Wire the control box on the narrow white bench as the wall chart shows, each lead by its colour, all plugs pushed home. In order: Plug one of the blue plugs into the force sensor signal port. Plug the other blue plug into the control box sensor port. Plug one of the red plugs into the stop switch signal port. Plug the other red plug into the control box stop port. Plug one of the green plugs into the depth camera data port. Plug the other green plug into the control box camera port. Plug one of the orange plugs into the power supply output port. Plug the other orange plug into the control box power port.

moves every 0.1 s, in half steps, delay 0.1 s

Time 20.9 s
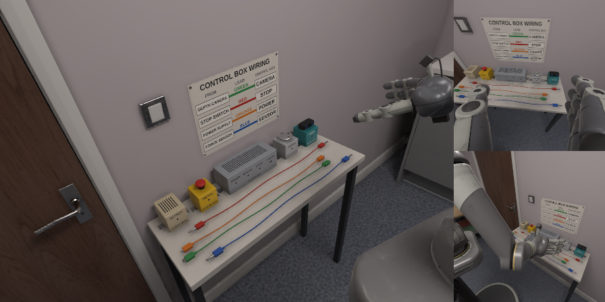C535 R598595427439543567575504566152t500408676i530590678m500590678r470590678e611481337

hold
Ri500503499r500503499
Ri500513494r500513494
Ri500520490r500520490
Ri500528482r500528482
Ri500522485r500522485
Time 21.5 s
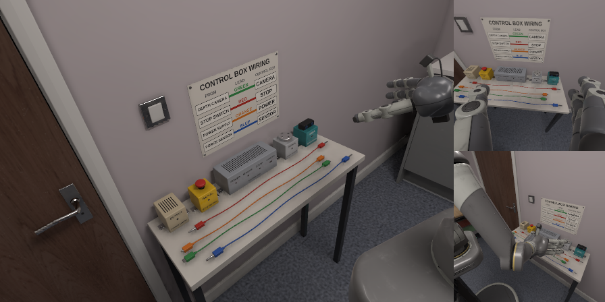C535 R598595427439543567575504566152t500408676i530609669m500590678r470609669e611481337

Ri500515489r500515489
Ri500507494r500507494
hold
Rt500501500m500499500
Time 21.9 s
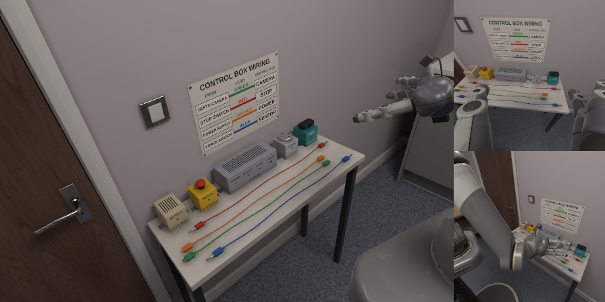C535 R598595427439543567575504566152t500407676i530623659m500590678r470623659e611481337

R500502502t500509500m500491500
R498504504t500512500m500488500
R498504504t500511500m500489500
Rt500509499m500490499
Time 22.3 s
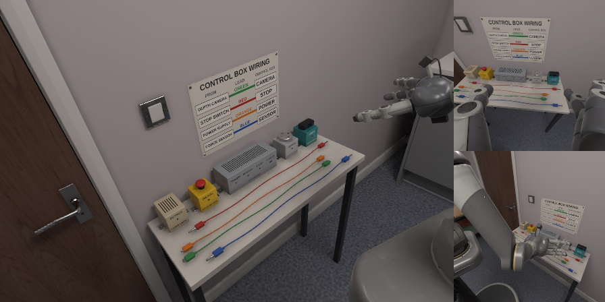C535 R598595427439543567575504566140t500417677i530620661m500580679r470620661e612481337

Rt500508499m500489499
Rt500507500m500489500
Rt500506500m500488500
Rt500507500m500488500
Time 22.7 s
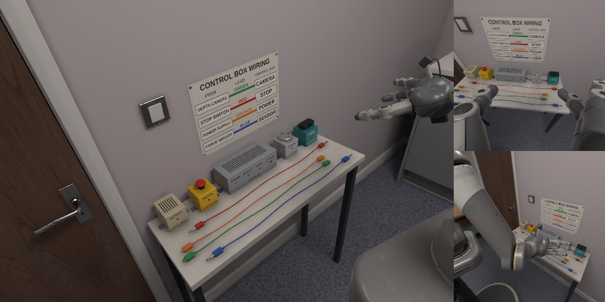C535 R598596427439543567575504566116t500426676i530620661m500565678r470620661e612482338

Rt500508500m500488500
Rt500508500m500488500 B507500497
Rt500509500m500488500 B521500490
Rt500509500m500488500 B536499482
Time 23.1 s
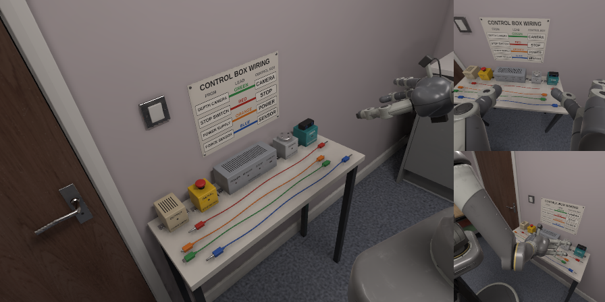C535 R598595430440543568576504565093t500435676i530620661m500551678r470620661e611482341

Rt500509500m500488500 B546499476
Rt500510500m500488500 B550499476
Rt500510500m500488500 B547499477
Rt500510500m500488500 B536499481
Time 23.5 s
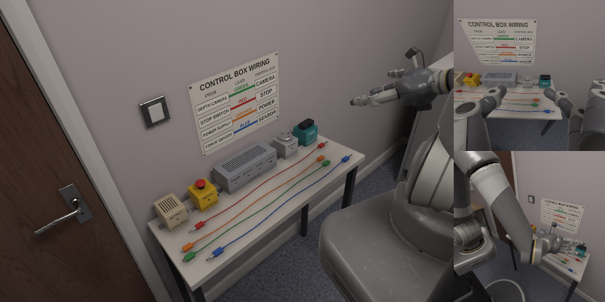C535 R600596448445543571580504560071t500444676i530620661m500538678r470620661e607482355

Rt500511500m500489500 B521500489
Rt500511500m500495500
Rt500512500m500496500
Rt500512500
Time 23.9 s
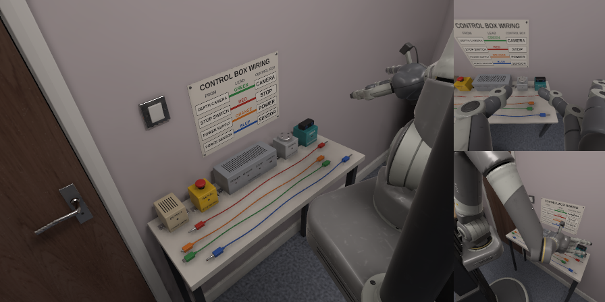C535 R601596454447543573582504558049t500455676i530620661m500528678r470620661e606482364

Rt500513499
Rt500505500m500499500
Rt500507498i500503497m500489497r500503497
Rt500503500i500504496m500499500r500504496
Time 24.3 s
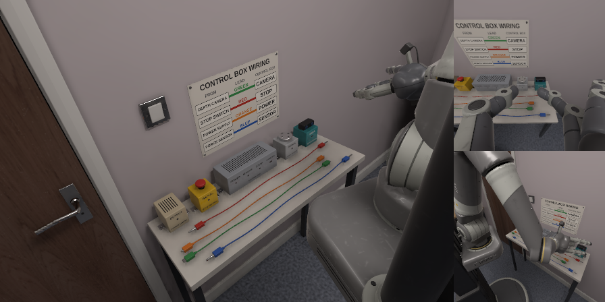C535 R601595454447543573582504558034t500467676i530620661m500524678r470620661e606482363

Rt500505500m500501500
Rt500503500m500499500
Rt500510497i500502498m500486495r500502498
R496506502498504502500t500502500i500503497m500502501r500503497
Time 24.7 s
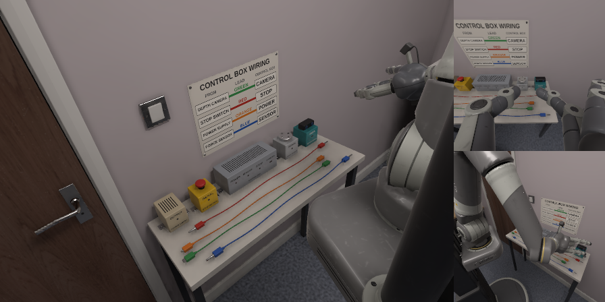C535 R601596454447543573582504558028t500471676i530619662m500522677r470619662e606482363

R490520507494512506500i500503497r500503497
R481536511489522513500i500503497m500510503r500503497
R473550515485530517500i500503497r500503497
R467560516483536519500
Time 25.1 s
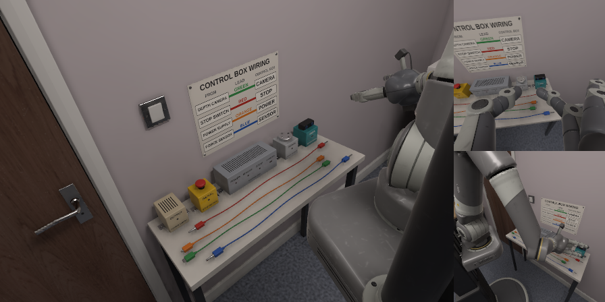C535 R598603457454545577588516544029t500473676i530616664m500525678r470616664e606483368

R465564518481540521500i500505496r500505496
R465564518477540521500
R465564518471540522500
R465564518471542520500i500505496r500505496
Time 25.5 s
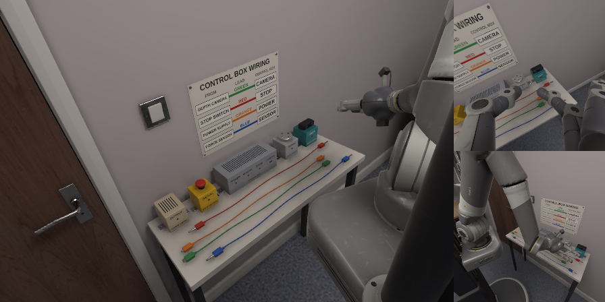C535 R591617461469552580592536512029t500473676i530620661m500525678r470620661e604487378

R465564520477542519500i500505496r500505496
R463564520483540519500
R465564522487540519500e473538566
R467562520487542519500e471538562
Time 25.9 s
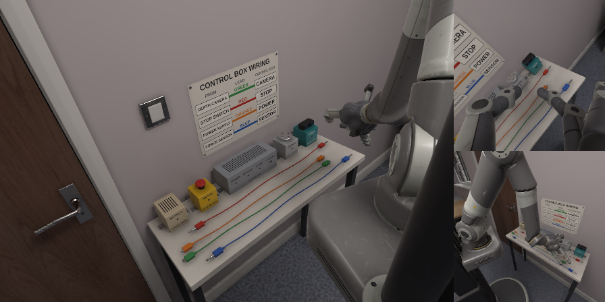C535 R584630465482559579586548483029t500473676i530624658m500525678r470624658e599491387

R467562518483540519500e467536556
R471554516483534517500e456528544
R479538513489524511500e440516531
R484524509492516506500e419508522
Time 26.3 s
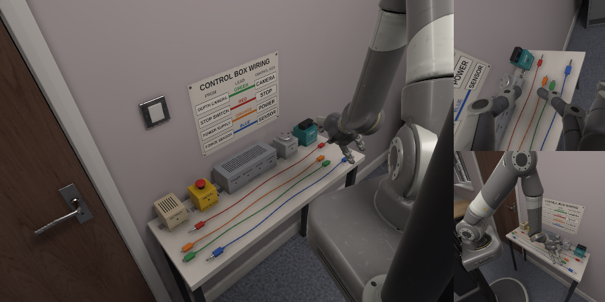C535 R578644469495567574569556454029t500473676i530625657m500525678r470625657e589500401

R488520505492514506500e405506517
R490518507492512506500e406508511
R490516509494510504500e418510506
R494508504496508502500e446508503
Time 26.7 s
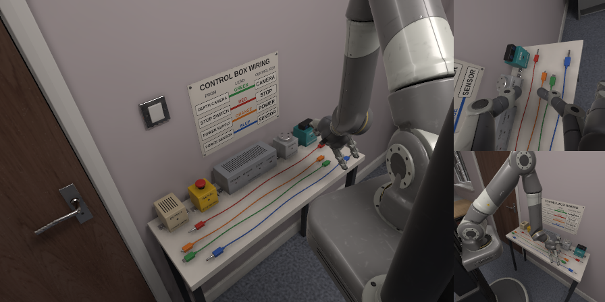C535 R576648470498570571562557446029t500473676i530625657m500525678r470625657e574501403

R498502502
hold
hold
hold
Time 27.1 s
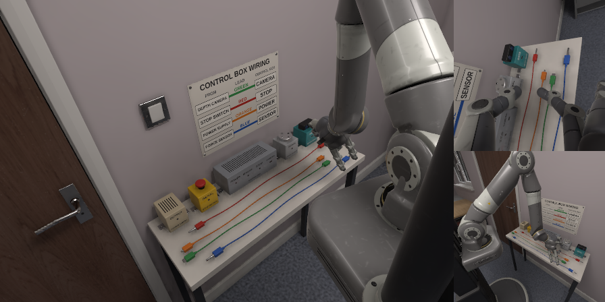C535 R575648470499571570560556444029t500473676i530625657m500525678r470625657e568502404

hold
hold
R508506506488498499500e502494492
R517512509472496499500e507488488
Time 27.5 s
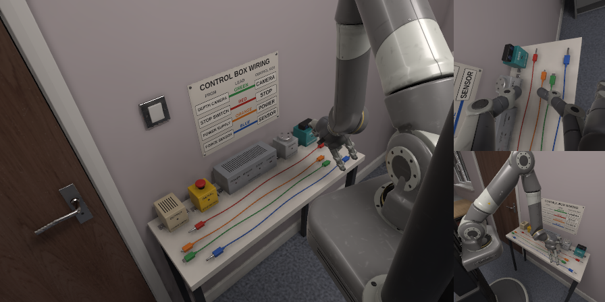C535 R575649470499572569561555443029t500473676i530625657m500525678r470625657e568502404

R523512513464494498500e519486489
R527512515462494498500e540492496
R527516515462496498500
R527516513466496496500
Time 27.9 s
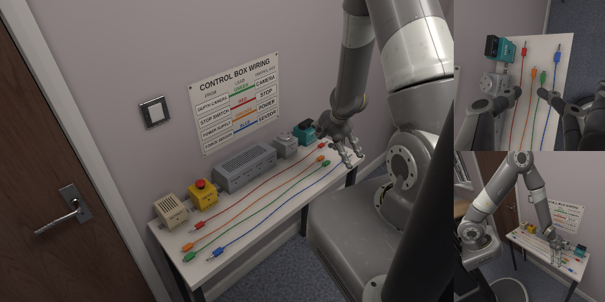C535 R581653473498589545564536432029t500473676i530625657m500525678r470625657e576501403

R527514513472496497500
R525512513474496499500e607526508
R523512513476496499500e601534509
R529516516474498499500
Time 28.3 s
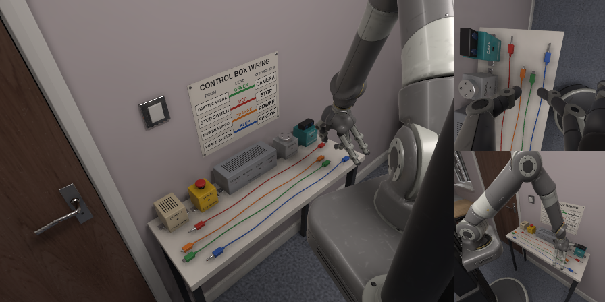C535 R586656475499596528566522428029t500473676i530625657m500525678r470625657e591504404

R547532524468500500500
R564546531464500500500
R566548529472502501500e564592535
R553540521484504501500e557574517
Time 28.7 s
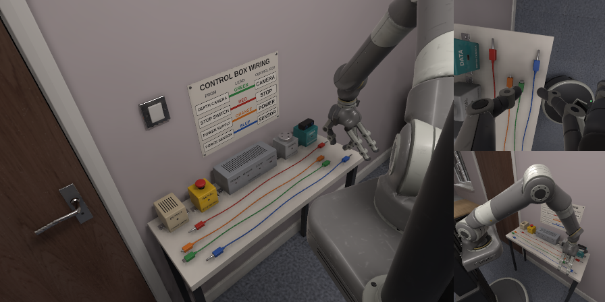C535 R599664481500600503566502425029t500473676i530625657m500525678r470625657e613524412

R539528512e542552508
R525518509500502500500e526530503
R512508505500502500500e512514499
hold
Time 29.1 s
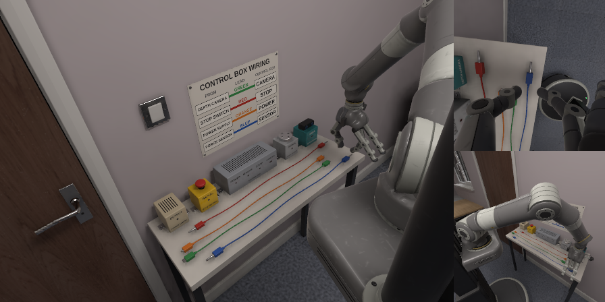C535 R605669483499600500565500424029t500473676i530625657m500525678r470625657e619531413

hold
hold
hold
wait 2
R500518500500502500500e508516504
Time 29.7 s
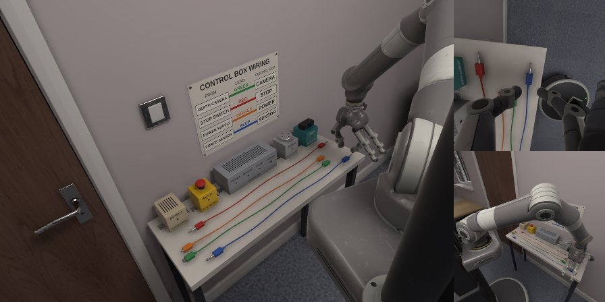C535 R605669483500600500565500424029t500473676i530625657m500525678r470625657e619532413

R500538498500504500500e516534507
R500548498500506500500e520542507
R498546498500506500500e518540505
R498536498e510532505
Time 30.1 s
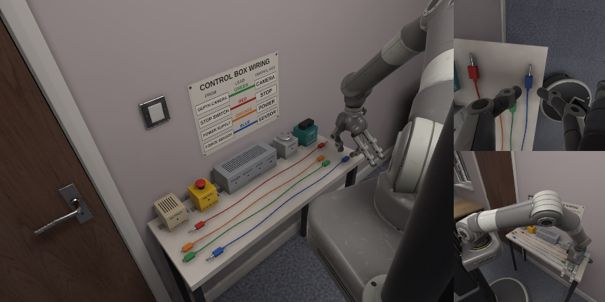C535 R605677483500600499562500422029t500473676i530625657m500525678r470625657e623540414

R498526500
R500520500
R500518500
R500510500
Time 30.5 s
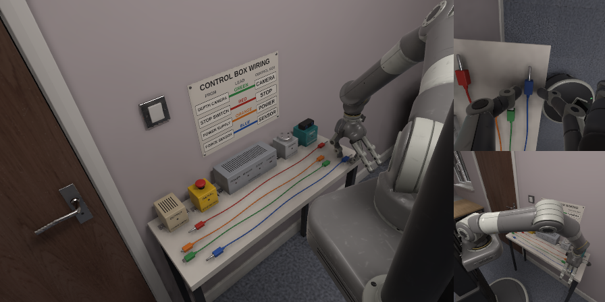C535 R605682483500600499561500421029t500473676i530625657m500525678r470625657e623544415

hold
hold
Rt500504500m500495500
hold
hold
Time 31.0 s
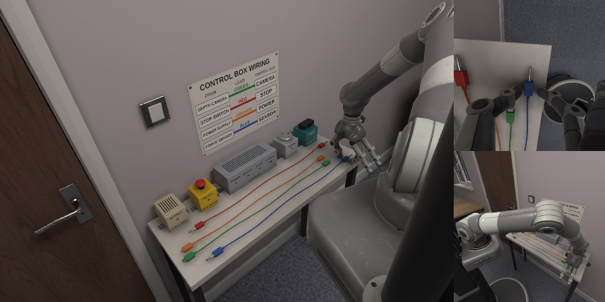C535 R605683483500600500561500421028t500473675i530625657m500525678r470625657e623544416

Rt500504500m500495500
Rt500504500m500495500
hold
Rt500504500m500495500
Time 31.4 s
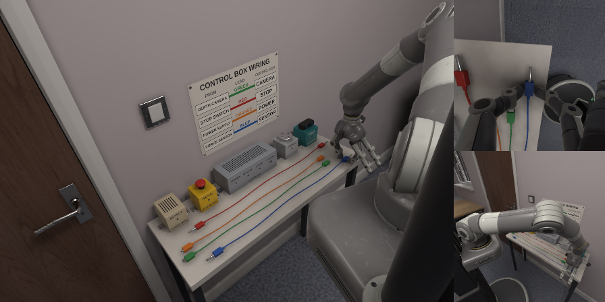C535 R605683483500600500561500421019t500477675i530625657m500519678r470625657e623544415

Rt500504500m500495500
Rt500503499i500499501m500494498r500499501
Rt500514494i500495504m500479490r500495504
R500506498t500523489i500493506m500465480r500493506
Rt500527487i500493506m500462477r500493506
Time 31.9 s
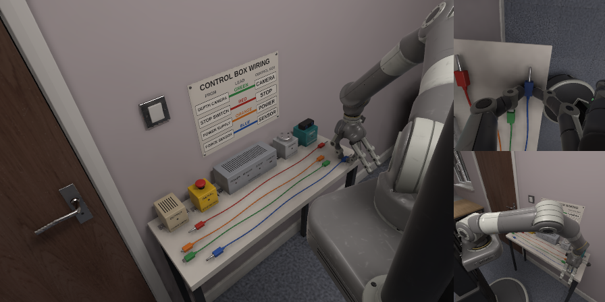C535 R605683483500600500561500421012t500480675i530621660m500515677r470621660e623544415

Ri500492506m500462478r500492506
Ri500492506r500492506
Ri500492506r500492506
Ri500492505r500492505
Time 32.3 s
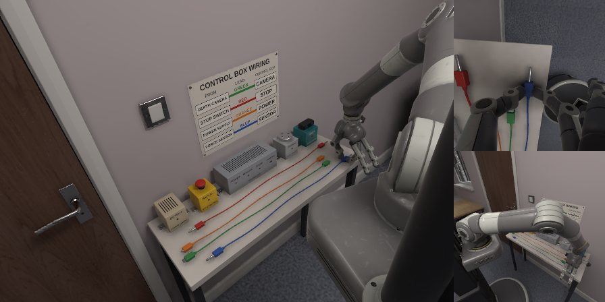C535 R605683483500600500561500421011t500480674i530612667m500515677r470612667e623544416

Ri500492505r500492505
R500496498i500493504r500493504
R500482498i500493504r500493504
R496470498500494496500
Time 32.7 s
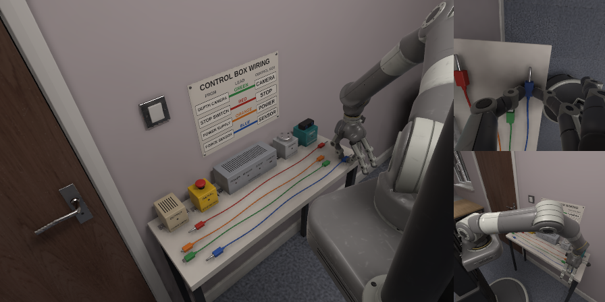C535 R605682483500600500561500421011t500480674i530603673m500515677r470603672e623543415

R488466495500482492500i500495502r500495502
R478470493497470488500
R469480490497460482500i500497501r500497501
R465488488497454480500i500496502r500496502
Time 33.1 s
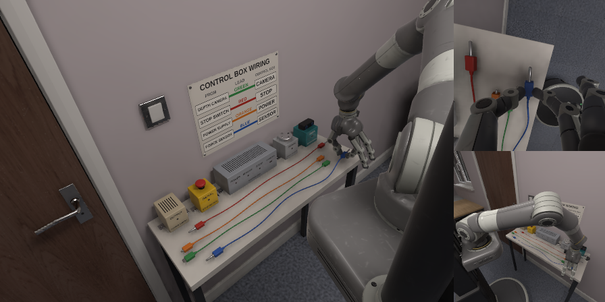C535 R602676482507600500574495433011t500480674i530598675m500515677r470598675e620538415

R463490486497452480500
R465490488497452478500
R463490490497452478500
R458492492497452480500
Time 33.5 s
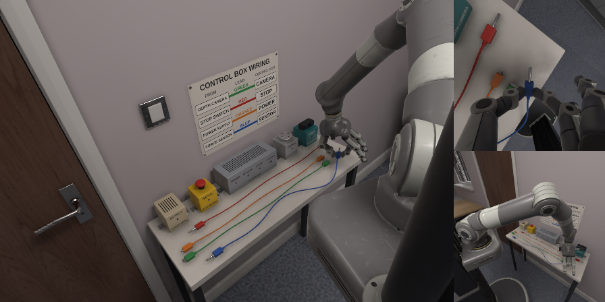C535 R594674479522597503591480464011t500480674i530595676m500515677r470595676e610533418

R456496492497452480500
R454498494497452478500
R450500499497452478500
R446502501497452480500
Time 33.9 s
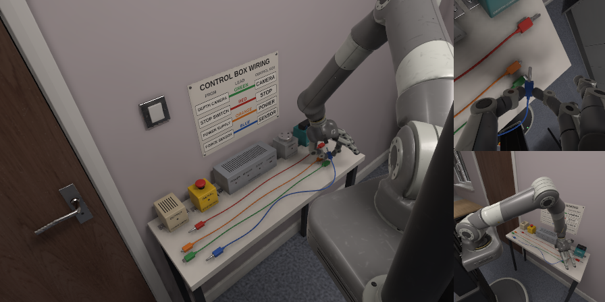C535 R584673478535593512594465500011t500480674i530594677m500515677r470594677e598530420

R446504501497452480500e451508513
R446506503499452480500e450508511
R444506503499452480500e449512511
R444504509497458482500
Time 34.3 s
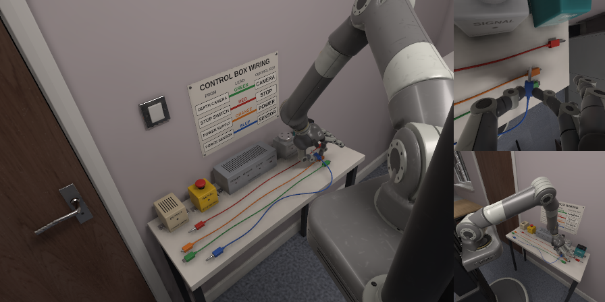C535 R571674479542587526578450538011t500480674i530594677m500515677r470594677e583532424

R445504523499468486500
R456502530500480492500
R469500528
R485500517500498500500
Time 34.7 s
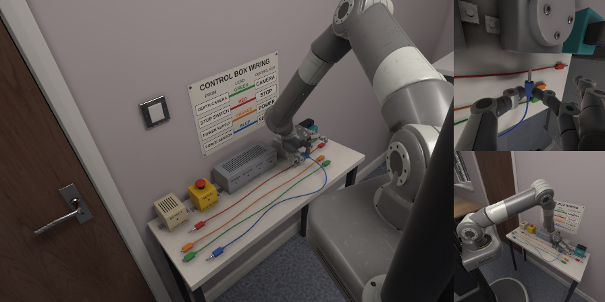C535 R561674485543584533567446551011t500480674i530594677m500515677r470594677e576536425

R494500506
hold
hold
hold
hold
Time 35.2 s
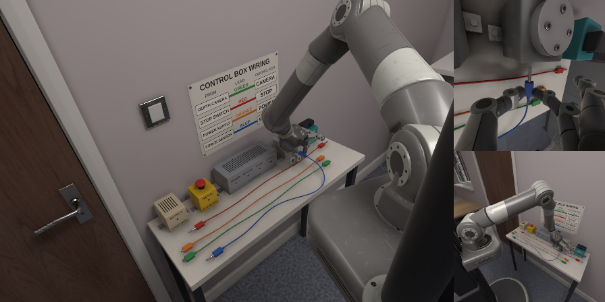C535 R560674485543584533567446551011t500480674i530594677m500515677r470594677e576536426

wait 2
R494500508500498500500
R489500517500496498500
R489500517
R491502513
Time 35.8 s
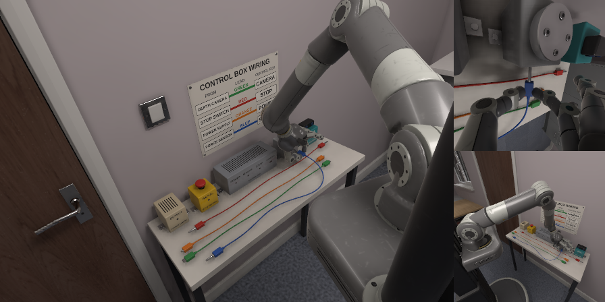C535 R559674488543584533565445552011t500480674i530594677m500515677r470594677e574538426

R491500513
R489500513
R487500515
R487500517
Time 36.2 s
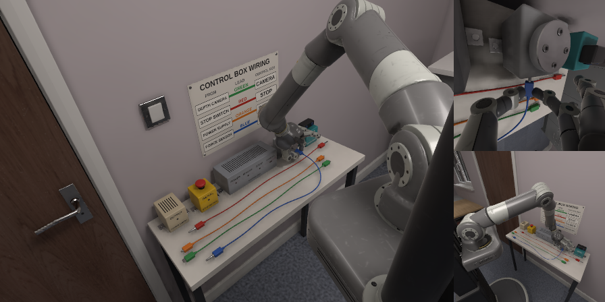C535 R557674490544584533565445552011t500481674i530594677m500515677r470594677e573539426

R485498519
R485500519
R481500521
R481500523
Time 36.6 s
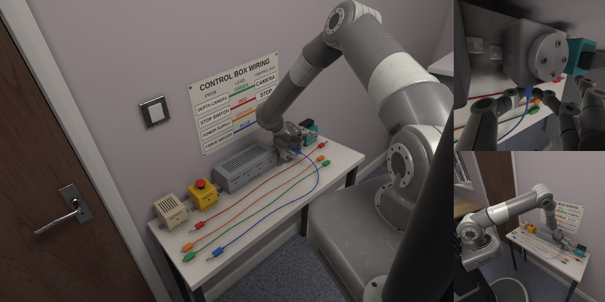C535 R555674493544584533565445552011t500481674i530594677m500515677r470594677e571542427

R487500515
hold
hold
R496500504t500520491m500470484
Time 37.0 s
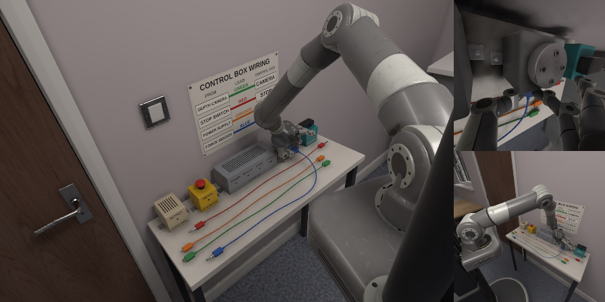C535 R554674494544584533565445552011t500481674i530594677m500515677r470594677e571542427

R500500500t500507498m500489496e510498499
Rt500499500m500501500
R498498498t500498500m500502500
R495484488t500497500m500502500
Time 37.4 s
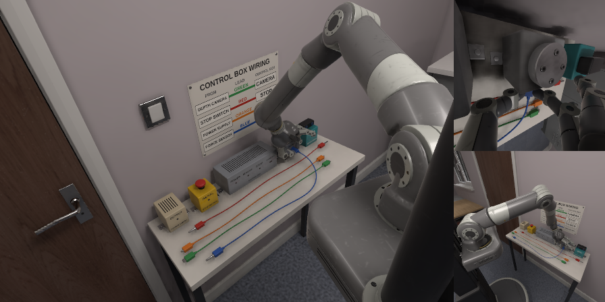C535 R554674494544584533565445552014t500479675i530594677m500517677r470594677e572542427

R495468474t500496500m500503500
R499456452502502504500t500495500i500515492m500507500r500515492
R501452438505502512500t500496501i500519489r500517491
R489466437513504527500t500497501i500519489r500517490e540428468
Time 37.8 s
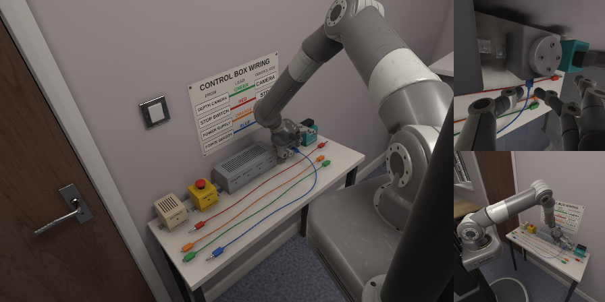C535 R553667487541584535567446551023t500475675i530601673m500522677r470601673e574529423

R475486437522508543500t500498501i500516489m500502501r500515489e550442469
R467498442523508549500i500512491r500513490e551458475
R467502446521508547500t500499500i500508493r500511492e569486486
R465502446521508547500e588512495
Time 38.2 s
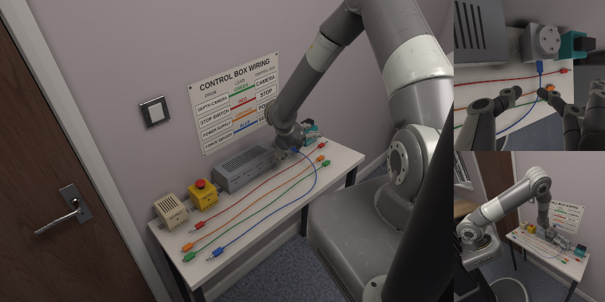C535 R548663475520587545582459541028t500473676i530620661m500525678r470618662e582521418

R463502444521508549500t500499500i500502498e598534501
R457500440521510551500i500504496r500500499e604556504
R444498429517514555500e606582506
R436492419513518559500r500503497
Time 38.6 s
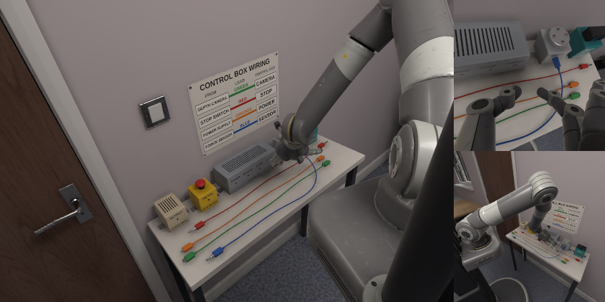C535 R538663461491580559595490529029t500473676i530621660m500525678r470622659e607531418

R427484412503524556500i500503497
R421480406489526551500r500505496
R419478406476526543500r500505496e515562509
R421478406468528536500r500503497e493548514
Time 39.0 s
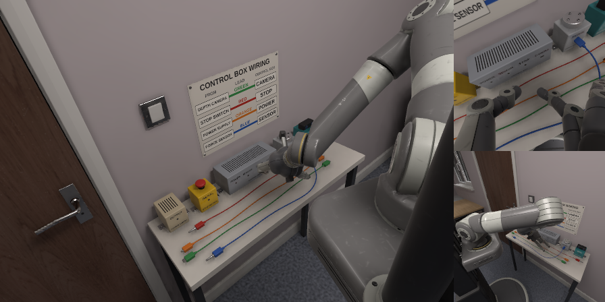C535 R521659440471575560595529510029t500472676i530621661m500525678r470623658e616548420

R421482406463530526500i500503497r500501499e463532526
R419488406461530520500
R417498406463532516500r500502498
R419508406466534510500i500503497e392532536
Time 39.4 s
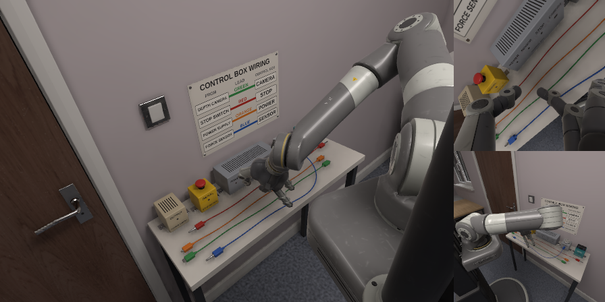C535 R506656422468583547588544482029t500472676i530620662m500525678r470623658e608553425

R421518408464536500500e371528529
R423526414459536490500i500503497e365516517
R426534420457534482500i500503497e368516507
R432536428459532480500i500503497e382522498
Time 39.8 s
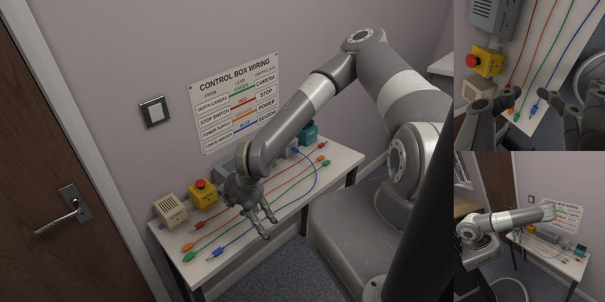C535 R489660401478593529577535447029t500472676i530618663m500525678r470623659e581558431

R443532439465528482500e403524493
R455526452471520484500i500505496e429530492
R470520468479514489500
R483512481486510493500
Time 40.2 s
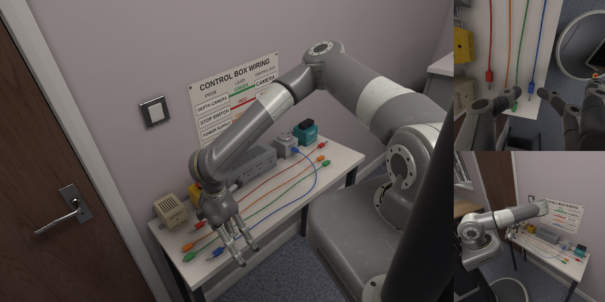C535 R476667386497600506566507425029t500472676i530616664m500525678r470623659e558564429

R493506490i500505496
Ri500505496
R500500500
hold
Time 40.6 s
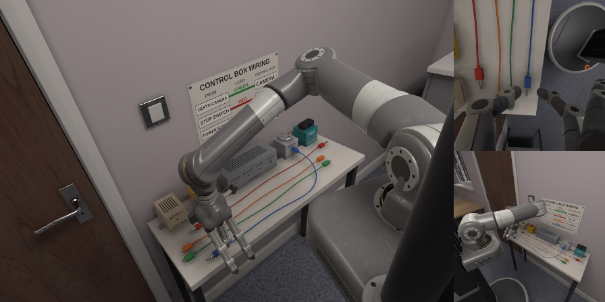C535 R474669383500600500563500422029t500472676i530623659m500525678r470623659e555566429

hold
hold
hold
R500518502
R498538502500502500500e496530500
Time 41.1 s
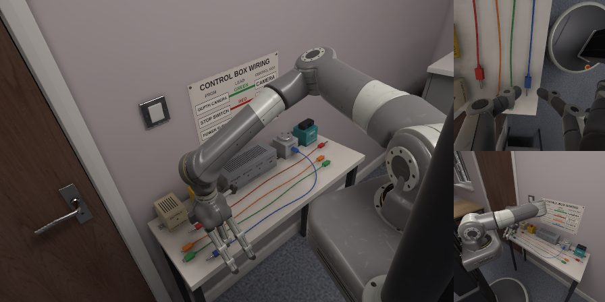C535 R474669384500600500563500422029t500472676i530625657m500525678r470623659e555566429

R498546502500504500500
R498544502
R500536502e496526498
R500526500e502524500
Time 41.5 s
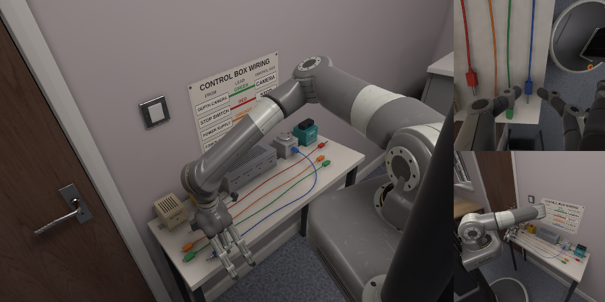C535 R474679384500600500561500421029t500472676i530625657m500525678r470623659e553573428

R500520502e502516500
R500516500e502514500
R500510498e500506500
Rm500501500e500504500
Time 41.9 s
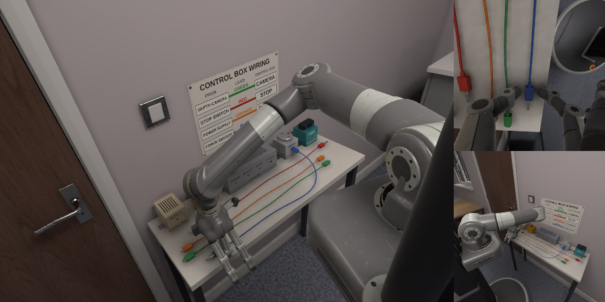C535 R474683384500600500561500421029t500472676i530625657m500525678r470623659e553576428

hold
hold
Rt500503500m500497500r500502498
Rt500504500m500496500
hold
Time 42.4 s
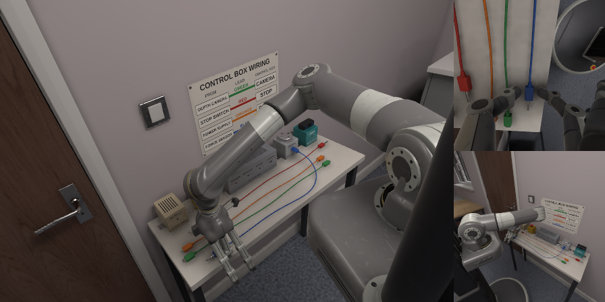C535 R474683384500600500561501421028t500473676i530625657m500524678r470622659e553576428

Rt500504500m500496500
Rt500504500m500496500
Rt500504500m500496500
Rt500504500m500496500
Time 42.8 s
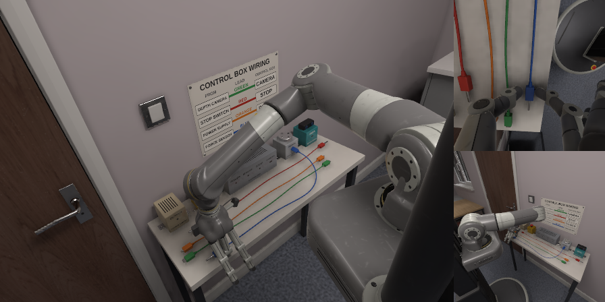C535 R473683384499600501562501421021t500476676i530625657m500520678r470622660e553576428

Rt500504500m500496500
Rt500505500m500496500
Rm500496500
Rt500505498i500499501m500493497r500502498
Rt500515493i500495504m500477489r500499501
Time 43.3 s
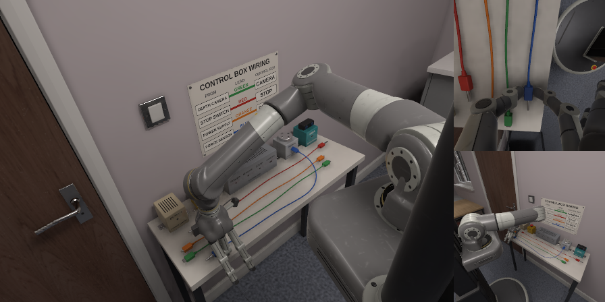C535 R473683384499600501562501421015t500478676i530625657m500516678r470622660e553576428

Rt500525488i500493506m500464479r500495504
Rt500527487i500493506m500462478r500492506
Rt500526488i500492506r500491507
Ri500492506r500492506
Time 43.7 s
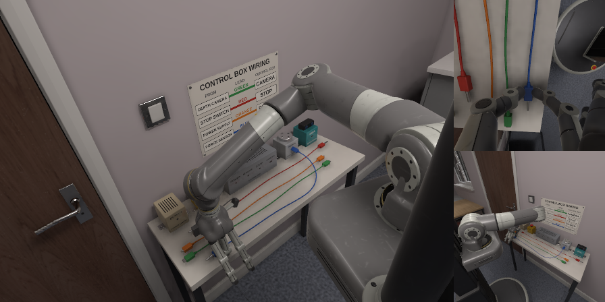C535 R473683384499600501562501421011t500480675i530618663m500514677r470615665e553576428

Ri500492506r500492505
Ri500492505r500496503
Ri500492505r500497502
R502502498i500493504r500496502
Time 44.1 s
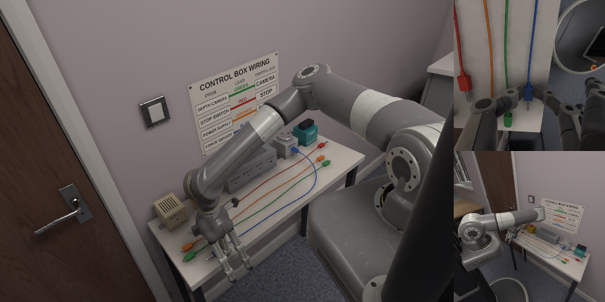C535 R473683384499600501562501421011t500480675i530610669m500514677r470608670e553576428

R502490498i500493504r500499501
R504476500498502500500i500494503r500499501
R519462509496508500500i500495502r500497501
R539458518494512500500i500496502r500500499e555470513
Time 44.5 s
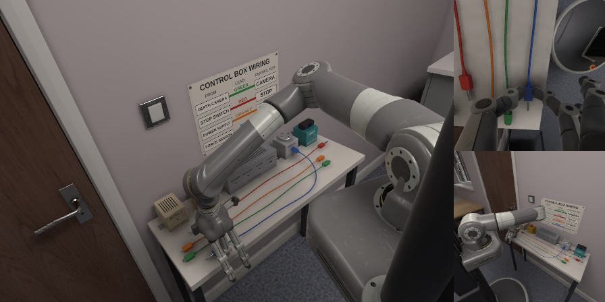C535 R474680384499600500560500420011t500480675i530600674m500514677r470607671e556572429

R564460531492520500500i500496502r500502499e591476515
R582464540488528501500
R591472545484536501500e632480503
R595482545482540501500e642492492
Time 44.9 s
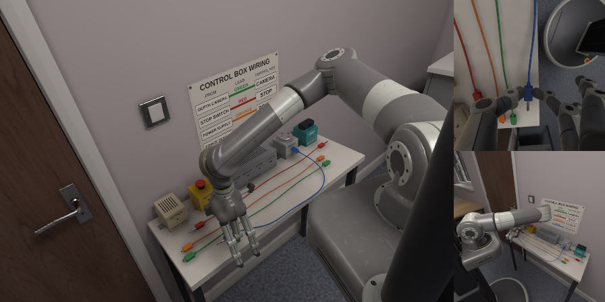C535 R487672390498600494548496413011t500480675i530596676m500514677r470604673e572567431

R593488547482544501500e637500481
R589494547480546501500e633504471
R585500548478546503500e626508461
R579504550480548503500e616508456
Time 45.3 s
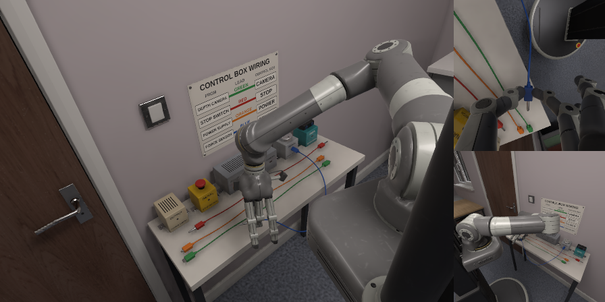C535 R509669402491598480513481403011t500480675i530596676m500514677r470606672e611567425

R567506551480548501500
R551506553480548501500e572512462
R535508556480546501500e554520469
R523510559480546501500
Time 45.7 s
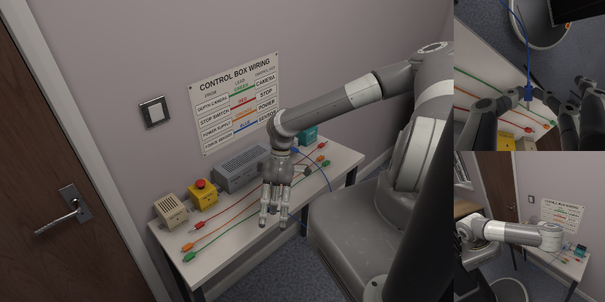C535 R522670413480593470478466409011t500480675i530596676m500514677r470606672e628570417

R511512561480548501500
R503512562480548503500e513526489
R498512566482546503500e510532491
R492512571482546503500
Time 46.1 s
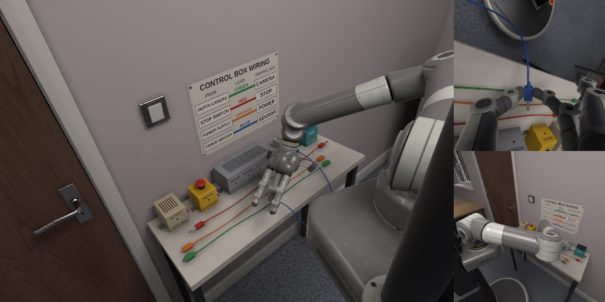C535 R524672425468588466451454426011t500480675i530596676m500514677r470606672e631574415

R480510571486536503500
R470508570492524500500e471516518
R463504564496514500500e461518522
R465500552
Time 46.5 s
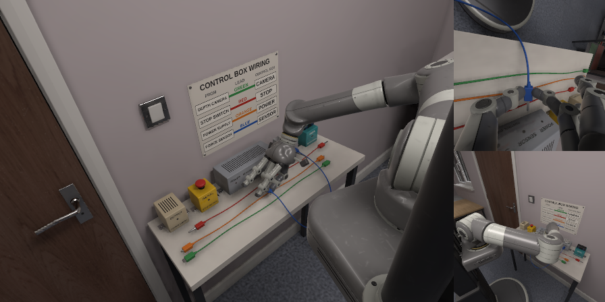C535 R519674442457584466434446449011t500480675i530596676m500514677r470606672e625580418

R472500538
R481500525
R491500513
hold
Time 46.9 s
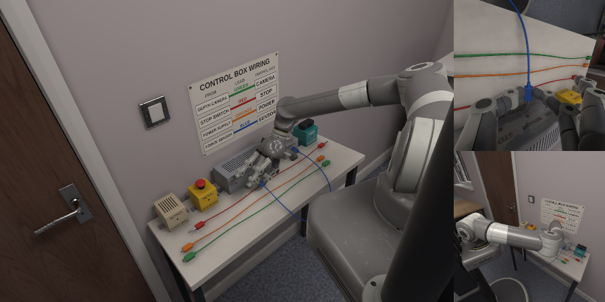C535 R514674450457584466433445449011t500480675i530596676m500514677r470606672e619580421

hold
hold
R500498500500502500500
hold
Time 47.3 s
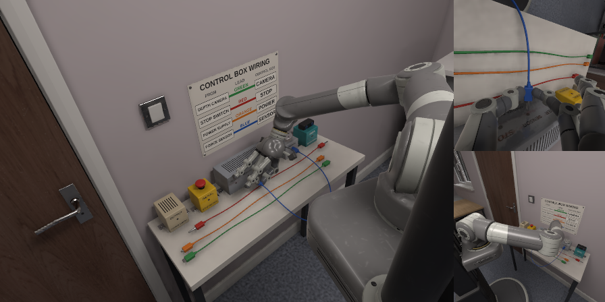C535 R513674450457584467433446449011t500480675i530596676m500514677r470606672e619580421

hold
hold
R494500504500502500500i500499500m500461477
R489500511498504500500
R487500513
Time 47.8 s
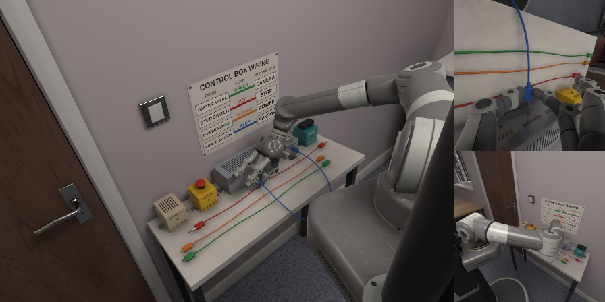C535 R513674451456584468433446450011t500480675i530595676m500514677r470606672e619580421

R489500513
R491498513
R489498515
R487500517
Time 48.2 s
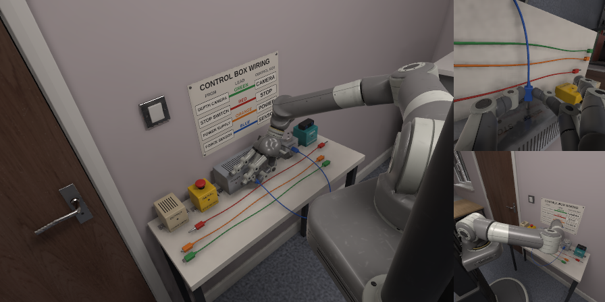C535 R510674454456584467432445451011t500480675i530594676m500514677r470606672e615581423

R487500519e482510507
R487500519e482510507
R487500519e482506507
R483498523e484502505
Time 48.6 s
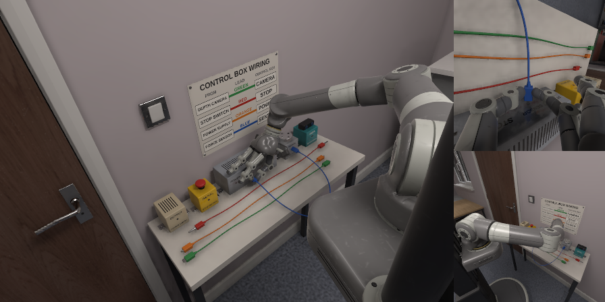C535 R508674456456584467432445451011t500480675i530594676m500514677r470606672e612582424

R483500521
R489500515
hold
hold
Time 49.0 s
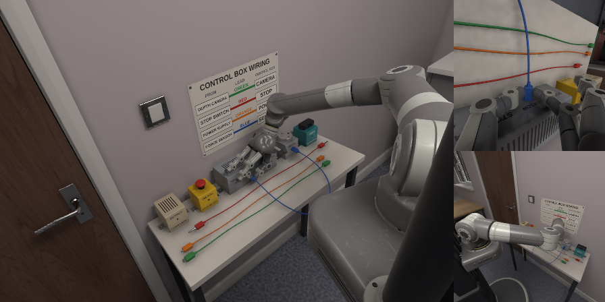C535 R507674458457584467432445451011t500480675i530594676m500514677r470606672e609582425

R496500506t500514495m500479491r500501499
R500500502t500500501m500499500r500501500
R500500500t500498500m500501500
R502498502t500497500m500502500r500501499
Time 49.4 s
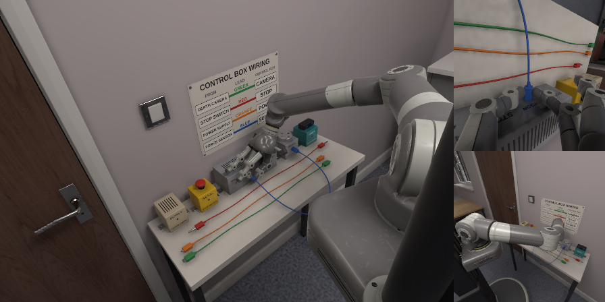C535 R507674458456584467432445451012t500479675i530594676m500515677r470605673e610582424

R512486501t500497499m500503499
R524468497t500494500i500509496m500507500r500505497
R537454482506498500500t500496500i500519490m500508500r500512491
R538450466514494499500t500497501i500520489m500506501r500512491e561456475
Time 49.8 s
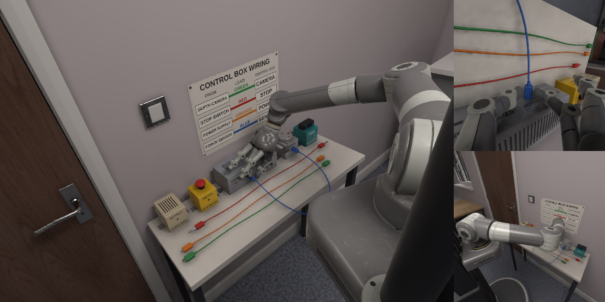C535 R510669458456584468432446451023t500475675i530599675m500521677r470609670e617577423

R512458453530488498500i500516490r500507495e551448479
R479474449546480498500i500510492r500506495e531444484
R465484450552478497500i500506495e508440494
R466484456552480499500i500505496m500501500r500507494e492428498
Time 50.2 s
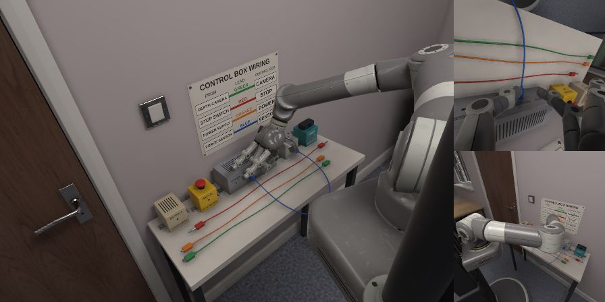C535 R511662448460591487438463431029t500473676i530617664m500525678r470617664e624564419

R468486456548480499500r500507494
R470486458544480500500i500505496r500506495
R468490458544478498500i500505496e488496507
R459492454548474495500e481526515
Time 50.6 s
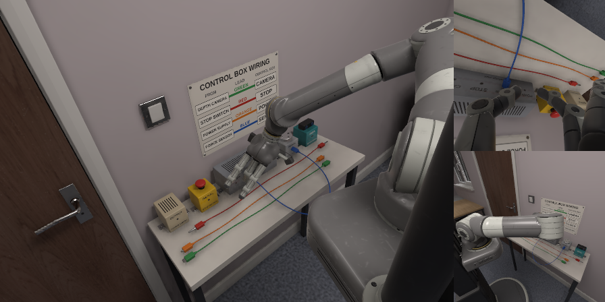C535 R505659440460591511448488415029t500473676i530621660m500526678r470623658e621554419

R447494451548468495500e455528524
R435498449544460490500e424510534
R427504450535454482500e398494538
R423512454521450475500e380474532
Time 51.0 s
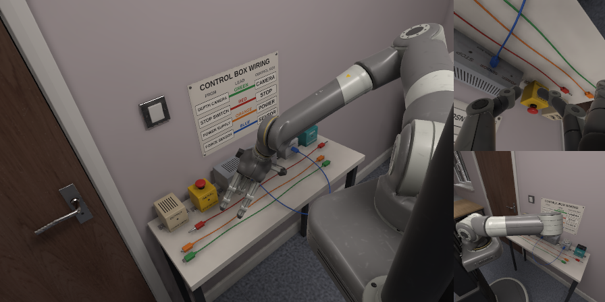C535 R492658428459585533476525406030t500473676i530624657m500526678r470625657e604557427

R422518460506450470500e367462521
R422520466494452464500e366458511
R422524472488454463500e364470501
R423524476484456463500e372496497
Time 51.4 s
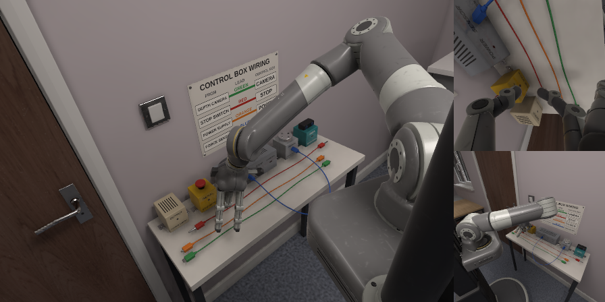C535 R475662420470593522520528406030t500473676i530625657m500526678r470625657e575550429

R427522478482458463500e379520492
R437520479482464467500e391530488
R451518481487472473500e411538487
R465512488491480480500e435530487
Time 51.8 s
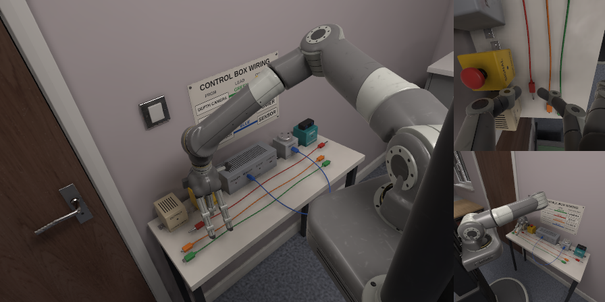C535 R461667415490599505549510413030t500473676i530625657m500526678r470625657e555553428

R480508493493488488500
R492504496498494494500
R498502498
hold
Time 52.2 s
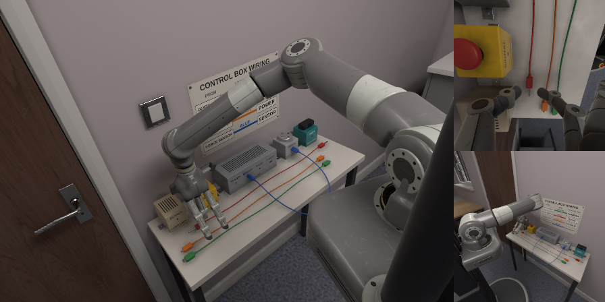C535 R456669413500600499559499419030t500473676i530625657m500526678r470625657e545558425

hold
hold
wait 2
R502518500
R502536500500498500500
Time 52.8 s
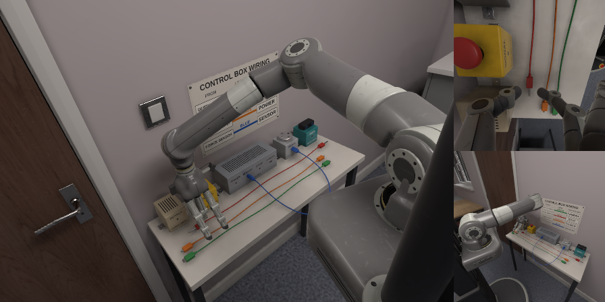C535 R456670413500600500559500419030t500473676i530625657m500526678r470625657e544559425

R502546498500496500500
R502544498500496500500e500532502
R502536500
R502526502
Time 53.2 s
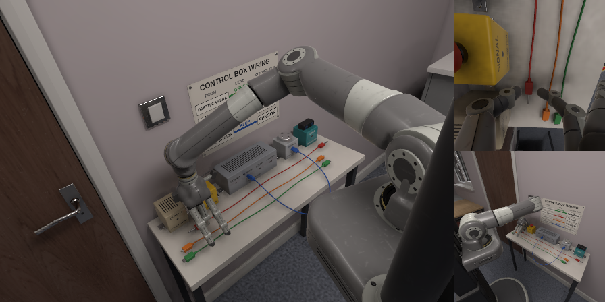C535 R457679412500600500561499421030t500473676i530625657m500526678r470625657e543565425

R500518500
R500516498500498502500
R500510498
R502504498500500500500
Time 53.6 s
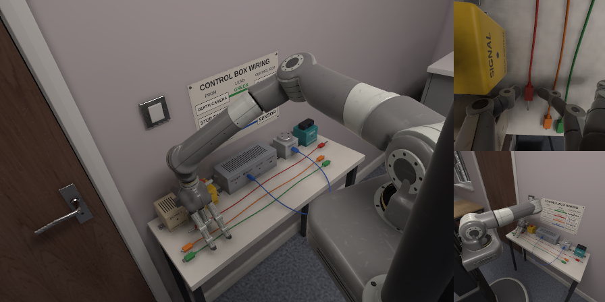C535 R457683413500600500561500421029t500473675i530625657m500526678r470625657e543567425

Rt500499500
hold
Rt500503501m500497501
R500504500m500496501
Rt500504500
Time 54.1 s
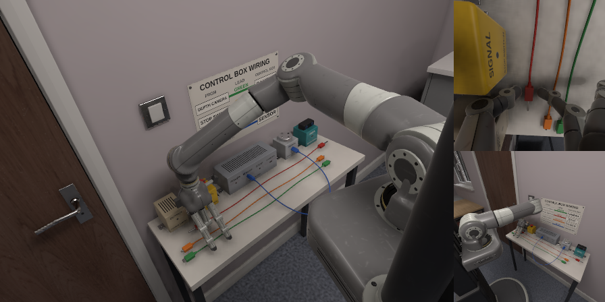C535 R457683413500600500561500421028t500473676i530625657m500525678r470625657e543567425

Rt500506500m500494500
R502506498t500506500m500494500
Rm500494500
Rt500505500m500494500
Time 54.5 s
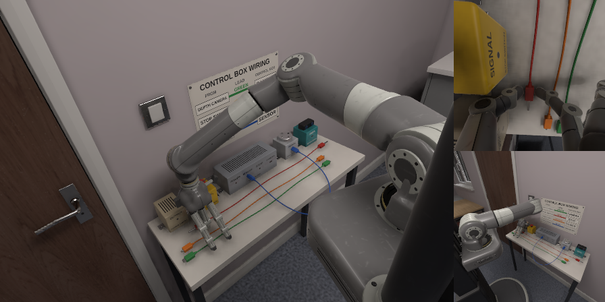C535 R456683413500600500561501421019t500477676i530625657m500520678r470625657e543567425

Rt500506500m500498500
Rt500506498i500499501m500491497r500499501
Rt500516493i500495504m500476488r500496503
Rt500525487i500493506m500462478r500493506
Rt500527486i500493506m500460476r500493506
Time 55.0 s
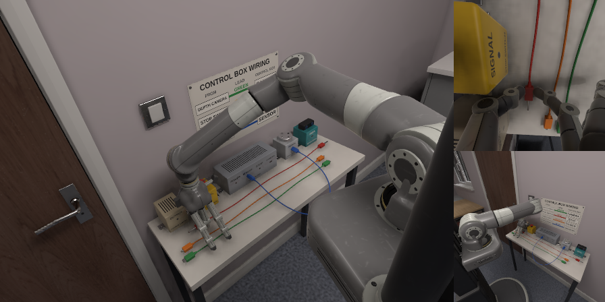C535 R456683413499600501561501421013t500480676i530623658m500516678r470623658e543567425

Rt500527487i500492506m500460477r500492506
Ri500492506r500492506
Ri500492506r500492506
Ri500492505r500492505
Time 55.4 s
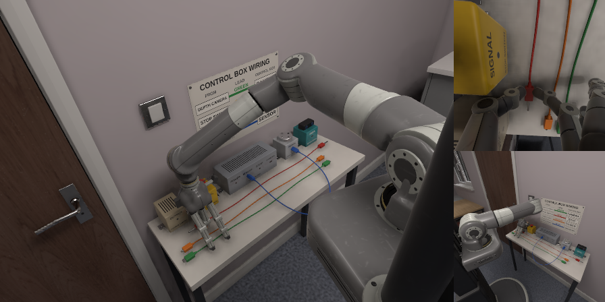C535 R456683413499600501561501421011t500482675i530613667m500516677r470613667e543567425

Ri500492505r500492505
R502502498
R502490498i500494503r500494503
R504478496
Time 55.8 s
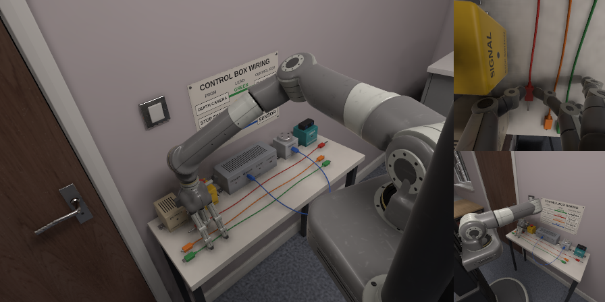C535 R456683413500600500561501421011t500482675i530605672m500516677r470605672e543567425

R509468487i500495502r500495502e512480503
R519468475i500495502r500495502
R530472460i500495502r500495502
R537480450500504500500
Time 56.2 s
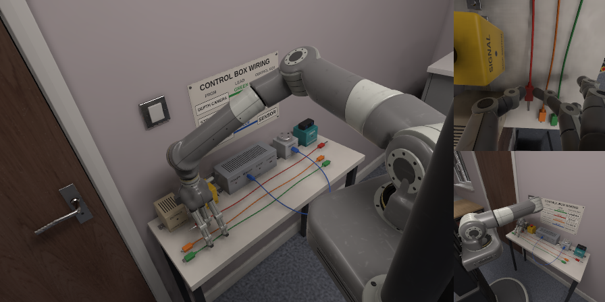C535 R459677410500600500561500421011t500482675i530599674m500516677r470599674e545562426

R536486454500518500500e514474501
R528490464498532498500
R517494477498544498500
R509496487500550498500
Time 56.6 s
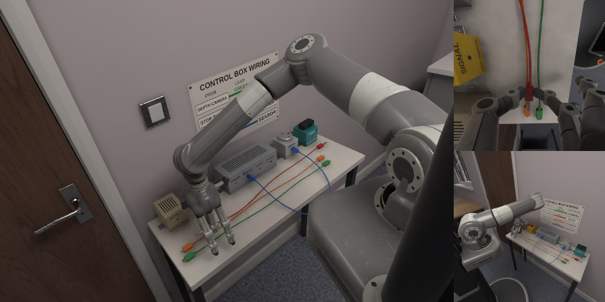C535 R466674400499600500550500414011t500482675i530596676m500516677r470596676e548556426

R508498492500552500500e494480494
R506498494498554500500e498486496
R508500494498554500500
R506498494500552498500
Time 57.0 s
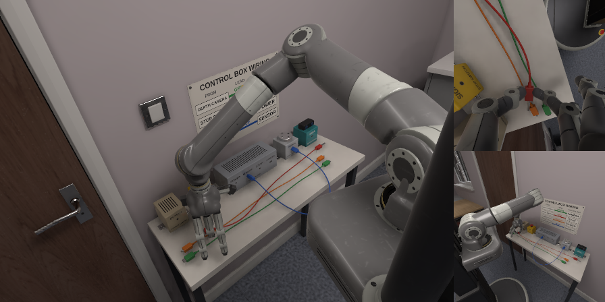C535 R468673398500600500507500400011t500482675i530596676m500516677r470596676e546549424

R506498492500552498500e487480491
R506498494500552500500e492484492
R508498494500552500500
R506498494500552500500
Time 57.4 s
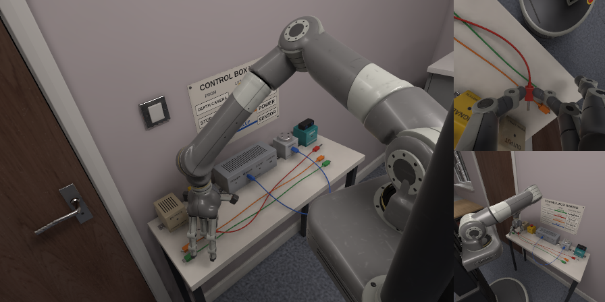C535 R469673396500600500471500404011t500482675i530596676m500516677r470596676e544545423

R506498492500552500500
R508500494498550500500e477462477
R508500494498544500500e449430449
R504498496500536500500e432416428
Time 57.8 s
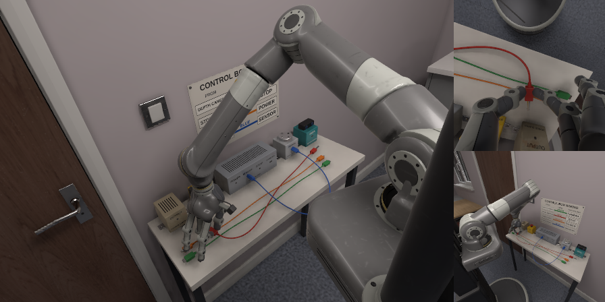C535 R471673395500600500436500423011t500482675i530596676m500516677r470596676e540538419

R500496496500526500500e447438437
R502496498500516500500e470466462
R504498502500508500500
hold
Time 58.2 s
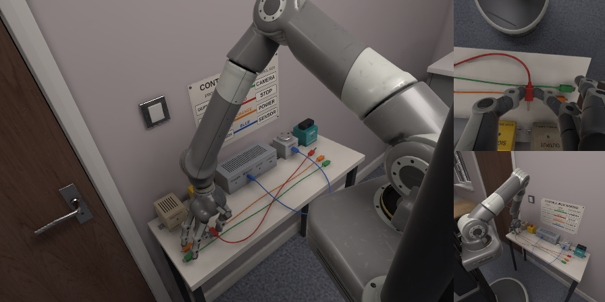C535 R471673394500600500421500439011t500482675i530595676m500516677r470596676e529524406

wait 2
R500500500
hold
R500500502
R507500516492500508500e525498515
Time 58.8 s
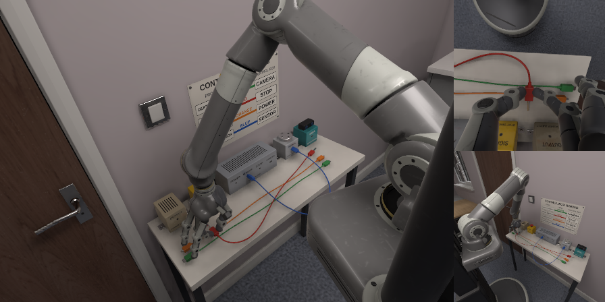C535 R471673394500600500421500439011t500482675i530595676m500516677r470596676e529524406

R516502531485502519500e562506539
R522502541481502525500e595522561
R522502545479500527500e618542572
R520504545479500527500e634562573
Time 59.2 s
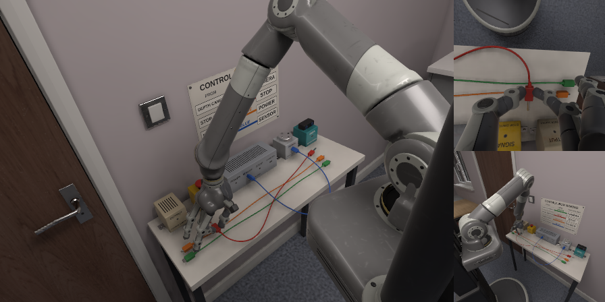C535 R474673399489599491421485440011t500482675i530595676m500516677r470596676e541526413

R519504547480500529500
R519504549480500529500
R515502551479500527500
R503502556481502525500
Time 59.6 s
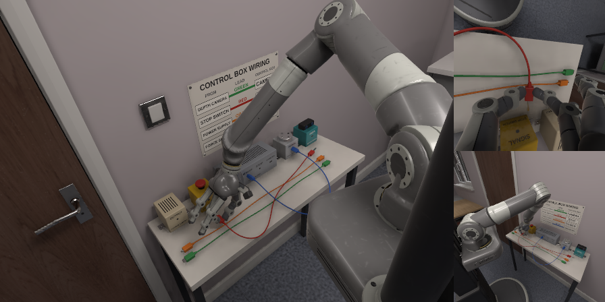C535 R478674410467591474428458445011t500482675i530595676m500516677r470596676e578548429

R493504556487502519500
R486504541493500510500
R485502523
R491500511
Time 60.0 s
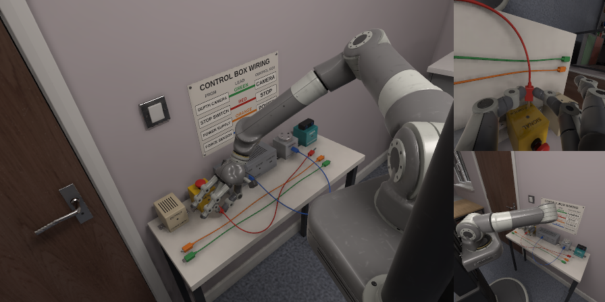C535 R476674421457584467433445449011t500482675i530595676m500516677r470596676e587561431

hold
hold
hold
hold
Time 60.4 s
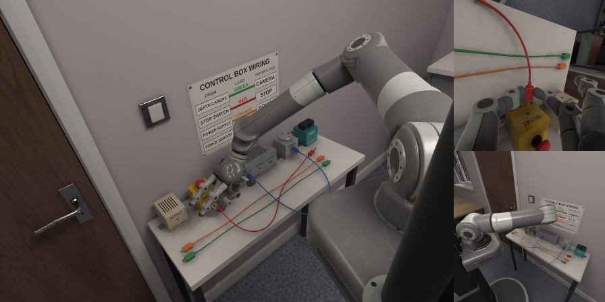C535 R475674421457584467433445449011t500482675i530595676m500516677r470596676e586562431

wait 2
R496500506500500502500i500499501m500459475r500499501
R493500512
R491500515
R491500513
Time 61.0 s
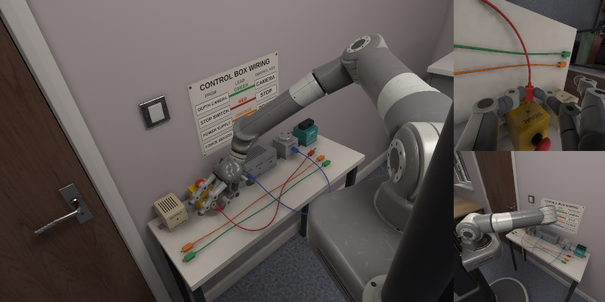C535 R474674423456583467434445449011t500482675i530595676m500516677r470595676e586563431

R491500513
R489500515
R489500515
R489498517
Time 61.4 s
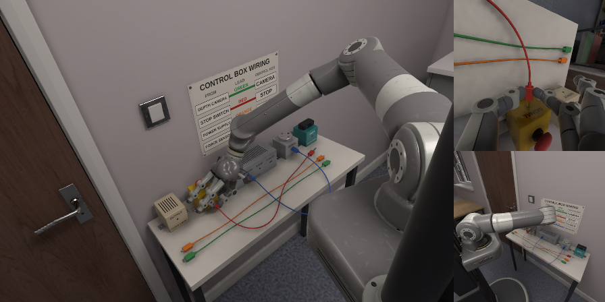C535 R472674426456583467434445449011t500482675i530595677m500516677r470595677e584564431

R485498519
R485500517
R485498523
R483498525
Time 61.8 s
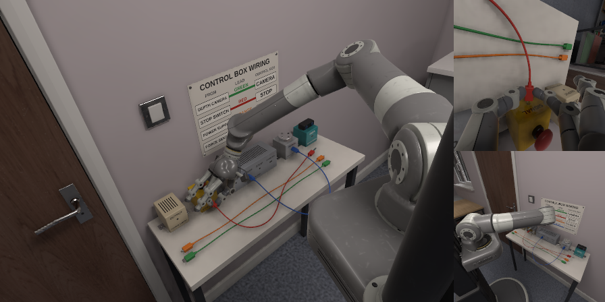C535 R470674429456584466434445449011t500482675i530595677m500516677r470595677e582566431

hold
R493498510
hold
hold
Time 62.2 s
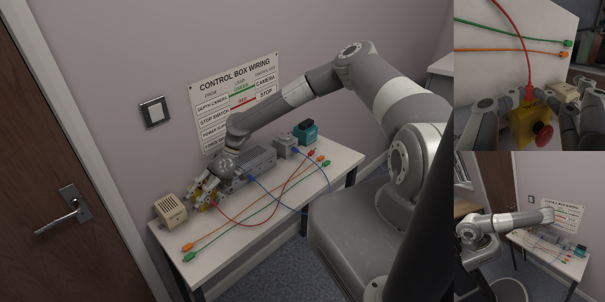C535 R469674430457584466434445449011t500482675i530595677m500516677r470595677e581566431

R496500504t500514495m500477490
R500500500t500499500m500499500
R500500500t500498500m500501500
R502498500t500497500m500502500
R512484499t500497499m500503499
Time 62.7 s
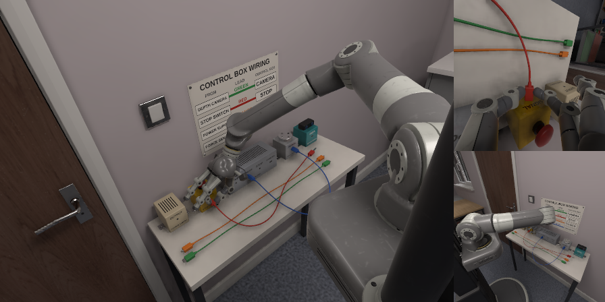C535 R469674430456583467434445449014t500480676i530595677m500518678r470595677e582566431

R526470499t500493500i500509496m500507500r500509496e532480496
R543456488504500500500t500494500i500517491r500517491e548456491
R555452481510498499500i500521487r500517490e551432485
R551462489524496499500i500518487r500514491e535410480
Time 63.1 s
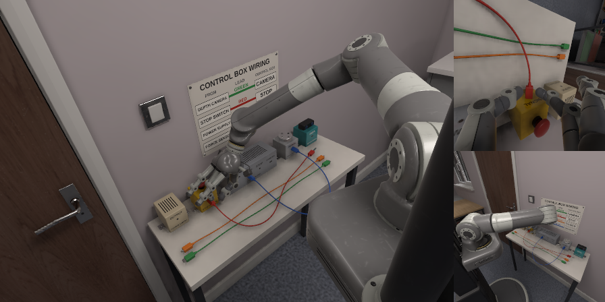C535 R476667428456584469434446448027t500474675i530606671m500524678r470606671e591555429

R546478504536494496500r500511492e505392476
R538486508538494496500i500509493r500511491e483392473
R526490505526496497500i500506495r500507494
R516494503516498499500r500505496
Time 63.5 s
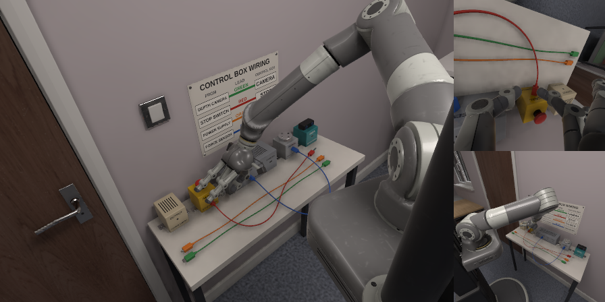C535 R486662429458590489435462434029t500473676i530622659m500525678r470620662e589535424

R510498505512498499500i500501499r500505496
R510498503512498497500i500503497
R510496503514498497500
R512496503514498499500r500502498
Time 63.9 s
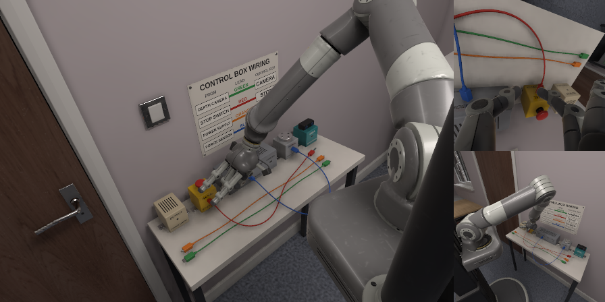C535 R488661430459591497436468430029t500473675i530622660m500525678r470623658e585528422

R512496505512498499500e459452476
R512496505514500499500e457454474
R510496503514500499500e457460474
R515508489510496495500e504500500
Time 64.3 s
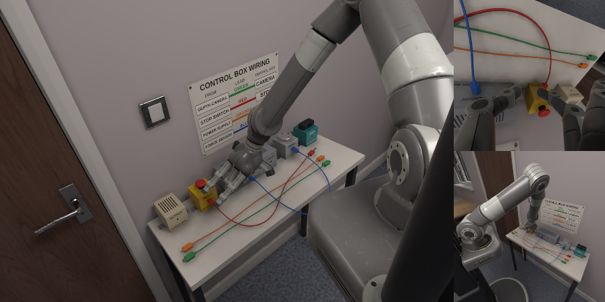C535 R491660431459591507436477427029t500473675i530622659m500525678r470623659e574516415

R513510489508496496500e580558532
R511494509510498499500e622588540
R511484517514500501500e597568523
R509490510514500501500e555538509
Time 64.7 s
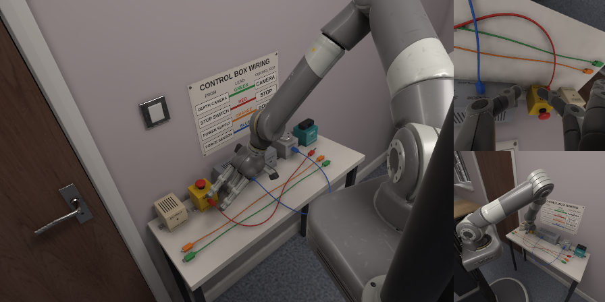C535 R494660432461591513437483424029t500473675i530622659m500525678r470623659e593529421

R504496502512498501500e538534506
R508500502510498499500e546548508
R514498503510500499500e554562507
R512496505512498499500e554566505
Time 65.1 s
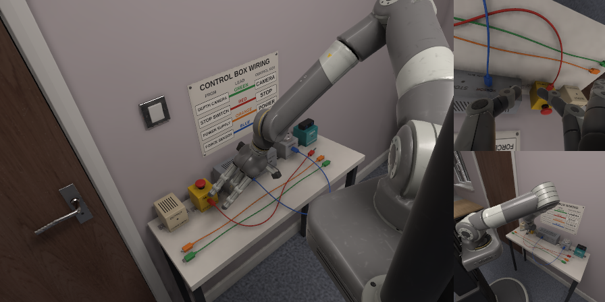C535 R496659432461590520438490422029t500472675i530622659m500525678r470623659e603539423

R510498503512498499500e548564503
R512498505514498499500e546566500
R529494512528494497500e564590491
R549490519544490492500e579608480
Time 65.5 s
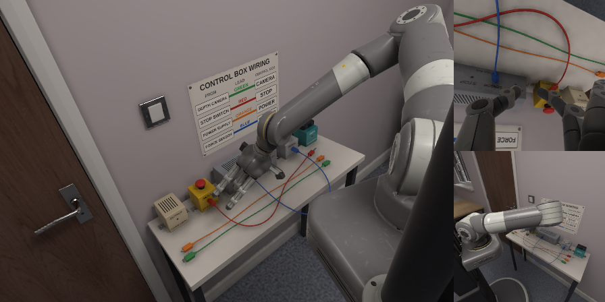C535 R498659434461588527439497421029t500472675i530622659m500525678r470623659e611550423

R566486531551488487500e582604468
R574484538555484483500
R585484550551480475500e583578441
R593482559544478466500e585564435
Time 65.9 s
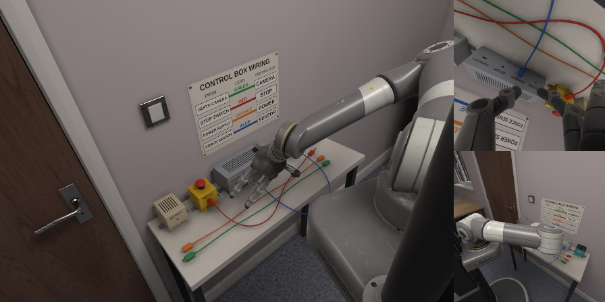C535 R513655442464575556452537420029t500472675i530622659m500525678r470623659e633573413

R600484567534476458500e554476457
R596488573524474453500e527408477
R592494575512474453500
R594500579502472456500
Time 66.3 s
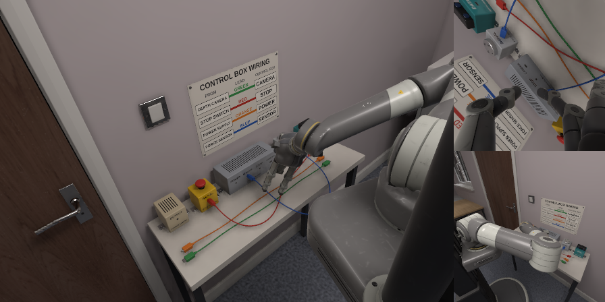C535 R532652456474570566479563425029t500472675i530622659m500525678r470623659e641565407

R586510576490470462500
R572516570480472469500
R559518563477474473500
R543516550479480479500e435424515
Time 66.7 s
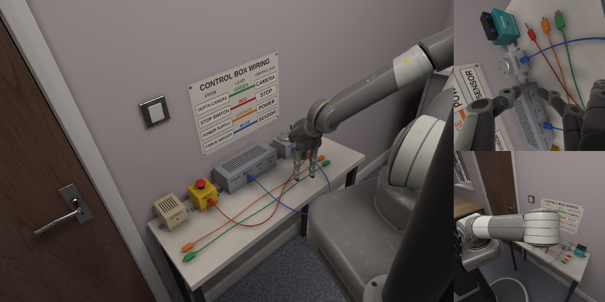C535 R553655474483581556519558421029t500472675i530622659m500525678r470623659e633534405

R530514538481484485500
R526514533479486489500
R526512535481488489500e449476519
R526514535481488487500e481514519
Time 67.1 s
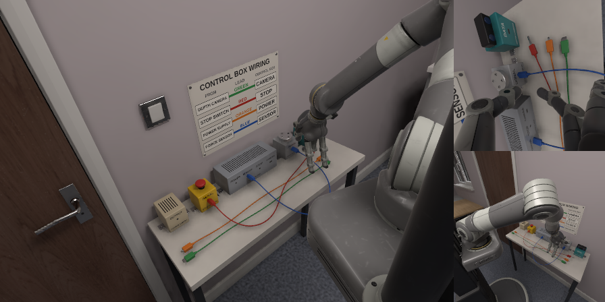C535 R560658483486590541534543417029t500472675i530622659m500525678r470623659e621525409

R526520533477486487500e509550522
R524522533475486489500e519568523
R524524533475486489500
R524526535473484487500
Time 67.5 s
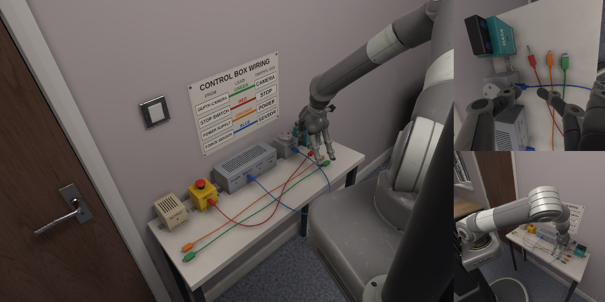C535 R566663490491597524546525415029t500472675i530622659m500525678r470623659e623538414

R526528541471484488500e478584539
R526526539473486487500e470576536
R519520527481490491500e469554528
R509510514490494495500
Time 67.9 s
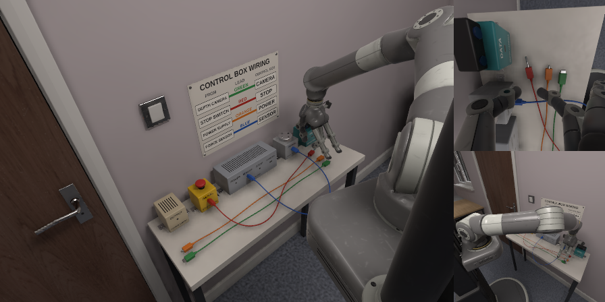C535 R571668498498600503557503418029t500472675i530622659m500525678r470623659e617554421

hold
hold
R502500500
hold
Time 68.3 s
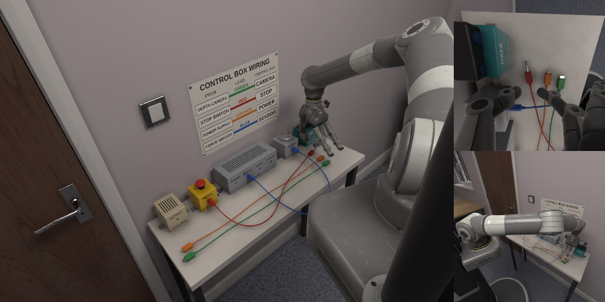C535 R572669499500600500559500419029t500472675i530622659m500525678r470623659e616555422

hold
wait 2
R500518500500502500500
R500536500500504500500
R500546500500504500500
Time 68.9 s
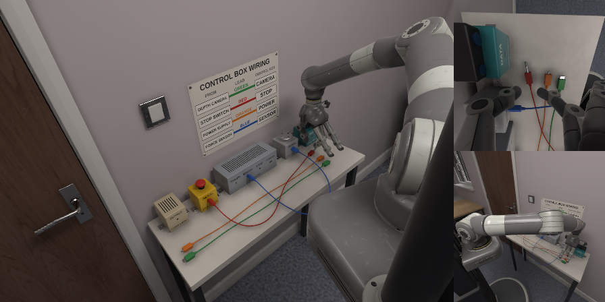C535 R572672499500600500558500418029t500472675i530622659m500525678r470623659e615557423

R502544500500504500500
R500536500
R500526500
R500520500
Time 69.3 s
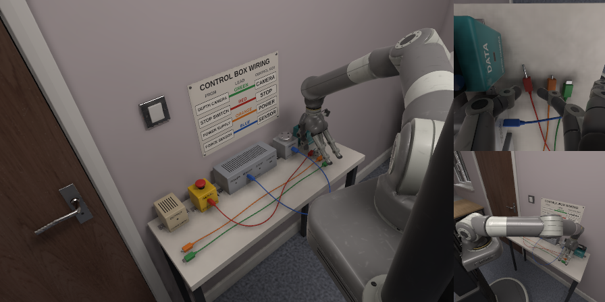C535 R572680499500600500556500417029t500472675i530622659m500525678r470623659e614562424

R500516498
R500508500
hold
hold
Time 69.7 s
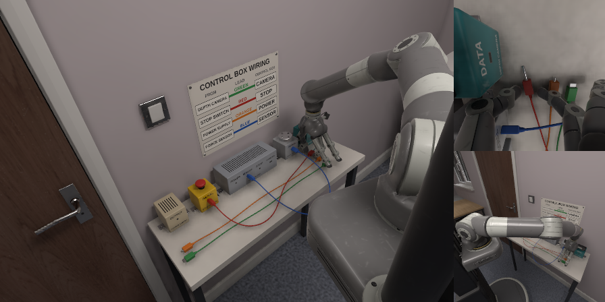C535 R572683499500600500556500417029t500473675i530622659m500525678r470623659e613564424

Rt500504500i500503497m500495500r500502498
hold
hold
Rt500504500i500503497m500496500
Rm500496500
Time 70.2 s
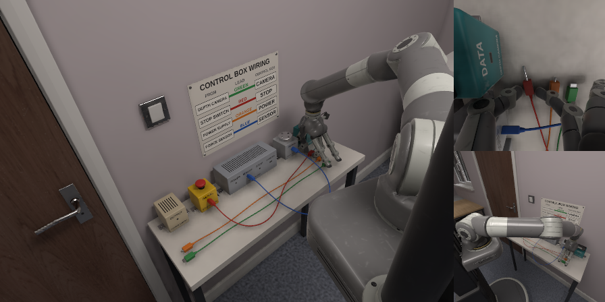C535 R572683499500600500556500417022t500475675i530622660m500521678r470622659e613564424

Rt500504500m500496500
Rt500504500m500496500
Rm500496500
Rt500504499i500503497m500493498r500502498
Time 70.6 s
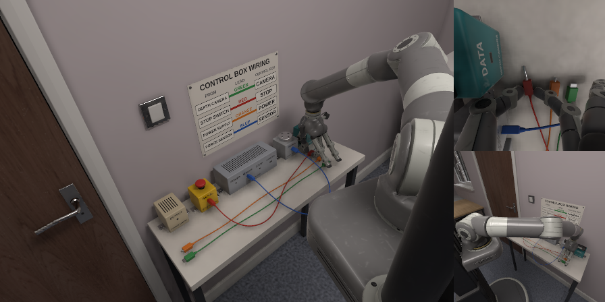C535 R572683499500600500556500417016t500478676i530621660m500518678r470622659e613564424

Rt500514494i500500499m500478490r500499501
Rt500523489i500497503m500465480r500495504
Rt500526487i500494505m500462478r500492506
Rt500526488i500494505r500491507
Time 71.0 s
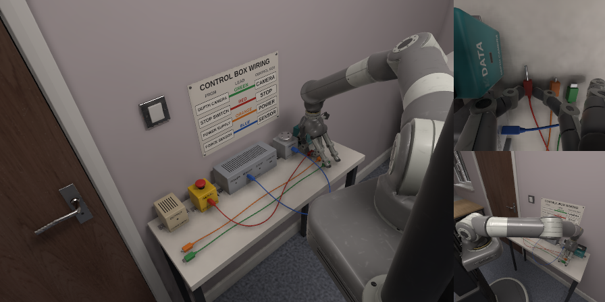C535 R572683499499600500556501417011t500480674i530617664m500515676r470617664e613564424

Ri500493505r500492506
Ri500494504r500492505
Ri500496503
Ri500495503r500496503
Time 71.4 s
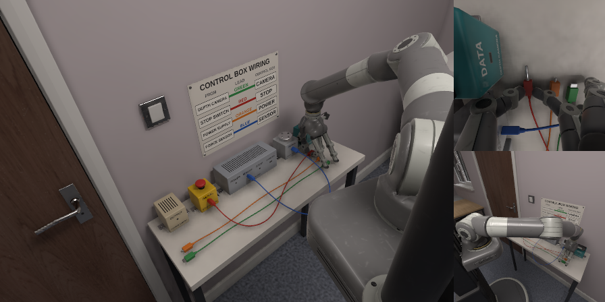C535 R572683499499600500556501417011t500480674i530610669m500515677r470608670e613564424

R502496498r500494504
R502484498i500498501r500494503
R506470494i500497501r500499500
R513464481i500497502r500500499
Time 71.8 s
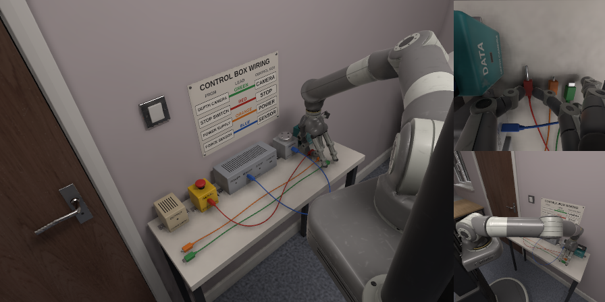C535 R573680498500600500556500417011t500480674i530605672m500515677r470601674e615561423

R524470465i500496502r500497501
R535476452i500496502
R539480436500498500500i500498501r500494503e554458463
R534482420500494500500i500497501r500495502e554456459
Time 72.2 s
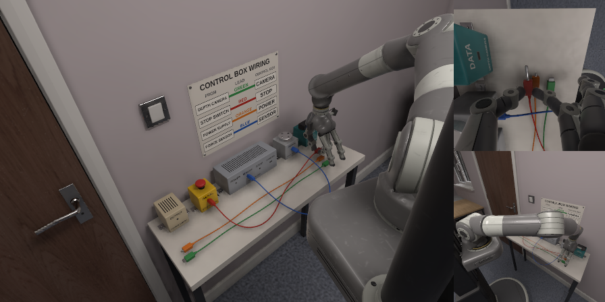C535 R579675490500600501556501417011t500480674i530600674m500515677r470599674e621554419

R527486406498488500500e550454455
R521488399498484500500e546454454
R517488397498482500500i500497501e543456452
R514488395498482500500e537458452
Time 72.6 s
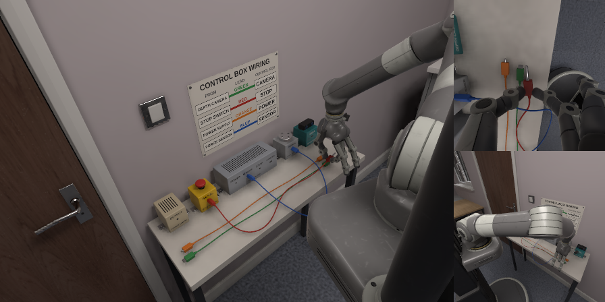C535 R585671466500600501565501424011t500480674i530597675m500515677r470595676e635540406

R508490393498478500500e532462454
R496492392498470500500e526468459
R482492395498462500500e518474467
R469496398498456500500e509482479
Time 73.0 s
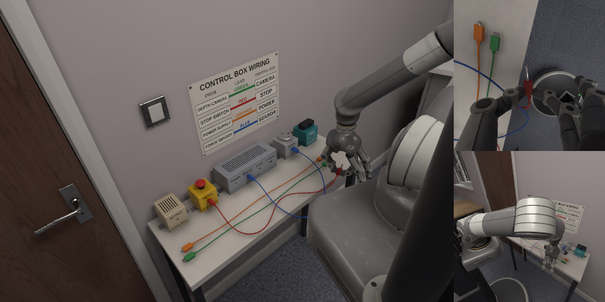C535 R584669442500600501581501441011t500480674i530596676m500515677r470595676e641532397

R455498408498452500500e500490494
R444500423498448500500e490498509
R437502443498446500500e479508525
R430506466498446500500e470518540
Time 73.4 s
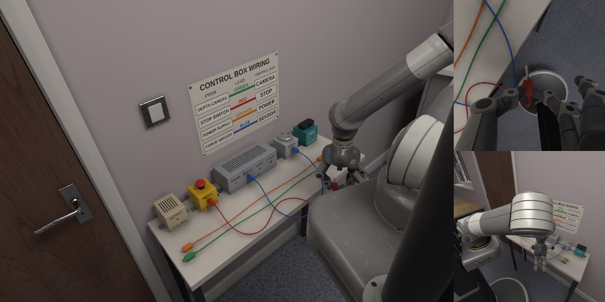C535 R573669425500600501597500476011t500480674i530596676m500515677r470595676e639531398

R424508496498448500500e459528550
R415508527498450500500e449536559
R412508549498450500500e443540561
R415510559500452500500e441542557
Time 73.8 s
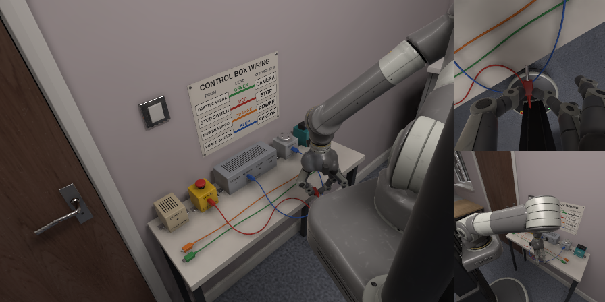C535 R557671428500600500599500511011t500480674i530596676m500515677r470595676e632536407

R417510563500456500500e441544551
R419508564500460502500e440544545
R425508564502466502500e444542539
R435506564502478502500e452534531
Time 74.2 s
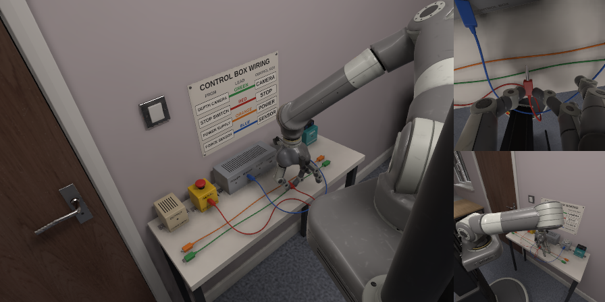C535 R539673441500600499590500543011t500480674i530596676m500515677r470595676e618546419

R445502559502488502500e453528525
R453500555e457522520
R464500546e465518516
R476500533500500500500e475516511
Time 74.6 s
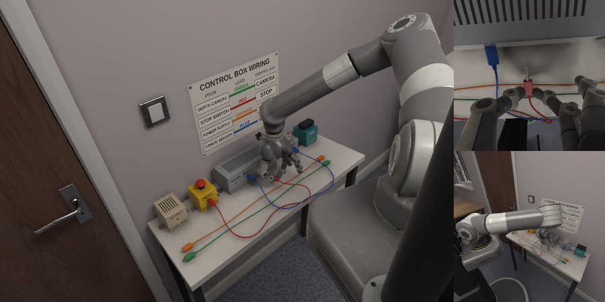C535 R527673454500600499586500551011t500480674i530596676m500515677r470595676e607552425

R487498521
R494498508502500502500
hold
R502500498502500500500
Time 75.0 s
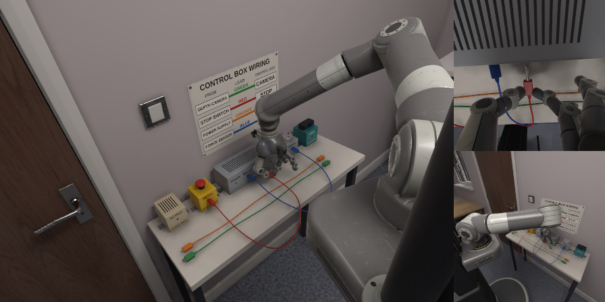C535 R524673458500600500586501551011t500480674i530596676m500515677r470595676e604554426

R500500500
hold
hold
hold
R495500510500502500500
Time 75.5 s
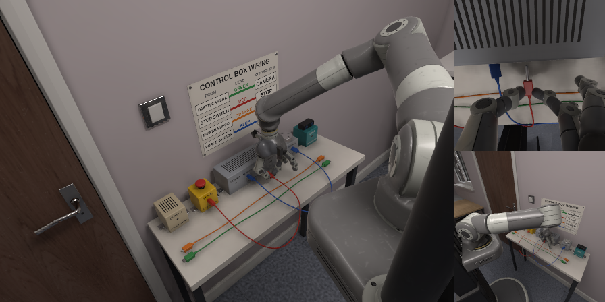C535 R524673458500600500586500551011t500480674i530596676m500515677r470595676e604554426

R489500519
R489500517500502500500
R489500513
R489498513
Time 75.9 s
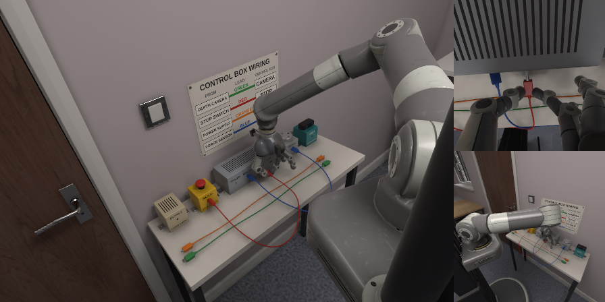C535 R522673461500600500587500550011t500480674i530596676m500515677r470595676e601555427

R489500517
R487500517502502500500
R485498519502504502500
R485498519502506502500
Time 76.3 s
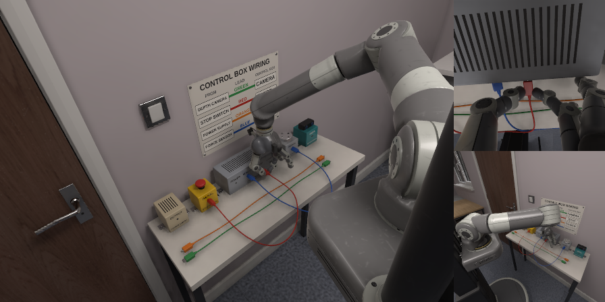C535 R520674463500600500587500549011t500480674i530596676m500515677r470595676e599556428

R483498523504508502500t500526488i500499501m500462478
R481500525506510502500
R483500521504508502500
hold
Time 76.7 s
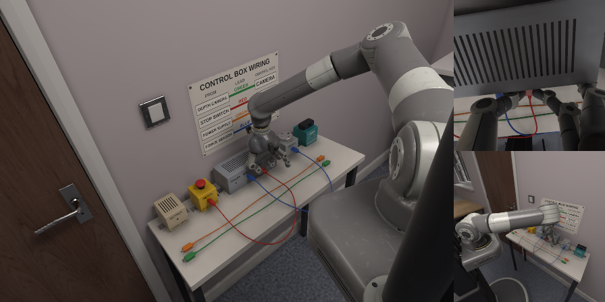C535 R518674466500600502590500544011t500481674i530596676m500516677r470595676e596556428

R489498517
hold
hold
R494498508t500513495i500499500m500478491
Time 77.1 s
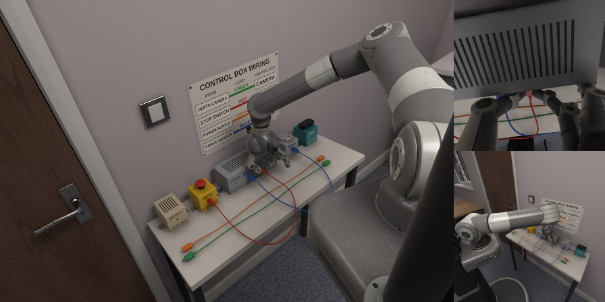C535 R518674466499600502590500543011t500481674i530596676m500516677r470595676e596556428

R500498502t500499500i500499500m500499500e512500497
R500500500t500499500i500501500m500501500
R500498500t500498500i500501500m500502500
R504482496t500497500m500503500
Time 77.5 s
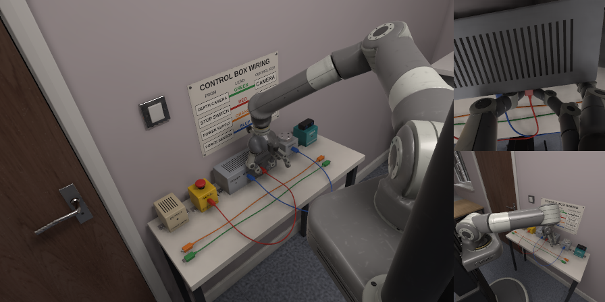C535 R518673466499600503590500543016t500479675i530596676m500518678r470595676e597556428

R509464487t500495500i500508496m500506500r500509496
R525450473502504502500t500495500i500516491m500506500r500517491
R540448468506508504500t500496501i500517490r500517490
R559464483519522509500i500514490r500516489e574448462
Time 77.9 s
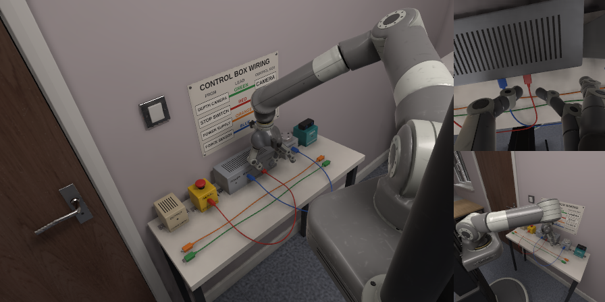C535 R522665462498600505591500541025t500474675i530607671m500523678r470606671e601549426

R572484502529536516500i500511491r500514489e582458456
R575496512533542520500i500511491m500501500e580468454
R573500516533544520500r500507495e576484456
R573502518527546519500i500505496e574504460
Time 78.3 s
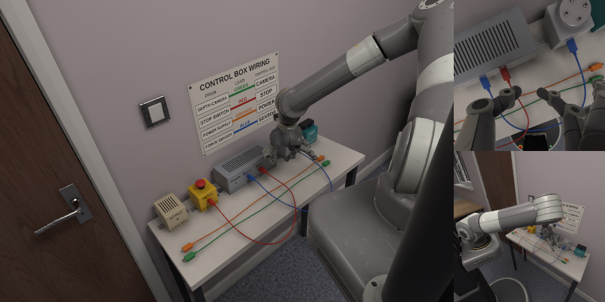C535 R539661464490594531599507512029t500473676i530622659m500525678r470622658e622539415

R579504522521550519500i500502498r500502499e572522462
R586510527511556515500e556522469
R588514529497558510500e537510478
R584516532480554507500e513496489
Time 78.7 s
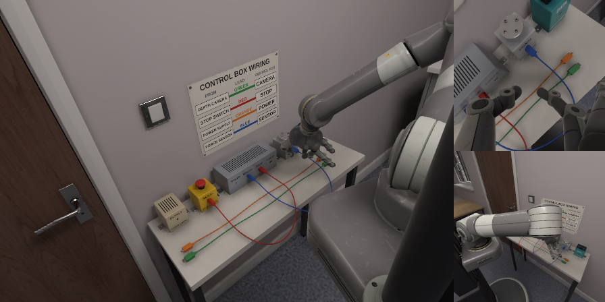C535 R557663470495591542594519472029t500473676i530624657m500525678r470624657e634542408

R578516530470550506500e500492498
R574514530464546506500e492502506
R570514528462544506500e491516513
R559514525466538506500e495524512
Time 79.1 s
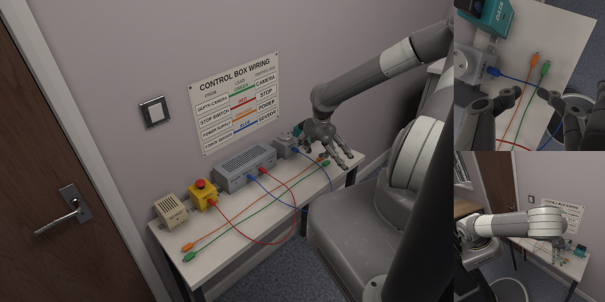C535 R573666475501598522579513440029t500473676i530624657m500525678r470624657e634542408

R547512520470530506500e495530514
R535508514478520503500e495526512
R523506509486514501500
R510504505
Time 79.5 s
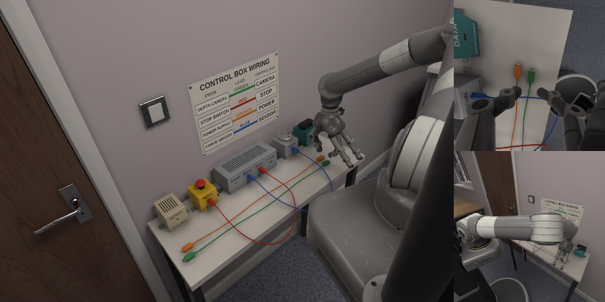C535 R583669479500600501563501422029t500473676i530624657m500525678r470624657e633548411

R504500502
R500500500500500500500
hold
hold
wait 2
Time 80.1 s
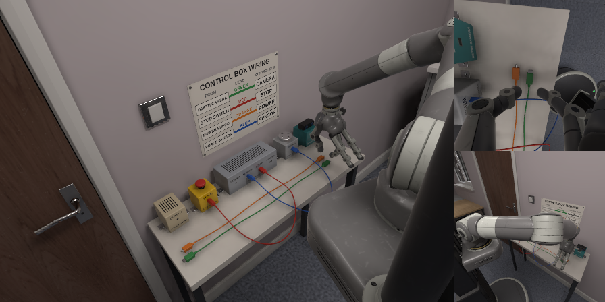C535 R583669479500600500562500422029t500473676i530624657m500525678r470624657e633549411

R504520496500502500500
R506540494
R506546494500502500500
R504542494
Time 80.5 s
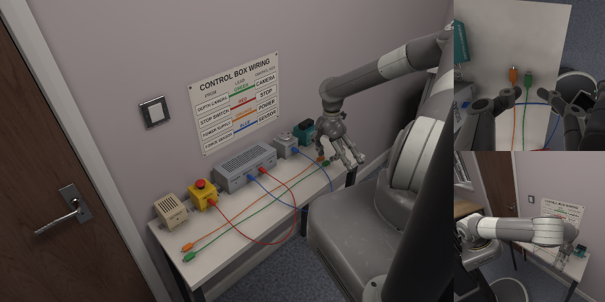C535 R584675478500600500562500421029t500473676i530624657m500525678r470624657e633551411

R502534496500502500500
R500524500e500520504
R496512504e498514504
R494506506e496510504
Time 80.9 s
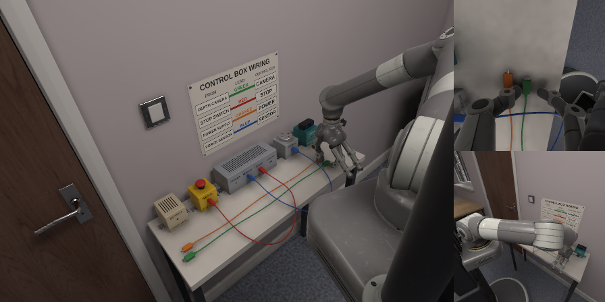C535 R584682478500600499561500421029t500473676i530624657m500525678r470624657e632556413

R496508506
R498510502
R500508500
Rt500499500
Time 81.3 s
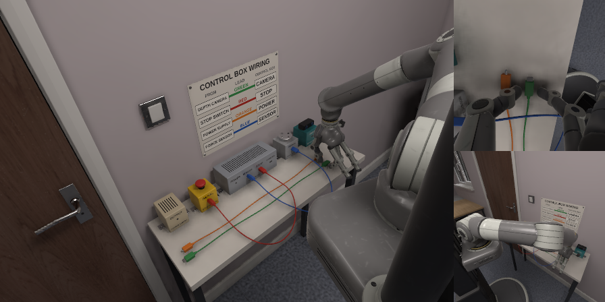C535 R583683479500600500561500420028t500473675i530624657m500525678r470624657e632558413

hold
Rt500498501
Rt500503501m500497501
Rm500496501
Rt500504500
Rt500505500m500495500
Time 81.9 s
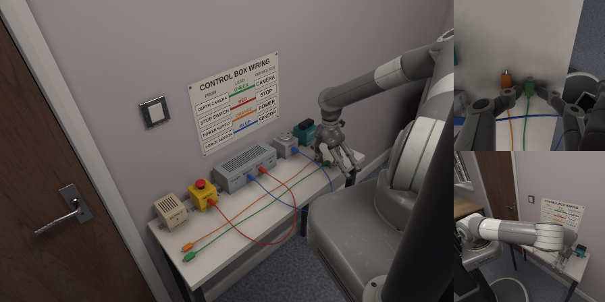C535 R583683479500600500561500420026t500474676i530624657m500524678r470624657e632558413

Rt500506500m500494500
hold
Rt500505500m500495500
Rt500506500m500498500
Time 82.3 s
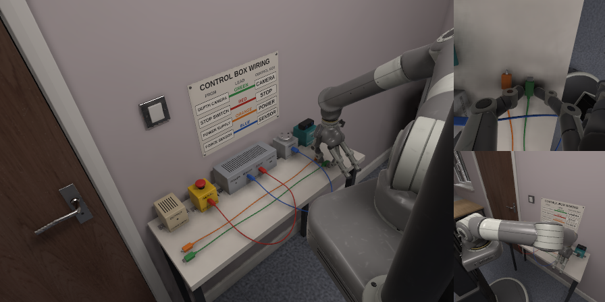C535 R583683479500600500561501420017t500478676i530624657m500518678r470624657e632558413

Rt500506498i500499501m500491497
Rt500516493i500495504m500475488r500497503
Rt500525487i500493506m500461478r500493506
Rt500527486i500492506m500460476r500491508
Ri500492506m500459477r500492506
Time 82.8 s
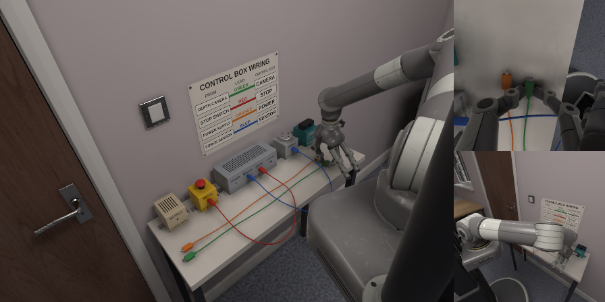C535 R583683479499600500561501420011t500482675i530618662m500516678r470619662e632558413

Ri500492506m500459476r500492506
Ri500492505r500493505
Ri500492505
Ri500492505
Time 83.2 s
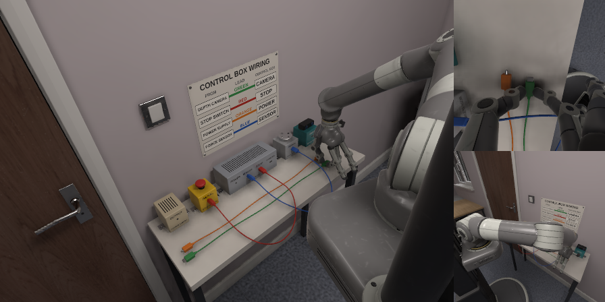C535 R583683479500600500561500420011t500482675i530608669m500516678r470607671e632558413

R502502498i500492505r500501499
R502490498i500492504
R502478498500498500500i500491504
R502468504500488500500
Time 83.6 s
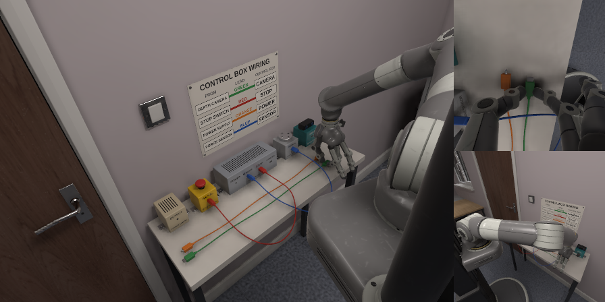C535 R583681479500600500561500421011t500482675i530599674m500516678r470603673e632556413

R506466508500478500500
R511474513500464500500
R513482515500454500500
R513488517500450500500e512522495
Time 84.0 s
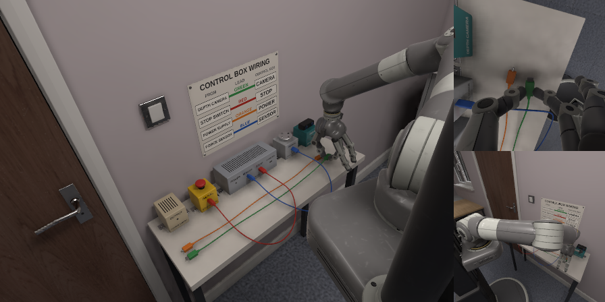C535 R585675482500600500579500439011t500482675i530596675m500516678r470603674e634555411

R513488517500450500500e512524495
R513488519500450500500e508522498
R513490521500450500500e504520500
R511494525500450500500e500522502
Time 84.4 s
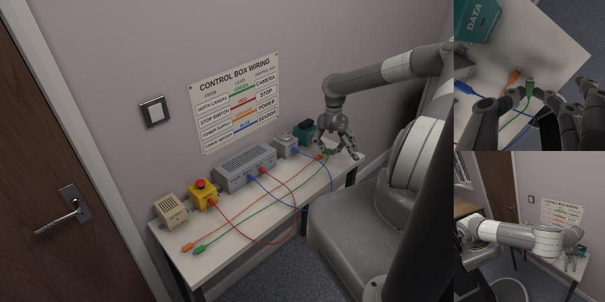C535 R588672486500600500597500474011t500482675i530595675m500516678r470603674e636560411

R508496530500450500500e496530506
R508500532500450500500
R506500534502450500500
R504502536502450500500
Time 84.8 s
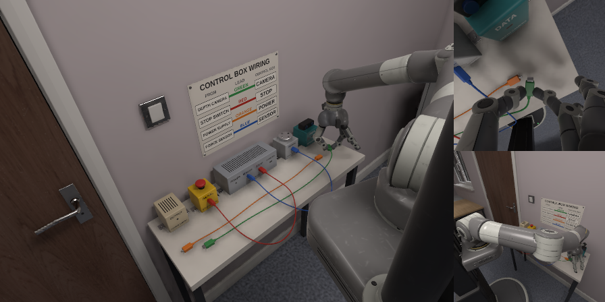C535 R590672493499600500599501513011t500482675i530595675m500516678r470603674e634567412

R502504538502450498500
R502504540500450500500
R500504542500452500500
R490504547502462500500e463530522
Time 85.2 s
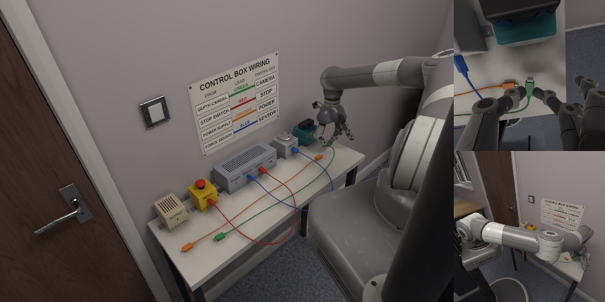C535 R591673502500600499587501550011t500482675i530595675m500516678r470603674e629573416

R480502547502474500500e457528522
R478500537502486498500
R483500525502496498500
R491500513
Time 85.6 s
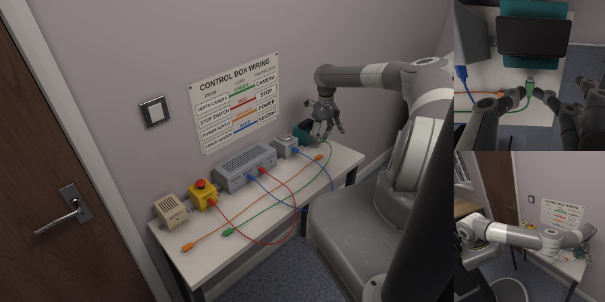C535 R586673510500600499580500560011t500482675i530595675m500516678r470603674e619578421

hold
hold
hold
hold
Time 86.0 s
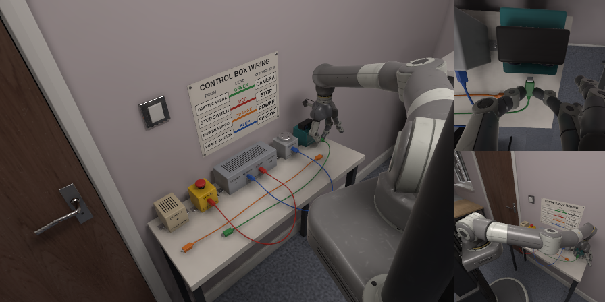C535 R586673511500600500580500560011t500482675i530595675m500516678r470603674e619578421

hold
hold
R492500508502498498500
R485500517504494496500t500526487i500499501m500458475
R485500517
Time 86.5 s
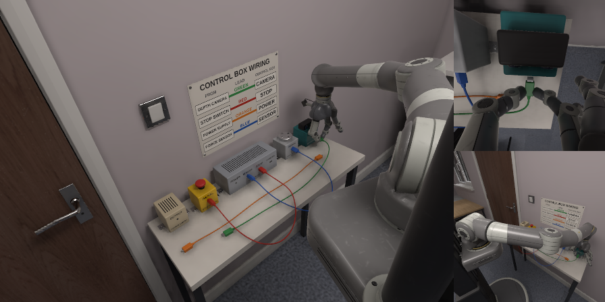C535 R584673512501600501579498562011t500482675i530595675m500516678r470603674e617578422

R491500515
R491500513
R491500511
R493500510
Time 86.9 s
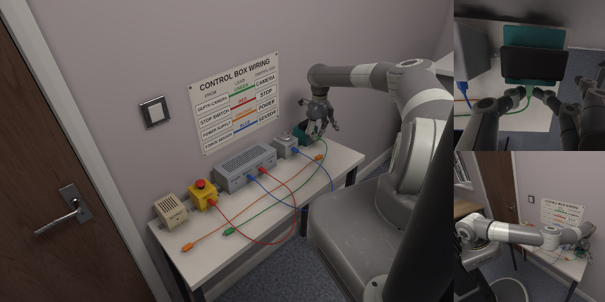C535 R583673514502600501578498562011t500482675i530595676m500516678r470603674e613578424

R494500508502500500500
hold
hold
R491500513
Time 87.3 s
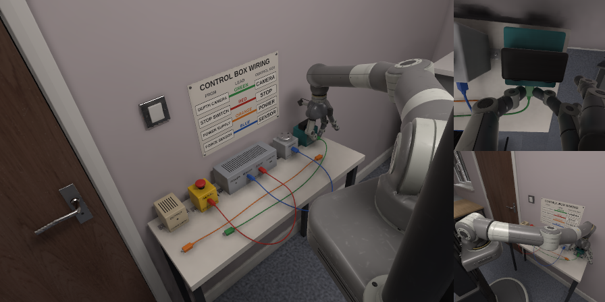C535 R583673515502600502578497562011t500482675i530595676m500516677r470603674e613578424

R487500517
R485500515
hold
hold
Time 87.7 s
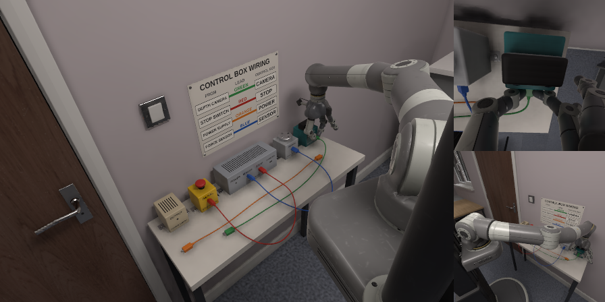C535 R582673516503600501578497562011t500482675i530595676m500516677r470603674e611579425

hold
R496500504t500514494m500477490r500503498
R500500500t500499500m500499500r500501500
R500498500t500498500m500501500
R500496500t500498500m500502500
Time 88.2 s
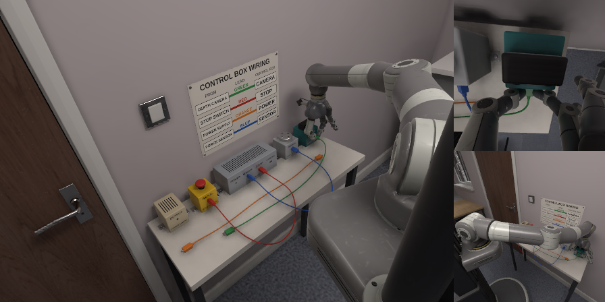C535 R582673515502600502578497562013t500480675i530595676m500517678r470603674e612578424

R504482494t500497500m500503500
R509464485t500493500i500509496m500507499r500506496
R516450469502502500500t500494500i500517491r500514491
R518448455506504502500i500517490m500505500
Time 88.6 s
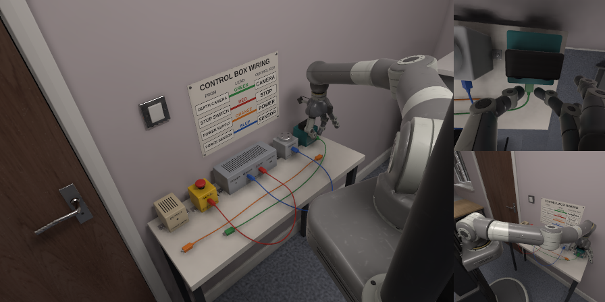C535 R583669514502600502578497562020t500477675i530596676m500520678r470604673e616575423

R501466452514506507500i500516489r500512491e584468454
R481488453523510511500i500515489r500510492
R469500452527514511500r500508493
R467502450529514510500i500507494
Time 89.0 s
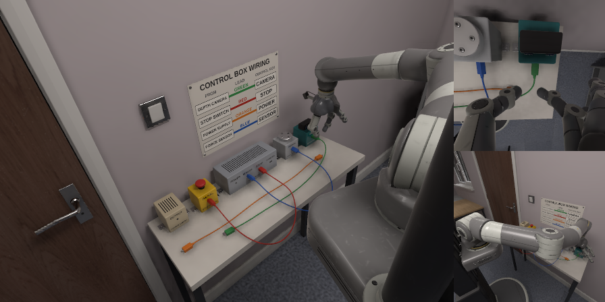C535 R582662503499599517582492556029t500473675i530620661m500525678r470621661e637566411

R461502448531514512500
R459506446533516514500
R455506444535516516500r500501499
R451506439535518518500i500501499
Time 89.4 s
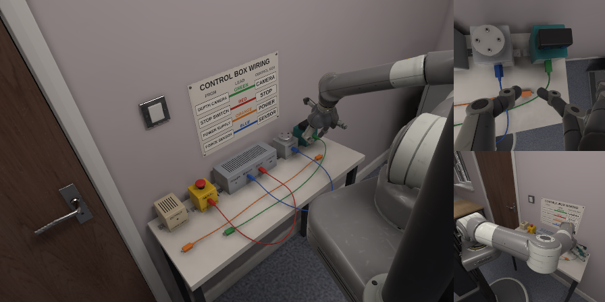C535 R574663492493591541589487543029t500473675i530624657m500525678r470624657e647564401

R447504437533518518500
R434500429531522522500e528598460
R422496418530526528500e520630457
R415486414522526533500e506608470
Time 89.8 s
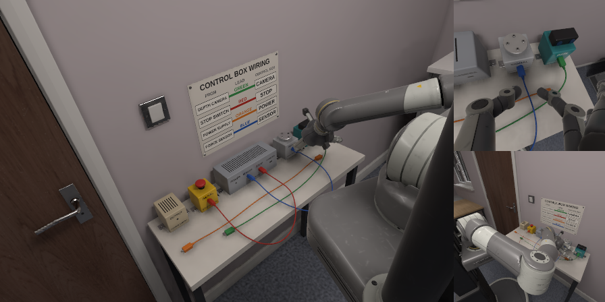C535 R560663477488577563596494526029t500473675i530625657m500525678r470625657e654583392

R413480416510522536500e491588482
R414480420496520536500e483586487
R414478420488518539500
R414478418486518537500
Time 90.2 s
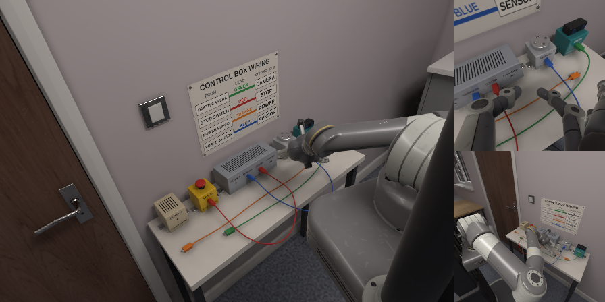C535 R541657458479570568597520509029t500473675i530625657m500525678r470625657e651601389

R412484419484518533500e458542530
R412492421477520527500e442500569
R416498424473522521500e419470596
R422504430471522514500e407470597
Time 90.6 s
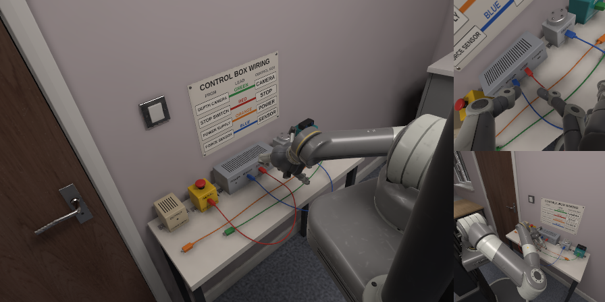C535 R522654440471574561590543490029t500473675i530625656m500525678r470625657e638604402

R428510436470522506500e397476590
R431514438468522500500e389462588
R428522436462524496500
R424528436455526490500
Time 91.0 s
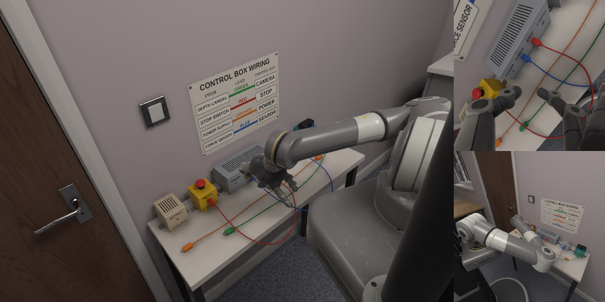C535 R508656427476584550584543468029t500473675i530625657m500525678r470625657e620599416

R424534436451524487500e369464553
R429536440451524485500e380474536
R439532449457522486500e405494519
R452526459465516490500e430504508
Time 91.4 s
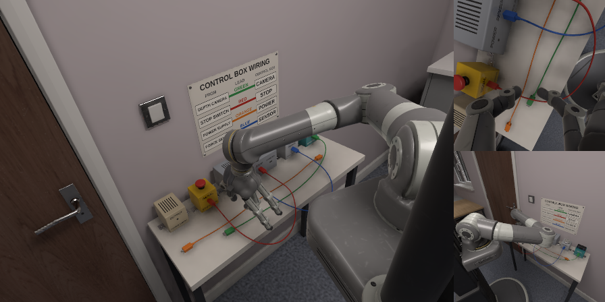C535 R490665410494598517577516438029t500473675i530625657m500525678r470625657e587593428

R466518470474510493500e454510500
R479512481482508495500e474510499
R489508491
hold
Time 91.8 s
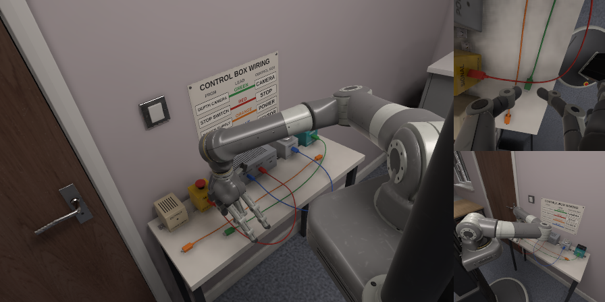C535 R484669404500600501572500430029t500473675i530625657m500525678r470625657e579594428

R500500500498500500500
hold
hold
hold
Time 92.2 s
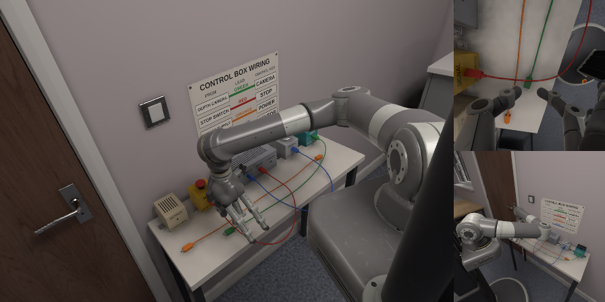C535 R484669404500600500572500430029t500473675i530625657m500525678r470625657e579594428

hold
R492516494500498500500
R481534489500494500500e482528493
R481542489e481536489
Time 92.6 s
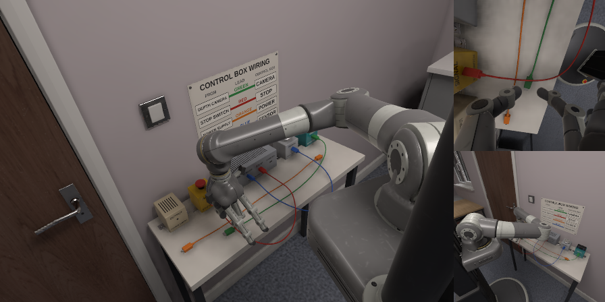C535 R482671403500600499573499431029t500473675i530625657m500525678r470625657e578595428

R488544493e489534489
R496540498502498502500e499530490
R504532502e508526492
R514520507
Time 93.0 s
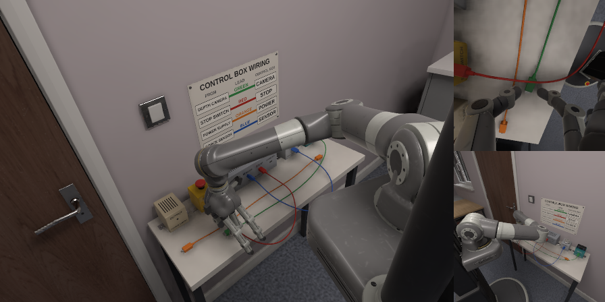C535 R480681402500600500574500433029t500473675i530625657m500525678r470625657e576604425

R521508513
R519506511
R513508509
R506506504
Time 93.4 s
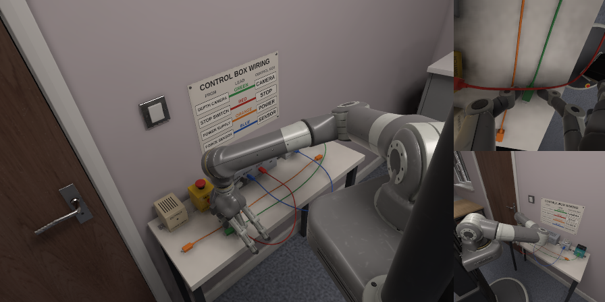C535 R484683404500600500574500433029t500473675i530625657m500525678r470625657e580604425

Rt500499501
Rm500501501
hold
Rt500503501m500497501
Rt500504500m500496500
Rt500505500m500495500
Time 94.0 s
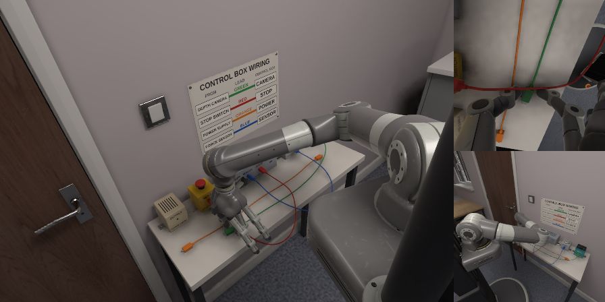C535 R484683404499600500574501433026t500474676i530625657m500523678r470625657e581604425

Rt500506500m500495500
Rm500495500
Rt500505500m500495500
Rt500506500m500495500
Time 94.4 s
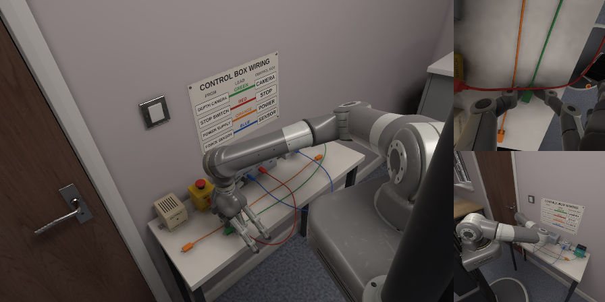C535 R484683405499600501574501433018t500477676i530625657m500519678r470625657e581604425

Rt500506498i500499501m500493497r500499501
Rt500517493i500497503m500476489r500495504
Rt500526488i500494505m500462480r500493506
Rt500529486i500492506m500459477r500492506
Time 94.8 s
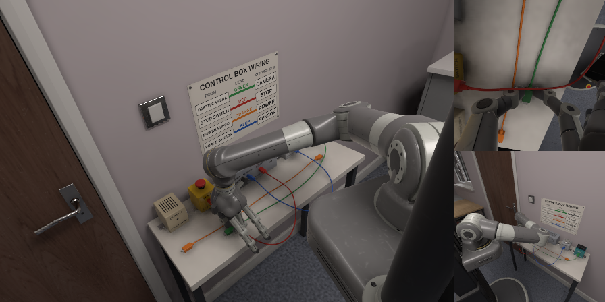C535 R484683405499600501574501433013t500480676i530623658m500516677r470622659e581604425

Ri500492506r500492506
Ri500492506r500492506
Ri500492505r500492505
Ri500492505r500492505
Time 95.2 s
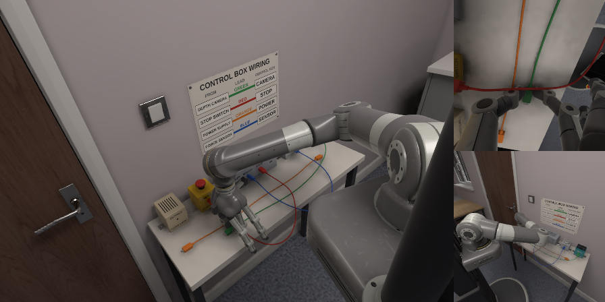C535 R484683405499600501574501433011t500480675i530614665m500515677r470613666e581604425

R502502498i500492505r500492505
R502492498i500493504r500492505e498498500
R504478498i500493504r500492504e500488504
R520466495498504500500i500493504r500491504e516476507
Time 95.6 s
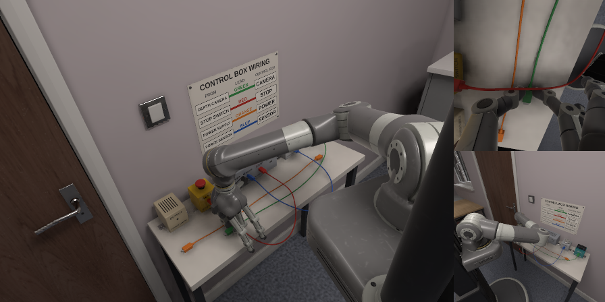C535 R485681404500600500574501433011t500481675i530603671m500515677r470602673e581603425

R544462490498510500500e538472506
R569468482500514498500i500495503r500496503e562472503
R589476477500516498500i500495503e580474496
R597480477500520498500e592476489
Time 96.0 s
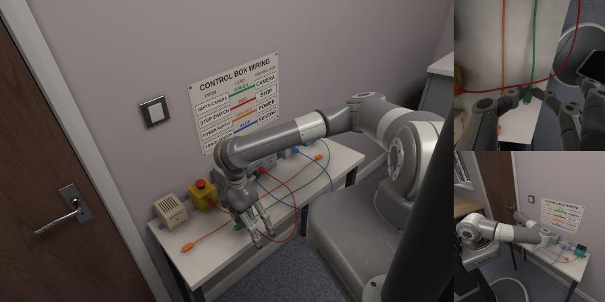C535 R496674401500600500569501427011t500481675i530598675m500515677r470596676e590599426

R599480481498522498500e597476481
R601484487498526498500e603474473
R604486494500530498500e606472464
R604490506500536498500e610474452
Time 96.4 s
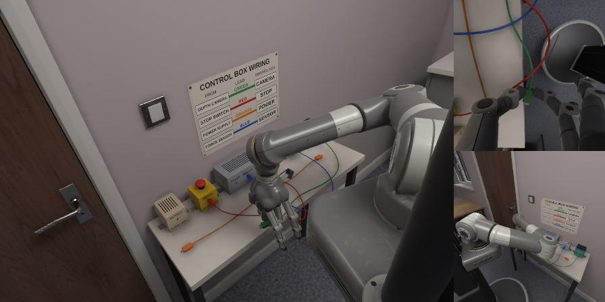C535 R518670398499600500554501416011t500481675i530595676m500515677r470595677e612594421

R605494516498540498500e611478438
R603498525498544498500e604476430
R598498535498548498500e598478425
R585500548500550498500e576482432
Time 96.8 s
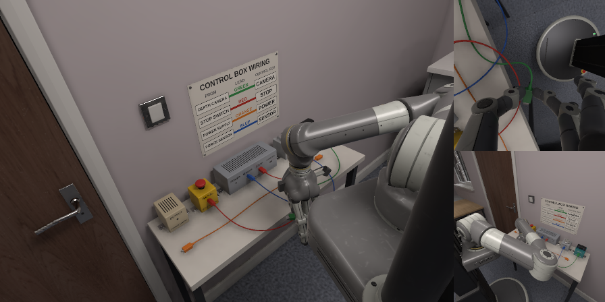C535 R541669402499600500525500403011t500481675i530595676m500515677r470595677e637589408

R571504556500550498500e553480447
R550506569500552498500e530484470
R526506581500552498500e508492496
R505506592500548498500e481494523
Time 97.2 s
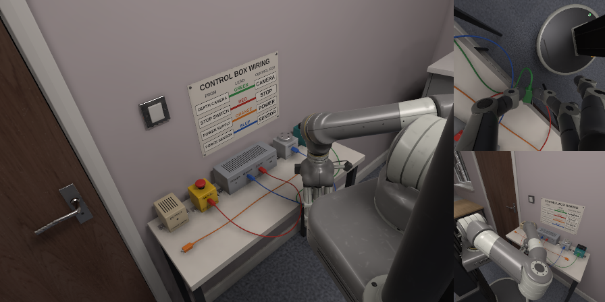C535 R555670419500600500480500402011t500481675i530595676m500515677r470595677e650586395

R487508597500546498500e466496540
R475508599502546500500e456498546
R471510598502544500500e454498546
R469508598502542500500e452500545
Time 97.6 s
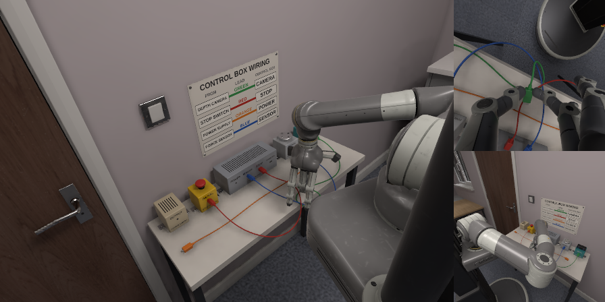C535 R551672440500600499447500415011t500481675i530595676m500515677r470595677e641585405

R469508594502538500500e448504543
R466506584502530500500e450504539
R464504574502520500500e452502535
R463502562502510500500e452506531
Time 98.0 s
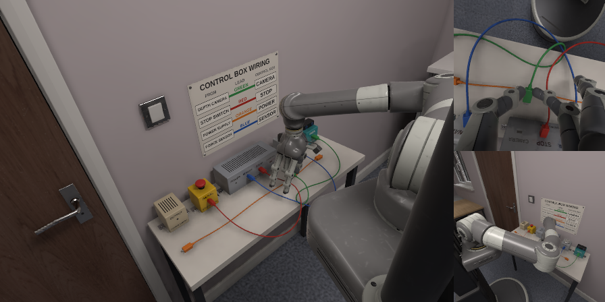C535 R544673459501600499428500430011t500481675i530595676m500515677r470595677e629585415

R463500554
R465500548
R466500542
R471500528e473508511
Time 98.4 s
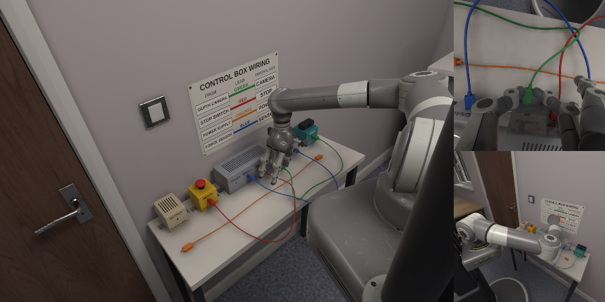C535 R536673470501600499427500431011t500481675i530595676m500515677r470595677e618585421

R479500515
R488500505
R496498502502500502500
hold
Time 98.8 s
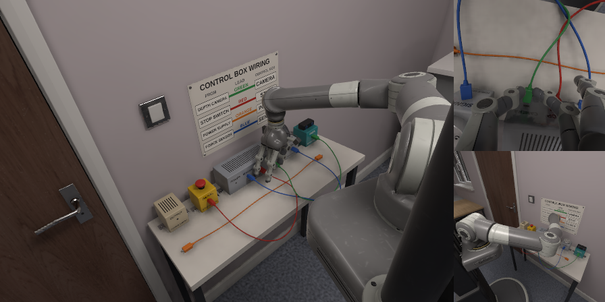C535 R532673472501600500428500431011t500481675i530595676m500515677r470595677e615586422

hold
hold
hold
hold
R502500498500496500500
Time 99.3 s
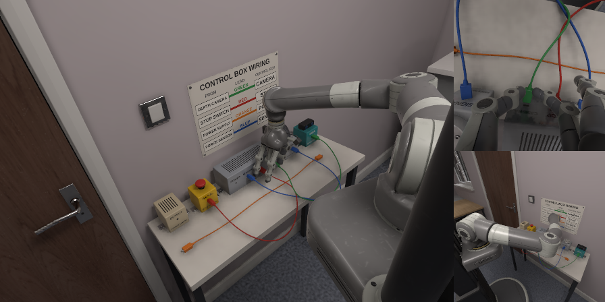C535 R532673472500600500428500431011t500481675i530595676m500515677r470595677e616586422

R500500500500490500500m500459476r500500499
R496500504
R492500508
R493500510500498500500
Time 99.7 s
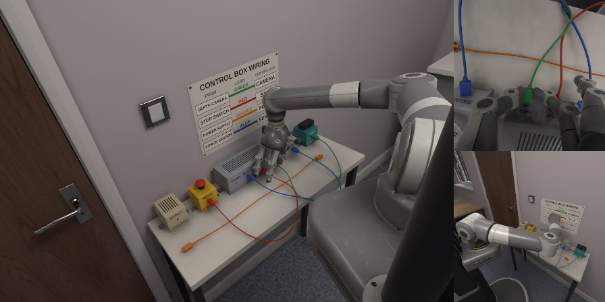C535 R532673473500600500431500428011t500481675i530595676m500515677r470595676e615586422

R493500510
R493500510
hold
hold
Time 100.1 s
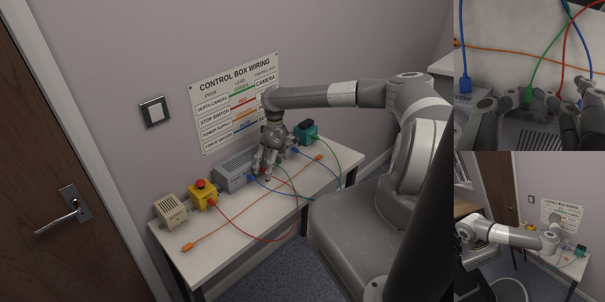C535 R531673474500600500431500427011t500481675i530595676m500516677r470595676e613586423

R492500508
R491502513
R489502515
R489502513e492512500
Re494510500
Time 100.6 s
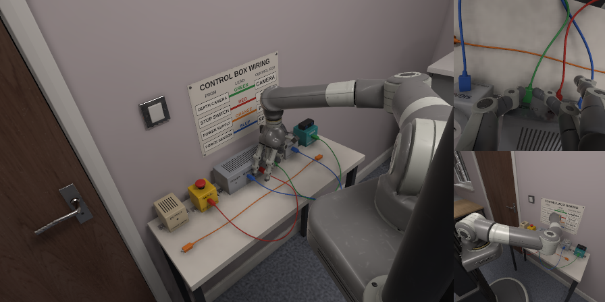C535 R531673475500600499431500427011t500481675i530595676m500516677r470595676e612587423

hold
hold
R496500506t500515494m500478490
R500500502t500501500m500499500
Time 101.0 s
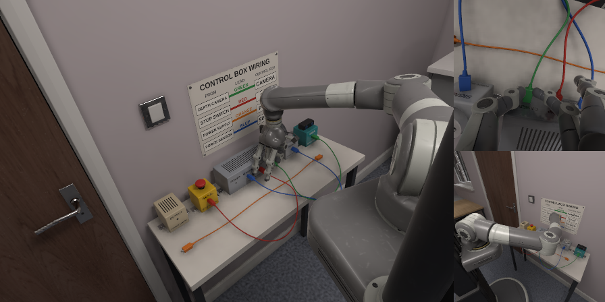C535 R531673475500600500432500427011t500481675i530595676m500516677r470595676e612587423

R500500502t500498500m500501500
R500498500t500497500m500502500
R504484496t500496500m500502500
R509466487t500493500i500509496m500506500r500508496
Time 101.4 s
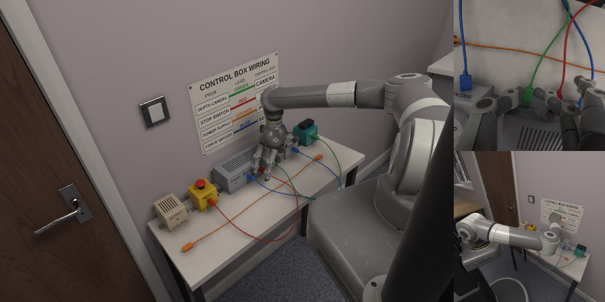C535 R531673475500600500432500427017t500478676i530595676m500519678r470595676e614586423

R519450473502500502500t500494500i500517491m500506500r500519490e537470488
R520446457506498504500t500496500i500523486m500505500r500520488e551474479
R501456448520490507500i500519487r500516489e559486471
R477470441535484510500r500513490e558510465
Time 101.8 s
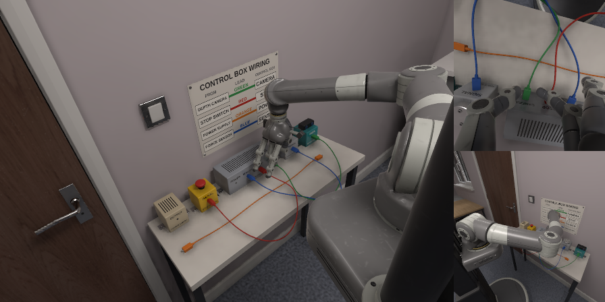C535 R534664469498600503432501427028t500473676i530610669m500524678r470611668e621581420

R463478438545480514500i500507494e554530461
R457482438549476515500i500504496e550542459
R453484436549474517500i500503497r500503498e536554460
R448484435547474518500i500504497e528564460
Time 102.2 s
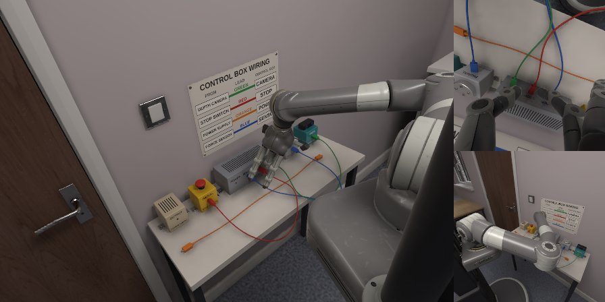C535 R526657455484591537444522420029t500473676i530621660m500525678r470623658e634589410

R438484433547472516500i500503497e514568467
R428484426545468514500i500504496e499568476
R418486422537464510500i500502498
R410490423524462505500e459518524
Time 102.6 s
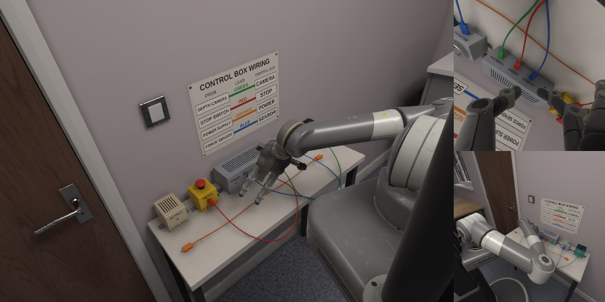C535 R511653440463572559459544420029t500473676i530624657m500525678r470625657e634602406

R408494427516462497500e437490549
R406496429510462491500e423480560
R404502429501462486500e407480561
R406508431495462480500
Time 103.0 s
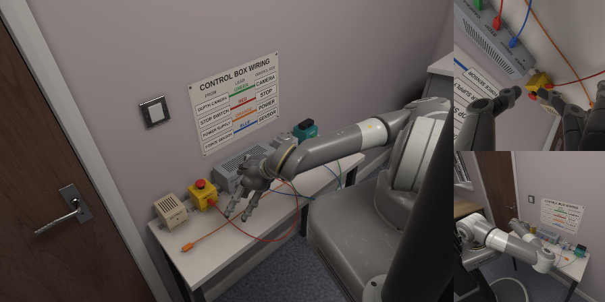C535 R492651425450567555480553418029t500473676i530625657m500525678r470625657e622600415

R408516433489462473500
R410524435484462465500
R415528438480466459500e352446540
R421532444478470457500e351456522
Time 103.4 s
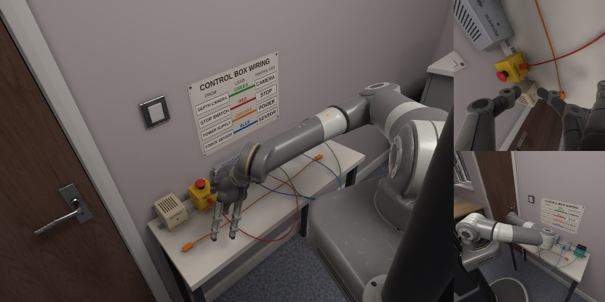C535 R472655410452580536516548414029t500473676i530625657m500525678r470625657e594591427

R429534448476472455500e350440510
R435536453475474453500e349448494
R442532461478478459500e369476481
R452528467482482465500e390496474
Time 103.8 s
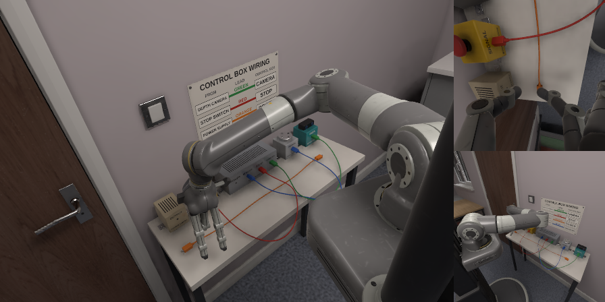C535 R455665396482598511550518415029t500472676i530625657m500525678r470625657e553579428

R467520476487486475500e419508474
R477514481489490483500
R487510491
R496504498500498498500
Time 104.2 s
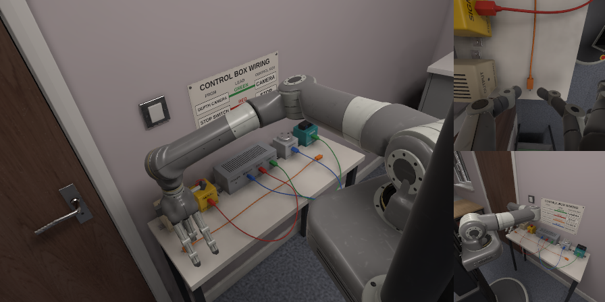C535 R448669391499600500560500420029t500472676i530625657m500525678r470625657e540580423

R502500500500500500500
hold
hold
hold
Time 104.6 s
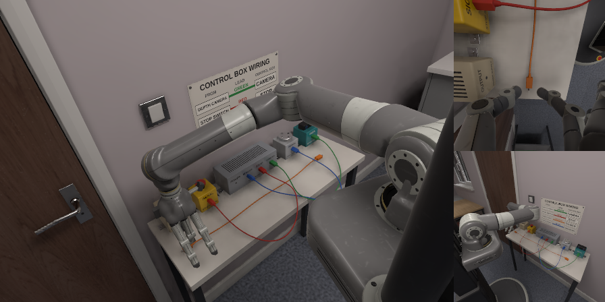C535 R448669391500600500560500420029t500472676i530625657m500525678r470625657e540580423

hold
R500518500
R500536500
R500546498e498532494
R502546498500498500500e500534494
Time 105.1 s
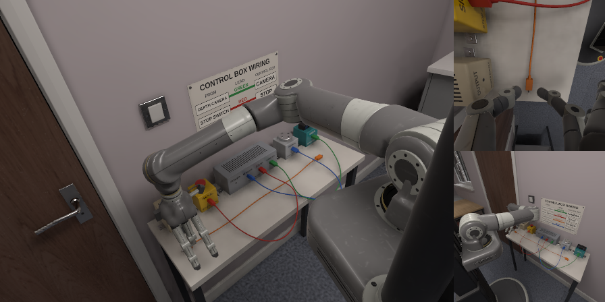C535 R448673391500600500560500420029t500472676i530625657m500525678r470625657e539582423

R502536500e502526496
R502526500
R500520500
R500516500
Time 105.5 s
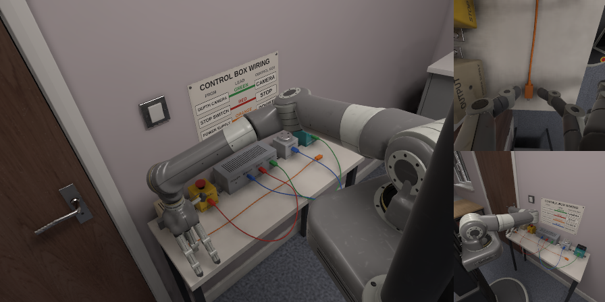C535 R448681391500600500560500420029t500472676i530625657m500525678r470625657e539588422

R500510500
hold
hold
Rt500504500m500496500
hold
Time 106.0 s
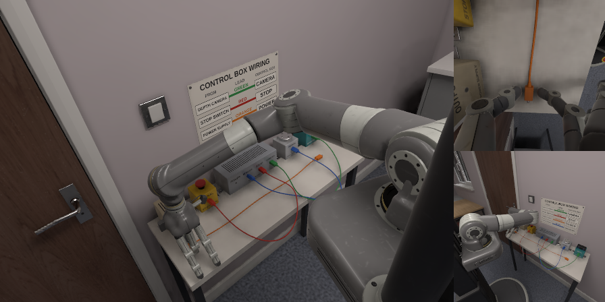C535 R448683390500600500560500420029t500473675i530625657m500525678r470625657e539589422

hold
Rt500504500m500496500
Rt500504500m500496500
Rt500504500m500496500
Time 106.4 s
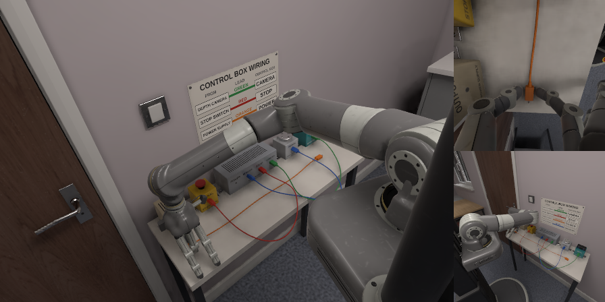C535 R448683391499600500560501420021t500476676i530625657m500520678r470625657e539589422

Rt500504500m500496500
Rt500504500m500496500
Rt500504500m500496500
Rt500500501m500499500
Rt500510496i500496503m500485494r500498502
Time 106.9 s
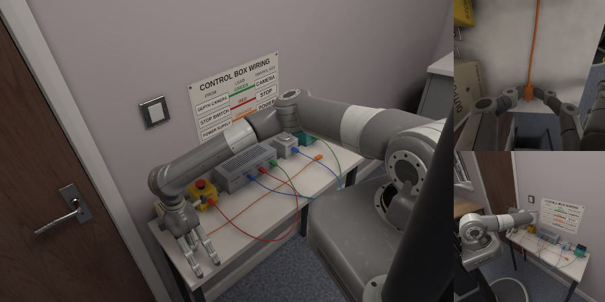C535 R448683391499600500560501420015t500478676i530625657m500517678r470625657e539589422

Rt500520491i500493506m500471485r500495505
Rt500528486i500493506m500461477r500492507
Rt500526487i500492506m500463478r500492507
Rt500526488i500492506m500462479r500492506
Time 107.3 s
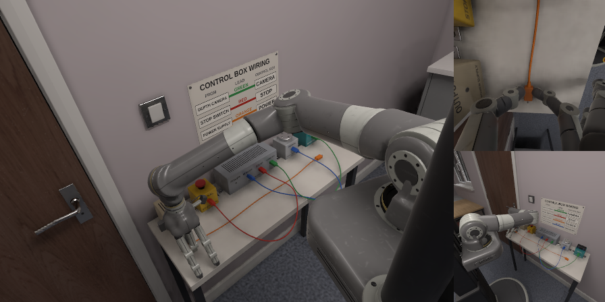C535 R448683391499600500560501420011t500480675i530619662m500515677r470619662e539589422

Ri500492506m500462478r500492506
Ri500492505r500493505
Ri500492505r500493505
Ri500492505r500496503
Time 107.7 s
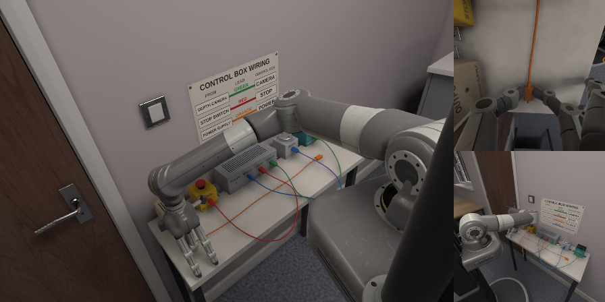C535 R448683391499600500560501420011t500481674i530607670m500515677r470609669e539589422

R502496498i500492505
R502482498i500492504r500500499
R502472498500508500500e500482504
R502468496500522500500i500496502r500501499e500480504
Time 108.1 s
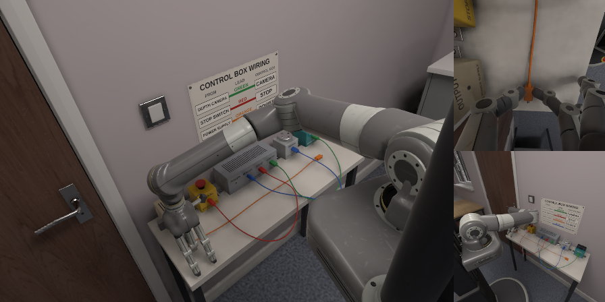C535 R448681390500600500560500420011t500481674i530599674m500515677r470606672e539588422

R502474492500534500500i500496502e494474502
R501486488500546498500e492476500
R503494484498552498500e490480499
R503494484498554500500e494480500
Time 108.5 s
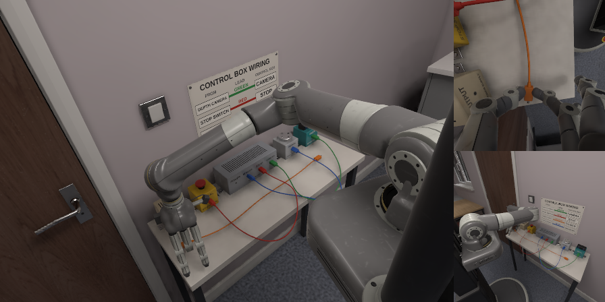C535 R449676388500600500529500404011t500481674i530595676m500515677r470603673e538582423

R503494486500552500500e496482500
R503494486500552500500e492480498
R503494486500554500500e492478498
R503494486500554498500e492476498
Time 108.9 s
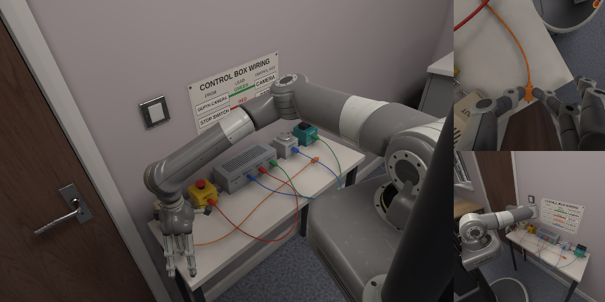C535 R449675385500600500493500400011t500481674i530594677m500515677r470603673e537578422

R501494488500544498500e490482497
R501496490498532500500e494484498
R502498494498524500500e498490500
R504500494500520500500e490474497
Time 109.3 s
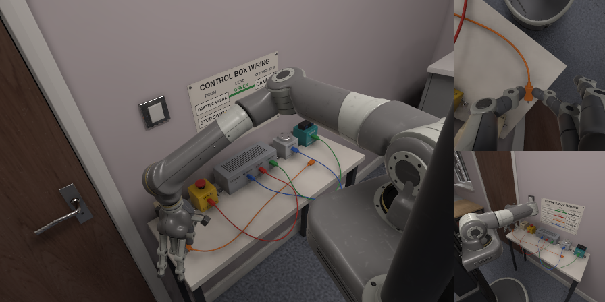C535 R450674382500600500462500407011t500481674i530594677m500515677r470603673e535574422

R502498492500520500500e471426486
R501498490500522500500e454382468
R502496494500524500500e445370451
R502496496498524500500e449386443
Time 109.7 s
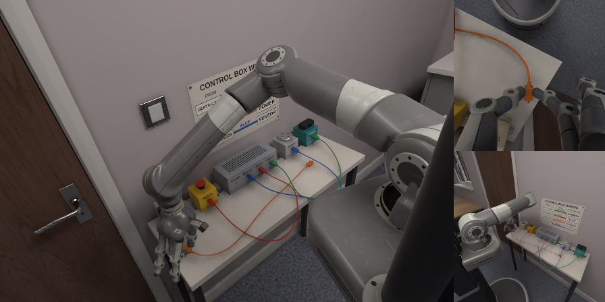C535 R450674380500600500445500416011t500481674i530594677m500515677r470603673e526552415

R500494496498522500500e453404438
R502496494500524500500e457422436
R502496492500528500500e454428428
R502494494500532500500e456434424
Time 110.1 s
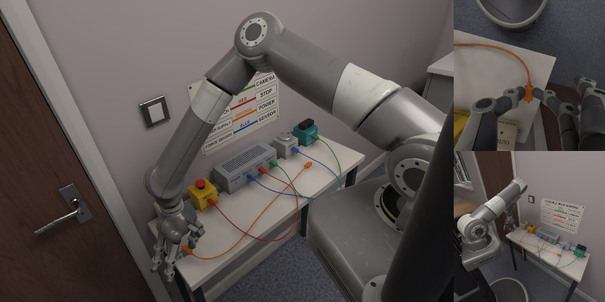C535 R451674379500600500430500429011t500481674i530594677m500515677r470603673e515533400

R500494496500526500500e469454440
R502496496500516500500e482476463
R502498498500508498500
hold
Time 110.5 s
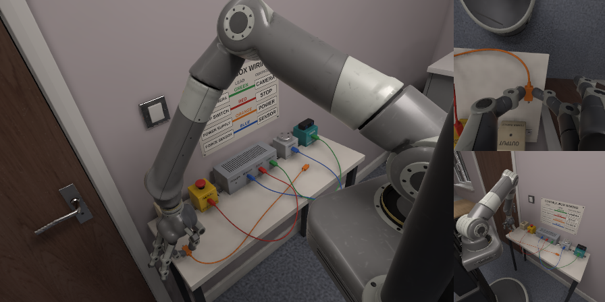C535 R451673378500600500420500440011t500481674i530594677m500515677r470603673e511526391

hold
hold
R496500496
R492500494
R494500494
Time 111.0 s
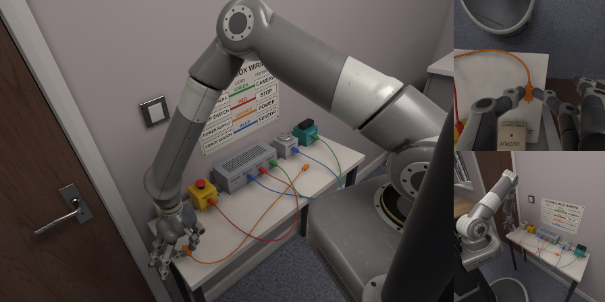C535 R450673378500600500420500439011t500481674i530594677m500515677r470603673e510527391

hold
R500500500500500502500
hold
hold
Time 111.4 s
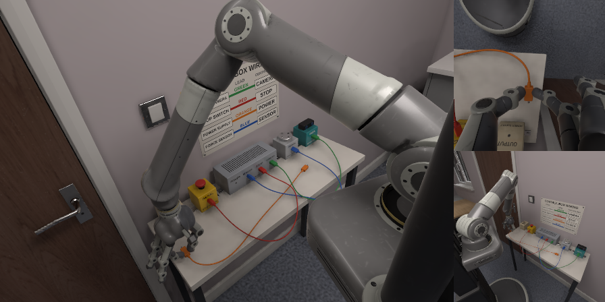C535 R449673377500600500420500439011t500481674i530594677m500515677r470603673e510527391

hold
R499500524
R499500550
R498502574
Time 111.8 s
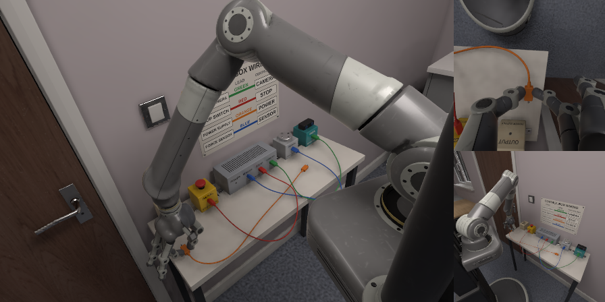C535 R449673381500600500420500439011t500481674i530594677m500515677r470603673e511527392

R495502588
R488502583
R480502567
R478502545
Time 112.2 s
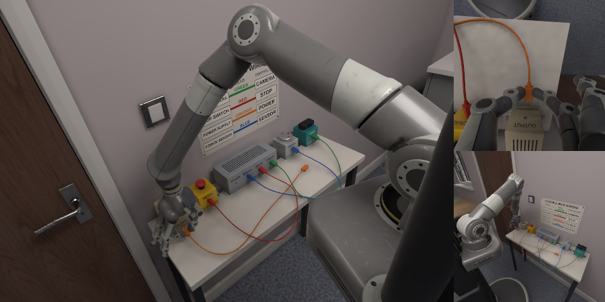C535 R447673398500600500420500439011t500481674i530594677m500515677r470603673e515532400

R484500529
R491498515
R496498504
hold
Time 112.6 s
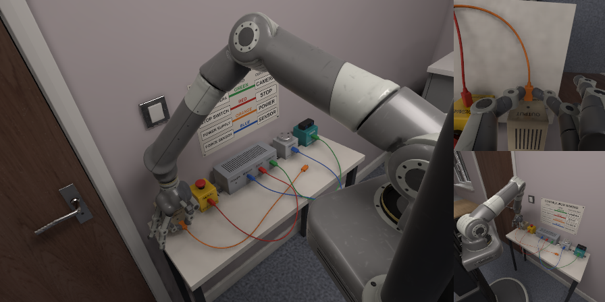C535 R444673404500600500420500439011t500481674i530594677m500515677r470603673e515536402

hold
hold
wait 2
R494500508
R489500515m500461477
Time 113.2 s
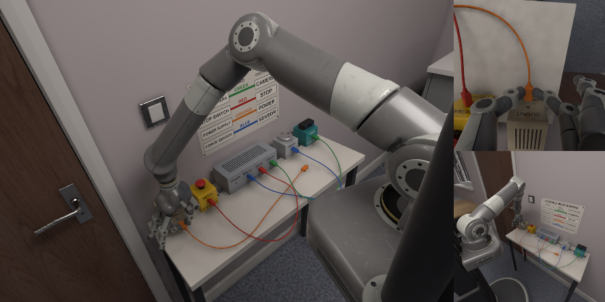C535 R444673404500600500420500439011t500481674i530594677m500515677r470603673e515536402

R489500515
R491500513
R491498513
R489498515
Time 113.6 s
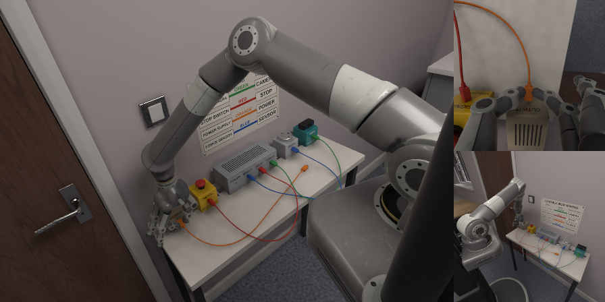C535 R441674407500600500420500439011t500481674i530594677m500515677r470603673e515539403

R487500519
R485500519
R487498519502502502500
hold
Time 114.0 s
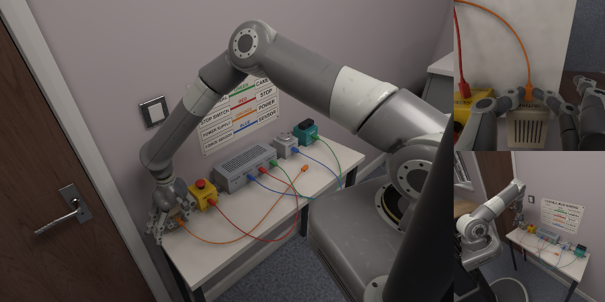C535 R440673408500600499420500439011t500481674i530594677m500515677r470603673e514540403

hold
R496498506t500520491m500469484r500504498
R500500502t500507498m500489496r500502499
R500500500t500499500m500501500r500500499
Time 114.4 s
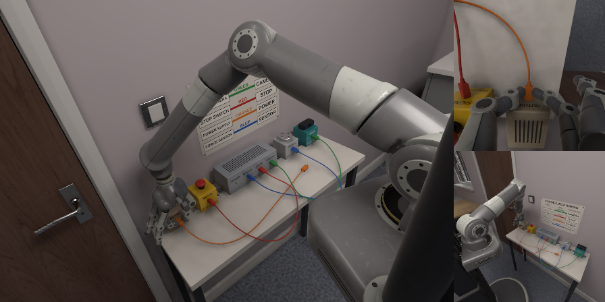C535 R440674408500600500420500440011t500481675i530594677m500515677r470603673e514539403

R500496500t500498500m500502500r500498501
R504482496t500497500m500502500
R509464489t500496500m500503500
R523450477502498500500t500495500i500515492m500507500r500510494
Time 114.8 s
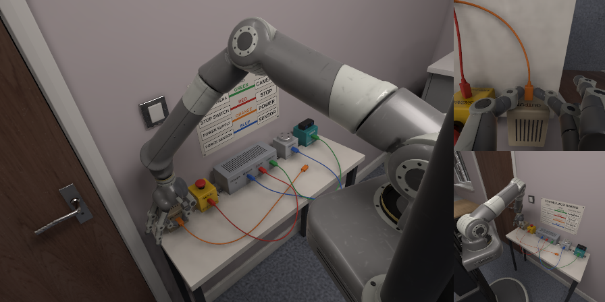C535 R441671408499600500420500440016t500478675i530594677m500518677r470603673e516535402

R536448470506496504500i500522487r500514490
R547464483515490511500t500497501i500523486r500512492
R558482505525484517500i500516489m500503501r500511492
R557492513527482517500i500510492r500509492
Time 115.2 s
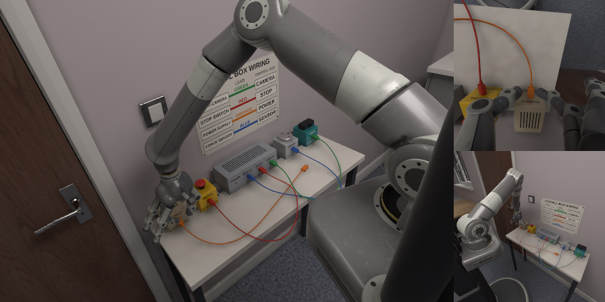C535 R448662404495600506422500437027t500474675i530614666m500524677r470614666e520522398

R536494508517486511500r500507494
R518498503508492506500i500503497e488474459
R512500505506496504500i500504497
R512504503508496502500r500503497e473484451
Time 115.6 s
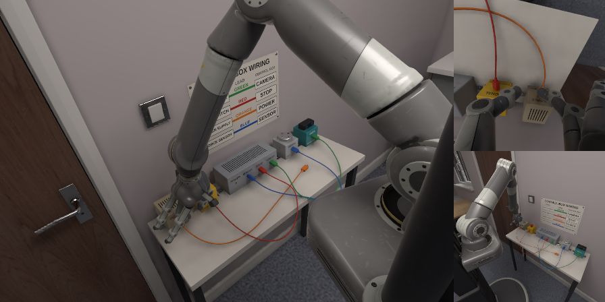C535 R456661406484597519430502429030t500473676i530621660m500526678r470623659e519510385

R514504503508496502500i500503497e465484436
R512498503506496504500e464484428
R514500503506496504500r500503497e462490422
R516504503506496504500
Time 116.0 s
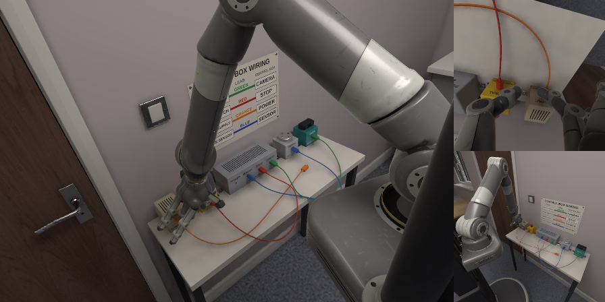C535 R459661407480595523432504427030t500473676i530625657m500526678r470622660e512507370

R514500503508496504500
R510496505508496506500
R512500501506496504500
R512498505508496504500
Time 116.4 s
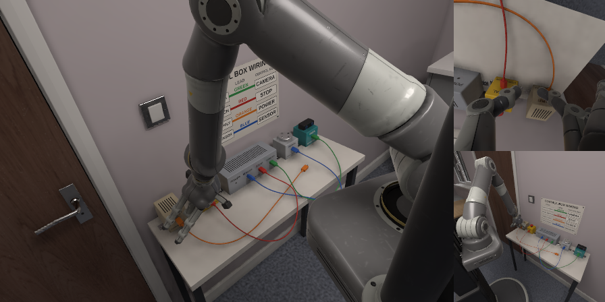C535 R462662408477593527434505425030t500473676i530625657m500526678r470622659e504508354

R517496511510494505500
R525496511517490509500
R537496516521486513500
R541494520525484513500
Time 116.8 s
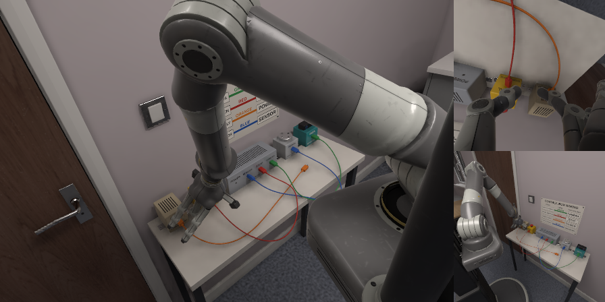C535 R466661409471590532437507422030t500473676i530625657m500526678r470622659e496515335

R549496525527484513500
R568496534533478510500e459614438
R582494544538472506500e458636458
R593488555540470496500e463636484
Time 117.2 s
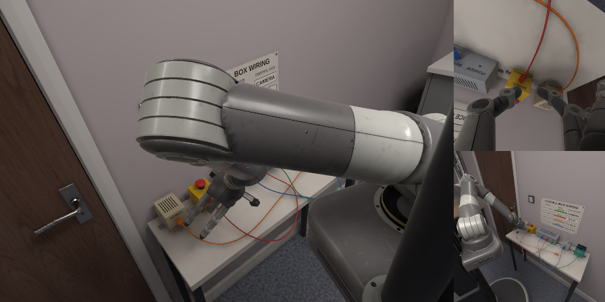C535 R477659415458579543448518417030t500473676i530625657m500526678r470622659e488534318

R602486565539470484500e470626508
R604484569535472472500e479612525
R600482569532474462500e485592527
R600484571528476458500e490584543
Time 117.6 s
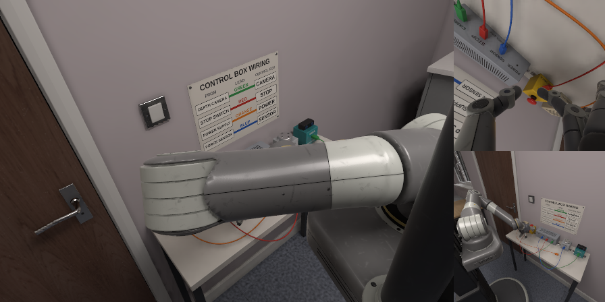C535 R500654431456571555476549417030t500473676i530625657m500526678r470622659e481564320

R600488571524474459500e496584566
R598496573514470459500e497576590
R596504571504470460500e508564616
R596512569494468462500e515544633
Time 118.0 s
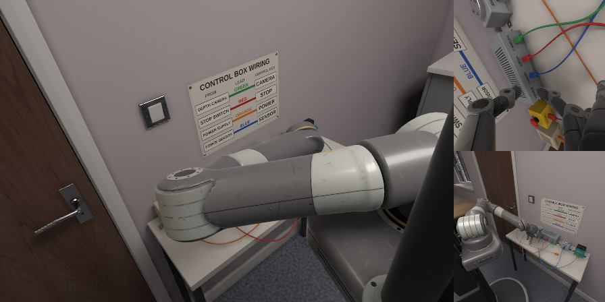C535 R521652447466575557512563423030t500473676i530625657m500526678r470622659e480581340

R594522567486466463500e528528645
R588530565476464463500e538512644
R581534562470466466500e547498638
R575536556466470468500e553498621
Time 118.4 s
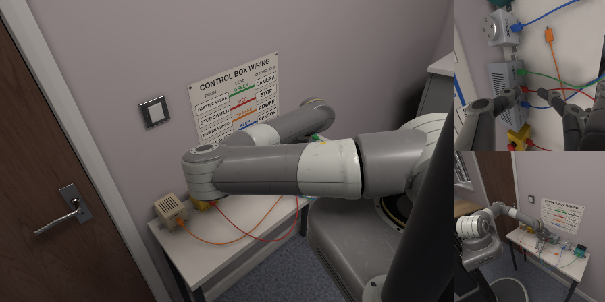C535 R541658461477590537549544425030t500473676i530625657m500526678r470622659e488584371

R569538552462472468500e558504609
R558534545466474472500e553508585
R548528535473480477500e545512564
R535522524481486483500
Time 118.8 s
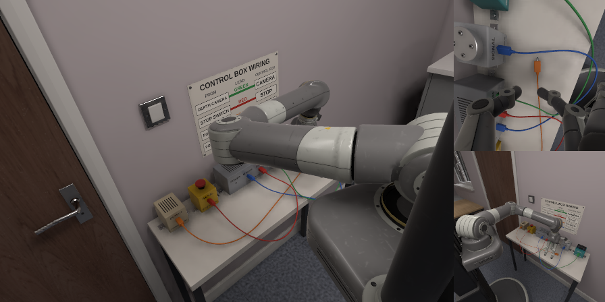C535 R555666471491599511569514429030t500473676i530625657m500526678r470622659e497585388

R523514517487490489500
R511508509494494494500
hold
hold
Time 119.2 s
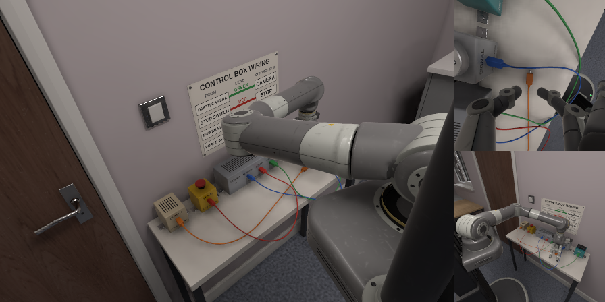C535 R561669475500600499576500435030t500473676i530625657m500526678r470622659e503586396

hold
hold
hold
hold
R500518498
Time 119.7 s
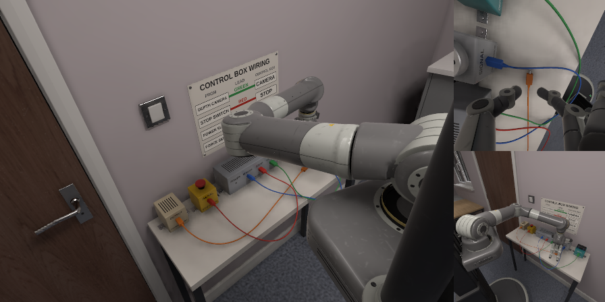C535 R560669475500600500576500435030t500473676i530625657m500526678r470622659e503586396

R500536498500502500500
R500544500
R500544500e506534494
R500536498
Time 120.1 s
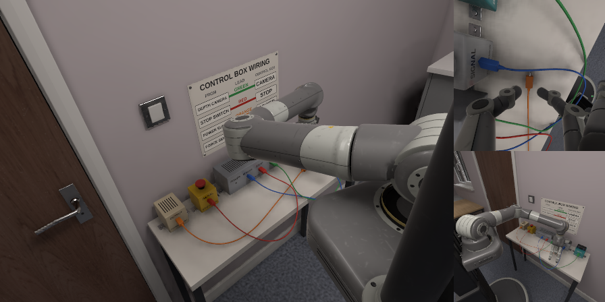C535 R560676474500600499575500434030t500473676i530625657m500526678r470622659e504590395

R500526498
R500520500
R502516500
R500508500
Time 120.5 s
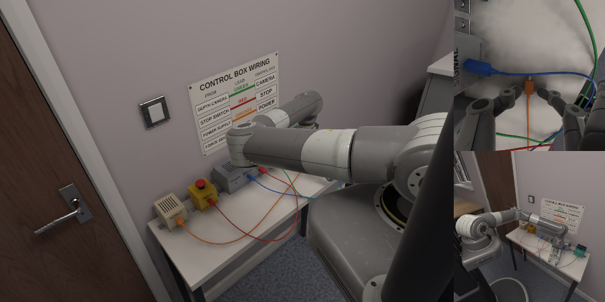C535 R560683474500600500575500434029t500473676i530625657m500526678r470622659e505595395

R500506500t500499500
hold
hold
Rt500504500m500495500r500503497
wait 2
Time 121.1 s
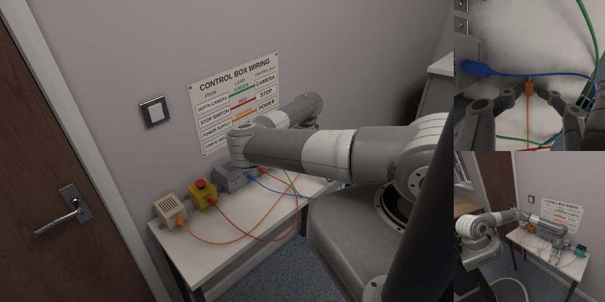C535 R560683474500600500575500434026t500474676i530625657m500523678r470622660e505595395

Rt500505500m500495500r500503497
Rm500495500
Rt500505500m500495500
Rt500505500m500495500
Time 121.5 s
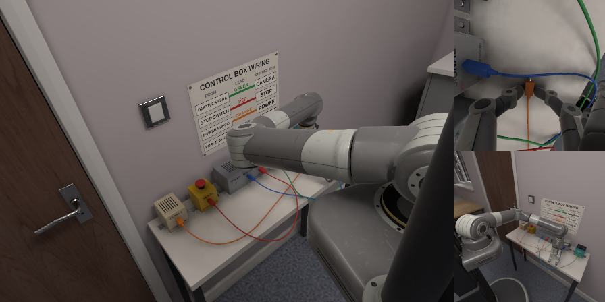C535 R560683475499600500575501434017t500477676i530625657m500518678r470621660e505595395

Rm500495500
Rt500504498i500499501m500493497r500503497
Rt500514494i500494505m500478490r500500499
Rt500524489i500493506m500465480r500497503
Rt500527487i500493506m500462477r500494505
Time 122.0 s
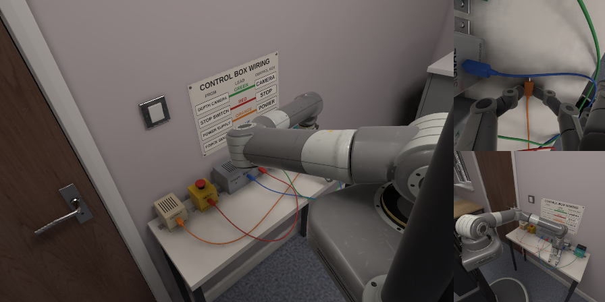C535 R560683475499600500575501434012t500479675i530622659m500515677r470619662e505595395

Ri500492506m500462478r500494505
Ri500492506r500493505
Ri500492506r500494504
Ri500492505r500496503
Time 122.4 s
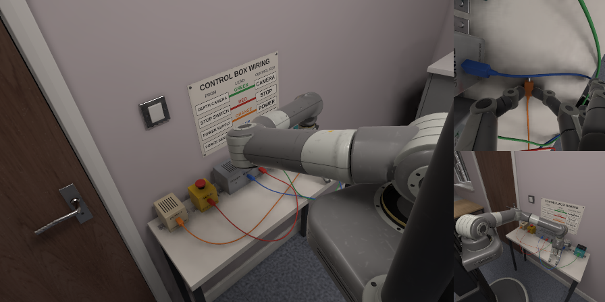C535 R560683475499600500575501434011t500480675i530614666m500514677r470612667e505595395

Ri500492505r500495503
R502496498i500492505
R502482498i500492504m500462478r500498501
R501468486500498498500r500497501
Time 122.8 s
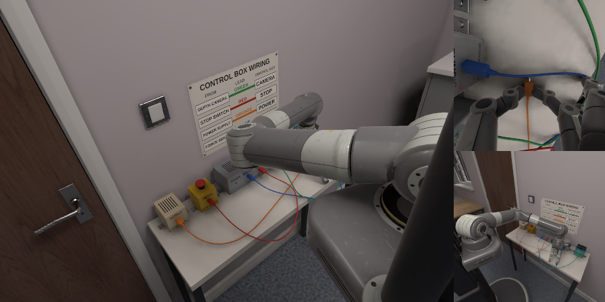C535 R560682474500600500575500434011t500480675i530604672m500514677r470605672e505594395

R504464464500496498500e475484475
R509468435500492496500i500496502r500496502
R513474413500488494500i500496502r500494503
R515480399498488494500e457486440
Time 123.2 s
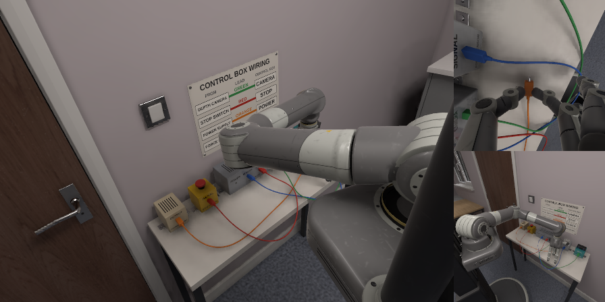C535 R562676466501600501577499437011t500480675i530598675m500514677r470603673e500591390

R514482395498488494500e461490438
R510482395498484492500r500496501e460488430
R502484394497480490500e462494418
R490488392497476488500
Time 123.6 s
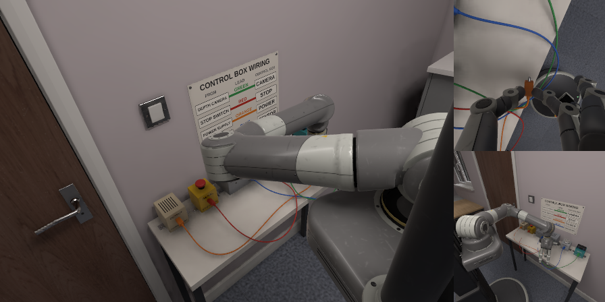C535 R565671441507600502585495447011t500480675i530595676m500514677r470596676e488588370

R478490393497470484500
R462494396495464482500e464486356
R449498401495460480500e472452347
R437500413497458478500e484426345
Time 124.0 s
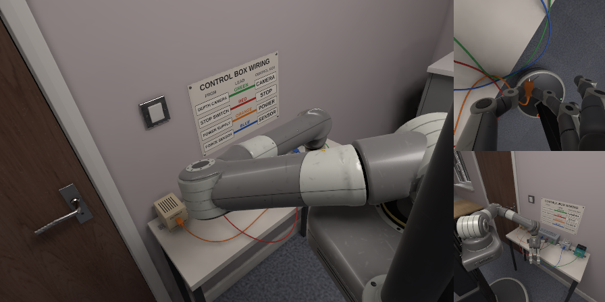C535 R559669418518598504594484469011t500480675i530595676m500514677r470595676e481584338

R428502430497454478500e498418356
R418506456497452476500e511440371
R407508489499452476500
R403510519499454478500
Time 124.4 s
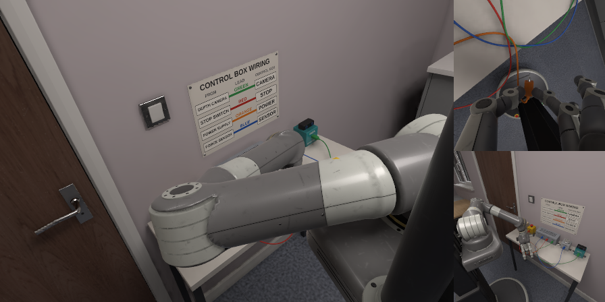C535 R545669406531595511595469499011t500480675i530595676m500514677r470595676e481573315

R406510543499460482500
R411512559497464484500
R415512563499464484500e499532516
R417510563499466484500e499536516
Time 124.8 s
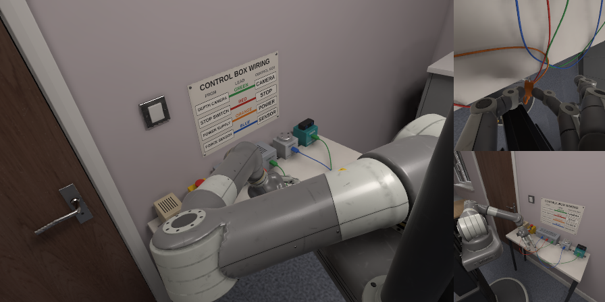C535 R522672415541589522583454531011t500480675i530595676m500514677r470595676e483579308

R419510560499468486500e497532524
R427508562499474490500e496526532
R435504562502482494500
R445504559502488498500
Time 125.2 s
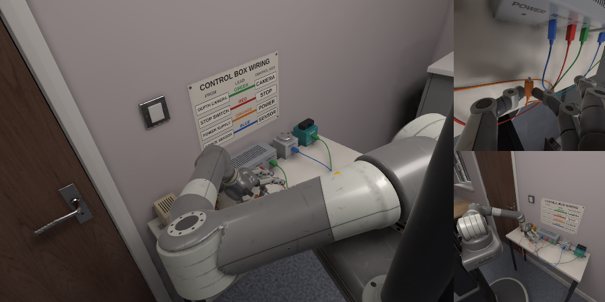C535 R505673429544584531569446548011t500480675i530595676m500514677r470595676e482585316

R455502556
R466500546
R476500533
R487498519
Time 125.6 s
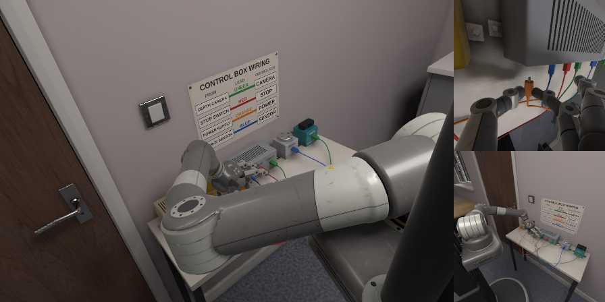C535 R496674440544584533567445551011t500480675i530595676m500514677r470595676e481586326

R494498508
R500500502
hold
R500500498
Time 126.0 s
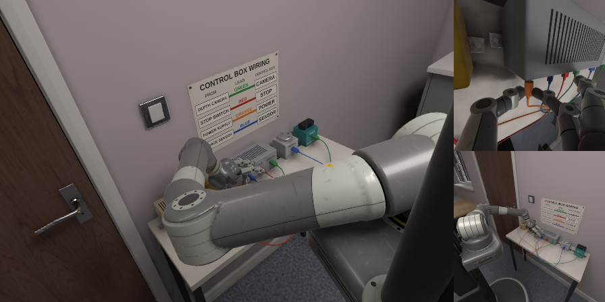C535 R495674442543584533567446551011t500480675i530595676m500514677r470595676e481586326

hold
hold
hold
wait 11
R497500510500500498500
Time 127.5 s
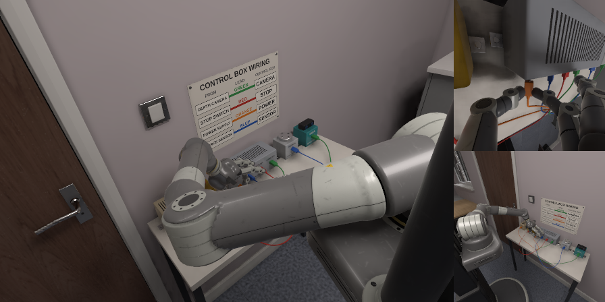C535 R495674442543584533567446551011t500480675i530595676m500514677r470595676e481586326

R491500519t500527488m500461477r500500501
R489500519
R491500515500498500500
R491500513
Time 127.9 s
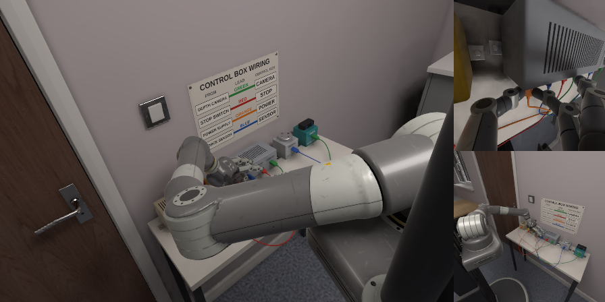C535 R493674445544584533566445551011t500480675i530595676m500514677r470595676e481587330

R491498515
R487498517
R487500519
R491500517
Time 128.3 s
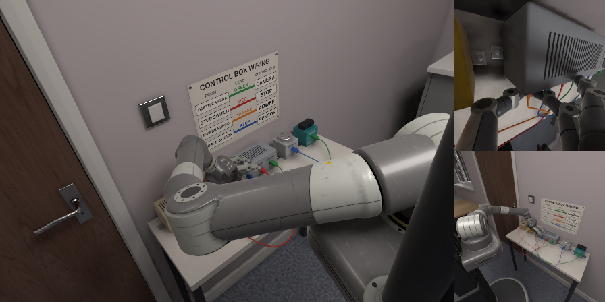C535 R491674447544584533566445551011t500480675i530595676m500514677r470595677e481587332

hold
hold
R496498506t500521491m500469484e502508494
R498498500t500507498m500489496
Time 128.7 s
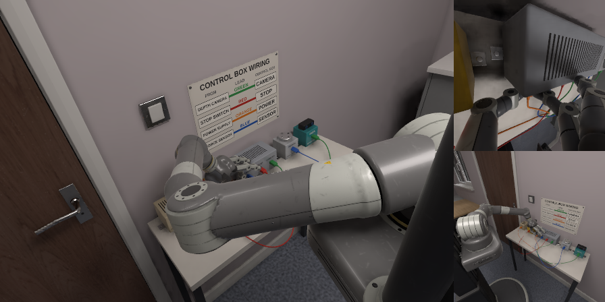C535 R491674447544584532566445551011t500480675i530595676m500514677r470595677e481587333

R500498500t500499500m500501500
R500496498t500498500m500502500
R497484488t500497500m500503500
R495468474t500496499m500503499
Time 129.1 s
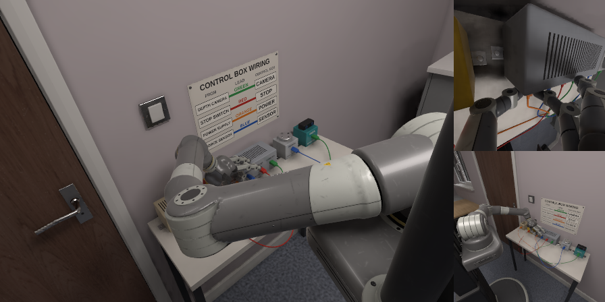C535 R491673446544584533566445551016t500477676i530595676m500517677r470595677e481587331

R502452456500500502500t500488500i500514492m500514500r500514492
R517444445498500506500t500486500i500519489m500517500r500517491
R535438444495498516500i500520488m500515501r500517490
R551436445492498528500i500517488r500515489e504394456
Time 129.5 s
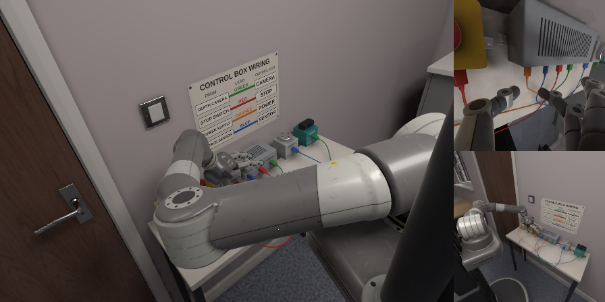C535 R493663436540586533568449552040t500467675i530609669m500530677r470609669e481579321

R559436447490496535500i500512491r500508494e510378469
R561438449490496537500i500508493r500508494e517368487
R561438447488496537500e528360504
R559436451488496537500i500502498r500505496e535360518
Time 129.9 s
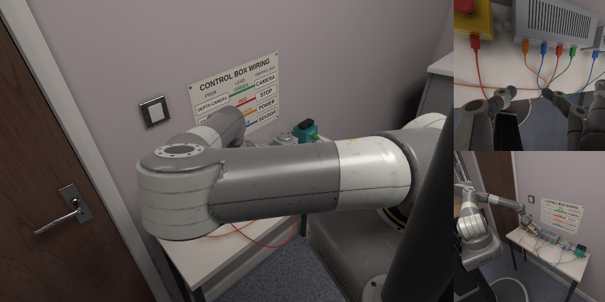C535 R505649424514595527577472558049t500463675i530623658m500535678r470618663e483553313

R556446455490498533500r500506495
R546454462492498528500
R531466472493498520500
R519478483495498512500
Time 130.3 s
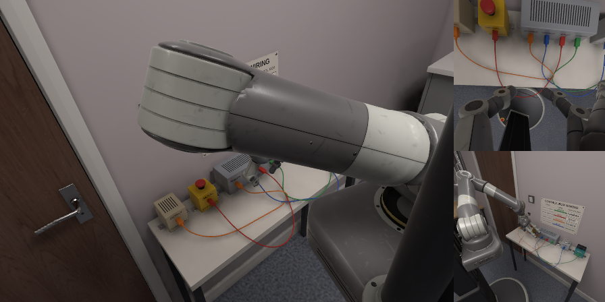C535 R516637415489597521579496561049t500463675i530625657m500535678r470623659e492525318

R510490491r500502498
hold
hold
Rr500503497
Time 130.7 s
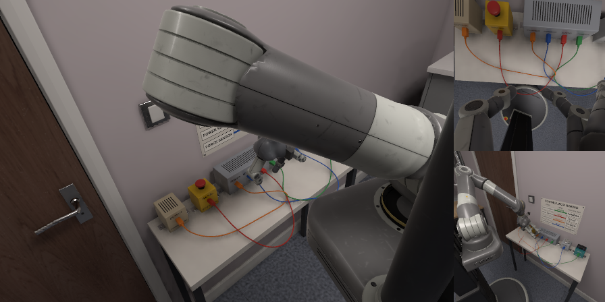C535 R517635413486597519579499561049t500463675i530625657m500535678r470623659e495519320

Rr500503497
R500500500500500502500
hold
hold
hold
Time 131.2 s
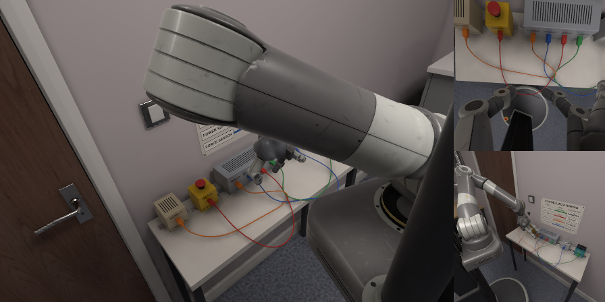C535 R517635413485597519579500561049t500463675i530625657m500535678r470622659e495518321

hold
hold
hold
hold
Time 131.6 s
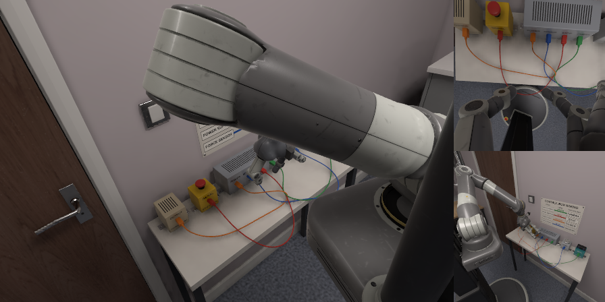C535 R517635413485597519579500561049t500463675i530625657m500535678r470622659e495518321

hold
hold
hold
hold
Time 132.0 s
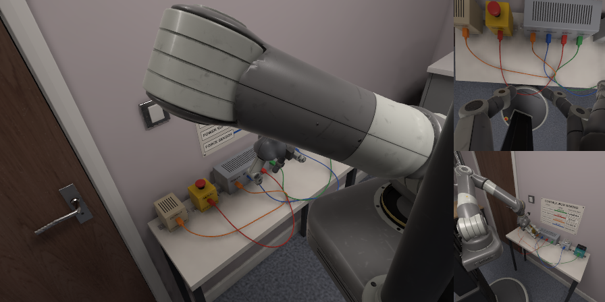C535 R517635413485597519579500561049t500463675i530625657m500535678r470622659e495518321

done
